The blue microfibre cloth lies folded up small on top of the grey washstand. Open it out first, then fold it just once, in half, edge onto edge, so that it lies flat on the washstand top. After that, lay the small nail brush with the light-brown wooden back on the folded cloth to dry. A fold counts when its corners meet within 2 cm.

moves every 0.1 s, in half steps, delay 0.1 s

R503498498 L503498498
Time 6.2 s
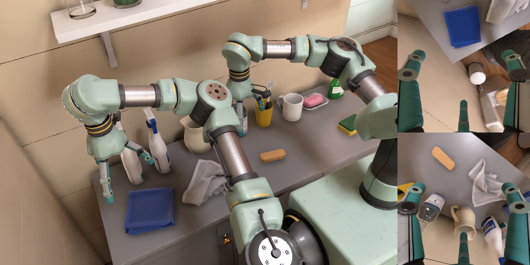C542 R517660445500600500409500459142t500418647i571541647m429541647e587611441 L433644379500600500591500542142t500582647i571459647m429459647e496610398

hold
hold
hold
L502496499
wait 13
R504500499500496500500t500501500i499500500m501500500 Lt500499500i499500500m501501500
R516514498500482500500t500509500i492496500m508496500 Lt500491500i492505500m508505500
R532530498500464500500t500512500i490494500m510494500 Lt500488500i490506500m510506500
R543544497500448500500t500511500i491494500m509494500 Lt500489500i490506500m510506500
R549550498500440500500t500508499i491495499m509495499 Lt500492500i491505500m509505500
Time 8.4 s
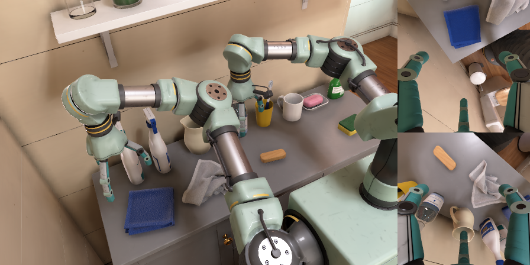C542 R519663445500600500414500449128t500428647i562536647m438536647e590613443 L433644379500600500591500542128t500572647i563464647m437464647e496610398

R549552498500438500500t500506500i491495500m509495500 Lt500494500i490506500m510505500
R549552498500438500500t500505500i491495500m509495500 Lt500495500i490506500m510505500
R549552498500440500500t500506500i490494500m510494500 Lt500495500i491505500m510505500
R548552496500440500500t500507500i492495500m508495500 Lt500493500i490506500m510506500
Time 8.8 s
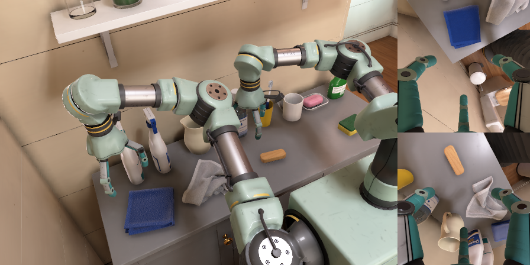C542 R527672445500600500436500423108t500436647i552530647m448530647e598618446 L433644379500600500591500542106t500564647i552470647m448470647e496610398

R548552496500438500500t500508500i496498500m504498500 Lt500492500i490506500m510506500
R549552498500438500500t500508500i497498500m503498500 Lt500492500i490506500m510506500
R549552498500438500500t500499500i496498500m504498500 Lt500492500i490506500m510506500
R549552498498438501500t500506500i485491498m515491498 Lt500492500i490506500m510506500
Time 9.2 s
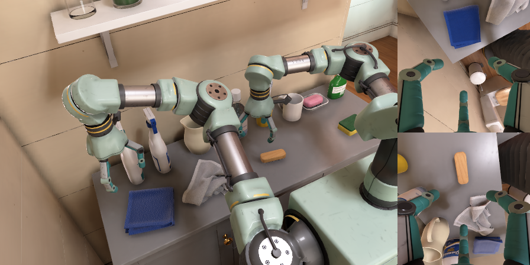C542 R534680445500600500466500406092t500445647i546527647m454527647e606622448 L433644379500600500591500542083t500555647i541477647m460476647e496610398

R549552498500438500500t500502500i500500499m500500499 Lt500491500i489506500m510506500
R549552498500440500500t500505500i497498500m503498500 Lt500490500i489506500m511506500
R546550497500440500500t500501500i507504501m493504501 Lt500488500i489506500m511507500
R543548497500442500500 Lt500488500i495503500m506504500
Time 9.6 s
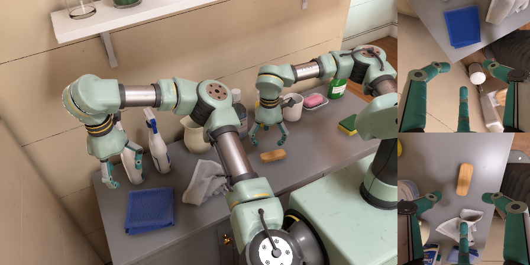C542 R542689445500600500499500400082t500447647i541524646m459524646e613626449 L433644379500600500591500542057t500544647i529484647m471483647e496610398

R532534496500458500500 Lt500487500i495503500m505503500
R520518497i502501500m498501500 Lt500487500i496502500m503502500
Lt500497499i495503498m505503498
R503500498500498500500 Lt500491496i485509494m515508494
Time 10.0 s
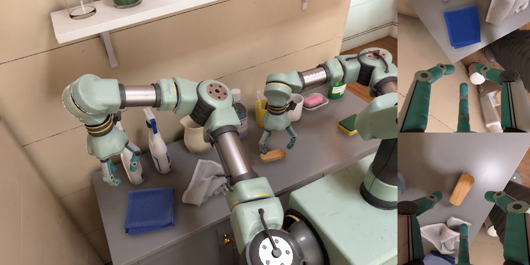C542 R547695445500600500521500402087t500448647i545526647m455526647e617628450 L433644379500600500591500542037t500529647i522487647m478487647e496610398

R500498497 Lt500496499i497502499m503502499
Lt500489497i491505496m509505496
Lt500502502i507496503m493496503
Lt500501502
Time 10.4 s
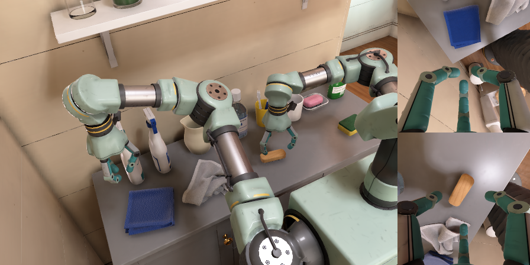C542 R547695445500600500522500402088t500448647i545526647m455526647e617628450 L433644379500600500591500542019t500521644i514492644m486492644e496610398

R500494497 L502496496
hold
hold
L502496496
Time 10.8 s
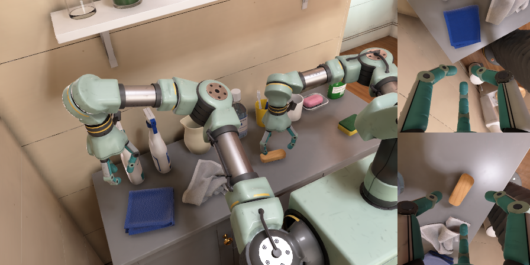C542 R547694445500600500522500402088t500448647i545526647m455526647e617628450 L433644379500600500591500542031t500524647i521488647m479488647e496610398

hold
hold
R502528503
R503560510
R504586512
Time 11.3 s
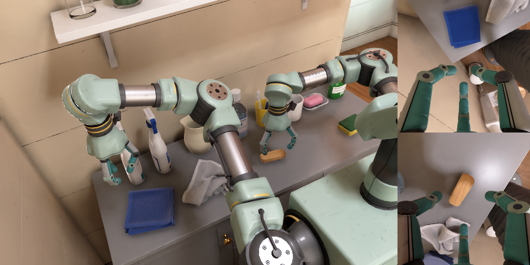C542 R547698446500600500522500402088t500448647i545526647m455526647e617630450 L434643379500600500591500542032t500524647i521488647m479488647e496610398

R503590510 L502498499
R502576503
R502558499
R500534497
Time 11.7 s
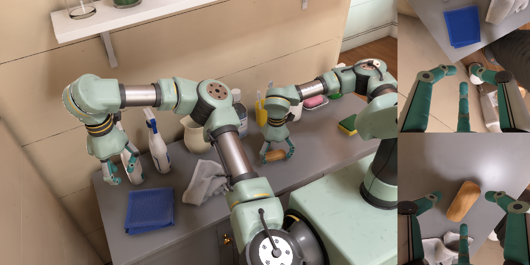C542 R547711447500600500522500402088t500448647i545526647m455526647e616638450 L434644379500600500591500542032t500524647i521488647m479488647e496610398

hold
R502504499
R502500499t500504500i497498500m503498500
Rt500512500i490494500m510494500
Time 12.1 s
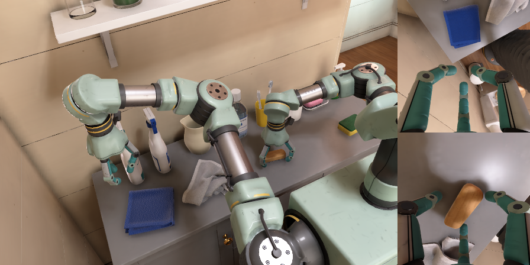C542 R547713447500600500522500402087t500448647i545526647m455526647e616640450 L434643379500600500591500542032t500524647i521488647m479488647e496610398

Rt500512500i490494500m510494500
Rt500512500i490494500m510494500
Rt500512500i489494500m511494500
Rt500513500i489494500m511494500
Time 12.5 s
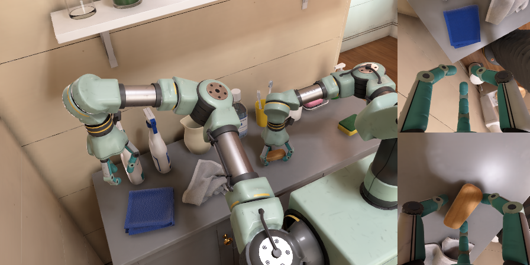C542 R547713447500600500522500402060t500463647i533519647m467519647e616640450 L434644379500600500591500541032t500524647i521488647m479488647e496610398

Rt500505500i495497500m505497500
Rt500508498i491494497m509494497
Rt500516493i481488491m519488491
Rt500525488i472482484m528482484
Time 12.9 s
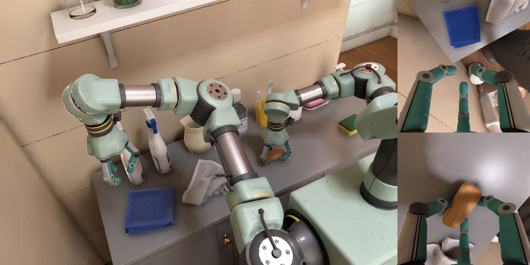C542 R547713447500600500522500402043t500468647i523516645m477516645e616640450 L434644379500600500591500542032t500524647i521488647m479488647e496610398

Rt500525489i478484487m522484487
Rt500526489i481484488m519484488
Rt500526490i490486494m510486494
Rt500524491i494487496m506487496
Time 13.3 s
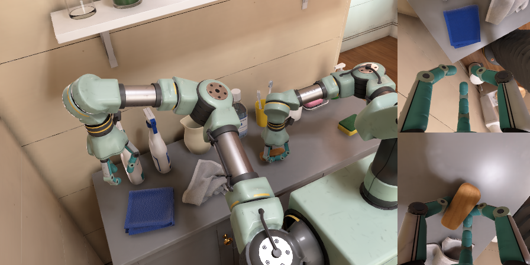C542 R547713447500600500522500402026t500468646i507514639m493514639e616640450 L434644379500600500591500542032t500524647i521488647m479488647e496610398

Rt500523491i496488497m504488497
Rt500521492i498489497m502489497
Rt500519494i500491499m500491499
R500480497t500517495i503492500m497492500
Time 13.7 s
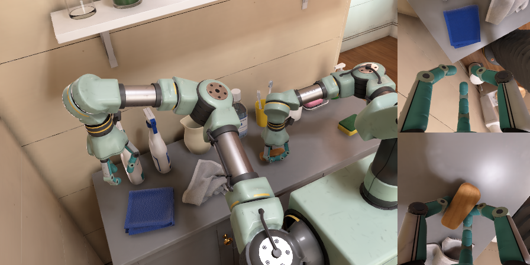C542 R547713447500600500522500402026t500468647i508514640m492514640e616640450 L434644379500600500591500542032t500524647i521488647m479488647e496610398

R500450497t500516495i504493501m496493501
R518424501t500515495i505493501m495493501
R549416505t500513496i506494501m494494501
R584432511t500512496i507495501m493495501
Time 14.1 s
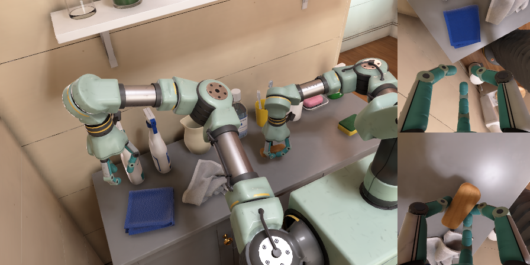C542 R549705447500600500522500402029t500468647i510515642m490515642e619634450 L433644379500600500591500542032t500524647i521488647m479488647e496610398

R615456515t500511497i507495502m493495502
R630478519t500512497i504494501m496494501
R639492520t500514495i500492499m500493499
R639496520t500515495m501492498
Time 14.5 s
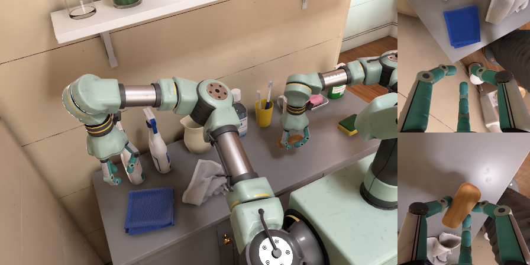C542 R568699451499600500522500402032t500468647i514515643m486515643e638631447 L434643379500600500591500542032t500524647i521488647m479488647e496610397

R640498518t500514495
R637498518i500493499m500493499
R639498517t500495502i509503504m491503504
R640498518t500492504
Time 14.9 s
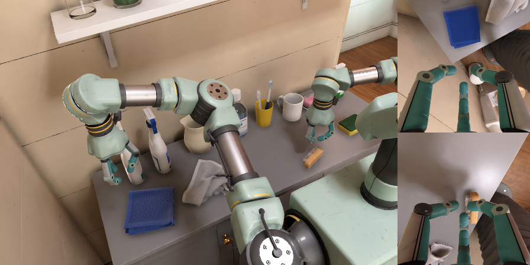C542 R590699454499600500522500402019t500481643i515509643m485509643e659631440 L434643379500600500591500542032t500524647i521488647m479488647e496610398

R621498516
R577498509m496502502
R535498503
hold
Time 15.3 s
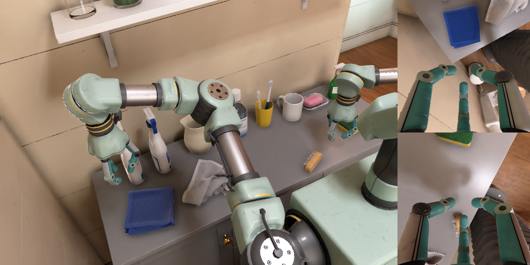C542 R606700456499600500522500402036t500473647i522513646m478513647e671632432 L434643379500600500591500541032t500524647i521488647m479488647e496610398

hold
hold
hold
hold
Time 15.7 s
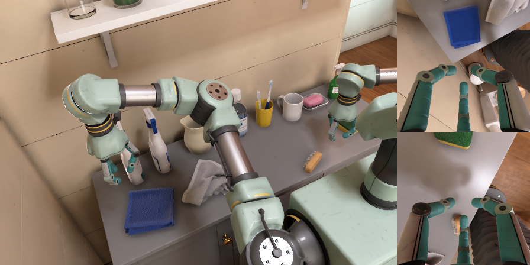C542 R606700456500600500522500402036t500473647i522513646m477513647e671632432 L434644379500600500591500542032t500524647i521488647m479488647e496610398

hold
R483496485500486500500t500495500i506503501m495503500
R466496473500474500500t500486500i513508501m488507500
R451496462500462500500t500483500i516509500m484509500
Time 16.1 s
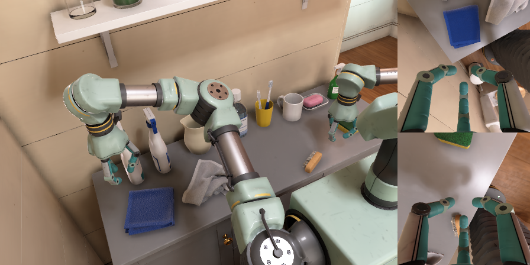C542 R604699455500600500527500404046t500468647i527515647m473515647e670632433 L434643379500600500591500541032t500524647i521488647m479488647e496610398

R446496459500458500500
R446496459500458500500t500493500
R446496459500456500500i503502500
R447496457500456500500
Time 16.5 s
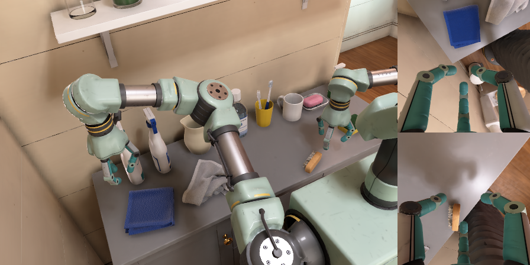C542 R596699449500600500548500412073t500455647i538522647m461522647e664631437 L434643379500600500591500542032t500524647i521488647m479488647e496610398

R446496456500456500500
R447496457500458500500
R450496461500460500500
R462496471500472500500
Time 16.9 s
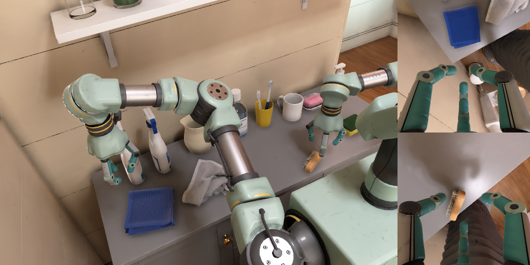C542 R587699443500600500568500426074t500455647i539522647m461522647e656629441 L434643379500600500591500542032t500524647i521488647m479488647e496610398

hold
hold
hold
hold
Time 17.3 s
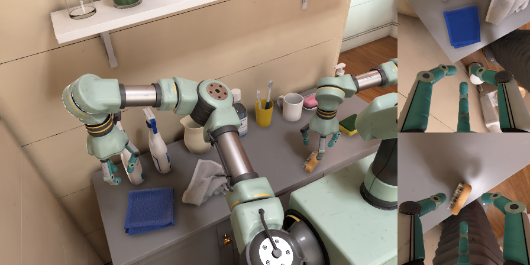C542 R585699441500600500572500431074t500455647i539522647m461522647e654629442 L434643379500600500591500542032t500524647i521488647m479488647e496610398

R491518489501494502500
R484540482501488502500
R481558479501486502500
R485560484
R491552489
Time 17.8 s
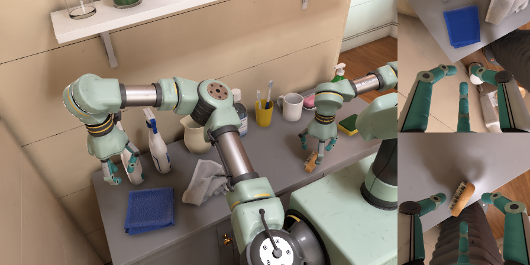C542 R582705439500600500576500435074t500455647i539522647m461522647e651634444 L434643379500600500591500542032t500524647i521488647m479488647e496610398

R497542492500498500500
R499526496
hold
hold
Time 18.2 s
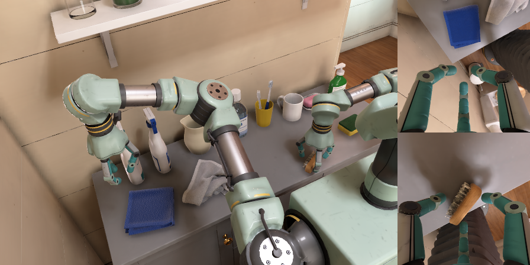C542 R582712438500600500577500436074t500455647i539522647m461522647e650637444 L434643379500600500591500542032t500524647i521488647m479488647e496610398

Rt500505500i496498500m504498500
Rt500512500i490494500m511494500
Rt500512500i490494500
Rt500513500i489494500m511494500
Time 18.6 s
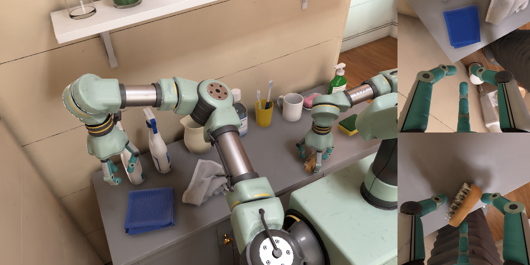C542 R582712438500600500577500436061t500462647i534520647m466519647e650637444 L434643379500600500591500542032t500524647i521488647m479488647e496610398

Rt500513500i489494500m511494500
Rt500503499i497498499m503498499
Rt500510496i488492495m512492495
Rt500519491i479485488m521486488
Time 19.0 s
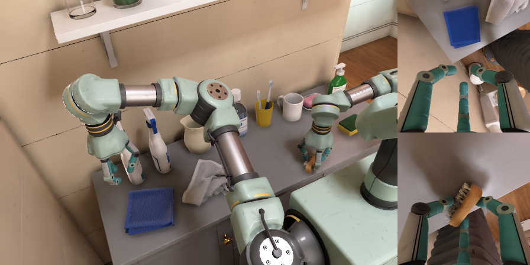C542 R582712438500600500577500436045t500469648i526517647m475516647e650637444 L434643379500600500591500542032t500524647i521488647m479488647e496610398

Rt500525488i475483485m525483485
Ri482484489m518484489
Rt500527488i485484490m515484490
Ri491484493m509484493
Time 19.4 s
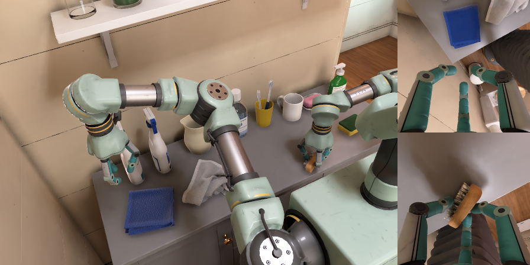C542 R582712438500600500577500436026t500470646i509514641m491514641e650637444 L434643379500600500591500542032t500524647i521488647m479488647e496610398

Ri493483494m507483494
Ri490485492m510485492
hold
R500480497
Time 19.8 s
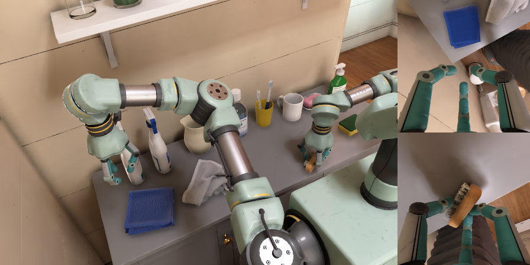C542 R582712438500600500577500436025t500470646i507514641m493514641e650637444 L434643379500600500591500542032t500524647i521488647m479488647e496610398

R502452499e503466498
R508434504497504500500
R521436511491510495500
R539454521484518489500
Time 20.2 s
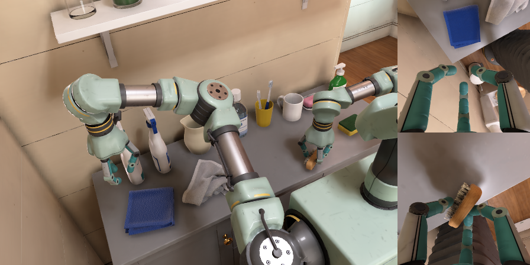C542 R582706438500600500576500436025t500470646i507514641m493514641e652632443 L434644379500600500591500541032t500524647i521488647m479488647e496610397

R553474533477526487500
R562488538472532484500
R570494542471536482500
R573496542470536480500
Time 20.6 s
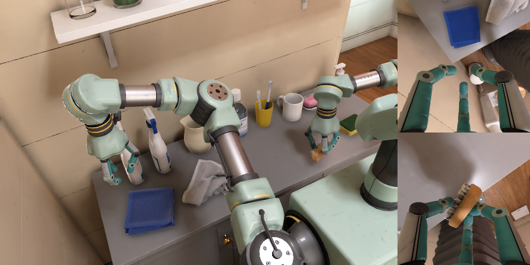C542 R591702443506599487566486426025t500470646i507514641m493514641e656630441 L434643379500600500591500542032t500524647i521488647m479488647e496610397

R573496542471536482500
R573496542471536482500t500526489i491484491m509484491
R573496542471536482500
R573498542471536479500
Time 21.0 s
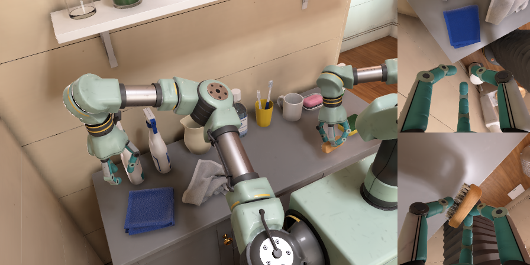C542 R603702450511594469548467419025t500470646i507514641m493514641e659630440 L434643379500600500591500542032t500524647i521488647m479488647e496610397

R573498542470536480500
R567500542473534481500
R558502536475532484500
R545516526480524487500
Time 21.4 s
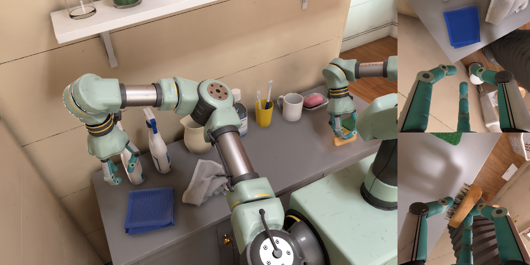C542 R614702457513586451528450418025t500470646i507514641m493514641e657631441 L434643379500600500591500542032t500524647i521488647m479488647e496610397

R532536516488514491500
R519548508
R510548503
R503534500
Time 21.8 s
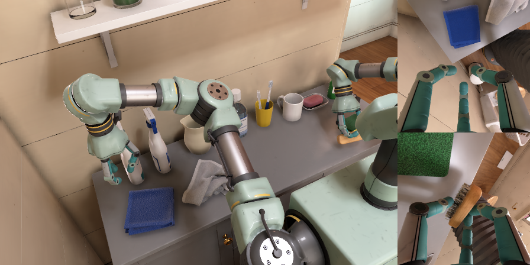C542 R619707460512582444518443420025t500470646i507514641m493514641e655634442 L434643379500600500591500541032t500524647i521488647m479488647e496610397

hold
hold
hold
hold
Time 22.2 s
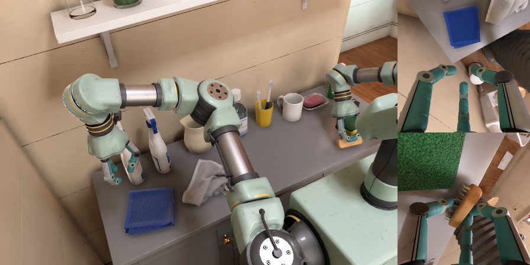C542 R620711460513582444518443420025t500470646i507514641m493514641e655636442 L434643379500600500591500542032t500524647i521488647m479488647e496610397

R499498496
R499500496t500520493i491491494m509491494
Rt500507498i498496498m502495498
Rt500499500i501500500m499500500
Rt500497500i502500500m498500500
Rt500497500i503501501m497501501
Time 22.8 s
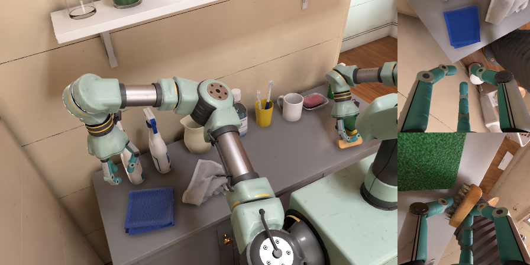C542 R620711460513582444518443420028t500468647i508515641m493515641e655636442 L434643379500600500591500542032t500524647i521488647m479488647e496610397

Rt500496500i504502501m496502501
Rt500496500i514504504m486504504
Rt500498500i516502505m483502505
Rt500501500i515500504m485500504
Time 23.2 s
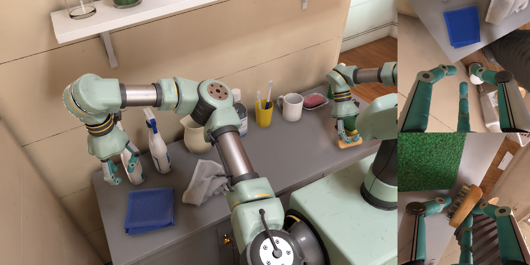C542 R620711460513582444518443420041t500465647i518518644m482518644e655636442 L434643379500600500591500542032t500524647i521488647m479488647e496610397

Rt500501500i509499502m490499502
R499496498t500497500i509501501m491501501
R498494501503502500500t500492500i511504501m489504501
R498492504507502502500t500493500
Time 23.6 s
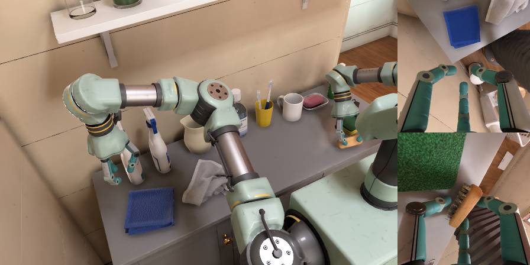C542 R620711460512582444518443420055t500464646i530518646m470518646e655636442 L434643379500600500591500542032t500524647i521488647m479488647e496610397

R496490508512502503500t500493500
R495488514518500504500t500495500
R495486516524500505500
R493486518525500506500t500500501
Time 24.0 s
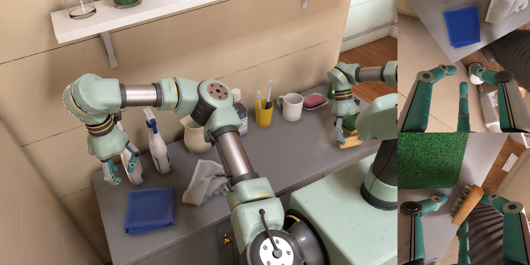C542 R619710462510587451519450415068t500457646i536521647m464521647e657635441 L434643379500600500591500542032t500524647i521488647m479488647e496610397

R493488518524500505500t500501500
R493488518521500504500
R493490518518500504500
R495486516515500503500
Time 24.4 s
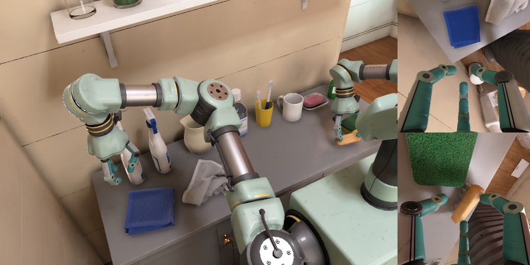C542 R618709466508592462520461410068t500458647i536521647m464521647e660634439 L434643379500600500591500542032t500524647i521488647m479488647e496610397

R496464511518500504500
R494436502522500506500
R487416487526502511500
R483412475527506515500t500504500i496498500m504498500
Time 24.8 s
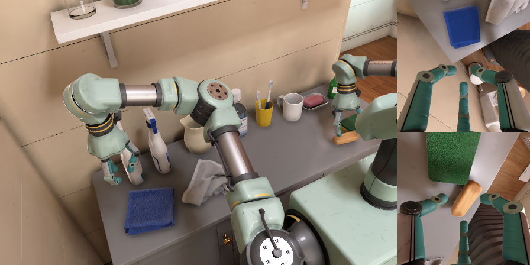C542 R617702468505596473521472406068t500458646i536521647m464521647e665631436 L434643379500600500591500541032t500524647i521488647m479488647e496610397

R480428465523512523500t500512500i490494500m510494500
R481446462520516530500i490494500m510494500
R480458457517520535500t500512500i489494500m511493500
R478460451515522539500t500512500i489494500m510494500
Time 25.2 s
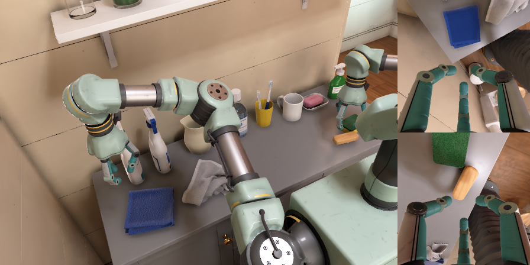C542 R614692463490598485516487402045t500470647i526516647m474515647e676630428 L434643379500600500591500542032t500524647i521488647m479488647e496610397

R475460448513522540500t500506498i493496497m507496497
R473458445512520539500t500502500i498498500m503498500
R474460447514520537500t500504499i495497498m505497498
R477464450511518534500t500512496i486492494m514492494
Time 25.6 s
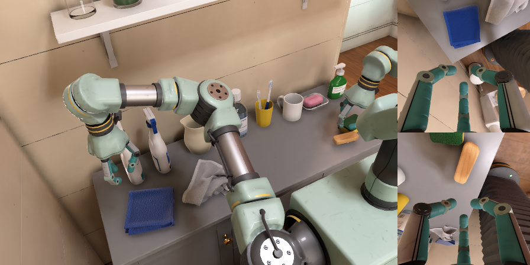C542 R609686455468595495507497400030t500476646i520512646m480511646e686634418 L434643379500600500591500542032t500524647i521488647m479488647e496610397

R484474462508514524500t500501500i499500500m501499500
R490482477504508515500t500506497i491495496m509495496
Rt500494503i506503504m494504504
R498496497t500503500i497498500m503498500
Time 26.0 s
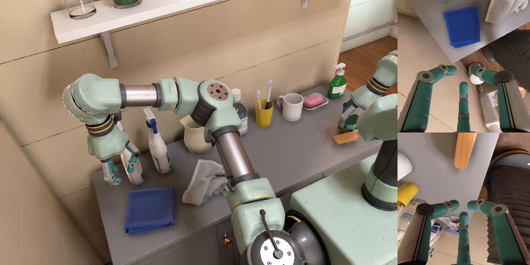C542 R607683451458591501500501400014t500483644i512507643m488507643e691636413 L434643379500600500591500542032t500524647i521488647m479488647e496610397

Rt500506498i493495497m507496497
Rt500498501i504502502m496502502
hold
Rm491505504 L498498494
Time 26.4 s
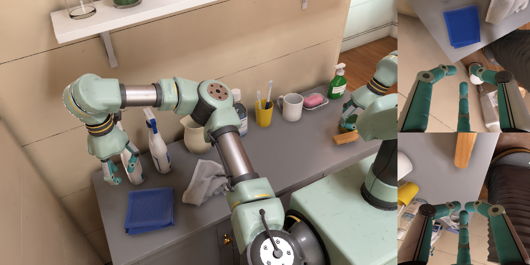C542 R607683451457590501500501400018t500481645i514508645m486508645e691636413 L434643379500600500591500542032t500524647i521488647m479488647e496610397

L494498492497500502500
L490496487495500504500
Ri501501500 L487496483491502505500
L485494477489502506500
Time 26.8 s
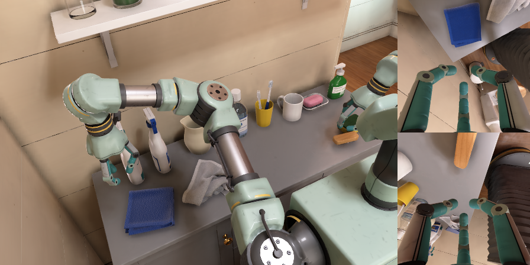C542 R607683451457590501500501400025t500479646i518510647m482510647e691636413 L433643378498600498591502541032t500524647i521488647m479488647e495611398

L481492472485502507500e484528505
L477490467482502509500
L474488462477504510500
L471486459476504511500
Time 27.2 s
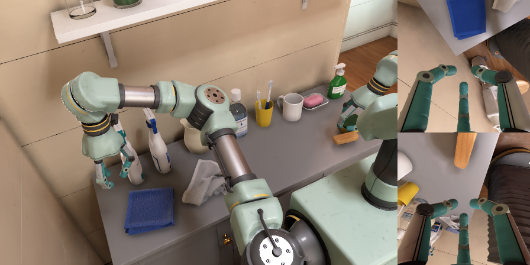C542 R607683451457590501500501400026t500479646i518511647m482510647e691635413 L429642373494599488591510539032t500524647i521488647m479488647e492614398

L470482455471506512500e474542502
L469478453467506513500e471550502
L471474452463506514500e468558502
L469470450460506513500e466558498
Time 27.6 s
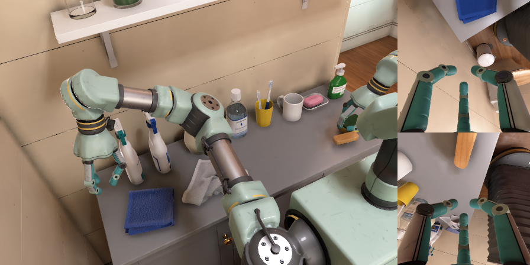C542 R607683451457590501500501400026t500479646i518511647m482510647e691635413 L425639366487595472591523534032t500524647i521488647m479488647e488621398

L472466451454506513500e465562497
L473460452451506512500e462566494
L477454457446508511500e464570492
L481448462440508511500e464576490
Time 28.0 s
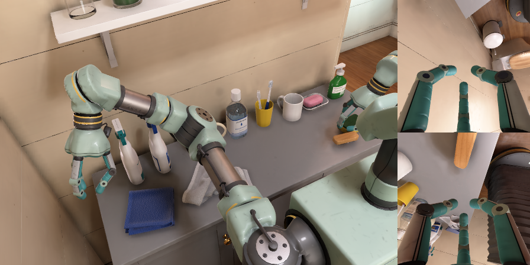C542 R607683451457590501500501400026t500479646i518511647m482510647e691635413 L420633358479584449590536523032t500524647i521488647m479488647e482631397

L486444468436508509500e467578487
L490442477433506508500e464582482
L496438488428506508500e463586478
L501438502424504506500e465590474
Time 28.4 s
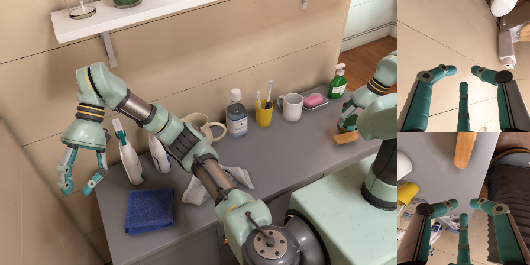C542 R607683451457590501500501400026t500479646i518511647m482510647e691635412 L418623353473559424589546504032t500524647i521488647m479488647e477643395

L508438517418502505500e467592470
L514444535414500503500e468594464
L522450551410498501500e468596459
L528460569406496499500e469598453
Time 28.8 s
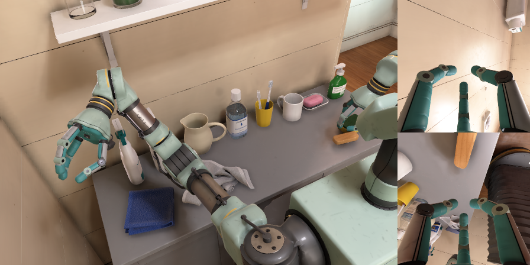C542 R607683451457590501500501400026t500479646i518511647m482510647e691635412 L420612357471518406588544482032t500524647i521488647m479488647e471658390

L535474584405494497500e471598446
L543488596402488497500e470598438
L554500603400480498500e468590432
L564508600401466496500e459580420
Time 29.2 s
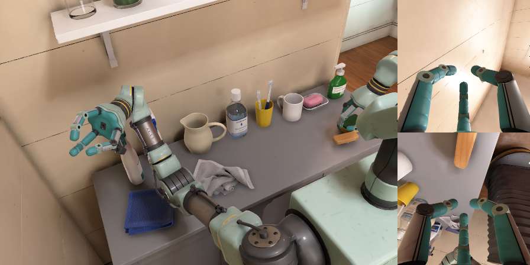C542 R607683451457590501500501400026t500479646i518511647m482510647e691635412 L427608372476468408590528466032t500524647i521488647m479488647e466674380

L573510585407450493500e448562416
L577508562421434492500e439540413
L577500534441422492500e434518414
L574494511462416496500e432496421
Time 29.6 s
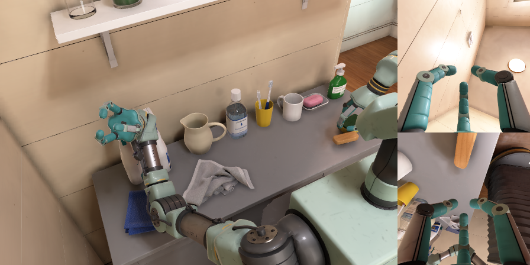C542 R607683451457590501500501400026t500479646i518511647m482510647e691635412 L439608385499429429598512486032t500524647i521488647m479488647e458682367

L572488492479412499500e433482426
L568488480494412502500e435470429
L565488473505412504500e436462430
L562492470515414503500e440458432
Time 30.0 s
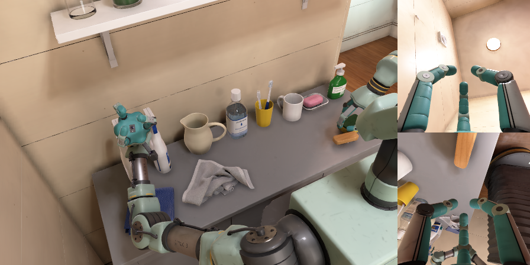C542 R607683451457590501500501400026t500479646i518511647m482510647e691635412 L451606384529424443594512532032t500524647i521488647m479488647e447679354

L558498468524414505500e444456430
L557506466530416507500e448454429
L553512464536420508500e452452428
L552520465540424510500e457452427
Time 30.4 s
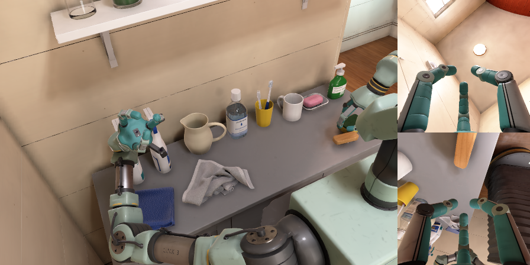C542 R607683451457590501500501400026t500479646i518511647m482510647e691635413 L461607380556432453569507572032t500524647i521488647m479488647e438672342

L548528468544428512500e462452428
L545536470549432515500e467452427
L544542472553436517500e470450432
L542552476557440522500e474452434
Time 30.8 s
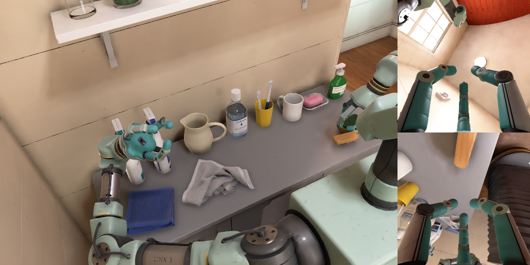C542 R607683451457590501500501400026t500479646i518511647m482510647e691635413 L470613375577448463537489592032t500524647i521488647m479488647e432664330

L541562478559444525500e478452436
L539572485563450530500e483454445
L537584489565456536500e487460454
L533598497570464542500e491462462
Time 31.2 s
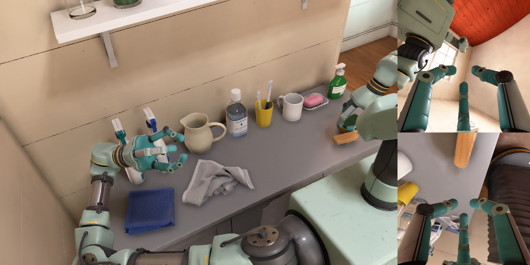C542 R607683451457590501500501400026t500479646i518511647m482510647e691635413 L476625373592471474513462591032t500524647i521488647m479488647e429656320

L528612504571470549500e492464470
L519624511573478555500e493462478
L508636517575486561500e495466486
L493640520574496567500e496472495
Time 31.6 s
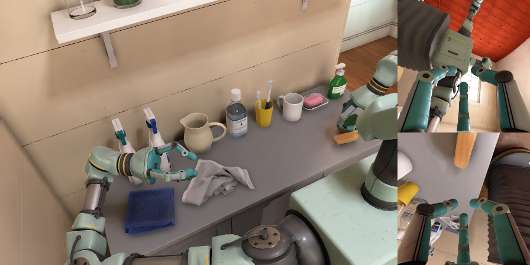C542 R607683451457590501500501400026t500479646i518511647m482510647e691635413 L480645375598507484516433573032t500524647i521488647m479488647e428651315

L477640523571506569500e497470502
L463634524566514570500e498474507
L450624523561520569500e498474514
L440612523557524567500e498476514
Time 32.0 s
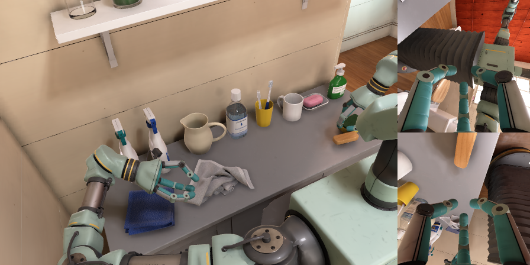C542 R607683451457590501500501400026t500479646i518511647m482510647e691635413 L475668379588547490547423543032t500524647i521488647m479488647e427646315

L430600521551528567500e499476511
L423590518546532563500e499476511
L419576517541536560500e499478508
L417564516535538559500e500478513
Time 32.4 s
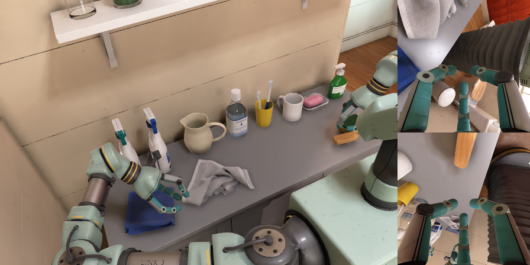C542 R607683451457590501500501400026t500479646i518511647m482510647e691635413 L463685383564576494576437513032t500524647i521488647m479488647e427643316

L415554515530538555500e499478508
L416542512526538553500
L419534509522536549500
L423526508518536544500
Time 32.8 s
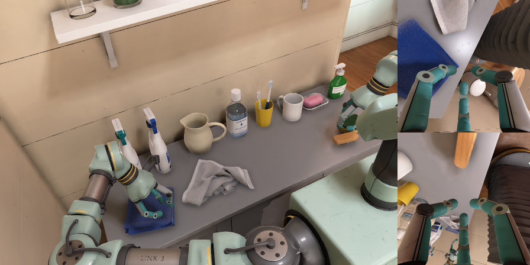C542 R607683451457590501500501400026t500479646i518511647m482510647e691635413 L449694385538592496591462488032t500524647i521488647m479488647e427639317

L428520508516534541500
L432514507511532537500
L438508505508528534500
L445504504506526531500
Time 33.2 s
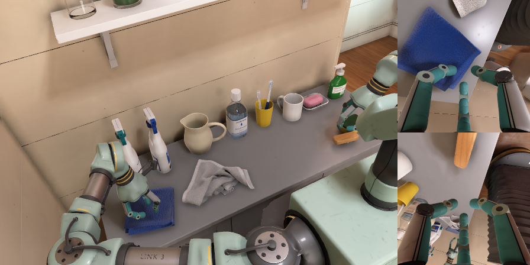C542 R607683451457590501500501400026t500479646i518511647m482510647e691635413 L437697387518598498593483468032t500524647i521488647m479488647e427638317

L452500504505522526500
L461500502504520522500
L468498502503516518500
L476498501503512513500
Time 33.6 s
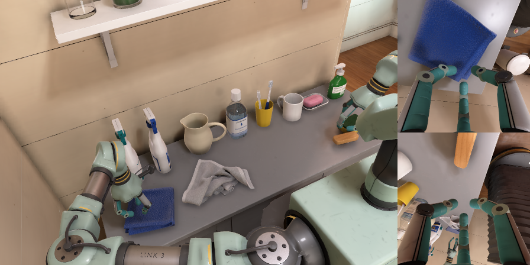C542 R607683451457590501500501400026t500479646i518511647m482510647e691635413 L429697388504600499590496457032t500524647i521488647m479488647e427637317

L484498499502508509500e501490504
L492498499
hold
L499496498501500502500
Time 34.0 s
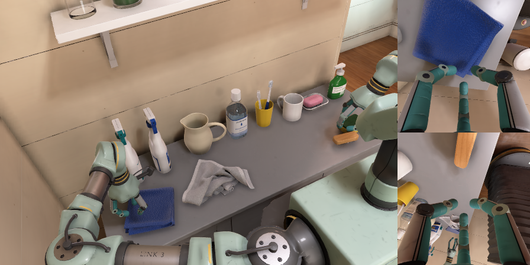C542 R607683451457590501500501400026t500479646i518511647m482510647e691635413 L427697388501600500589499454032t500524647i521488647m479488647e427636317

hold
hold
hold
L500526497
L500554497
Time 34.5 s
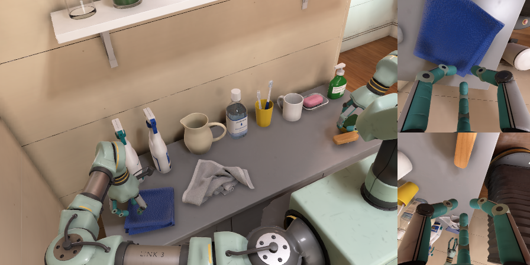C542 R607683451457590501500501400026t500479646i518511647m482510647e691635413 L427698388500600500589500454032t500524647i521488647m479488647e427636317

L502572496
L500570497
L500556497
L500540497
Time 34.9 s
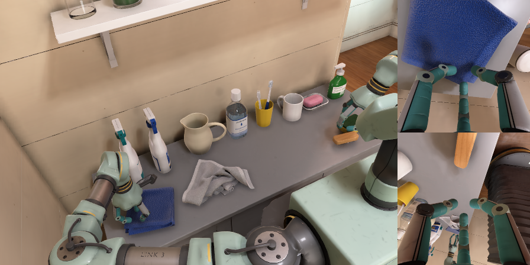C542 R606683451457590501500501400026t500479646i518511647m482510647e691635413 L427709388500600500589500454032t500524647i521488647m479488647e427640318

L502522499
L502510499
hold
hold
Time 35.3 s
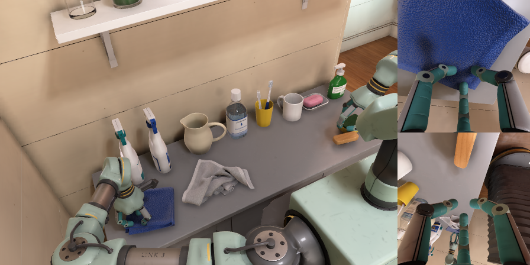C542 R607683451457590501500501400026t500479646i518511647m482510647e691635413 L427712388500600500589500454032t500524647i521488647m479488647e427641318

hold
Lt500494500i496502500m504502500
hold
Lt500494500i496502500
Lt500494500i495503500m505503500
Lt500494500i495503500
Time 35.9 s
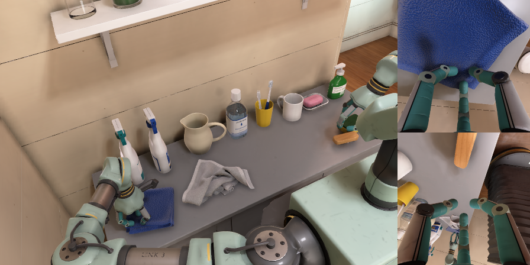C542 R607683451457590501500501400026t500479646i518511647m482510647e691635413 L427712388500600500589500454023t500518647i518490647m482490647e427641318

Lt500494500i495503500m505503500
Lt500494499i495503499m505503499
Lt500494499i495503499m505503499
Lt500494499i495503499m505503499
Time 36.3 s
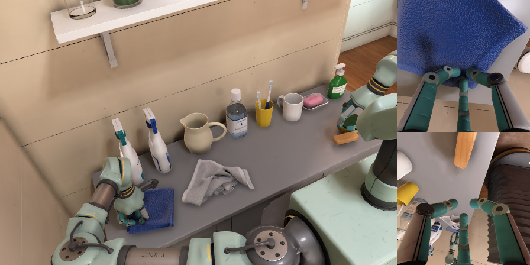C542 R607683451457590501500501400026t500479646i518511647m482510647e691635413 L427712388500600500589500454012t500512647i513493647m487492647e427641318

Lt500495500i495503500m505503500
Lt500495500
Lt500494500i496503500m505503500
Lt500493499i495503500m506504499
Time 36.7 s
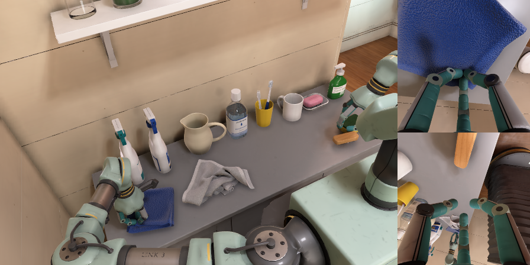C542 R607683451457590501500501400026t500479646i518511647m482510647e691635413 L427712388500600500589500454004t500508648i509495647m489493648e427641318

Lt500495498i495503499m507505498
Lt500497498i494503499m503503498
Li493504499
Lt500486493i487508491m515510490
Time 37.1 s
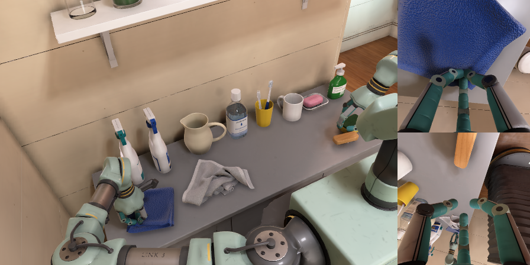C542 R607683451457590501500501400026t500479646i518511647m482510647e691635413 L427712388500600500589500454002t500507648i506497649m489493649e427641318

Lt500478488i477513482m526516482
Lt500472482i470517472m533520473
Li471517473
Lt500474482
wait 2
R498498497501500502500 L502464496502492503500
R494498495501500504500 L505428496505484504500
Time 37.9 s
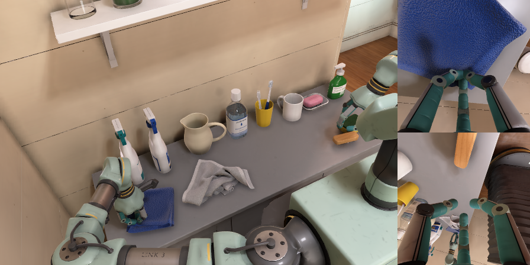C542 R606683451457590501500501400026t500479646i518511647m482510647e691635413 L427712388500600500589500455000t500505648i505496647m490493648e427641318

R488498491500500507500 L506390495511474504500
R489498489500500510500 L508368494512470503500
R487498490501500512500 L510358493514466505500
R487498490501502512500 L510354493512466506500
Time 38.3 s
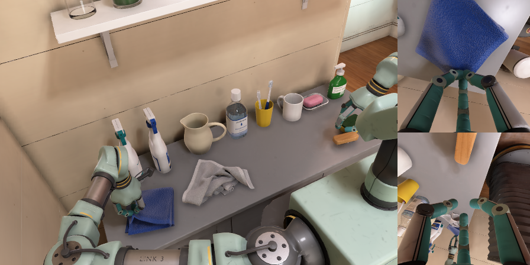C542 R604683450453588501500501400026t500479646i518511647m482510647e692636412 L428693387497600506595505469000t500505648i505496647m491493648e427635313

R485498491501502512500 L510354493512464506500
R484498489500502510500 L508354494512464506500
R486498488500500510500 L510354493514464505500
R485498487500500513500 L511354491515464503500
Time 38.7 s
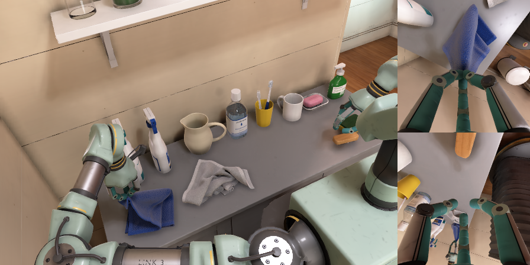C542 R602683448448586502499501400026t500479646i518511647m482510647e692636411 L429670387492599512599509489000t500505647i505496647m491493648e428628311

R486498488500500513500 L515356491518464504500
R484498489500502513500 L519360488521462501500
R484498489500502510500 L522366486526462498500
R484498489500502510500 L523370485529462495500
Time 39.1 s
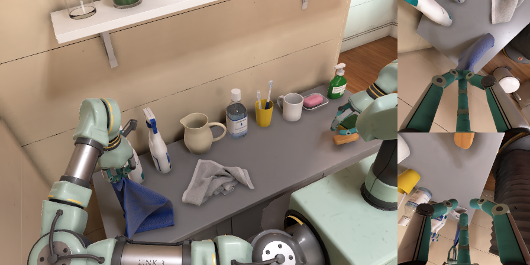C542 R599683447443582502499501400026t500479646i518511647m482510647e693637409 L431648386488597521599510510000t500505647i505496647m491492648e429620310

R486498488500500510500 L525376483534464494500
R487498490501500512500 L527380482534464494500
R487498490501500512500 L528384481534464494500
R487498490501502512500 L531386481532464493500
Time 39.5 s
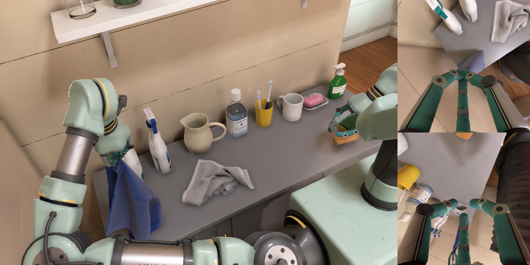C542 R597683445438578502498502400026t500479646i518511647m482510647e694638408 L435628384485592536595503532000t500505647i505496648m491492648e430615308

R486498488500502510500 L536388485534464494500
R486500488500500510500 L544392492532464493500
R484500489500500510500 L555404503531464488500
R485498491501500512500 L569418515528468484500
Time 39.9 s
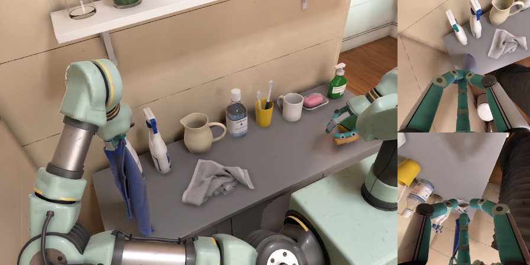C542 R594683444434575503498502400026t500479646i518511647m482510647e694638408 L441611383480585548587492550000t500505647i505496648m492492648e432609308

R485498491500502513500 L586442530525472476500
R487498490500502513500 L598460543521476469500
R487498490500500510500 L610476554520480464500
R487498490500500510500 L617484561521482461500
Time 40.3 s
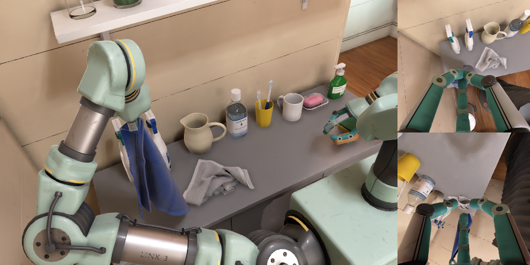C542 R592683443429570503497501400026t500479646i518511647m482510647e695639407 L456603389484581556576473559000t500505647i505496648m492492648e434605318

R485498491500500510500 L623490565521482461500
R485498491500502510500 L624490563520482460500i471517474
R487498490500502510500 L626492565518482461500
R486498488500500510500 L624492563518482461500e533508621
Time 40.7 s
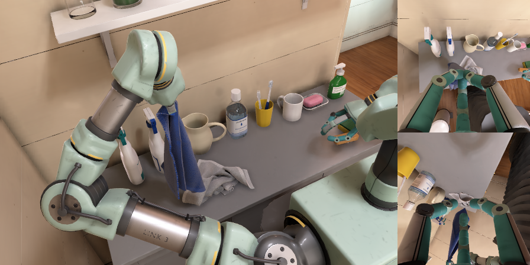C542 R589683442425567503497501400026t500479646i518511647m482510647e695639406 L476602400495577564562452562000t500505647i506497648m492492648e436604334

R486498488500500510500 L620492564520482460500
R484498489501500512500 L614494564520482460500
R484498489501502512500 L611498569517486467500
R483498488501502512500 L610502574512490476500
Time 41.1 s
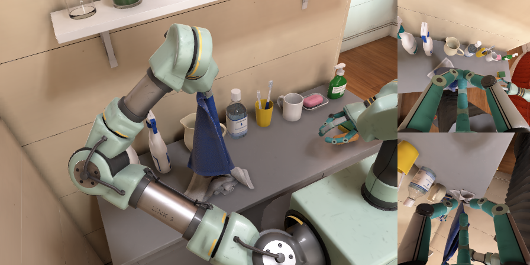C542 R587683440422562504496501400026t500479646i518511647m482510647e695640406 L495601411504570571544435562000t500505647i506497648m493492648e443605352

R482498486500502513500 L609508583509492485500
R482498486500500513500 L608514588505494491500t500475483m527518476
R480498487501500514500 L606518592505496491500
R479498486501500514500 L603520592505496491500
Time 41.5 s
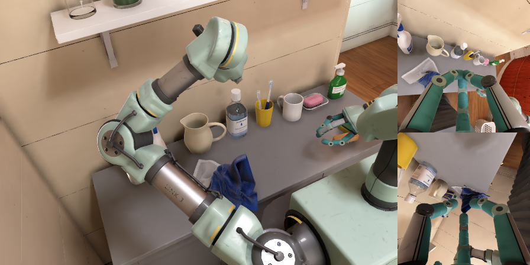C542 R584683439418556504496501400026t500479646i518511647m482510647e695640406 L512603426506567574537430561000t500504647i505496647m495494646e454604369

R474500482501502517500 L601524592505496491500t500482488i477514481m521515483e574504577
R469498479500502520500 L594536587507496492500e568506566
R462500476501502524500 L576562570505496494500t500481487i476515480m522516482e544516547
R459498476501502527500 L554588547t500483489i478514483m520515484
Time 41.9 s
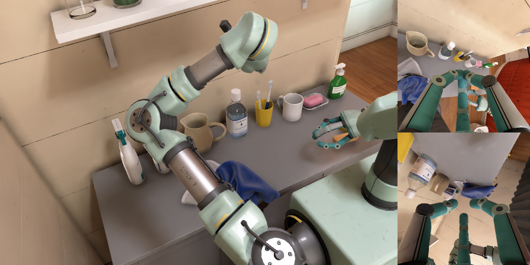C542 R579683436412547505495501400026t500479646i518511647m482510647e695641407 L528609440507565576532427560000t500505647i506496647m495494646e465605380

R461500475501502527500 L531596524t500489493i485509489m513511490
R466498478501502522500 L515588509t500496497i493504495m504506496e491542512
R475498484501502514500 L506558501t500497498i496502497m502504498e488524501
Li495501497
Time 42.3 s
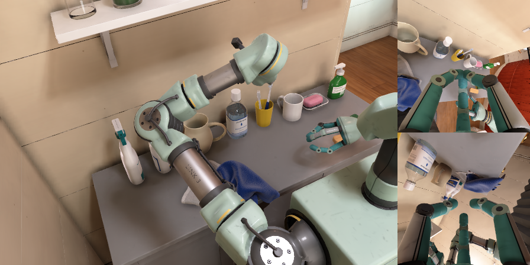C542 R574683433407536506494500400026t500479646i518511647m482510647e693643409 L532623444507564576531426560000t500506647i506496647m494495647e465611382

Lt500496497
Li495502497m503504497
hold
Lt500496498
L498498497m503504498
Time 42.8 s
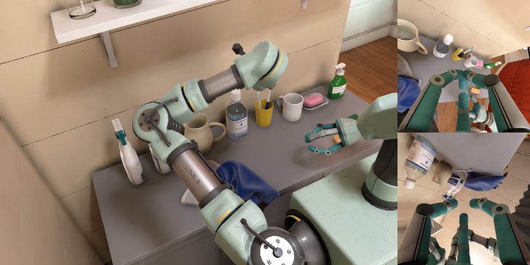C542 R573683433406534506493500400026t500479646i518511647m482510647e693643410 L532624444508564576531426560000t500507646i506496647m493495646e464611382

hold
R496496495 L496498495t500496498
hold
hold
L498498497
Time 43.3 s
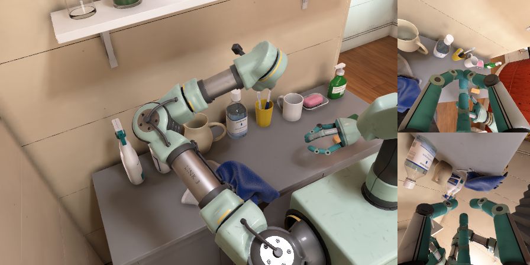C542 R573683433406535506493500400026t500479646i518511647m482510647e693643410 L532624444507565576531426560000t500507646i506496647m493496646e464611382

hold
hold
L502522483499518511500t500499498i497501498m502503498
L505546471495536524500t500508500i506496500m494498500
L507568460492552536500t500516499i515491500m485493500
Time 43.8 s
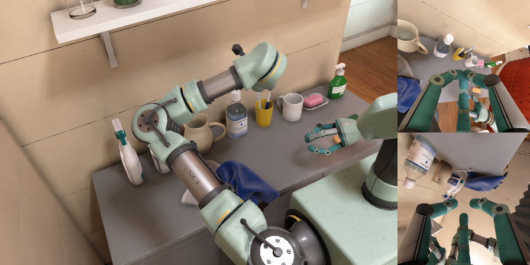C542 R573683433406534506493500400026t500479646i518511647m482510647e693643410 L532627442510566575539428558001t500509646i507495646m492496646e463613381

L509576455492558542500t500516500i517489501m483491501
L510578454493560543500t500515501
L512580453493560543500i507496500
R498498497 L510580454493560543500t500504501m498498500
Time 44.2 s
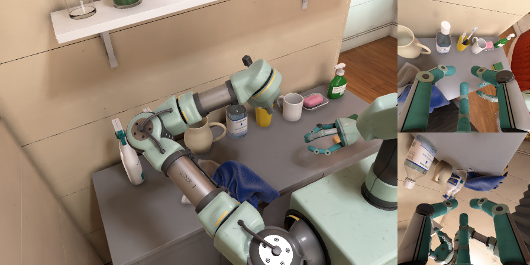C542 R573683433406535506494500400026t500479646i518511647m482510647e693643410 L534640436517572568571443542037t500527647i523485647m477487647e459617380

L510580454493560543500t500501500
L510578454493560543500i500501500
L512578453493560543500t500499500
L510580454493558543500t500499500
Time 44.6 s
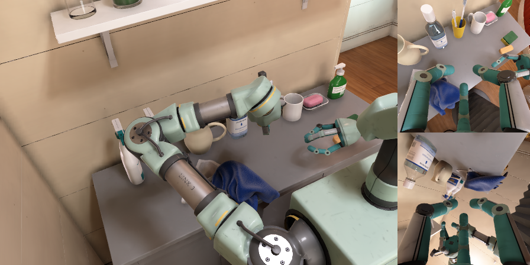C542 R573683433406535506493500400026t500479646i518511647m482510647e693643410 L536653429519578559592464517039t500528647i523486647m476487647e457619379

L512580453491560545500i499501500m501500500
L513580455493560543500
L513580455491560545500i500501500
L513580455493560543500
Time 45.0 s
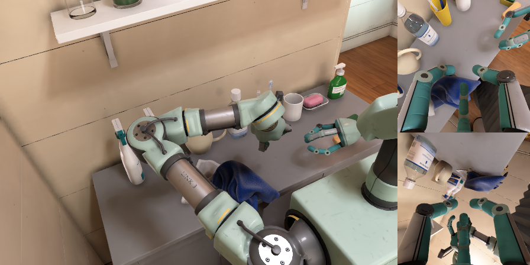C542 R573683433406535506493500400026t500479646i518511647m482510647e693643410 L538667421517585549598488486037t500527647i523486647m477487647e459620381

L513580455493560543500
L513578455493558543500
L513578455493558543500
L512578453493558543500e551502537
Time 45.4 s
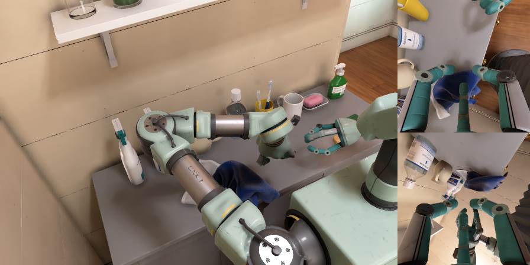C542 R573683433406535506493500400026t500479646i518511647m482510647e693643410 L540680414510591541589510455037t500527647i523487647m477487647e465619385

L512580453491560545500
L512580453491560545500
R498496497 L513580455491560545500
L514576456493556540500
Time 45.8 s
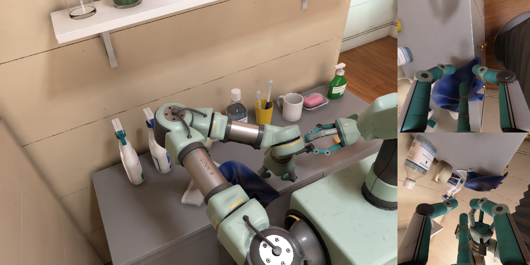C542 R573683433406535506493500400026t500479646i518511647m482510647e693643410 L542693407500594535565527428037t500527647i523487647m477487647e475619392

L511570459494552538500
L507548470495536526500
L504526482
hold
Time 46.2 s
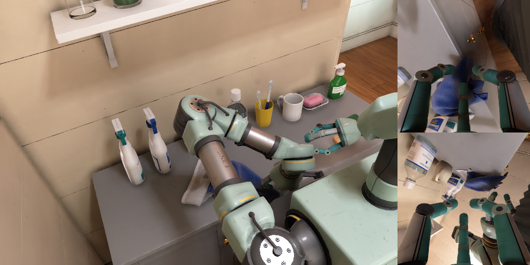C542 R573683433406534506493500400026t500479646i518511647m482510647e693643410 L543703402492594533541533415037t500527647i523487647m477487647e486619397

L499500496
hold
hold
L490516510
L480534520502502499500
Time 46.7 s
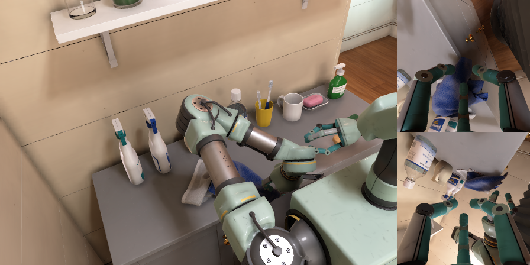C542 R573683433406535506494500400026t500479646i518511647m482510647e693643410 L543703402492594533540533415037t500527647i523487647m477487647e486619397

L477552525
L480556520
L489548511
L492538503
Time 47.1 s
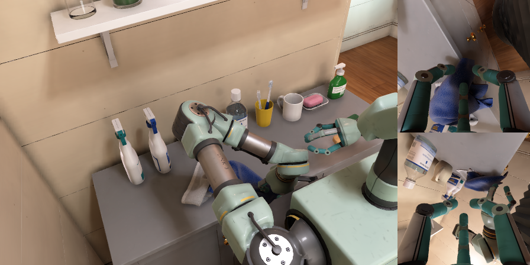C542 R573683433406535506493500400026t500479646i518511647m482510647e693643410 L540711406492594533540533415037t500527647i523487647m477487647e483626397

L497528500
L499524498
hold
hold
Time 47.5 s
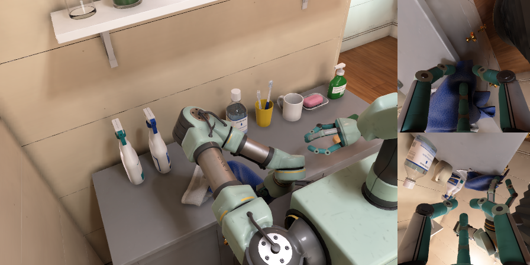C542 R573683433406535506493500400026t500479646i518511647m482510647e693643410 L540716406492594533540534415037t500527647i523487647m477486647e483629397

L500502497m499501500
Lt500495500i496502500m503503500
Li495502500
Lt500495500i495503500
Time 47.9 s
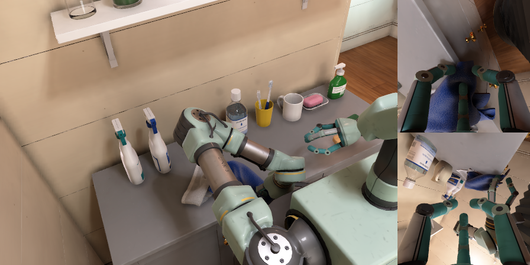C542 R573683433406535506493500400026t500479646i518511647m482510647e693643410 L540717406492594534540534415032t500523647i521488647m479486646e483629398

Lt500495500i495503500m503503501
Lt500495500i495503500m503504501
Lt500495500i495503500m503504500
Lt500495500i495503500m504505500
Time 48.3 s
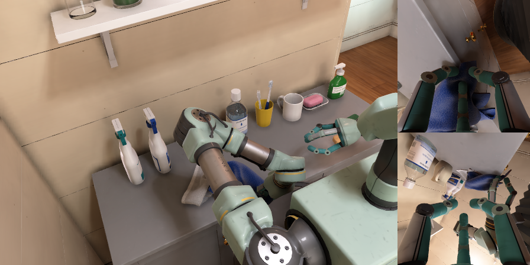C542 R573683433406535506493500400026t500479646i518511647m482510647e693643410 L540716406492594534540534415022t500518647i516491647m482487647e483629398

L500502497t500495500i495503500m499502500
Lt500495500i495503500
Lt500494500i494503500
Lt500494500i494503499
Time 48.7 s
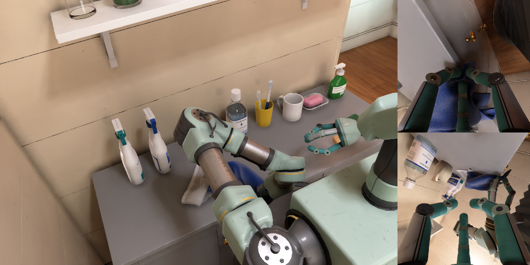C542 R573683433406535506493500400026t500479646i518511647m482510647e693643410 L540716407492594534540534415015t500513647i511494648m482487647e483629398

Lt500494499i494504499
Lt500493499i494505499
Lt500492499i498503499
Lt500488494i487509492m510508495
Lt500479487i476516482m522515487
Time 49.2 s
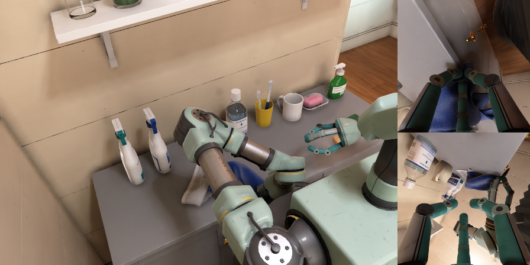C542 R573683433406535506493500400026t500479646i518511647m482510647e693643410 L540716406492594534540534415012t500509649i509493649m482487647e483629398

Lt500473481i468521472m529519480
Lt500475483i469521473m524515483
hold
Li470521474
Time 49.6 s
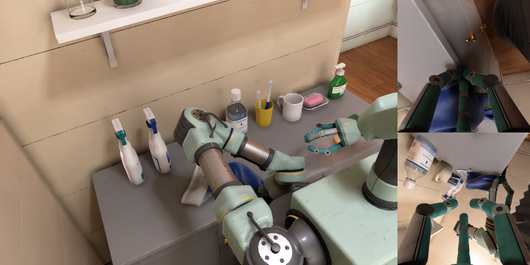C542 R573683433406535506493500400026t500479646i518511647m482510647e693643410 L540717406493594534540534415004t500507647i507492648m489494643e483629398

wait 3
L491466502
L485432507
L479396511500498500500
L474378512
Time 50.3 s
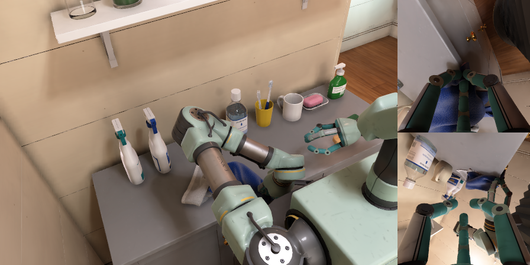C542 R573683433406535506494500400026t500479646i518511647m482510647e693643410 L539711407493594534540534415004t500507647i507492648m489494643e480623395

L468372514503498500500e451408449
L462370516506500501500
L456370518509500498500
L452372519509500498500
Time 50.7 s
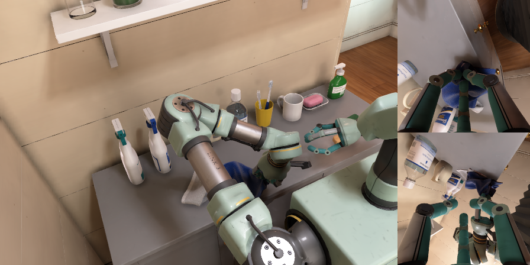C542 R573683433406534506493500400026t500479646i518511647m482510647e693643410 L534691410492593535540535415004t500507647i507492648m489494643e472608386

L452372519510500497500
L452372519510500497500
L452372519510500497500
L452372519512500499500
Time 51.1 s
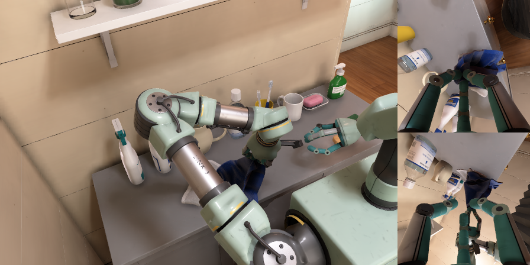C542 R573683433406535506494500400026t500479646i518511647m482510647e693643410 L526671414494591540541539417004t500507647i507492648m489494643e463596373

L453372518512502499500
L455370517512502499500
L462368516516502498500
L468366514519500498500
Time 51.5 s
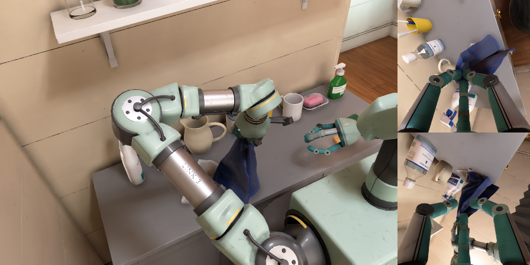C542 R573683433406535506493500400026t500479646i518511647m482510647e693643410 L519651417495589545541543420004t500507647i507492648m489494643e458588360

L476366511524500499500
L482364509524500499500
L486364508527500499500
L489364509527500499500
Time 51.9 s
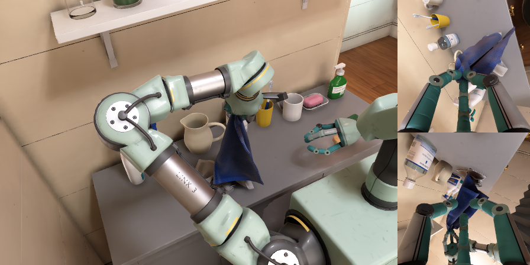C542 R573683433406535506493500400026t500479646i518511647m482510647e693643410 L515630420496583556541552425004t500507647i507492648m489493643e457581350

L500370520530502497500
L512380536532502496500
L537410558528504491500
L557446577521504489500
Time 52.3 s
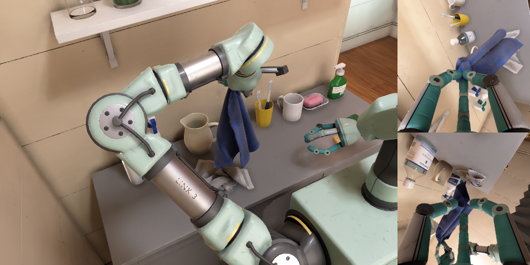C542 R573683433406535506493500400026t500479646i518511647m482510647e693643410 L516609425498573568541563434004t500507647i507492648m489493643e459577347

L574488590516506485500
L575520591515506483500
L562560571
L544588547507504492500
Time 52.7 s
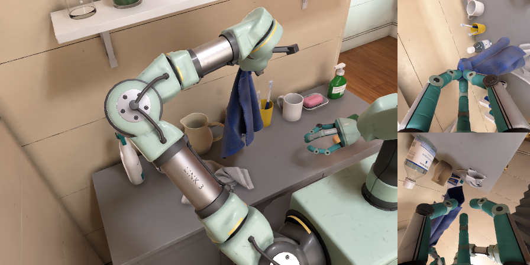C542 R573683433406535506493500400026t500479646i518511647m482510647e693643410 L527607439505566575544565439004t500507647i507492648m489493643e465579359

L524598522
L513588507
L506560498m522513485
hold
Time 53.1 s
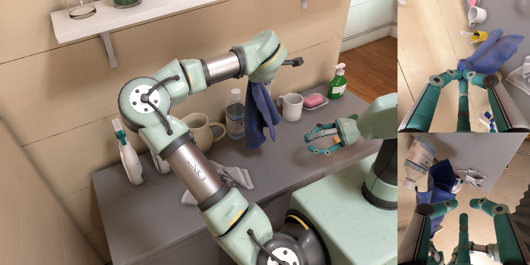C542 R573683433406535506493500400026t500479646i518511647m482510647e693643410 L531622444507565576545566440004t500507647i507492648m489493643e465585366

hold
hold
hold
hold
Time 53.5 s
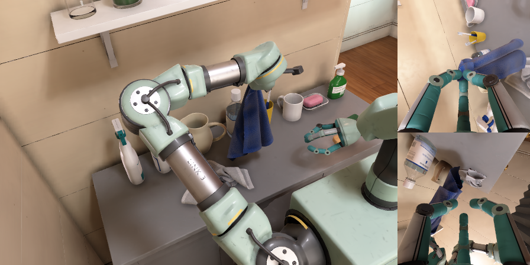C542 R573683433406535506493500400026t500479646i518511647m482510647e693643410 L532624444508565576545566439004t500507647i507492648m489493643e465586366

hold
L499498498502500499500
hold
hold
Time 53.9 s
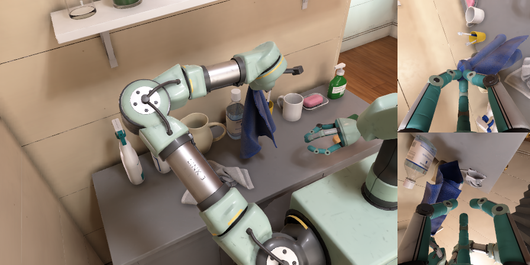C542 R573683433406535506493500400026t500479646i518511647m482510647e693643410 L532625444508565576545566440004t500507647i507492648m489493643e465586366

hold
hold
hold
hold
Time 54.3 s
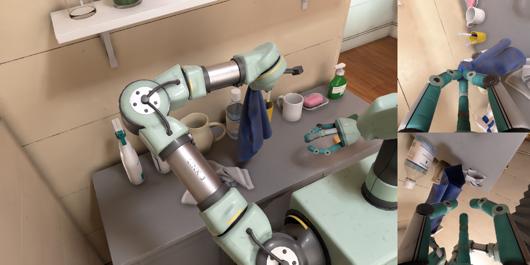C542 R573683433406535506493500400026t500479646i518511647m482510647e693643410 L532625444508564576545566440004t500507647i507492648m489493643e465586366

hold
hold
hold
hold
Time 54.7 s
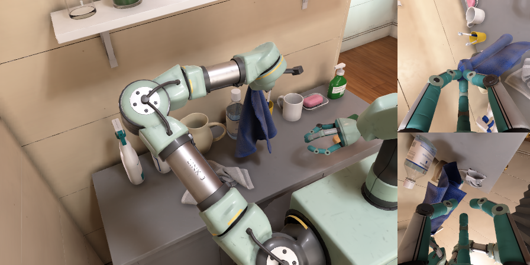C542 R573683433406535506493500400026t500479646i518511647m482510647e693643410 L532625444508564576545566440004t500507647i507492648m489493643e465586366

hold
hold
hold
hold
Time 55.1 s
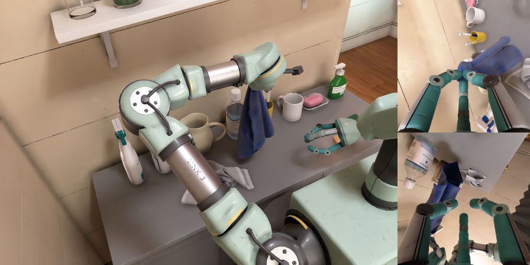C542 R573683433406535506493500400026t500479646i518511647m482510647e693643410 L532625444508564576545566440004t500507647i507492648m489493643e465586366

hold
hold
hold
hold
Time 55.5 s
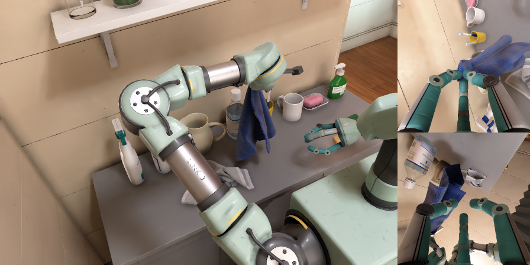C542 R573683433406535506493500400026t500479646i518511647m482510647e693643410 L532625444508564576545566440004t500507647i507492648m489493643e465586366

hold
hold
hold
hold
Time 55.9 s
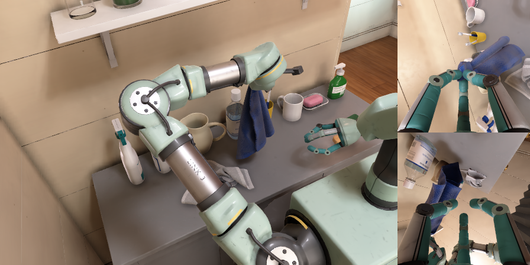C542 R573683433406535506493500400026t500479646i518511647m482510647e693643410 L532625444508564576545566440004t500507647i507492648m489493643e465586366

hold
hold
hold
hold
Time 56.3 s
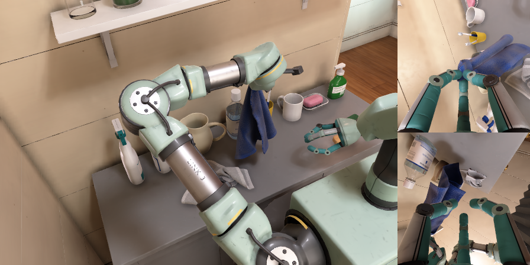C542 R573683433406535506493500400026t500479646i518511647m482510647e693643410 L532625444508564576545566440004t500507647i507492648m489493643e465586366

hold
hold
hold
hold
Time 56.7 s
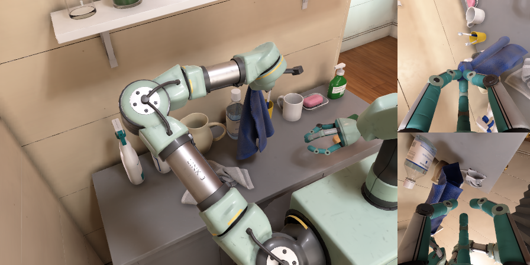C542 R573683433406535506493500400026t500479646i518511647m482510647e693643410 L532625444508564576545566440004t500507647i507492648m489493643e465586366

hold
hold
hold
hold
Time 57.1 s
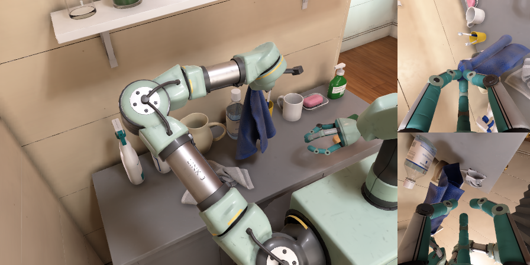C542 R573683433406535506493500400026t500479646i518511647m482510647e693643410 L532625444508564576545566440004t500507647i507492648m489493643e465586366

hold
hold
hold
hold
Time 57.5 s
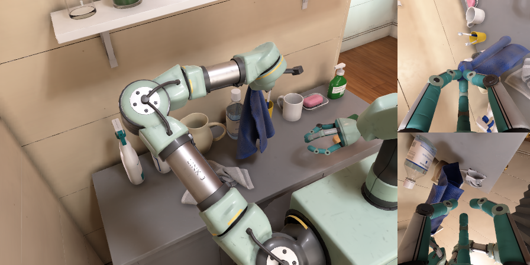C542 R573683433406535506493500400026t500479646i518511647m482510647e693643410 L532625444508564576545566440004t500507647i507492648m489493643e465586366

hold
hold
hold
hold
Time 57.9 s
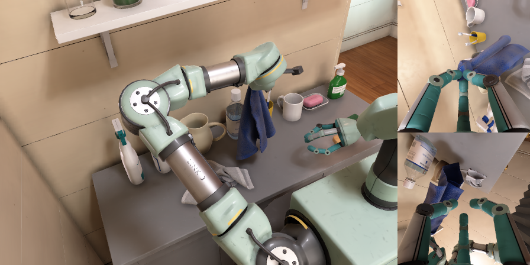C542 R573683433406535506493500400026t500479646i518511647m482510647e693643410 L532625444508564576545566440004t500507647i507492648m489493643e465586366

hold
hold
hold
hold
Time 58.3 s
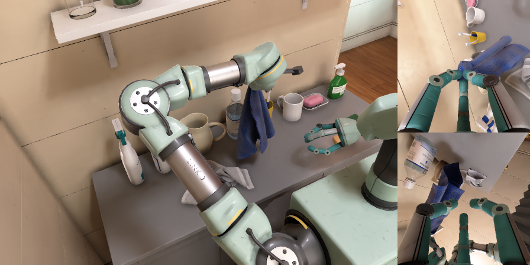C542 R573683433406535506493500400026t500479646i518511647m482510647e693643410 L532625444508564576545566440004t500507647i507492648m489493643e465586366

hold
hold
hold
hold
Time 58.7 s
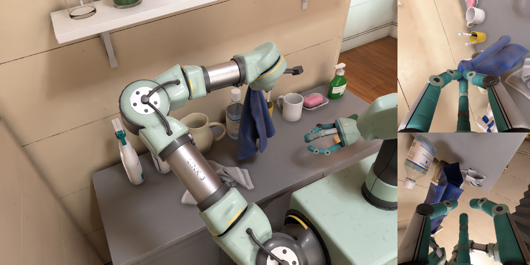C542 R573683433406535506493500400026t500479646i518511647m482510647e693643410 L532625444508564576545566440004t500507647i507492648m489493643e465586366

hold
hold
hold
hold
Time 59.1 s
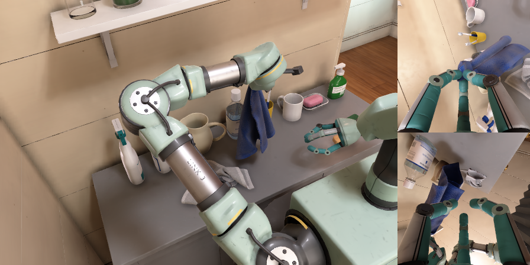C542 R573683433406535506493500400026t500479646i518511647m482510647e693643410 L532625444508564576545566440004t500507647i507492648m489493643e465586366

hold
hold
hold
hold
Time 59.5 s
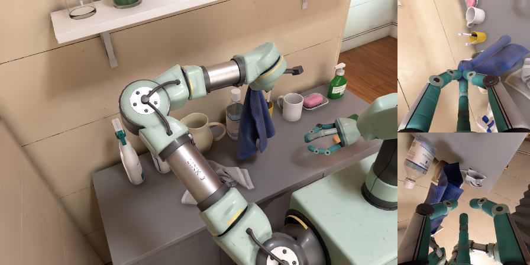C542 R573683433406535506493500400026t500479646i518511647m482510647e693643410 L532625444508564576545566440004t500507647i507492648m489493643e465586366

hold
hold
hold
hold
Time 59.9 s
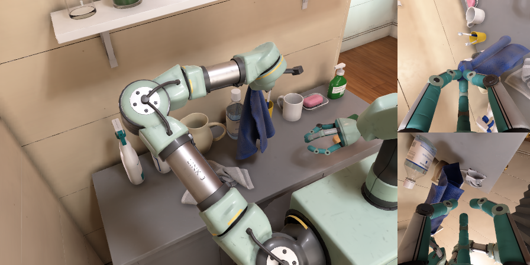C542 R573683433406535506493500400026t500479646i518511647m482510647e693643410 L532625444508564576545566440004t500507647i507492648m489493643e465586366

R496496501 L498496497498486484500
R494496505500502500500 L498496497497472467500
R490494510 L499496496495462454500
R491494512501504502500 L499498496495456448500
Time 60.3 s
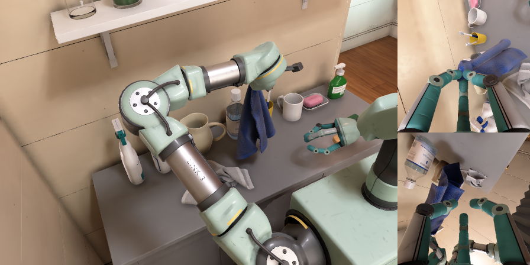C542 R572683434406535507493500400026t500479646i518511647m482510647e692643411 L532624444508564576560558445004t500507647i507492648m489493643e464588367

R490494513 L499498496495456448500
R491494512500504500500e488492517 L500496497495456448500
R490494510500504500500e487488520 L500498497495456448500
R490494510 L500496497495456448500
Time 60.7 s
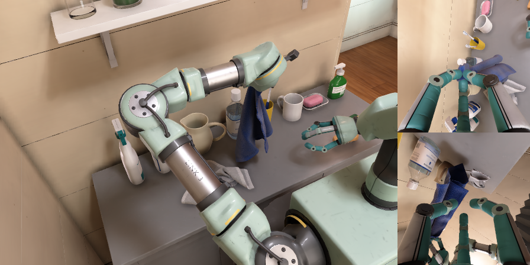C542 R571682436406534508491500400026t500479646i518511647m482510647e691642413 L532624444508564576585535461004t500507647i507492648m490493643e463591369

R490494510500504500500 L498498497495454448500
R491494512 L498496497495454448500
R491494512500504500500 L498496497495454448500
R491494512502504499500 L500498497494456446500
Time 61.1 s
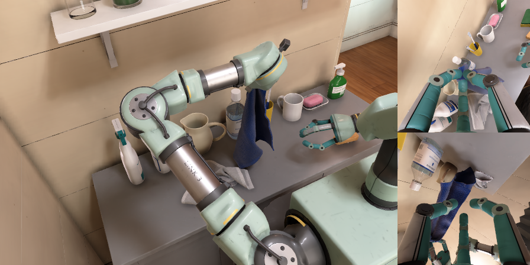C542 R570682439406534510489500401026t500479646i518511647m482510647e690641414 L532624444507564576598508484004t500507647i508493648m490492643e463594371

R490494510502504499500 L500496497494456446500
R489494511502504499500 L500496497494456446500
R489494511500504500500e490504513 L499496496495454448500e498516514
R489494511500506500500e492510509 L499496496497454447500e499528518
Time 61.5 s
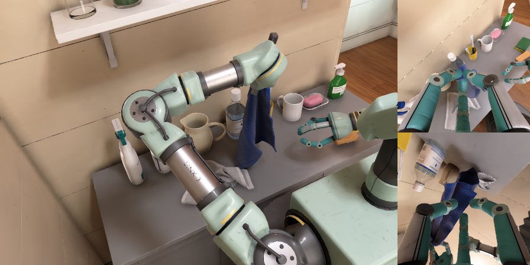C542 R568681441407534512488500401026t500479646i518511647m482510647e688640416 L532624444508565576597479508004t500507647i508493648m491492643e463597373

R490494510 L499498496495454448500
R490494510500506500500 L500498497495456448500
R490494510 L499498498494456446500
R490494510500504500500 L498498497497458450500
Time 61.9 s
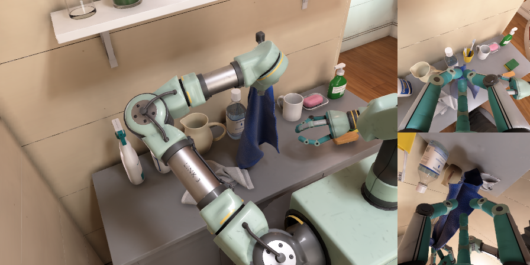C542 R567681444407534514485500401026t500479646i518511647m482510647e687642417 L532624444507564576582453532003t500507647i509494648m491492643e463601376

L499498496496468462500
R494496502
hold
hold
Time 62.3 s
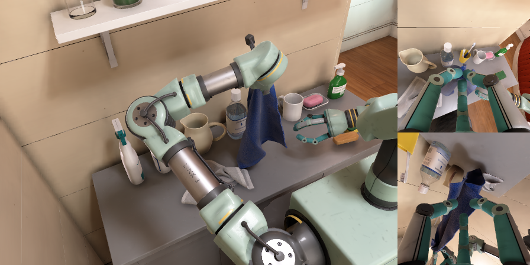C542 R566680445407534515484500401026t500479646i518511647m482510647e687642418 L532624444507564576568441543003t500507647i509494648m492492643e463603377

hold
hold
hold
hold
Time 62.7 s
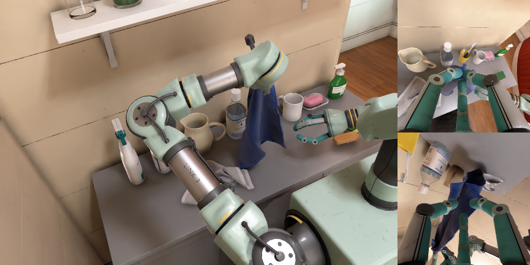C542 R566680445407534515484500401026t500479646i518511647m482510647e687642418 L532624444507564576568441543003t500507647i509494648m492492643e463603377

hold
hold
hold
hold
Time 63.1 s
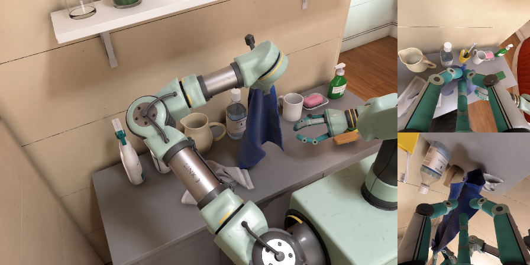C542 R566680445407534515484500401026t500479646i518511647m482510647e687642418 L532624444507564576568441543003t500507647i509494648m492492643e463603377

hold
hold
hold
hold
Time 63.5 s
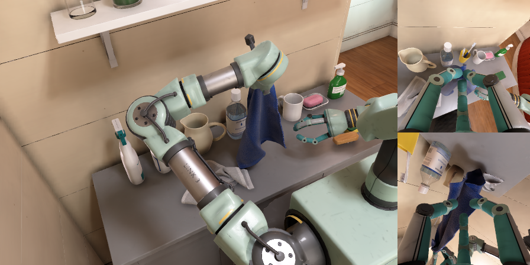C542 R566680445407534515484500401026t500479646i518511647m482510647e687642418 L532624444507564576568441543003t500507647i509494648m492492643e463603377

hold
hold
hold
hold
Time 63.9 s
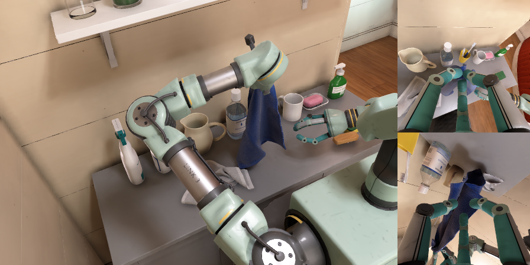C542 R566680445407534515484500401026t500479646i518511647m482510647e687642418 L532624444507564576568441543003t500507647i509494648m492492643e463603377

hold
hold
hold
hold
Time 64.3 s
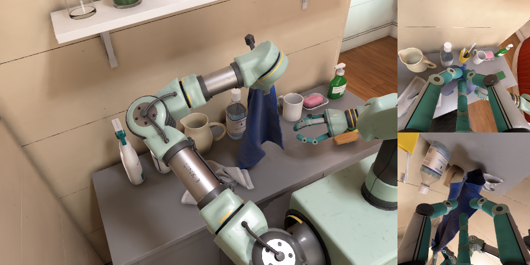C542 R566680445407534515484500401026t500479646i518511647m482510647e687642418 L532624444507564576568441543003t500507647i509494648m492492643e463603377

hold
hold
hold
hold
L498496497499488486500
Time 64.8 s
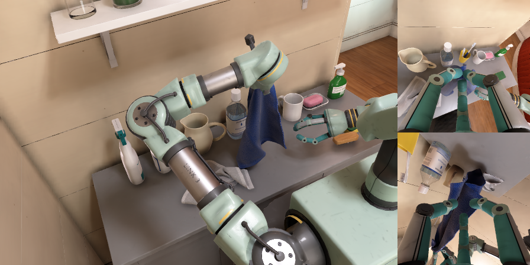C542 R566680445407534515484500401026t500479646i518511647m482510647e687642418 L532624444507564576568441543003t500507647i509494648m492492643e463603377

L496496498498478474500
L494498499496468462500
L494498499496464458500
L494498499497464457500
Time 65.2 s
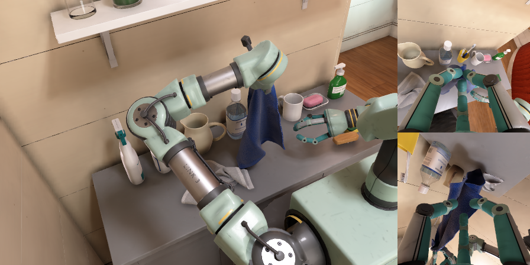C542 R566680445407534515484500401026t500479646i518511647m482510647e687642418 L531624444507565576555434551003t500507647i509494648m492491643e463606378

L496496498497464457500
L494498499497464457500i467519473
L496496498497462457500
L494498499496462458500
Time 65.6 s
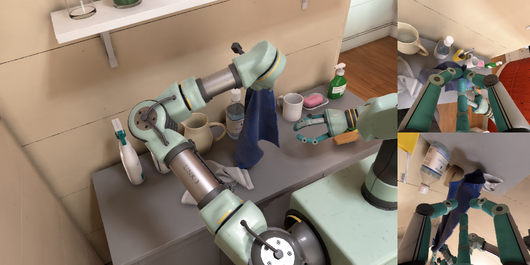C542 R566680445407534515484500401026t500479646i518511647m482510647e687642418 L531624444507564576526425561003t500507647i510495648m492491643e463609380

L496498498497464460500
L496496498498474471500
hold
hold
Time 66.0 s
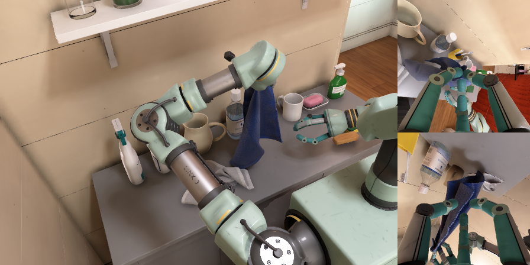C542 R566681445407534515484500401026t500479646i518511647m482510647e687642418 L530624445506564576500423564003t500507647i510495648m493491643e463611381

hold
hold
hold
hold
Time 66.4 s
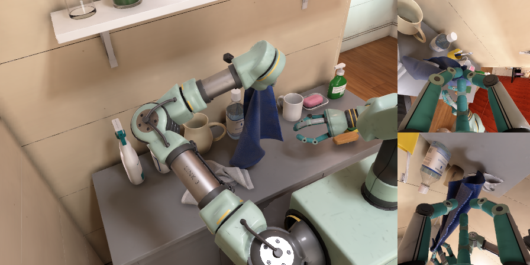C542 R566680445407534515484500401026t500479646i518511647m482510647e687642418 L530624445506564576498423564003t500507647i510495648m493491643e464611381

hold
hold
hold
hold
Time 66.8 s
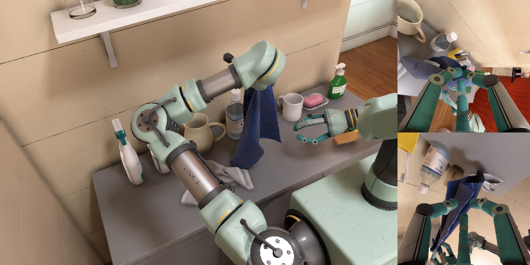C542 R566680445407534515484500401026t500479646i518511647m482510647e687642418 L530624445506564576498423564003t500507647i510495648m493491643e464611381

hold
L499498496499500498500
hold
hold
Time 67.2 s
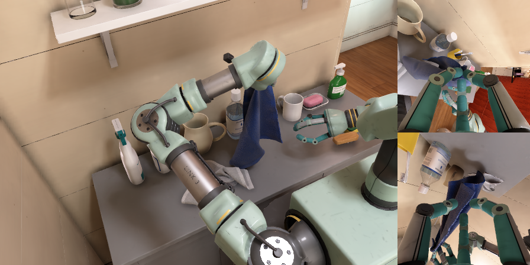C542 R566680445407534515484500401026t500479646i518511647m482510647e687642418 L530624445506564576498424565003t500507647i510495648m493491643e464611381

hold
hold
hold
hold
R491504489501502502500t500496500i503502500m496502500
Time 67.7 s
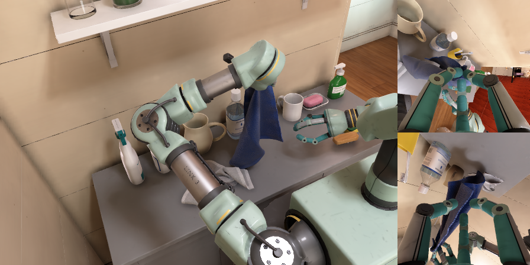C542 R566680445407534515484500401026t500479646i518511647m482510647e687642418 L530624445507565576497424565003t500507647i510495648m493491643e464611381

R486510485501506502500
R481516482502508503500m497502500
R479518483501510504500e490554503
R475518484502512506500e484560505
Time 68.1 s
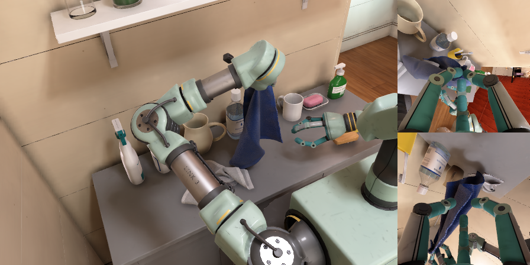C542 R564683443407533518481500402033t500475646i521512647m479512647e686649418 L530624445507565576497424565003t500507647i510495648m493491643e464611381

R462524486502512506500e473576511
R450528491502514506500e460604510
R447526500e455606510
R451522512
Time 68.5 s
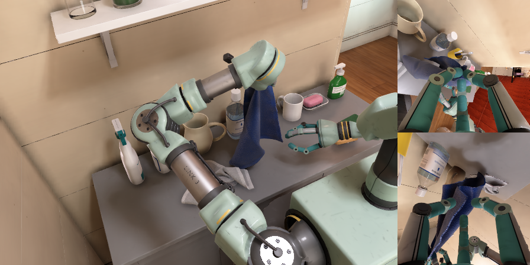C542 R557687442408530524475500403034t500475646i521512647m478513647e681663419 L530624445507565576497424565003t500507647i510495648m493491643e463611381

R461514518501504502500
R467510516
hold
R488502504
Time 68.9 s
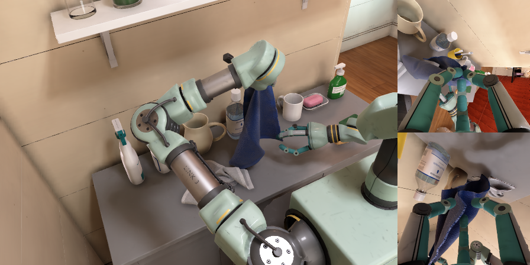C542 R552690445408529526473500404034t500475646i521512647m478513647e676671421 L530624445507565576497424565003t500507647i510495648m493491643e464611381

hold
hold
hold
hold
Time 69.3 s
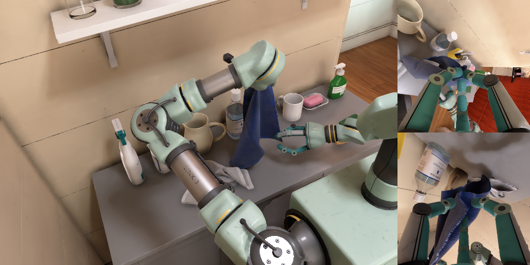C542 R551690445408529526473500404034t500475646i521512647m478513647e675671422 L530624445507565576497424565003t500507647i510495648m493491643e464611381

hold
R500498497
hold
R502498496
hold
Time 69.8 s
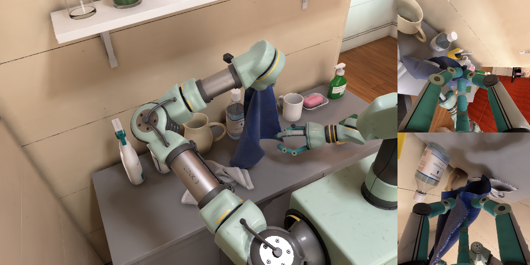C542 R552690445408529526473500404034t500475646i521512647m478513647e675671421 L530624445507565576497424565003t500507647i510495648m493491643e464611381

hold
hold
R498494497e497508500
R496492498t500503500i496498500m504498500e494512499
Rt500504500i496497500m504497500
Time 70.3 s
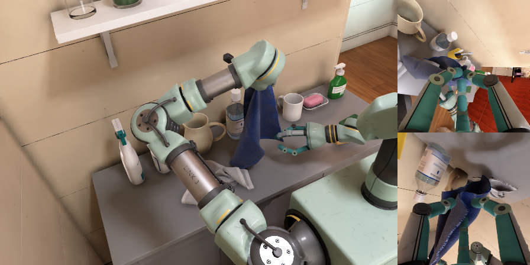C542 R552690445408529526473501404033t500475646i521512647m479512647e675672421 L530624445507565576497424565003t500507647i510495648m493491643e464611381

Rt500504500i496497500m505497500
Rt500504500i496497500m505497500
Rt500504500i495498500m505497500
Rt500504500i495498500m505497500
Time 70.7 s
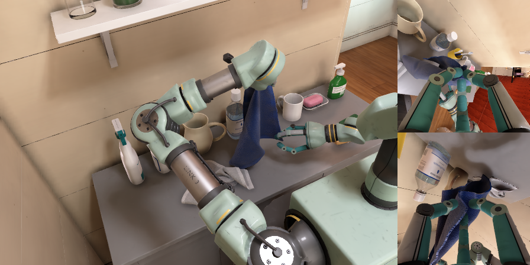C542 R551689445408529526473500404021t500481646i516509647m485509647e675672421 L530624445507565576497424565003t500507647i510495648m493491643e464611381

Rt500504501i495497500m505497500
Rt500504501i495497500m505497500
Rt500505500i495497500m505497500
Rt500506500i495497500m505497500
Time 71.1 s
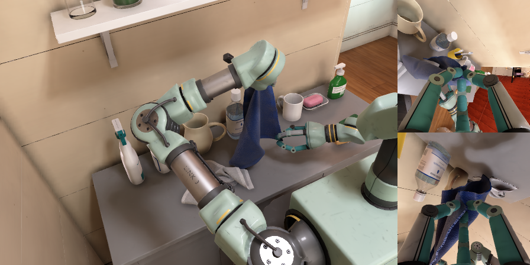C542 R551689445408529526473500404009t500486647i510506647m490506647e675672421 L530624445507565576497424565003t500507647i510495648m493491643e464611381

Rt500506500i495497500m505497500
Rt500506500i495497500m506497500
Rt500507499i494496499m506496499
Ri493496498m507495498
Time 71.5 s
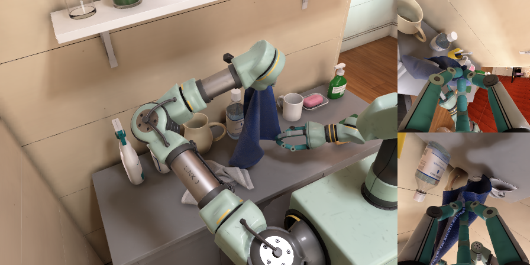C542 R551689445408529526473500404003t500489649i507505649m493505649e675672421 L530624445507565576497424565003t500507647i510495648m493491643e464611381

Rt500505498i495497498m506496497
Rt500515492i484490489m517490489
Rt500524486i474484480m527484479
Rt500529482i468481472m533480471
Rt500528482
hold
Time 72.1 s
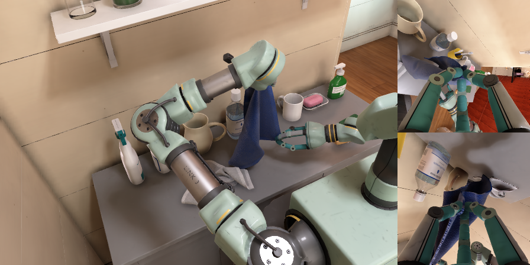C542 R551689445408529526473500404000t500491648i506505648m495505648e675672421 L530624445507565576497424565003t500507647i510495648m493491643e464611381

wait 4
R517474515506498488500e507462512 L497502502497494492500
R534448532513496475500e516420521 L496506508495486486500
R552422548521494461500 L494510512491478479500
R560412555524492456500 L495512514489474476500
R562408558525490453500 L495514516486472473500e511508511
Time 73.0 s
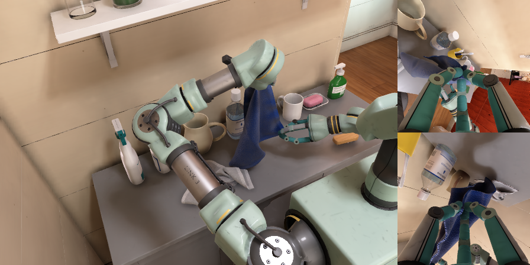C542 R557682451412539527476511404000t500491648i506505648m495505648e678658424 L530626446506566574487427567003t500507647i510495648m493491643e465613383

R563406560525490453500 L493516518486470473500e510508510
R561402559527490449500 L493518520485470471500
R559402561527488446500 L491520522485468471500
R554400564530488444500 L491522525484466469500
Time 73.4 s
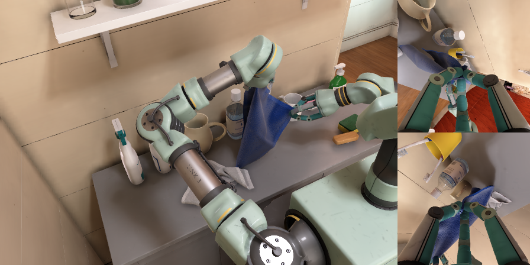C542 R567668461424557530486530406000t500491648i505505648m495505648e679644426 L529629450505571570465435568003t500507647i510496649m493491643e466614385

R550402565529488442500 L489524526487464470500e511518514
R545404569531488441500 L489526529488462471500e513512513
R540404572531490441500 L488530530486462473500e513514513
R536406573532490440500 L487532533486462473500
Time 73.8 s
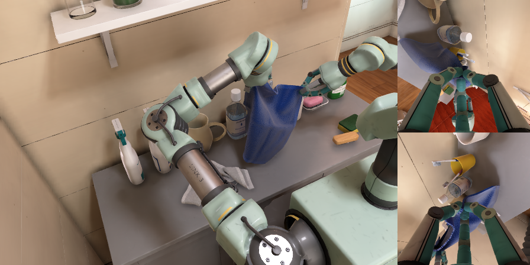C542 R576654473442573536504546411000t500491648i505505648m495505648e672632432 L527633454503576565443448563003t500506647i511496649m494490643e468616387

R533408573532490440500 L487534535485460471500e515524516
R528416566529490445500 L486532534488462474500e513518513
R523428556525492453500 L489528529490468477500e515512513
R515452536517494467500 L492518516493478485500
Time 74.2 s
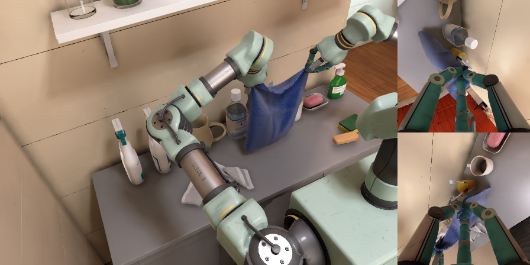C542 R582641485464581546525556421000t500491648i505505648m495505648e663618435 L525639460502580559423463553003t500506647i511496649m494490643e471619389

hold
R504488505 L497500500
R502494499
hold
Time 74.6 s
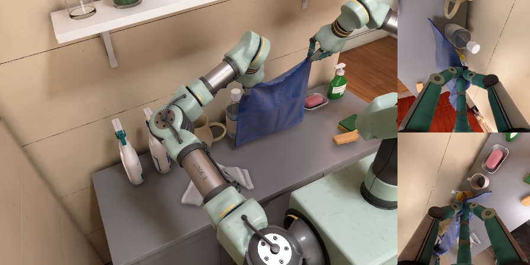C542 R584636489472582550533557424000t500491648i505505648m495505648e661615436 L525641462502582558418468548003t500506647i511496649m494490643e471619390

hold
hold
hold
R496496495
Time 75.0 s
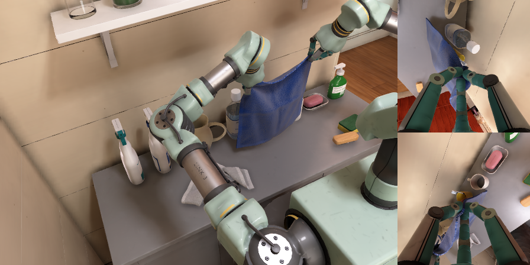C542 R584636489472582550533557425000t500491648i505505648m495505648e660615436 L525641462502582558418468548003t500506647i511496649m494490643e471619390

hold
hold
hold
hold
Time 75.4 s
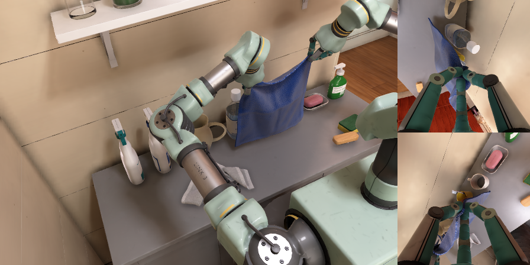C542 R583636489472582550533557425000t500491648i505505648m495505648e660615436 L525641462502582558418468548003t500506647i511496649m494490643e471619390

hold
hold
hold
hold
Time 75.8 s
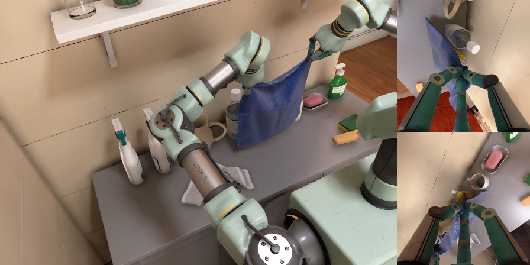C542 R583636489472582550533557425000t500491648i505505648m495505648e660615436 L525641462502582558418468548003t500506647i511496649m494490643e471619390

hold
hold
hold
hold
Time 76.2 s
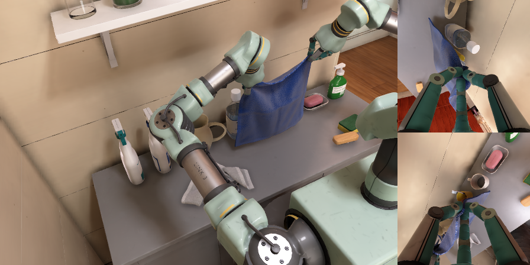C542 R583636489472582550533557425000t500491648i505505648m495505648e660615436 L525641462502582558418468548003t500506647i511496649m494490643e471619390

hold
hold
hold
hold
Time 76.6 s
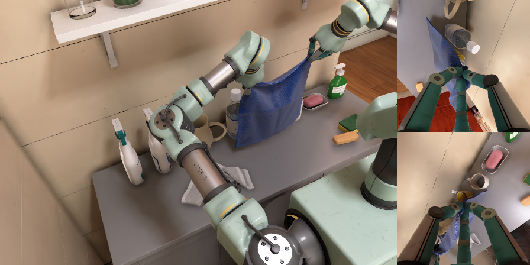C542 R583636489472582550533557425000t500491648i505505648m495505648e660615436 L525641462502582558418468548003t500506647i511496649m494490643e471619390

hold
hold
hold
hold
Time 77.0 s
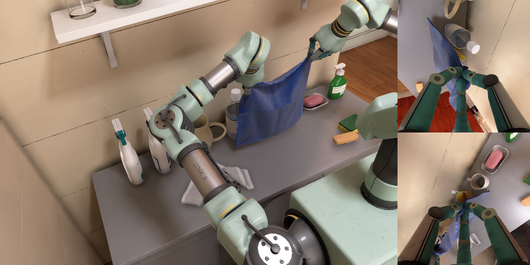C542 R583636489472582550533557425000t500491648i505505648m495505648e660615436 L525641462502582558418468548003t500506647i511496649m494490643e471619390

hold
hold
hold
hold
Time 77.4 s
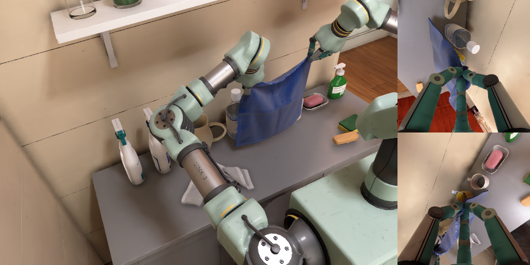C542 R583636489472582550533557425000t500491648i505505648m495505648e660615436 L525641462502582558418468548003t500506647i511496649m494490643e471619390

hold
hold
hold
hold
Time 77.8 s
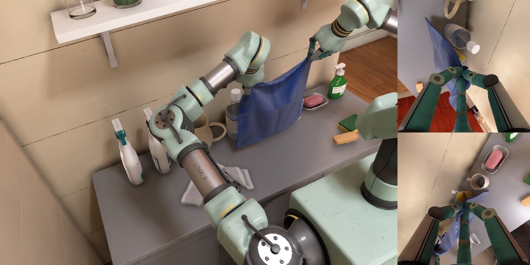C542 R583636489472582550533557425000t500491648i505505648m495505648e660615436 L525641462502582558418468548003t500506647i511496649m494490643e471619390

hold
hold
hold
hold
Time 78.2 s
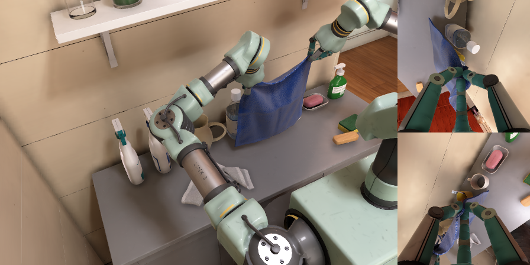C542 R583636489472582550533557425000t500491648i505505648m495505648e660615436 L525641462502582558418468548003t500506647i511496649m494490643e471619390

R505516481499500498500 L505524486496500498500
R514538462495500496500t500525484i472482476m529481475 L511554471493502498500t500478486i468516476m514515488
R525560438489500496500t500524485i474483478m528482477 L521582451488502497500t500480488i469515478m512514490
R535572420486500495500t500522487i475484480m526483479 L529590432485502497500t500481488i471514479m511513491
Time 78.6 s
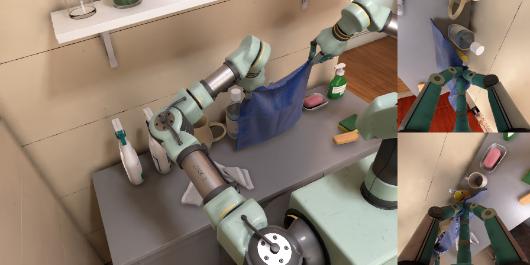C542 R585641484473584548534555423000t500491648i505505648m495505648e663617435 L526648459503583555418470549003t500506647i511496649m494490643e470623390

R541576406482498496500i476484481m525483480 L535580418485502497500t500482489i472514480m510513492
R545576397479498499500t500521488i477484482m525484481 L539570410485502497500i472513481m509512492
R546578396474496499500i477485482m524484481 L539564410485502497500t500483490i473513482m509512493
R544580400470496500500i477485483m524484482 L539566412482500496500m508512493
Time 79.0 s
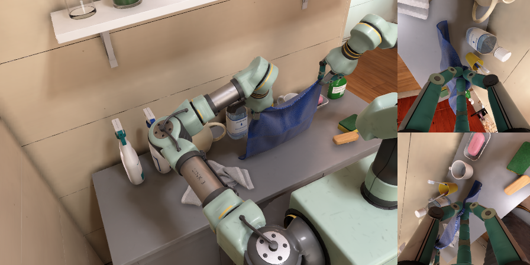C542 R592654469474588539535546418000t500491648i505505648m495505649e672623430 L532660446505587548418476552004t500506647i511496649m494490643e468630390

R542586407469496499500t500520489i478485483 L537574416480500497500
R539590412467496500500m523485482e548536463 L535582418479500499500m508511493
R538594415467494500500 L535588418479502499500
R539596412467494503500 L535590418479502499500i474512483
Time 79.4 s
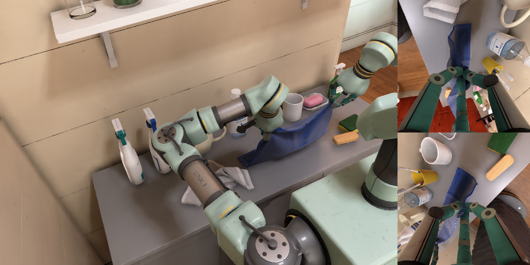C542 R599669455473594522537531413000t500491648i505505648m495505649e681630424 L538673433506592539418482554004t500506647i511496649m494490643e470637391

R539598412468494502500 L535590420479502499500
R539600412468496502500 L535590420479500499500t500484491
R538600415469496499500m523485483 L534592423478500501500m508511494
R538600418470496498500i478485484 L534594423478500501500
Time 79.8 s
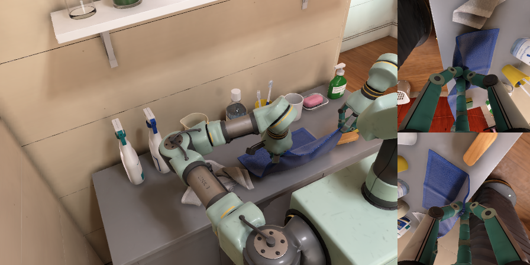C542 R605685441472596505539516409000t500491648i505505648m495505649e688636416 L544688420507596528418489556004t500506647i511496649m494490643e473647393

R536600419470496498500 L533594424477500503500e529554508
R535600420472496499500 L532592427477500503500
R533598424473496498500 L530588431474500505500
R531596428476496495500 L527582439472500506500
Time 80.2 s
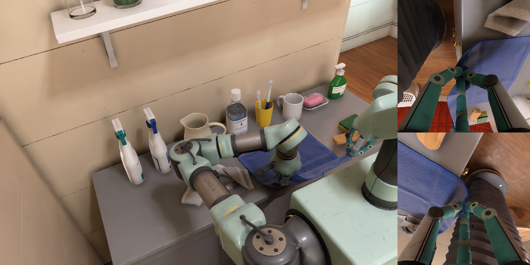C542 R611702428473596489541501409000t500491648i505505648m495505649e693640410 L549704408505599515418495557003t500506647i511496649m494490643e478656394

R525584438481496495500 L522570453472500506500
R521570449484498495500 L516556465475500507500
R514544466 L510534477482500506500
hold
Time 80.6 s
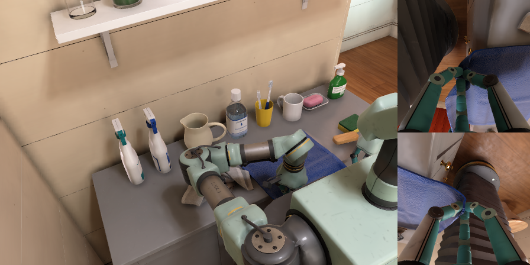C542 R615714419475595479543491410000t500491648i505505648m495505649e694642409 L552714402501600501418500558003t500506647i511496649m494490643e483662395

R501506492499500498500 L500504493
R499498496
hold
hold
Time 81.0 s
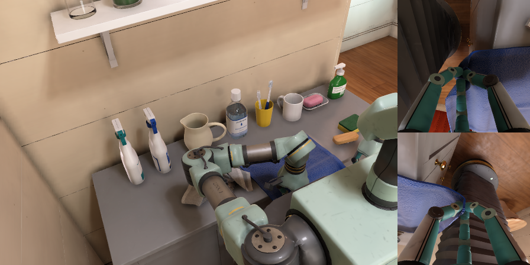C542 R615715419476595478542490410000t500491648i505505648m495505649e694643409 L552715401500600499418500558003t500506647i511496649m494490643e483663395

hold
hold
R500496500 L502498499
hold
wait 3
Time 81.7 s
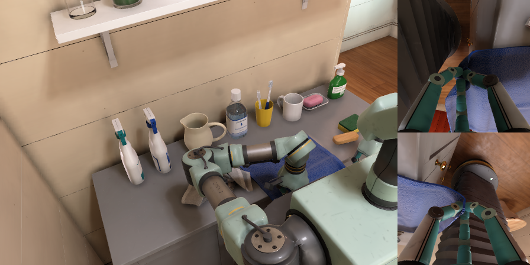C542 R615715419476595478542490410000t500491648i505505648m495505649e694642408 L553715401500600499418500558003t500506647i511496649m494490643e483663395

R495468509501498502500 L497466502506498505500
R487438520 L494436505513496510500
R476410538 L488410514519494515500
R468400550503496500500 L483408521519494518500
R457406566509496495500 L476420531521492524500
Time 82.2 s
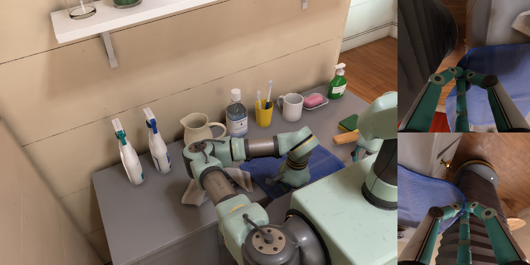C542 R613706423475595479543491410000t500491648i505505648m495505649e692641411 L552706403495600506418492556003t500506647i511497649m494490642e485652398

R448416577515496491500 L472434539521492527500
R444430588519496485500e427470586 L467448548520490530500e526396511
R439440595521496484500e417462586 L461460555520490530500
R437456602519496483500 L458472560520490530500
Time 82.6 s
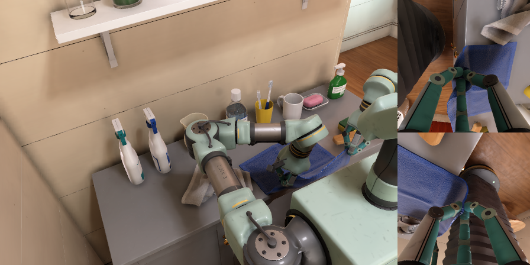C542 R606693436480597486545496411000t500491648i505505648m495505649e682637423 L547696410480597516418474550003t500506647i511497649m494490642e489636400

R434474604518496484500 L455486563520490530500e524428502
R434500604515494483500 L453502567520492530500e527444502
R435522603513494485500 L451516568519492528500e528464504
R437542599511494484500 L453528567518492527500e529478505
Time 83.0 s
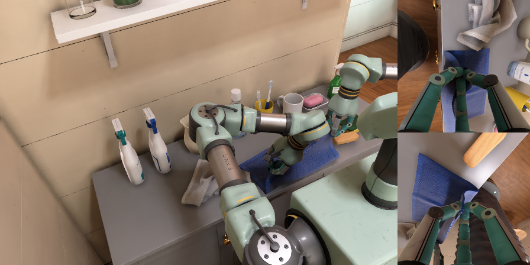C542 R596690453490599494547500412000t500491648i505505648m495505649e666633436 L539694421463590525421456542003t500506647i511497649m494490642e493626401

R439552595509494485500 L453534564517492525500e529484505
R448552583507494487500 L457532556514492522500
R458544567507496490500 L464528545512494519500
R473526544 L478516530
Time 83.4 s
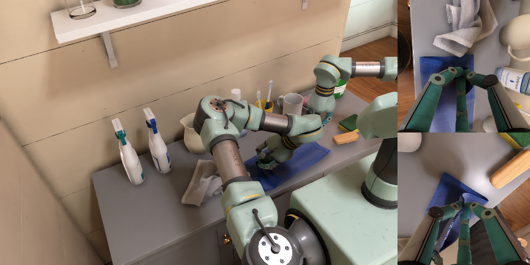C542 R587698468498600498550499414000t500491648i505505648m495505649e652635443 L532699431450581530426442535003t500506647i511497649m494490642e498624402

R485512519505498496500 L488508514
hold
R499498498
hold
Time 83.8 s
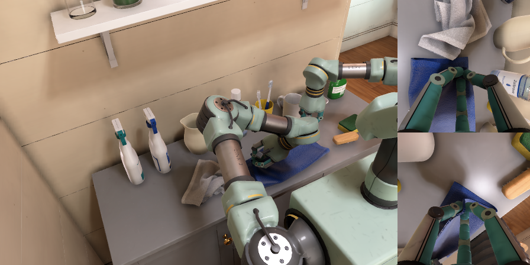C542 R584701473500600500551500414000t500491648i505505648m495505649e649635445 L530701435447579532428439533003t500506647i511497649m494490642e499625402

hold
hold
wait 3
R498516504500504500500 L500518497502490496500
R497536512500508500500 L502536499501482492500e502538506
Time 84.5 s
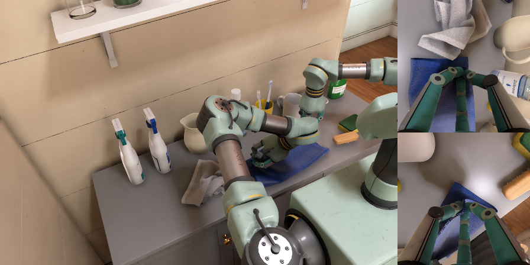C542 R584701473500600500551500414000t500491648i505505648m495505649e649635445 L530701434447579532428439532003t500506647i511497649m494490642e499625402

R495552516500510500500 L501552504498476484500e494548505
R493556518 L500554510496478478500e480550500
R494550512500506500500 L497548512493482475500e469548496
R496540508 L496538511495486476500
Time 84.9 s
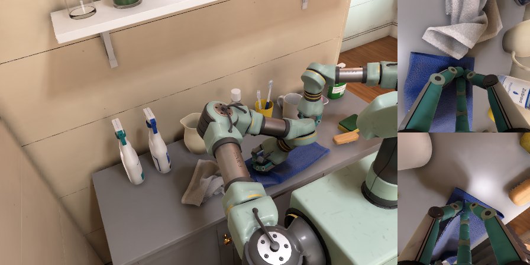C542 R584709476500600500547500412000t500491648i505505648m495505649e646640445 L530709436451583525420445524003t500506647i511497649m494490642e497633402

L495524506495492484500
R500510500503502500500
hold
hold
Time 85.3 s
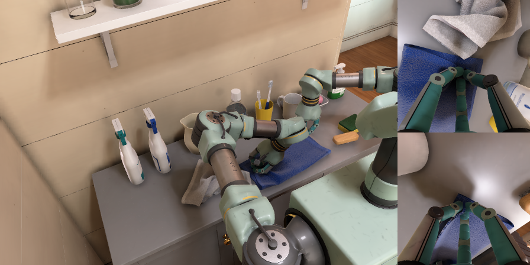C542 R583714477500600500546500411000t500491648i505505648m495505649e646642446 L530714437457588520414453522003t500506647i511497649m495490642e493636402

hold
hold
Rt500517490i481487485m520486484 L496498498496500488500t500487492i478509486m505509496
R497496500502500499500t500511494i489491491m512491491 L493498500490500477500t500502497i492501493m495504500
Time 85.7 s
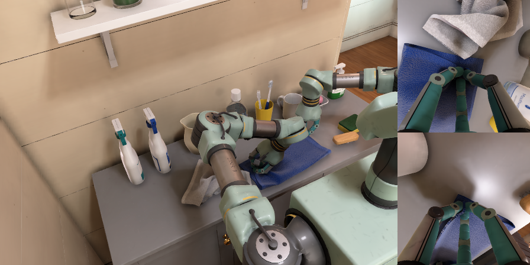C542 R583714477500600500546500411000t500491648i505505648m495505649e646642446 L530714437458589520414454522003t500506647i511497649m495490642e493636402

R494492512514500499500t500496498i505501497m495501497 L488500501486500468500t500516500i509491498m484497504
R489484526528498501500t500489499i512505499m487505498 L487500503484500467500t500522500i515487498m480495505
R489462531541498504500t500487499i514505499m486505498 L487500503484500467500t500523501i519485500m481493504
R496440528542500503500m487505499 L487498503484500467500t500512500i517488500m485494502
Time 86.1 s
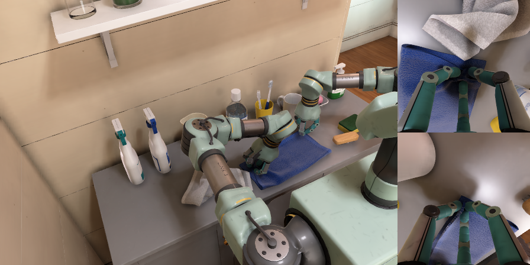C542 R582712480500599512546511412017t500482647i514508646m486508646e646641445 L528714437474596512407472525034t500526646i520489645m478487646e483640398

R512426516531504501500t500497500i505502501m495502501 L488500501486500468500t500504500i514491500m489495501
R527422502513508500500t500497500i504503500m496503501 L488500501488500474500
R547428486490514500500t500490500i510506500m491506501 L490500500492500483500i507496501
R562434475473518501500t500481500i516510500m484510500 L493500500i504498501m498499501
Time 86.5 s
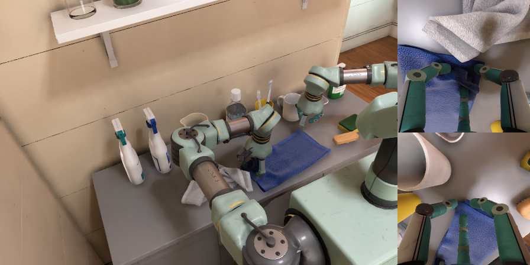C542 R586701482499597523543521412033t500475647i521512646m479512647e651636443 L527714438489599505404488526052t500530646i531481645m469483647e477644395

R574440468461520502500t500475500i522513500m479513500 L494500499i502500502m500500501
R579446462458520502500t500478500i520511500m481511500 L493498498i500501502
R585464453468520502500 L492498499i499502501m501501500
R587482443483518501500t500494500 L490498500i498503501m502501500
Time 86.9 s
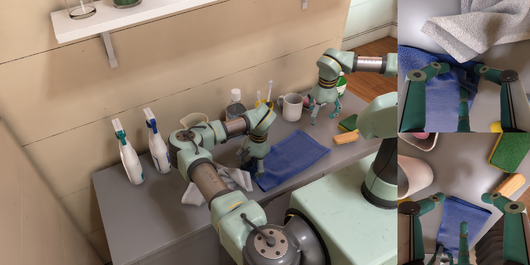C542 R598692477500600503533503406084t500449647i543525647m458525647e659631440 L527714438491599504404490526051t500530646i531481647m470483647e476644394

R591500435492516499500 L490500500i498503501m503502500
R593508434497514500500i501501500 L490496500i497503501
R585510437499512498500 L489476499i497503500m503502500
R571510448500510500500 L487450500502500499500m502502500
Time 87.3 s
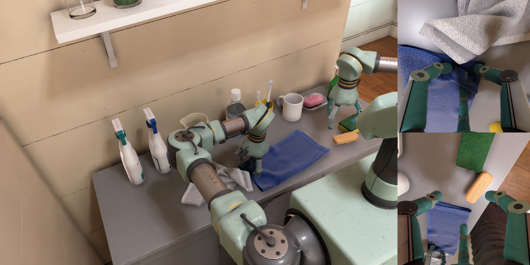C542 R613693467500600500525500403088t500448647i545526647m455526647e673633431 L525714438491599504404490526047t500530646i528484647m472484647e475644394

R546506465 L490428497505500496500i498502500m502502500
R523502480 L497416492507500492500
L501418489508500491500i499500499m500500499
L504424489507500492500
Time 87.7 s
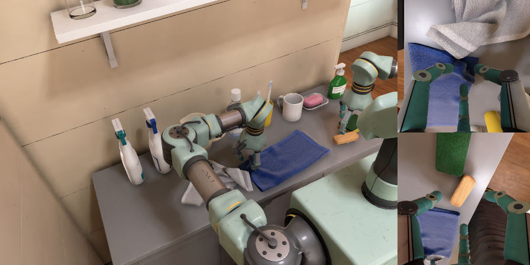C542 R619694463500600500522500402088t500448647i545526647m455526647e679634426 L524702438494600507404492526043t500530646i526486647m474486647e471637392

L503448490
L502470493503500498500i500499500
R500496497
hold
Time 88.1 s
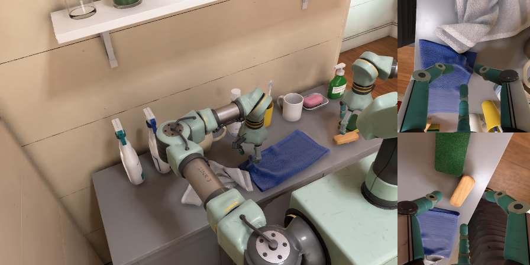C542 R619694463500600500522500402088t500448647i545526647m455526647e679634426 L525696437496599509404493526044t500530646i526485646m474485646e470634391

hold
hold
R471504505496498498500 L500502503496494488500t500509500i508496500m492495500
R441512512490496497500 L498510507495488476500t500511500i510495500m491494500
R413520519485494494500 L496516511490482465500i509495500
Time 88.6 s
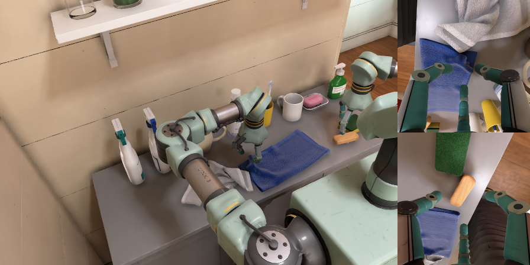C542 R616695463500600498523498403088t500448647i545526647m455526647e676634429 L526696438500600508403498524056t500537647i531482647m469482646e469635391

R400524521482494493500 L493520513490480460500
R396526522482492493500 L494520515490478457500
R396524522482492496500 L497518512490478457500
R397524521482492496500 L497518512490478457500
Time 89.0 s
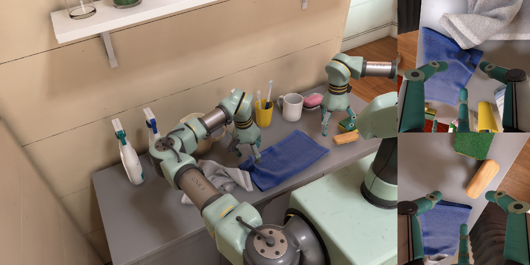C542 R600700467504599488527487404088t500448647i545526647m455526647e659635440 L525700440522598503403521512066t500541646i536479647m465479646e464646387

R397524521484492495500 L497518512490478457500
R406522519485494497500 L497518512490480460500
R418520518488494497500 L497516510492482466500
R445512510 L499510506495488476500
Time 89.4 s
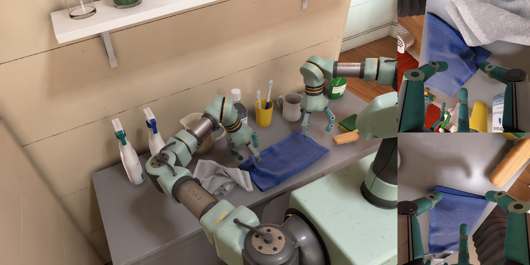C542 R585704471507597479530478407088t500448647i545526647m455526647e641637447 L526703442542591501409542499066t500541646i536479647m465479646e461655383

R471504505496498498500
hold
L500496497
R500498497
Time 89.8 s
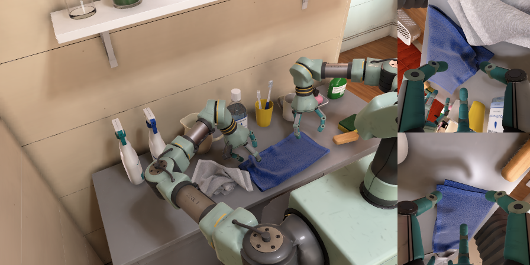C542 R581704471508597477530476408088t500448647i545526647m455526647e636637448 L526703443547588502412547496066t500541646i536479647m465479646e461658382

hold
hold
R498514497 L500514497
R498530497 L500530497
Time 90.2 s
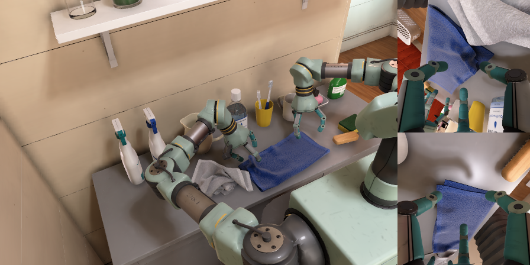C542 R581705471508597477530476408088t500448647i545526647m455526647e636637448 L525704443547588502412547496066t500541646i536479647m465479646e461658382

R498538497 L500538497
R497534500 L500534497
R497526500 L500526497
R499520498 L499520496
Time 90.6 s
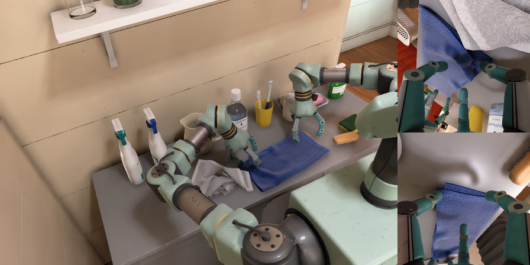C542 R581711472508597477530476408088t500448647i545526647m455526647e635641448 L526710443547588502412547496066t500541646i536479647m465479646e461661382

L499512496
hold
hold
hold
R499500498
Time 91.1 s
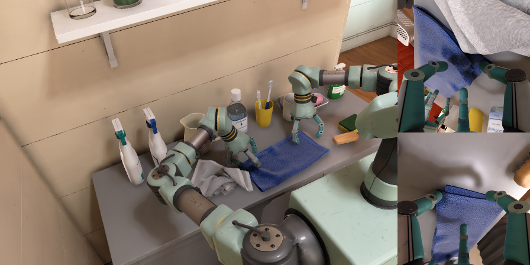C542 R581713472508597477530476408088t500448647i545526647m455526647e635642448 L526711443547588502412547496065t500540646i536479647m465479646e461662381

Lt500502501
L500500497
Lt500503501
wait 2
R503498498 Lt500504501
R509498498
R514498502t500498500
R518498504
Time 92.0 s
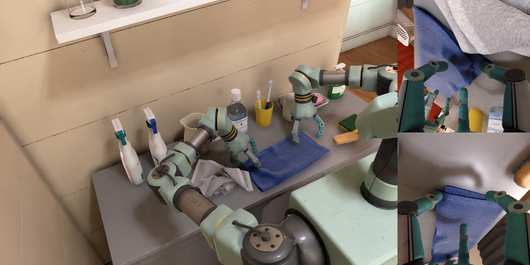C542 R581713472508597477530476408088t500448647i545526647m455526647e636642448 L526711443547588502412547496065t500540647i536479647m465479646e462662381

R518498504
R515498503 Lt500504500
hold
R506498501 Lt500505500
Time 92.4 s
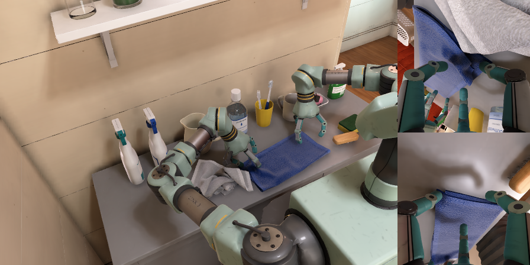C542 R584713473508597477531476408088t500447647i545526647m455526647e637642448 L526711443547588502412547496065t500541646i536479647m465479646e462662381

Lt500505501
hold
hold
R500492497 L502490499
R499486496 L507482500
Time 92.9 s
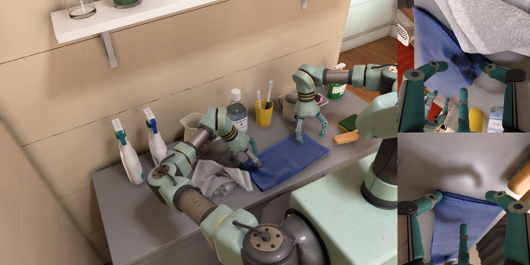C542 R584712473508597477530476408088t500447647i545526647m455526647e638641448 L526711443547588502412547496066t500541647i536479647m465479646e462662381

R501482489 L517476499
R501484482 L527476499
R503488475t500501500 L533484497t500498499
R504494472 L533494497t500497499
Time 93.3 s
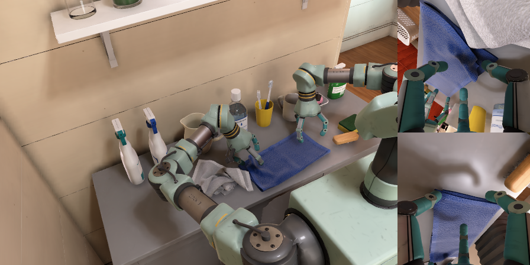C542 R585711471508597477530476408089t500447647i545526647m455526647e639640448 L529708443547588502412547496068t500545647i536479647m465479646e463661383

R503500478 L529504498t500497499
R502504486 L519510498t500498500
R500506493 L510512497
R499506496 L503510498
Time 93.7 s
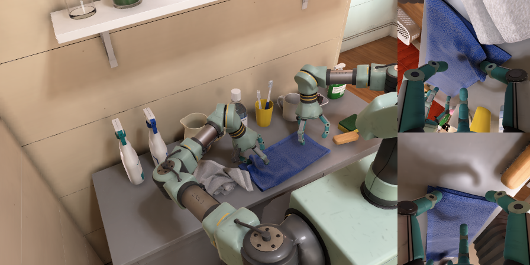C542 R585711469508597477530476408088t500447647i545526647m455526647e641641447 L533709443547588502412547496066t500542646i536479647m465479646e465662384

hold
L500500497
hold
hold
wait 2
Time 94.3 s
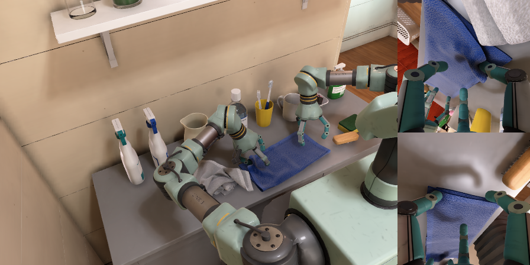C542 R585712469508597477530476408088t500448647i545526647m455526647e641641447 L533710443547588502412547496066t500541646i536479647m465479646e465662384

L500500497
R500500497 L500502497
L498502497
L492500496
L486500495
L479500496
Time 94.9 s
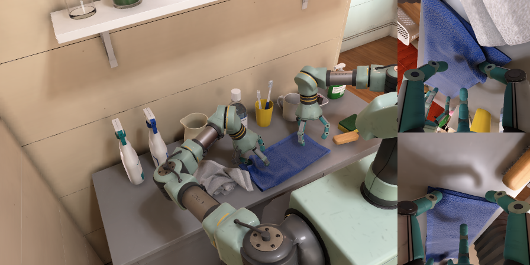C542 R585712469508597477530476408088t500448647i545526647m455526647e641641447 L532710443547588502412547496065t500540646i536479647m465479646e465662384

L474498495
L471498495t500503501
L471498495
L475498494
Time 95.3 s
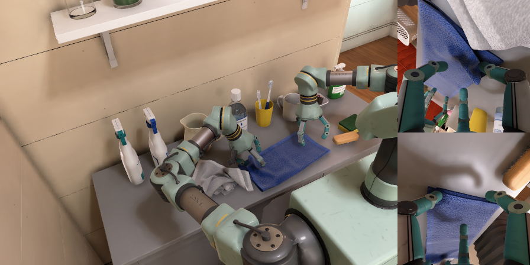C542 R585712469508597477530476408088t500448647i545526647m455526647e641641447 L528711443547588502412547496066t500541647i536479647m465479646e463662382

L481498495
L486498495
Lt500502500
hold
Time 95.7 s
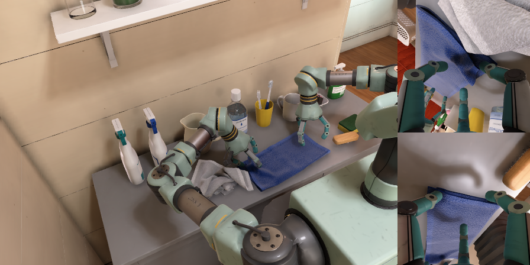C542 R585712469508597477530476408088t500448647i545526647m455526647e641641447 L526711443547588502412547496066t500541647i536479647m465479646e461662381

hold
L502488499
L504478499
L517476502
L526480505t500500499
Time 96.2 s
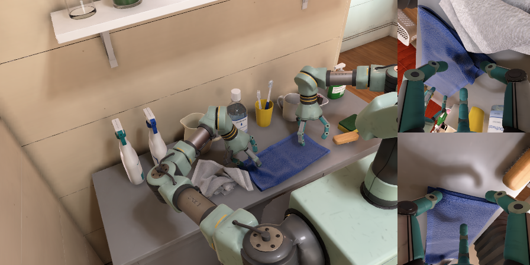C542 R585712469508597477530476408088t500448647i545526647m455526647e641641447 L526709443547588502412547496067t500543647i536479647m465479646e461661382

L534490504t500499500
L532498506
L525506503
L516510501
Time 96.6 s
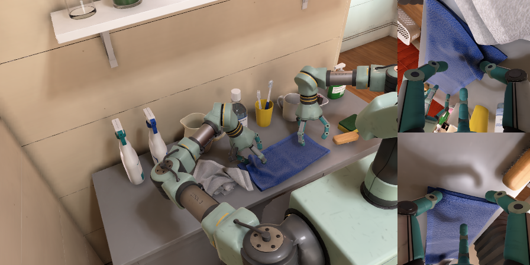C542 R585712469508597477530476408088t500448647i545526647m455526647e641641447 L532708444547588502412547496066t500542647i536479647m465479646e465661384

L506512498
L503510498
L500506497
hold
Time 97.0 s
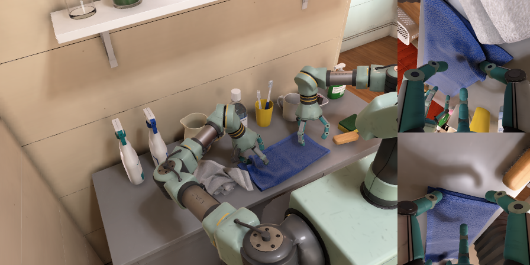C542 R585712469508597477530476408088t500448647i545526647m455526647e641641447 L532710444547588502412547496066t500541647i536479647m465479646e465662385

Rt500499500 L498500497
L494500495
L488498494
L485498494
L482498493t500501500
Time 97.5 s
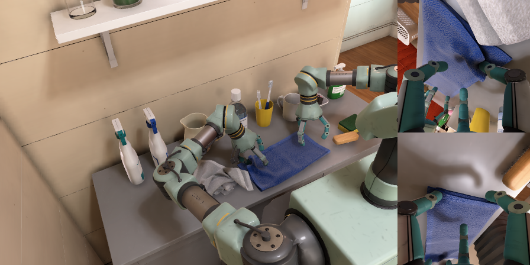C542 R585712469508597477530476408088t500447646i545526647m455526647e641641447 L532710444547588502412547496065t500540647i536479647m465479646e465662384

L482498493
hold
Lt500502500
hold
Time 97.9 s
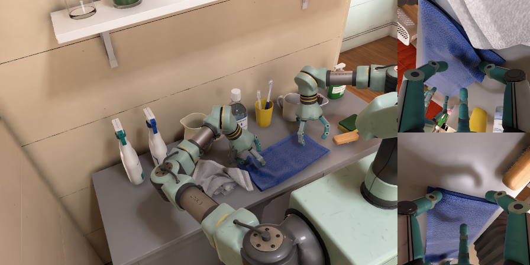C542 R585712469508597477530476408088t500447646i545526647m455526647e641641447 L529710443547588502412547496065t500540647i536479647m465479646e463662383

Lt500502500
hold
Lt500502500
L502492499
L504482499
L512476503
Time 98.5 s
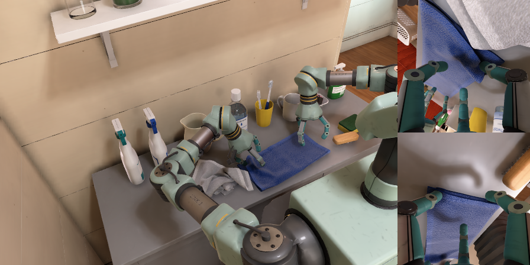C542 R585712469508597477530476408088t500447646i545526647m455526647e641641447 L529710443547588502412547496066t500542646i536479647m465479646e463661383

L525478509
Rt500500501 L531488511t500499500
L531498511
L525506509
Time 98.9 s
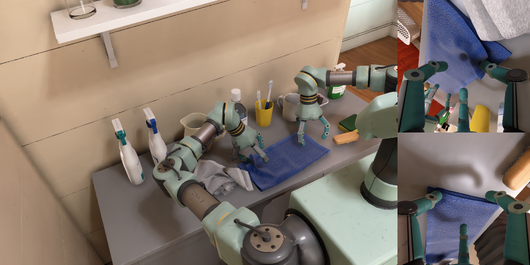C542 R585712469508597477530476408088t500448647i545526647m455526647e641641447 L533707445547588502412547496066t500542646i536479647m465479646e466660386

L518512507
L510514503
Rt500499500 L506514501
Rt500499499
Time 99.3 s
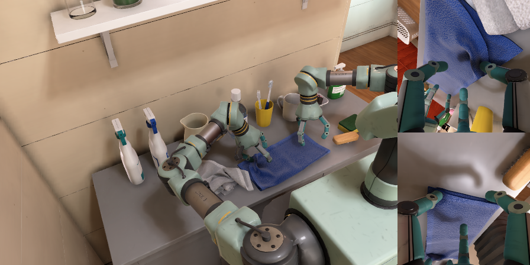C542 R585712469508597478530476408088t500448647i545526647m455526647e641641447 L536710446547588502412547496066t500542646i536479647m465479646e469661387

L500504497
L496502495
L490500493
L477500490
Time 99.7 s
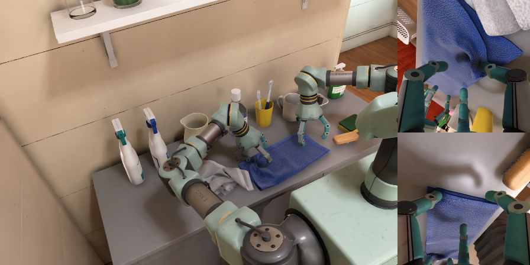C542 R585712469508597477530476408088t500448646i545526647m455526647e641641447 L535710446547588502412547496065t500540646i536479647m465479646e468662387

L467498487t500501501
L463498485t500502501
L463498485t500503501
L471498489
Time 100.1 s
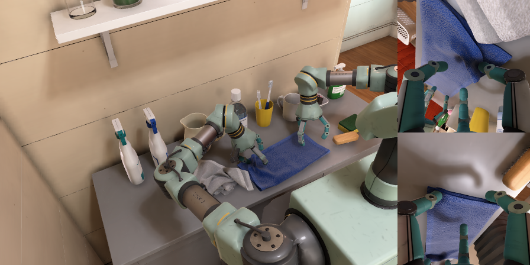C542 R585712469508597477531476408088t500448646i545526647m455526647e641641447 L530710445547588502412547496065t500540647i536479647m465479646e465662384

Rt500500501
L492498496
hold
hold
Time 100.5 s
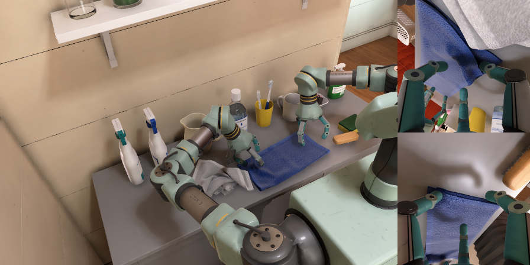C542 R585712469508597477530476408088t500448647i545526647m455526647e641641447 L528711444547588502412547496066t500541647i536479647m465479646e463662383

hold
L500492497501500512500t500491500i493504500m507504500
Rt500499500 L503488500500498523500t500488500i490506500m510506500
L511486504500498536500t500487500i490506500m510506500
L517490509498496540500t500487500i490506500m510506500
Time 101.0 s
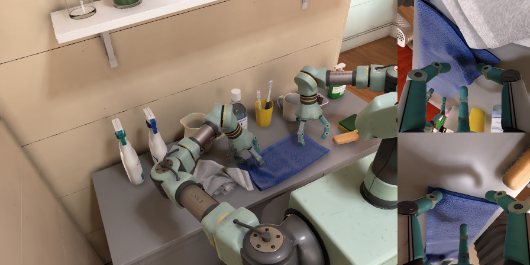C542 R585712469508597478530476408088t500448647i545526647m455526647e641641447 L528710444539592502408539496046t500530647i528484647m473484646e465658385

L523500513497494542500t500487500i490506500m510506500
L521508514498494540500t500488500i490506500m510506500
L517514512498494537500t500494500i490506500m510506500
L512516509498494534500t500496500i495503500m504502500
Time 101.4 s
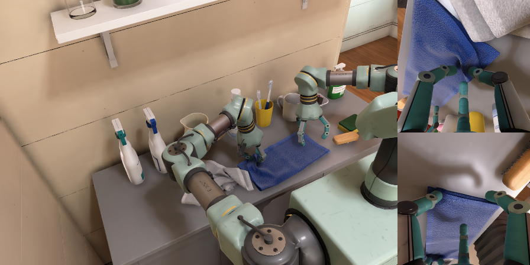C542 R585712469508597477530476408088t500448647i545526647m455526647e641641447 L531711447517598501402517492021t500517647i517490647m483490647e474651393

L505516506498494530500i496502500m504502500
L500512503498494524500t500493497i494504496m506503497
Rt500499499 L497508500501496517500t500488495i488507493m512507493
L493504498501498512500t500489495i488507493m511507493
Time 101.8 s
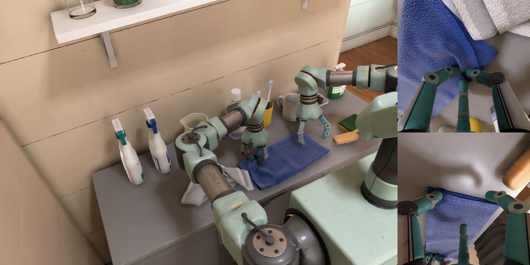C542 R585712469508597477530476408088t500448647i545526647m455526647e641641447 L531714448503600500401503489007t500511645i510494644m490494644e481648397

L492500496t500494498i494503497m506504497
Rt500499500 L492500496500500503500t500496499i496502499m503503499
L491498495t500498499i497502499m502502500
L489498496t500498499i498501499m501501500
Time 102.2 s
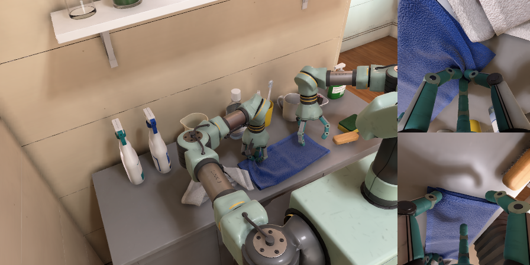C542 R585712469508597477530476408088t500447646i545526647m455526647e641641447 L530714448500600500401500489005t500510646i510494645m490494644e481647397

L489498496t500499500i499501500m500501501
Rt500500501 L490498497t500499500i500500501m499500501
L492498496i501500501m499500501
L493498498t500499500
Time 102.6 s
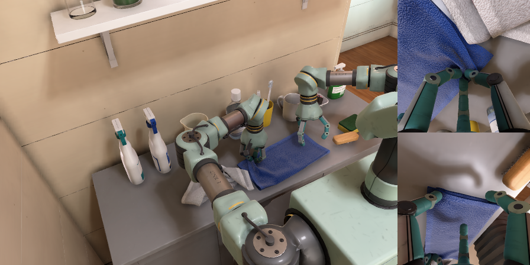C542 R585712469508597477530476408088t500448646i545526647m455526647e641641447 L529714448500600500401500489007t500510646i510493646m489493646e480647396

hold
Lm499500500
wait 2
Rt500499500 L495498494i501500500
L490498493
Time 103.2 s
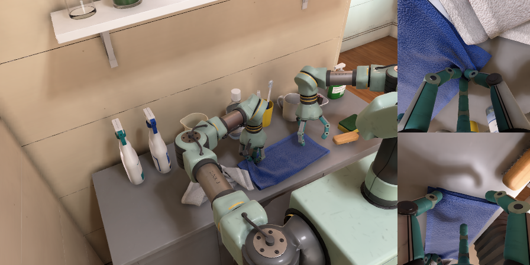C542 R585712469508597477530476408088t500448647i545526647m455526647e641641447 L528714448500600500401500489008t500510646i511493646m489493646e480647396

L481498489
L477498487
L473498485
L473498485
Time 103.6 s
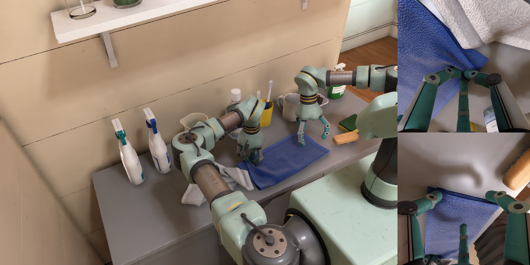C542 R585712469508597477530476408088t500448647i545526647m455526647e641641447 L525714446500600500401500489009t500510646i511493646m488492646e477647395

L477498487
L481498489m500501500
L487498493
hold
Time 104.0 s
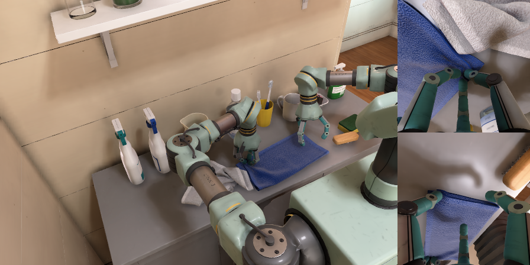C542 R585712469508597477531476408088t500448647i545526647m455526647e641641447 L522714445500600500401500489010t500510646i511492646m487491646e474647393

hold
hold
R498490497
R496484495
R487484487
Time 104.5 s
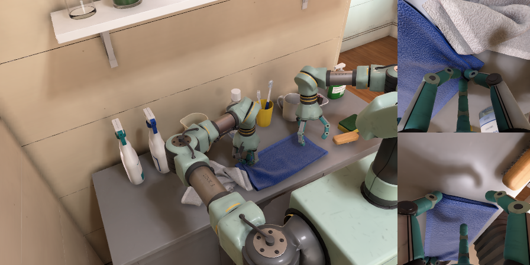C542 R585711469508597477530476408088t500447647i545526647m455526647e641641447 L522714445500600500401500489009t500510646i511492646m488492646e474647393

R480488477
R472494471
R474500472t500501500
R479506479
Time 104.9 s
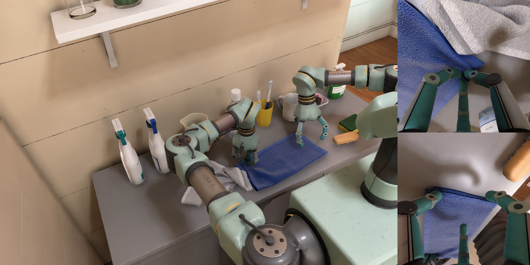C542 R582711465508597477530476408088t500447647i545526647m455526647e639641447 L522714445500600500401500489009t500510646i511492646m488492646e474647393

R487510487
R495512494
R499510496 Lt500501500
L496498495t500502500
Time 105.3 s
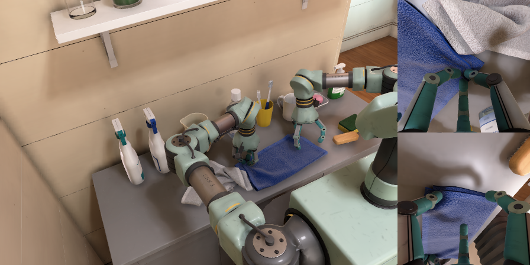C542 R580712464508597478530476408088t500448647i545526647m455526647e639642448 L522714445500600500401500489009t500510646i511492646m488492646e474647393

Rt500499500 L492498493t500504500i502500500m499500500
L485498491t500505500m498500500
L480498490i503499501
Rt500498500 L476498488
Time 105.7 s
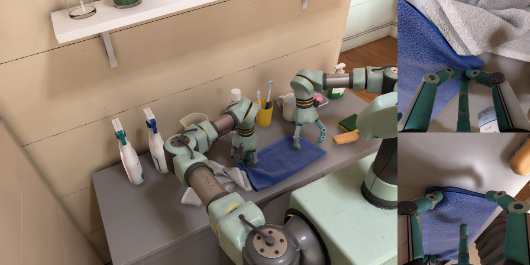C542 R580712464508597478530477408087t500449646i545526647m455526647e639642448 L520714444500600500401500489014t500515646i512492646m487492646e472647392

L476498488i503499501
Rt500498501 L480498487m499500501
L481498489m499500501
Li502501501
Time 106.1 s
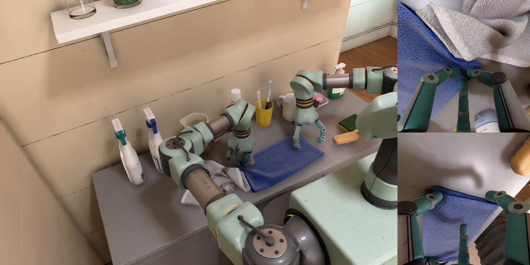C542 R580712464508597478530477408087t500449647i545526647m455526647e639642448 L517714442500600500401500489017t500516646i514490646m485490647e469647391

Rt500497501 Li502502501
hold
Rt500497500 Lm500503499
Li502503500
Lm501504498
Rt500497500 L498498497499498498500t500509501i510499500m493499499
L500498497499498496500t500517500i520494499m484494498
Rt500496500 L503496498500500490500t500518500i525491499m479491498
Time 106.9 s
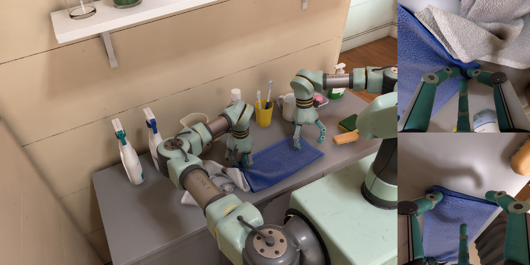C542 R580712464507597478531477408088t500448647i545526647m455526647e639642448 L516714442501600500401501489023t500520647i516490646m483490646e469647390

L507494500499502483500i523491499m482491499
R503504498 L509490498502502476500i516493499m494496501
R504504499 L507488500502502473500i509495499m501499501
R508504501 L508488501502502470500i501498500m504501501
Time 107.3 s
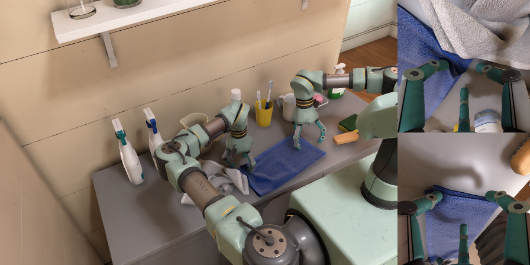C542 R580712464508597478531477408088t500448646i545526647m455526647e639642448 L518713442510600500401510489063t500535646i540480645m465482646e466650388

R515504503 L508488501504504469500i492502501
R522504506t500496501 L510488503504504469500i490503501
R526504508 L511488501504504472500i491503501
R526504508 L511490501503502475500
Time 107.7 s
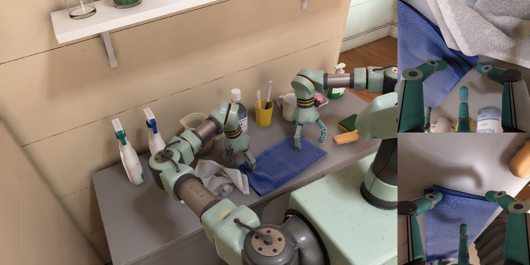C542 R582712465507597478531477408088t500447646i545526647m455526647e640642447 L520711443526597502404526491057t500535646i534481646m469483646e462654384

R527504509 L513490500503502478500
R526504508 L513490500503502480500
R525504506 L511490501502502483500
R521504504 L510492500503502488500
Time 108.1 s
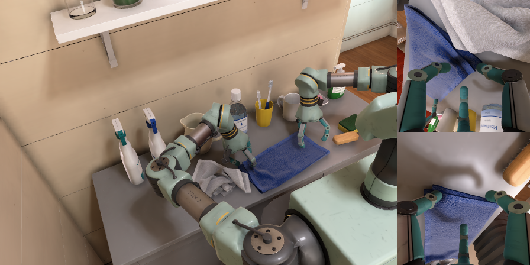C542 R585712467507597478531477408089t500447647i545526647m455526647e643642447 L522710443538593503408538493055t500535646i531482646m469483646e461657382

R518504504 L507496500502504493500
Rt500498500 L506496498
L504498499502502499500
hold
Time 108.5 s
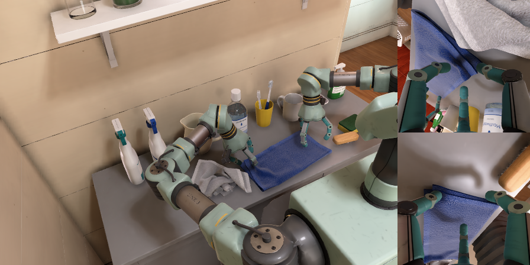C542 R587712468507597478531477408089t500447647i545526647m455526647e644642446 L523709443542591503409542495055t500535646i531482646m469483646e461658382

Rt500498500
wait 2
R505496496 L502498499
R503488498 L506500501
R496484505t500499500 L508504504
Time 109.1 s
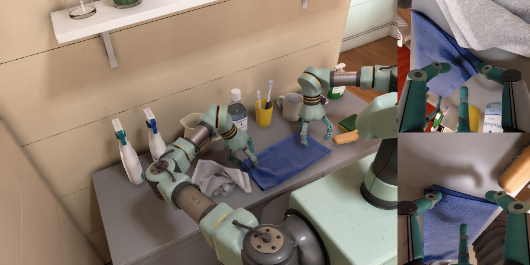C542 R588712468508597478531477408089t500447647i545526647m455526647e644641446 L523710444542591503409542495055t500535646i531482646m469483646e461658382

R487486513 L511508504
R479490519 L508510504
R476496521t500501500 L503510500
R481504515 L502508499
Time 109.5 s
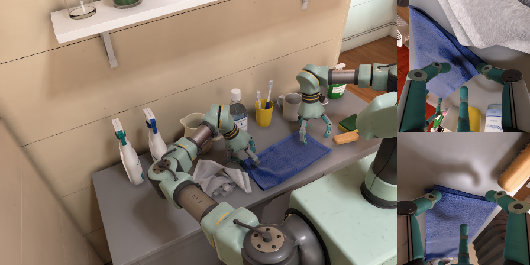C542 R586711470508597477530476408089t500446647i545526647m455526647e640640447 L525711445542591503409542495055t500535646i531482646m469483646e463659383

R489508506 L500506497
R496510501t500501500 L500504497
R499508498
hold
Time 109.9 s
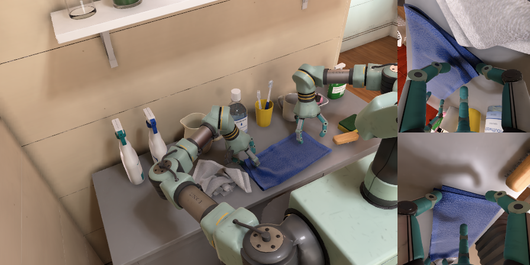C542 R584712472508597477530476408088t500447647i545526647m455526647e638641448 L525712445542591503409542495054t500534646i531482646m469483646e463660383

Lt500502501
hold
Lt500503501
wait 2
R500492497t500499500 L500488497t500504501
R500486497 L502478499
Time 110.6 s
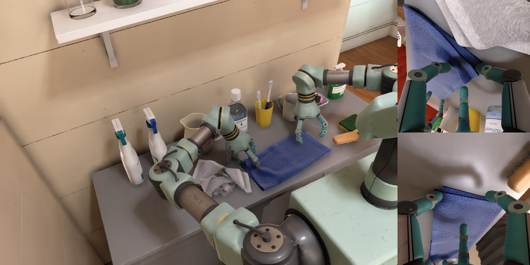C542 R584713472508597477530476408088t500448646i545526647m455526647e638642448 L525712445541591503409542495054t500534646i531482646m469483646e463660383

R499484498 L510474503
R498488501 L518478507t500501500
R497492502 L526488511t500499499
R496496505 L527496512t500498499
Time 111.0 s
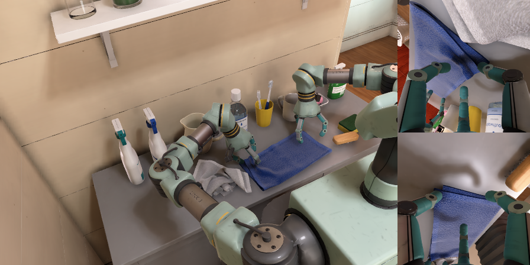C542 R584711472508597477530476408088t500447646i545526647m455526647e638641448 L527709446542591503409542495056t500537647i531482646m469483646e464658385

R495502504 L520504510
R497506502 L514510505t500499500
R499508498 L506514501
R498506497 L500512497
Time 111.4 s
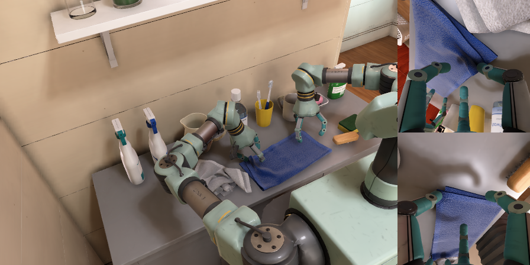C542 R584712473508597477530476408088t500447646i545526647m455526647e637641448 L530710448542591503409542495055t500536646i531482646m469483646e467659386

R499504496 L500508497
hold
R503500498
R507498500
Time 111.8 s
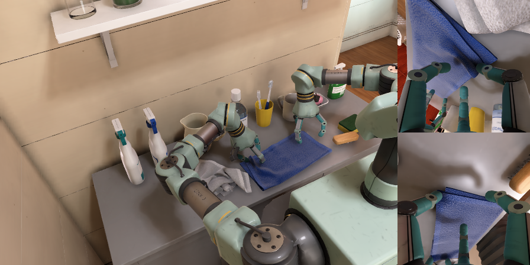C542 R583713473508597477530476408088t500448646i545526647m455526647e637642448 L530712448542591503409542495054t500535646i531482646m469483646e467659386

R512498503 Lt500501501
R518498504
R521498504 Lt500502501
R521498504
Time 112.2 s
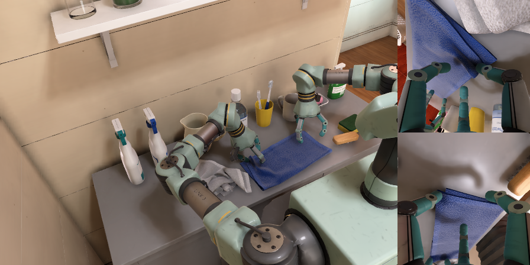C542 R585713474508597477531476408088t500448646i545526647m455526647e638641448 L530712448542591503409542495054t500534646i531482646m469483646e467659386

R516498505 Lt500503501
R512498503
Lt500503501
Rt500500501
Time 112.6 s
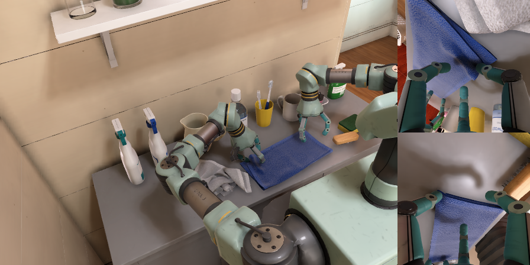C542 R588713475508597477531476408088t500448646i545526647m455526647e640641447 L530712448541591503409542495054t500534647i531482646m469483646e467659387

hold
Lt500503500
hold
Lt500504500
R500496497t500499500 L498490497t500504501
R500488497 L498474497
R498484491t500499499 L507460500
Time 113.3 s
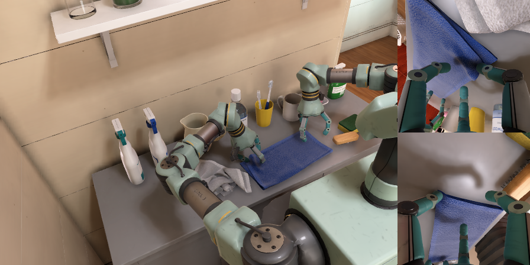C542 R588712475508597477531476408088t500448647i545526647m455526647e640641447 L530711448542591503409542495055t500536646i531482646m469483646e467659387

R495482484 L525456506t500502501
R492486470 L547462515t500499500
R491492462 L567478524t500497499
R492500463 L575496528t500497499
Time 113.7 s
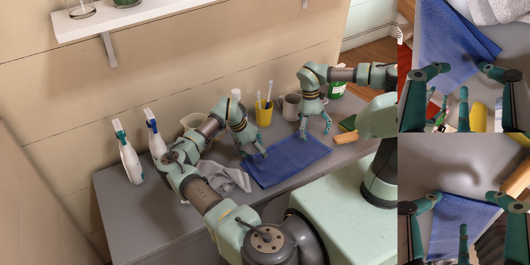C542 R588710472508597477530476408088t500447646i545526647m455526647e641640447 L534705449542591503409542495056t500538647i531482646m469483646e471655390

R494506472 L569512528
R496508485 L550522519
R497510492 L529528511
L507524500
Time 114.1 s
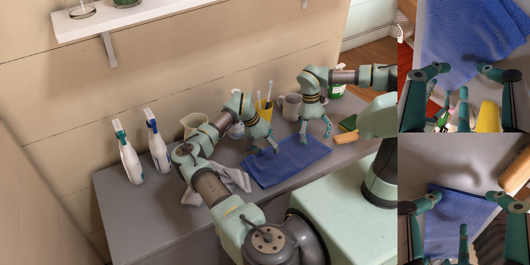C542 R587712469508597477530476408088t500447646i545526647m455526647e642641447 L545707454542591503409542495055t500536646i531482646m469483646e479657395

R498504497 L488516491
R499502496t500500501 L473508485
L463502481e472512484
L456500478
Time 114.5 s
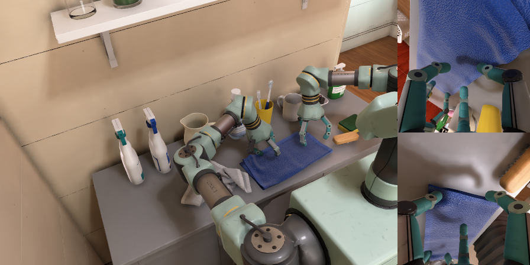C542 R587712469508597478530476408088t500448646i545526647m455526647e642641447 L543710453542591503409542495055t500535646i531482646m469483646e477658393

L455498477
L453496475
L453496475
L455498477
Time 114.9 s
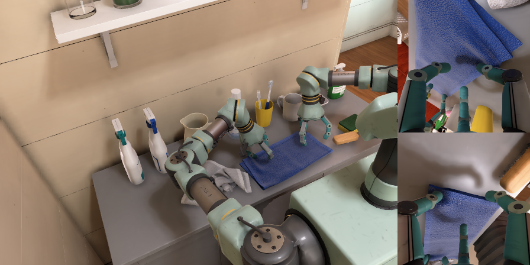C542 R587712469508597478530477408088t500448647i545526647m455526647e642641447 L536710450542591504409542495055t500535646i531482646m469483646e471659389

L456498478
Rt500499500 L461498479
L467498483
L476498485
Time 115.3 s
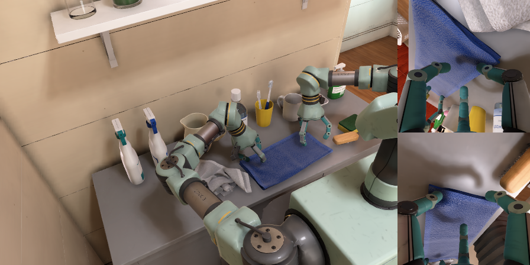C542 R587712469508597478530477408088t500448647i545526647m455526647e642642447 L529710447542591503409542495055t500535646i531482646m469483646e465659385

hold
Rt500499500
hold
hold
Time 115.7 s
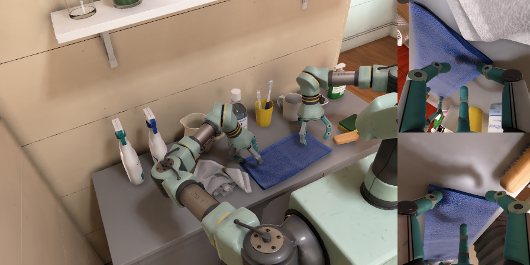C542 R587712469508597478530477408088t500448646i545526647m455526647e642642447 L527710446542591503409542495055t500535646i531482646m469483646e464659384

R501472494 L498466497
R504442495 L496434495
R522418493504502502500t500499500 L489400483499500506500
R544412492510504503500 L483386465499502511500
R569426488515506503500t500501500 L473382445498502517500
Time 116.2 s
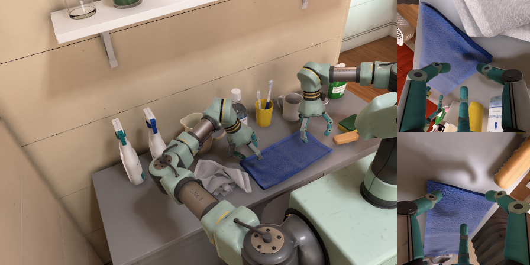C542 R588704469507597478530477407088t500447647i545526647m455526647e647636445 L526701445541591503409541495055t500535646i531482646m469483646e462651385

R582440485516506505500t500501500 L465388431497502520500
R583460484516508505500 L449404418497502522500
R578476483516508505500 L439422408498502524500
R571486481515506503500 L430436400498502524500
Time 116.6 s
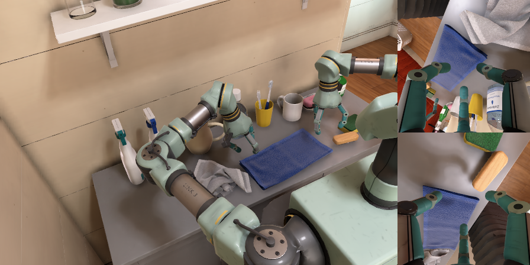C542 R601696467504599487527487405088t500448647i545526647m455526647e661633439 L520684434530595502405530495055t500535646i531482646m469483646e455638380

R567494479512506503500 L428442396497500522500
R565496480512504503500 L427444395497500522500
R564498481511504504500 L429448398497500522500
R558498483510504503500 L437454408497500520500
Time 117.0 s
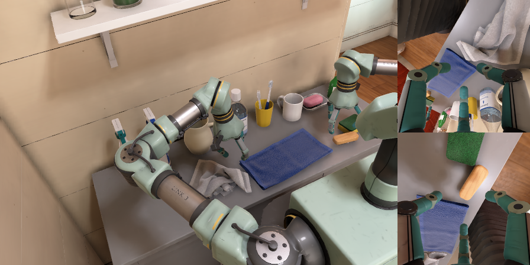C542 R612695464502600494524494403088t500448647i545526647m455526647e673634431 L508675418518598501402518495055t500535646i531482646m469483646e446628369

R549498485508504501500 L448460422498500517500
R531498488 L464474447
hold
L491494489
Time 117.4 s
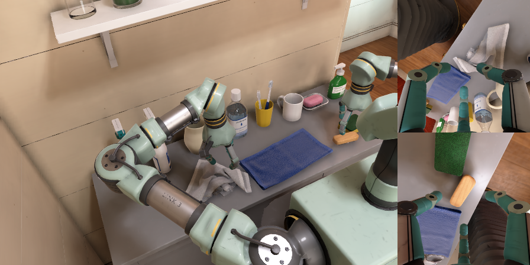C542 R619695463500600499522499403088t500448647i545526647m455526647e679634426 L500669407509600501401509495055t500535646i531482646m469483646e442623361

hold
hold
R500496497
R499512498501500502500
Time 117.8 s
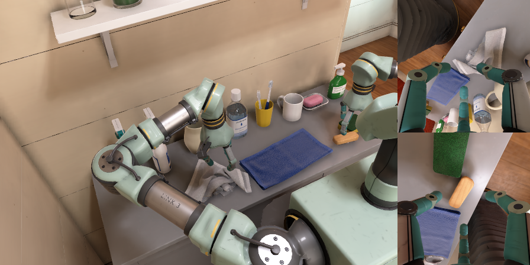C542 R620695463501600499522499403088t500448647i545526647m455526647e679635426 L500669406509600500401509495055t500535646i531482646m469483646e442622361

R497540502
R495568504
R495582504501500502500
R498578501t500505500i496498500m504497500
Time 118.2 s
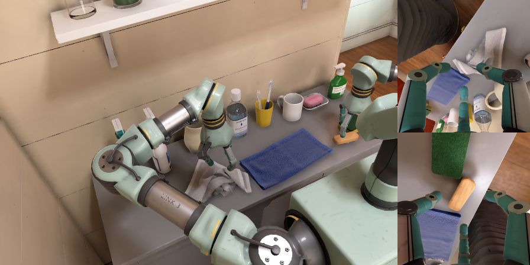C542 R619702463500600499522499403088t500448647i545526647m455526647e679638426 L500669406509600500401509495055t500535646i531482646m469483646e442622361

R499564498
R500542497t500505500i496498500
R500522497t500504500i496498500m503498500
Rt500506499i492496499m508496499
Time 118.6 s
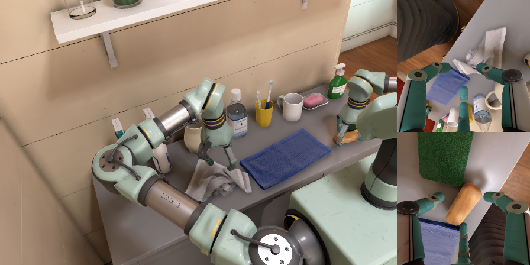C542 R619712464499600500522500403079t500453647i542524647m459523647e678641427 L500669406509600500401509495055t500535646i531482646m469483646e442622361

Rt500502500i497499500m502499500
Rt500509500i492495500m508496500
Rt500511500i490494500m510494500
Rt500512500i490494500
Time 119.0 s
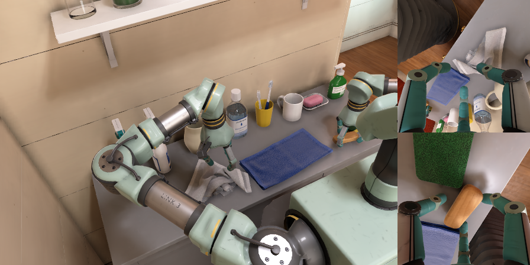C542 R619713464499600500522500403066t500459646i536521647m465520647e678641427 L500669406509600500401509495055t500535646i531482646m469483646e442622361

Rt500512500i490494500m510494500
Rt500511500i490494500m510494500
Rt500501500i494496500m501499500
Rt500510496i489492495m511492495
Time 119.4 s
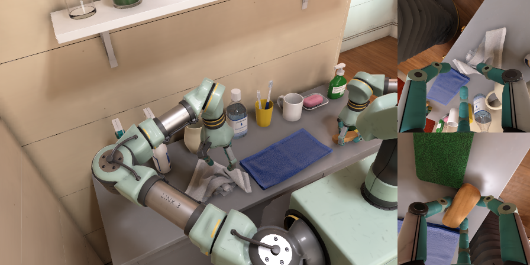C542 R619713464499600500522500403045t500469648i525517647m475516647e678641427 L500669406509600500401509495055t500535646i531482646m469483646e442622361

Rt500519491i481485488m520485488
Rt500526488i476483485m526482484
Rt500526488i482483488m519483488
Rt500527489i484485490m516484490
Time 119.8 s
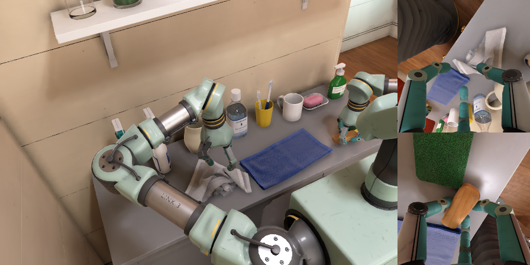C542 R619713464499600500522500403028t500468647i511514641m489514641e678641427 L500669406509600500401509495055t500535646i531482646m469483646e442622361

Rm511485493
Ri490486493
hold
hold
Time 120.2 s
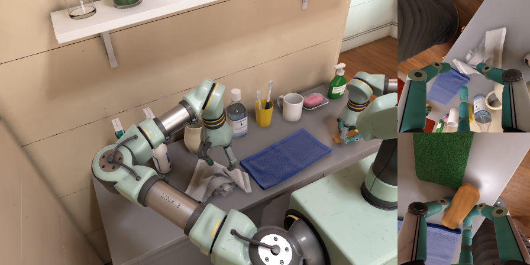C542 R619713464499600500522500403026t500468647i507514640m493514641e678641427 L500669406509600500401509495055t500535646i531482646m469483646e442622361

R490468493e493484508
R477442487502500499500
R446434479503498500500
R418450472504496499500
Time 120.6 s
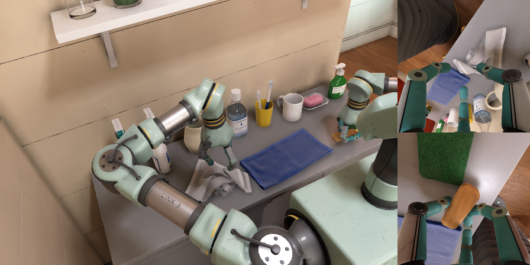C542 R617708463499600500522500403025t500468647i507514640m493514641e677638428 L500669406509600500401509495055t500535646i531482646m469483646e442622361

R393470469506494501500
R383484469508494501500
R377492468507494502500
R377496468507494502500
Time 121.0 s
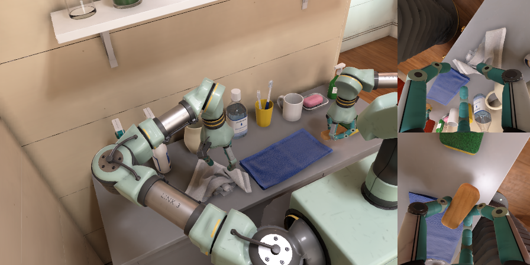C542 R601704459499600504525504403025t500468647i507514640m493514641e667638436 L500669406509600500401509495055t500535646i531482646m469483646e442622361

R376496467507492502500e397498556 Le501502502
R378494465507492502500
R379494467508492501500
R383498469508492501500
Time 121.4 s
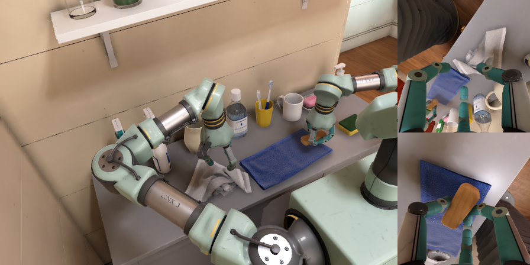C542 R582703454498600507529507405025t500468647i507514640m493514641e650637444 L500669406509600500401509495055t500535646i531482646m469483646e442622361

R402516474
R427534478
R458542484
R480538490501500502500
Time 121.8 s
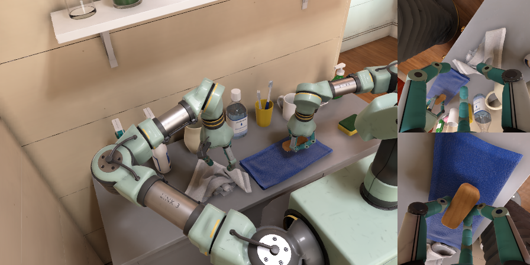C542 R566706450498599510532510406025t500468647i507514640m493514641e637640448 L499669406509600500401509495055t500535646i531482646m469483646e442622361

R494526495
R498512497
hold
hold
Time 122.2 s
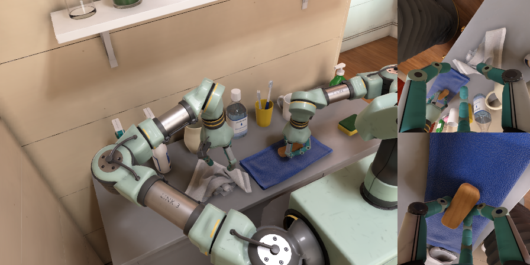C542 R565711450497599510532511406025t500468647i507514640m493514641e636643448 L500669406509600500401509495055t500535646i531482646m469483646e442622361

hold
R500500497
R500502497t500521493i493489494m507489494
Rt500507498i497496498m502496498
Rt500499500i501500500m499500500
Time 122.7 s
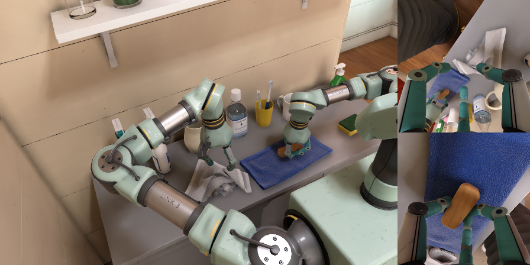C542 R564711450497599510532511406026t500467647i507514640m493514641e636643448 L500669406509600500401509495055t500535646i531482646m469483646e442622361

Rt500498499i502501500m498501500
Rt500497499i503502500m497501500
R502498499t500497500i504502501m496502501
Rt500489500i521507504m478509504
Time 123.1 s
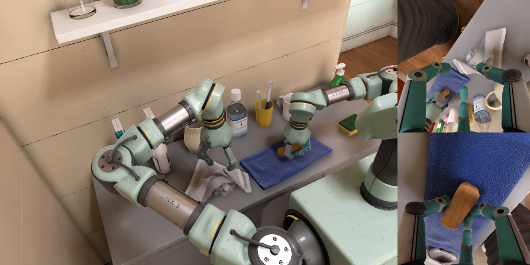C542 R564712450497599510532511406032t500464646i510515641m491515641e636643448 L500669406509600500401509495055t500535646i531482646m469483646e442622361

Rt500487500i525508505m473508505
Rt500492500i524506505m476506505
Rt500499500m485502502
Ri508501501
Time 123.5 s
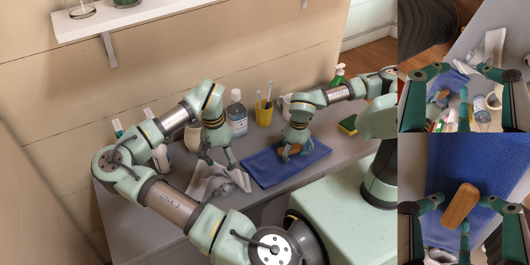C542 R565712450497599510532511406070t500453647i535522646m465522646e636643448 L500669406509600500401509495055t500535646i531482646m469483646e442622361

hold
R500492497m498500500
R500468497
R502438499
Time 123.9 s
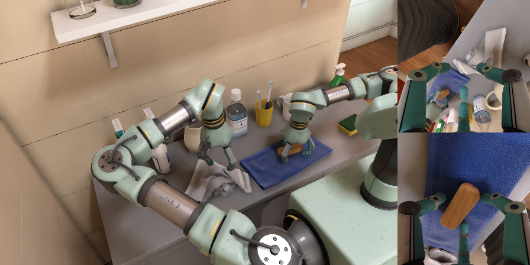C542 R565711450497599510532511406073t500455647i538523646m462522646e636642448 L500669406509600500401509495055t500535646i531482646m469483646e442622361

R513408500
R529392498
R556394500496502498500
R581404501492502499500
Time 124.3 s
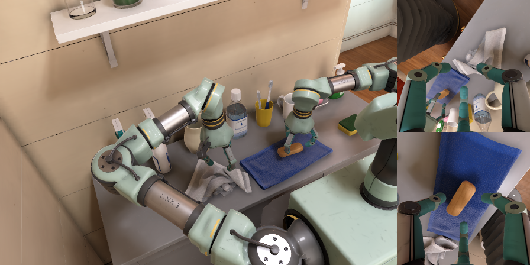C542 R568696450497599510531511406073t500455647i538523646m461522646e640633447 L500669406509600500401509495055t500535646i531482646m469483646e442622361

R598414503489504499500
R606420504489504499500
R606424504490504497500
R602428502490502497500
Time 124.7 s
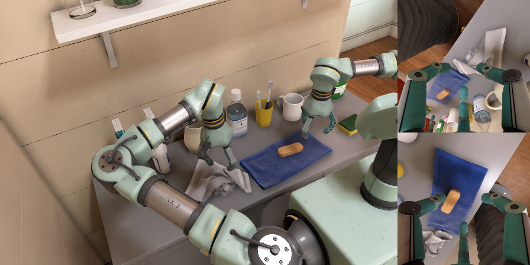C542 R584683451498600505530505405073t500455647i538523646m461522646e655626441 L500669406509600500401509495055t500535646i531482646m469483646e442622361

R588438500492502496500
R570448499493502498500
R544466499
hold
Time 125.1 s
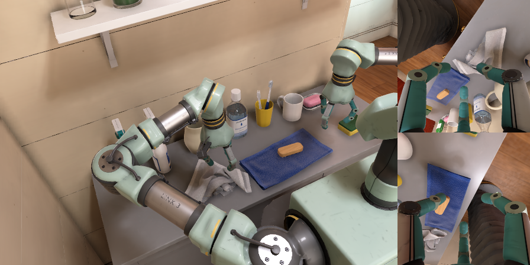C542 R597674451499600501529501404073t500455647i538523646m461522646e665623435 L500669406509600500401509495055t500535646i531482646m469483646e442622361

R509492498499500498500
hold
hold
hold
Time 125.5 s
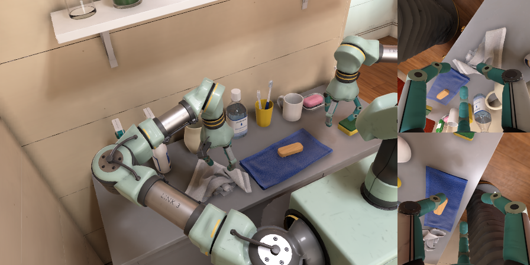C542 R598673451500600500529500404073t500455647i538523646m461522646e666623434 L500669406509600500401509495055t500535646i531482646m469483646e442622361

hold
hold
hold
hold
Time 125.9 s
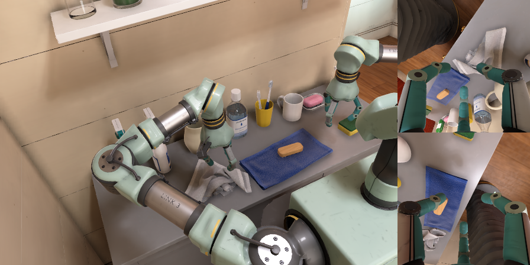C542 R598673451500600500529500404073t500455647i538523646m461522646e666623434 L500669406509600500401509495055t500535646i531482646m469483646e442622361

hold
hold
hold
hold
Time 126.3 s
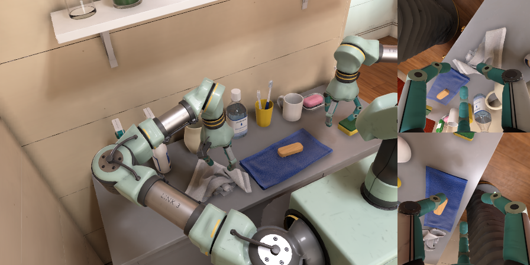C542 R598673451500600500529500404073t500455647i538523646m461522646e666623434 L500669406509600500401509495055t500535646i531482646m469483646e442622361

done
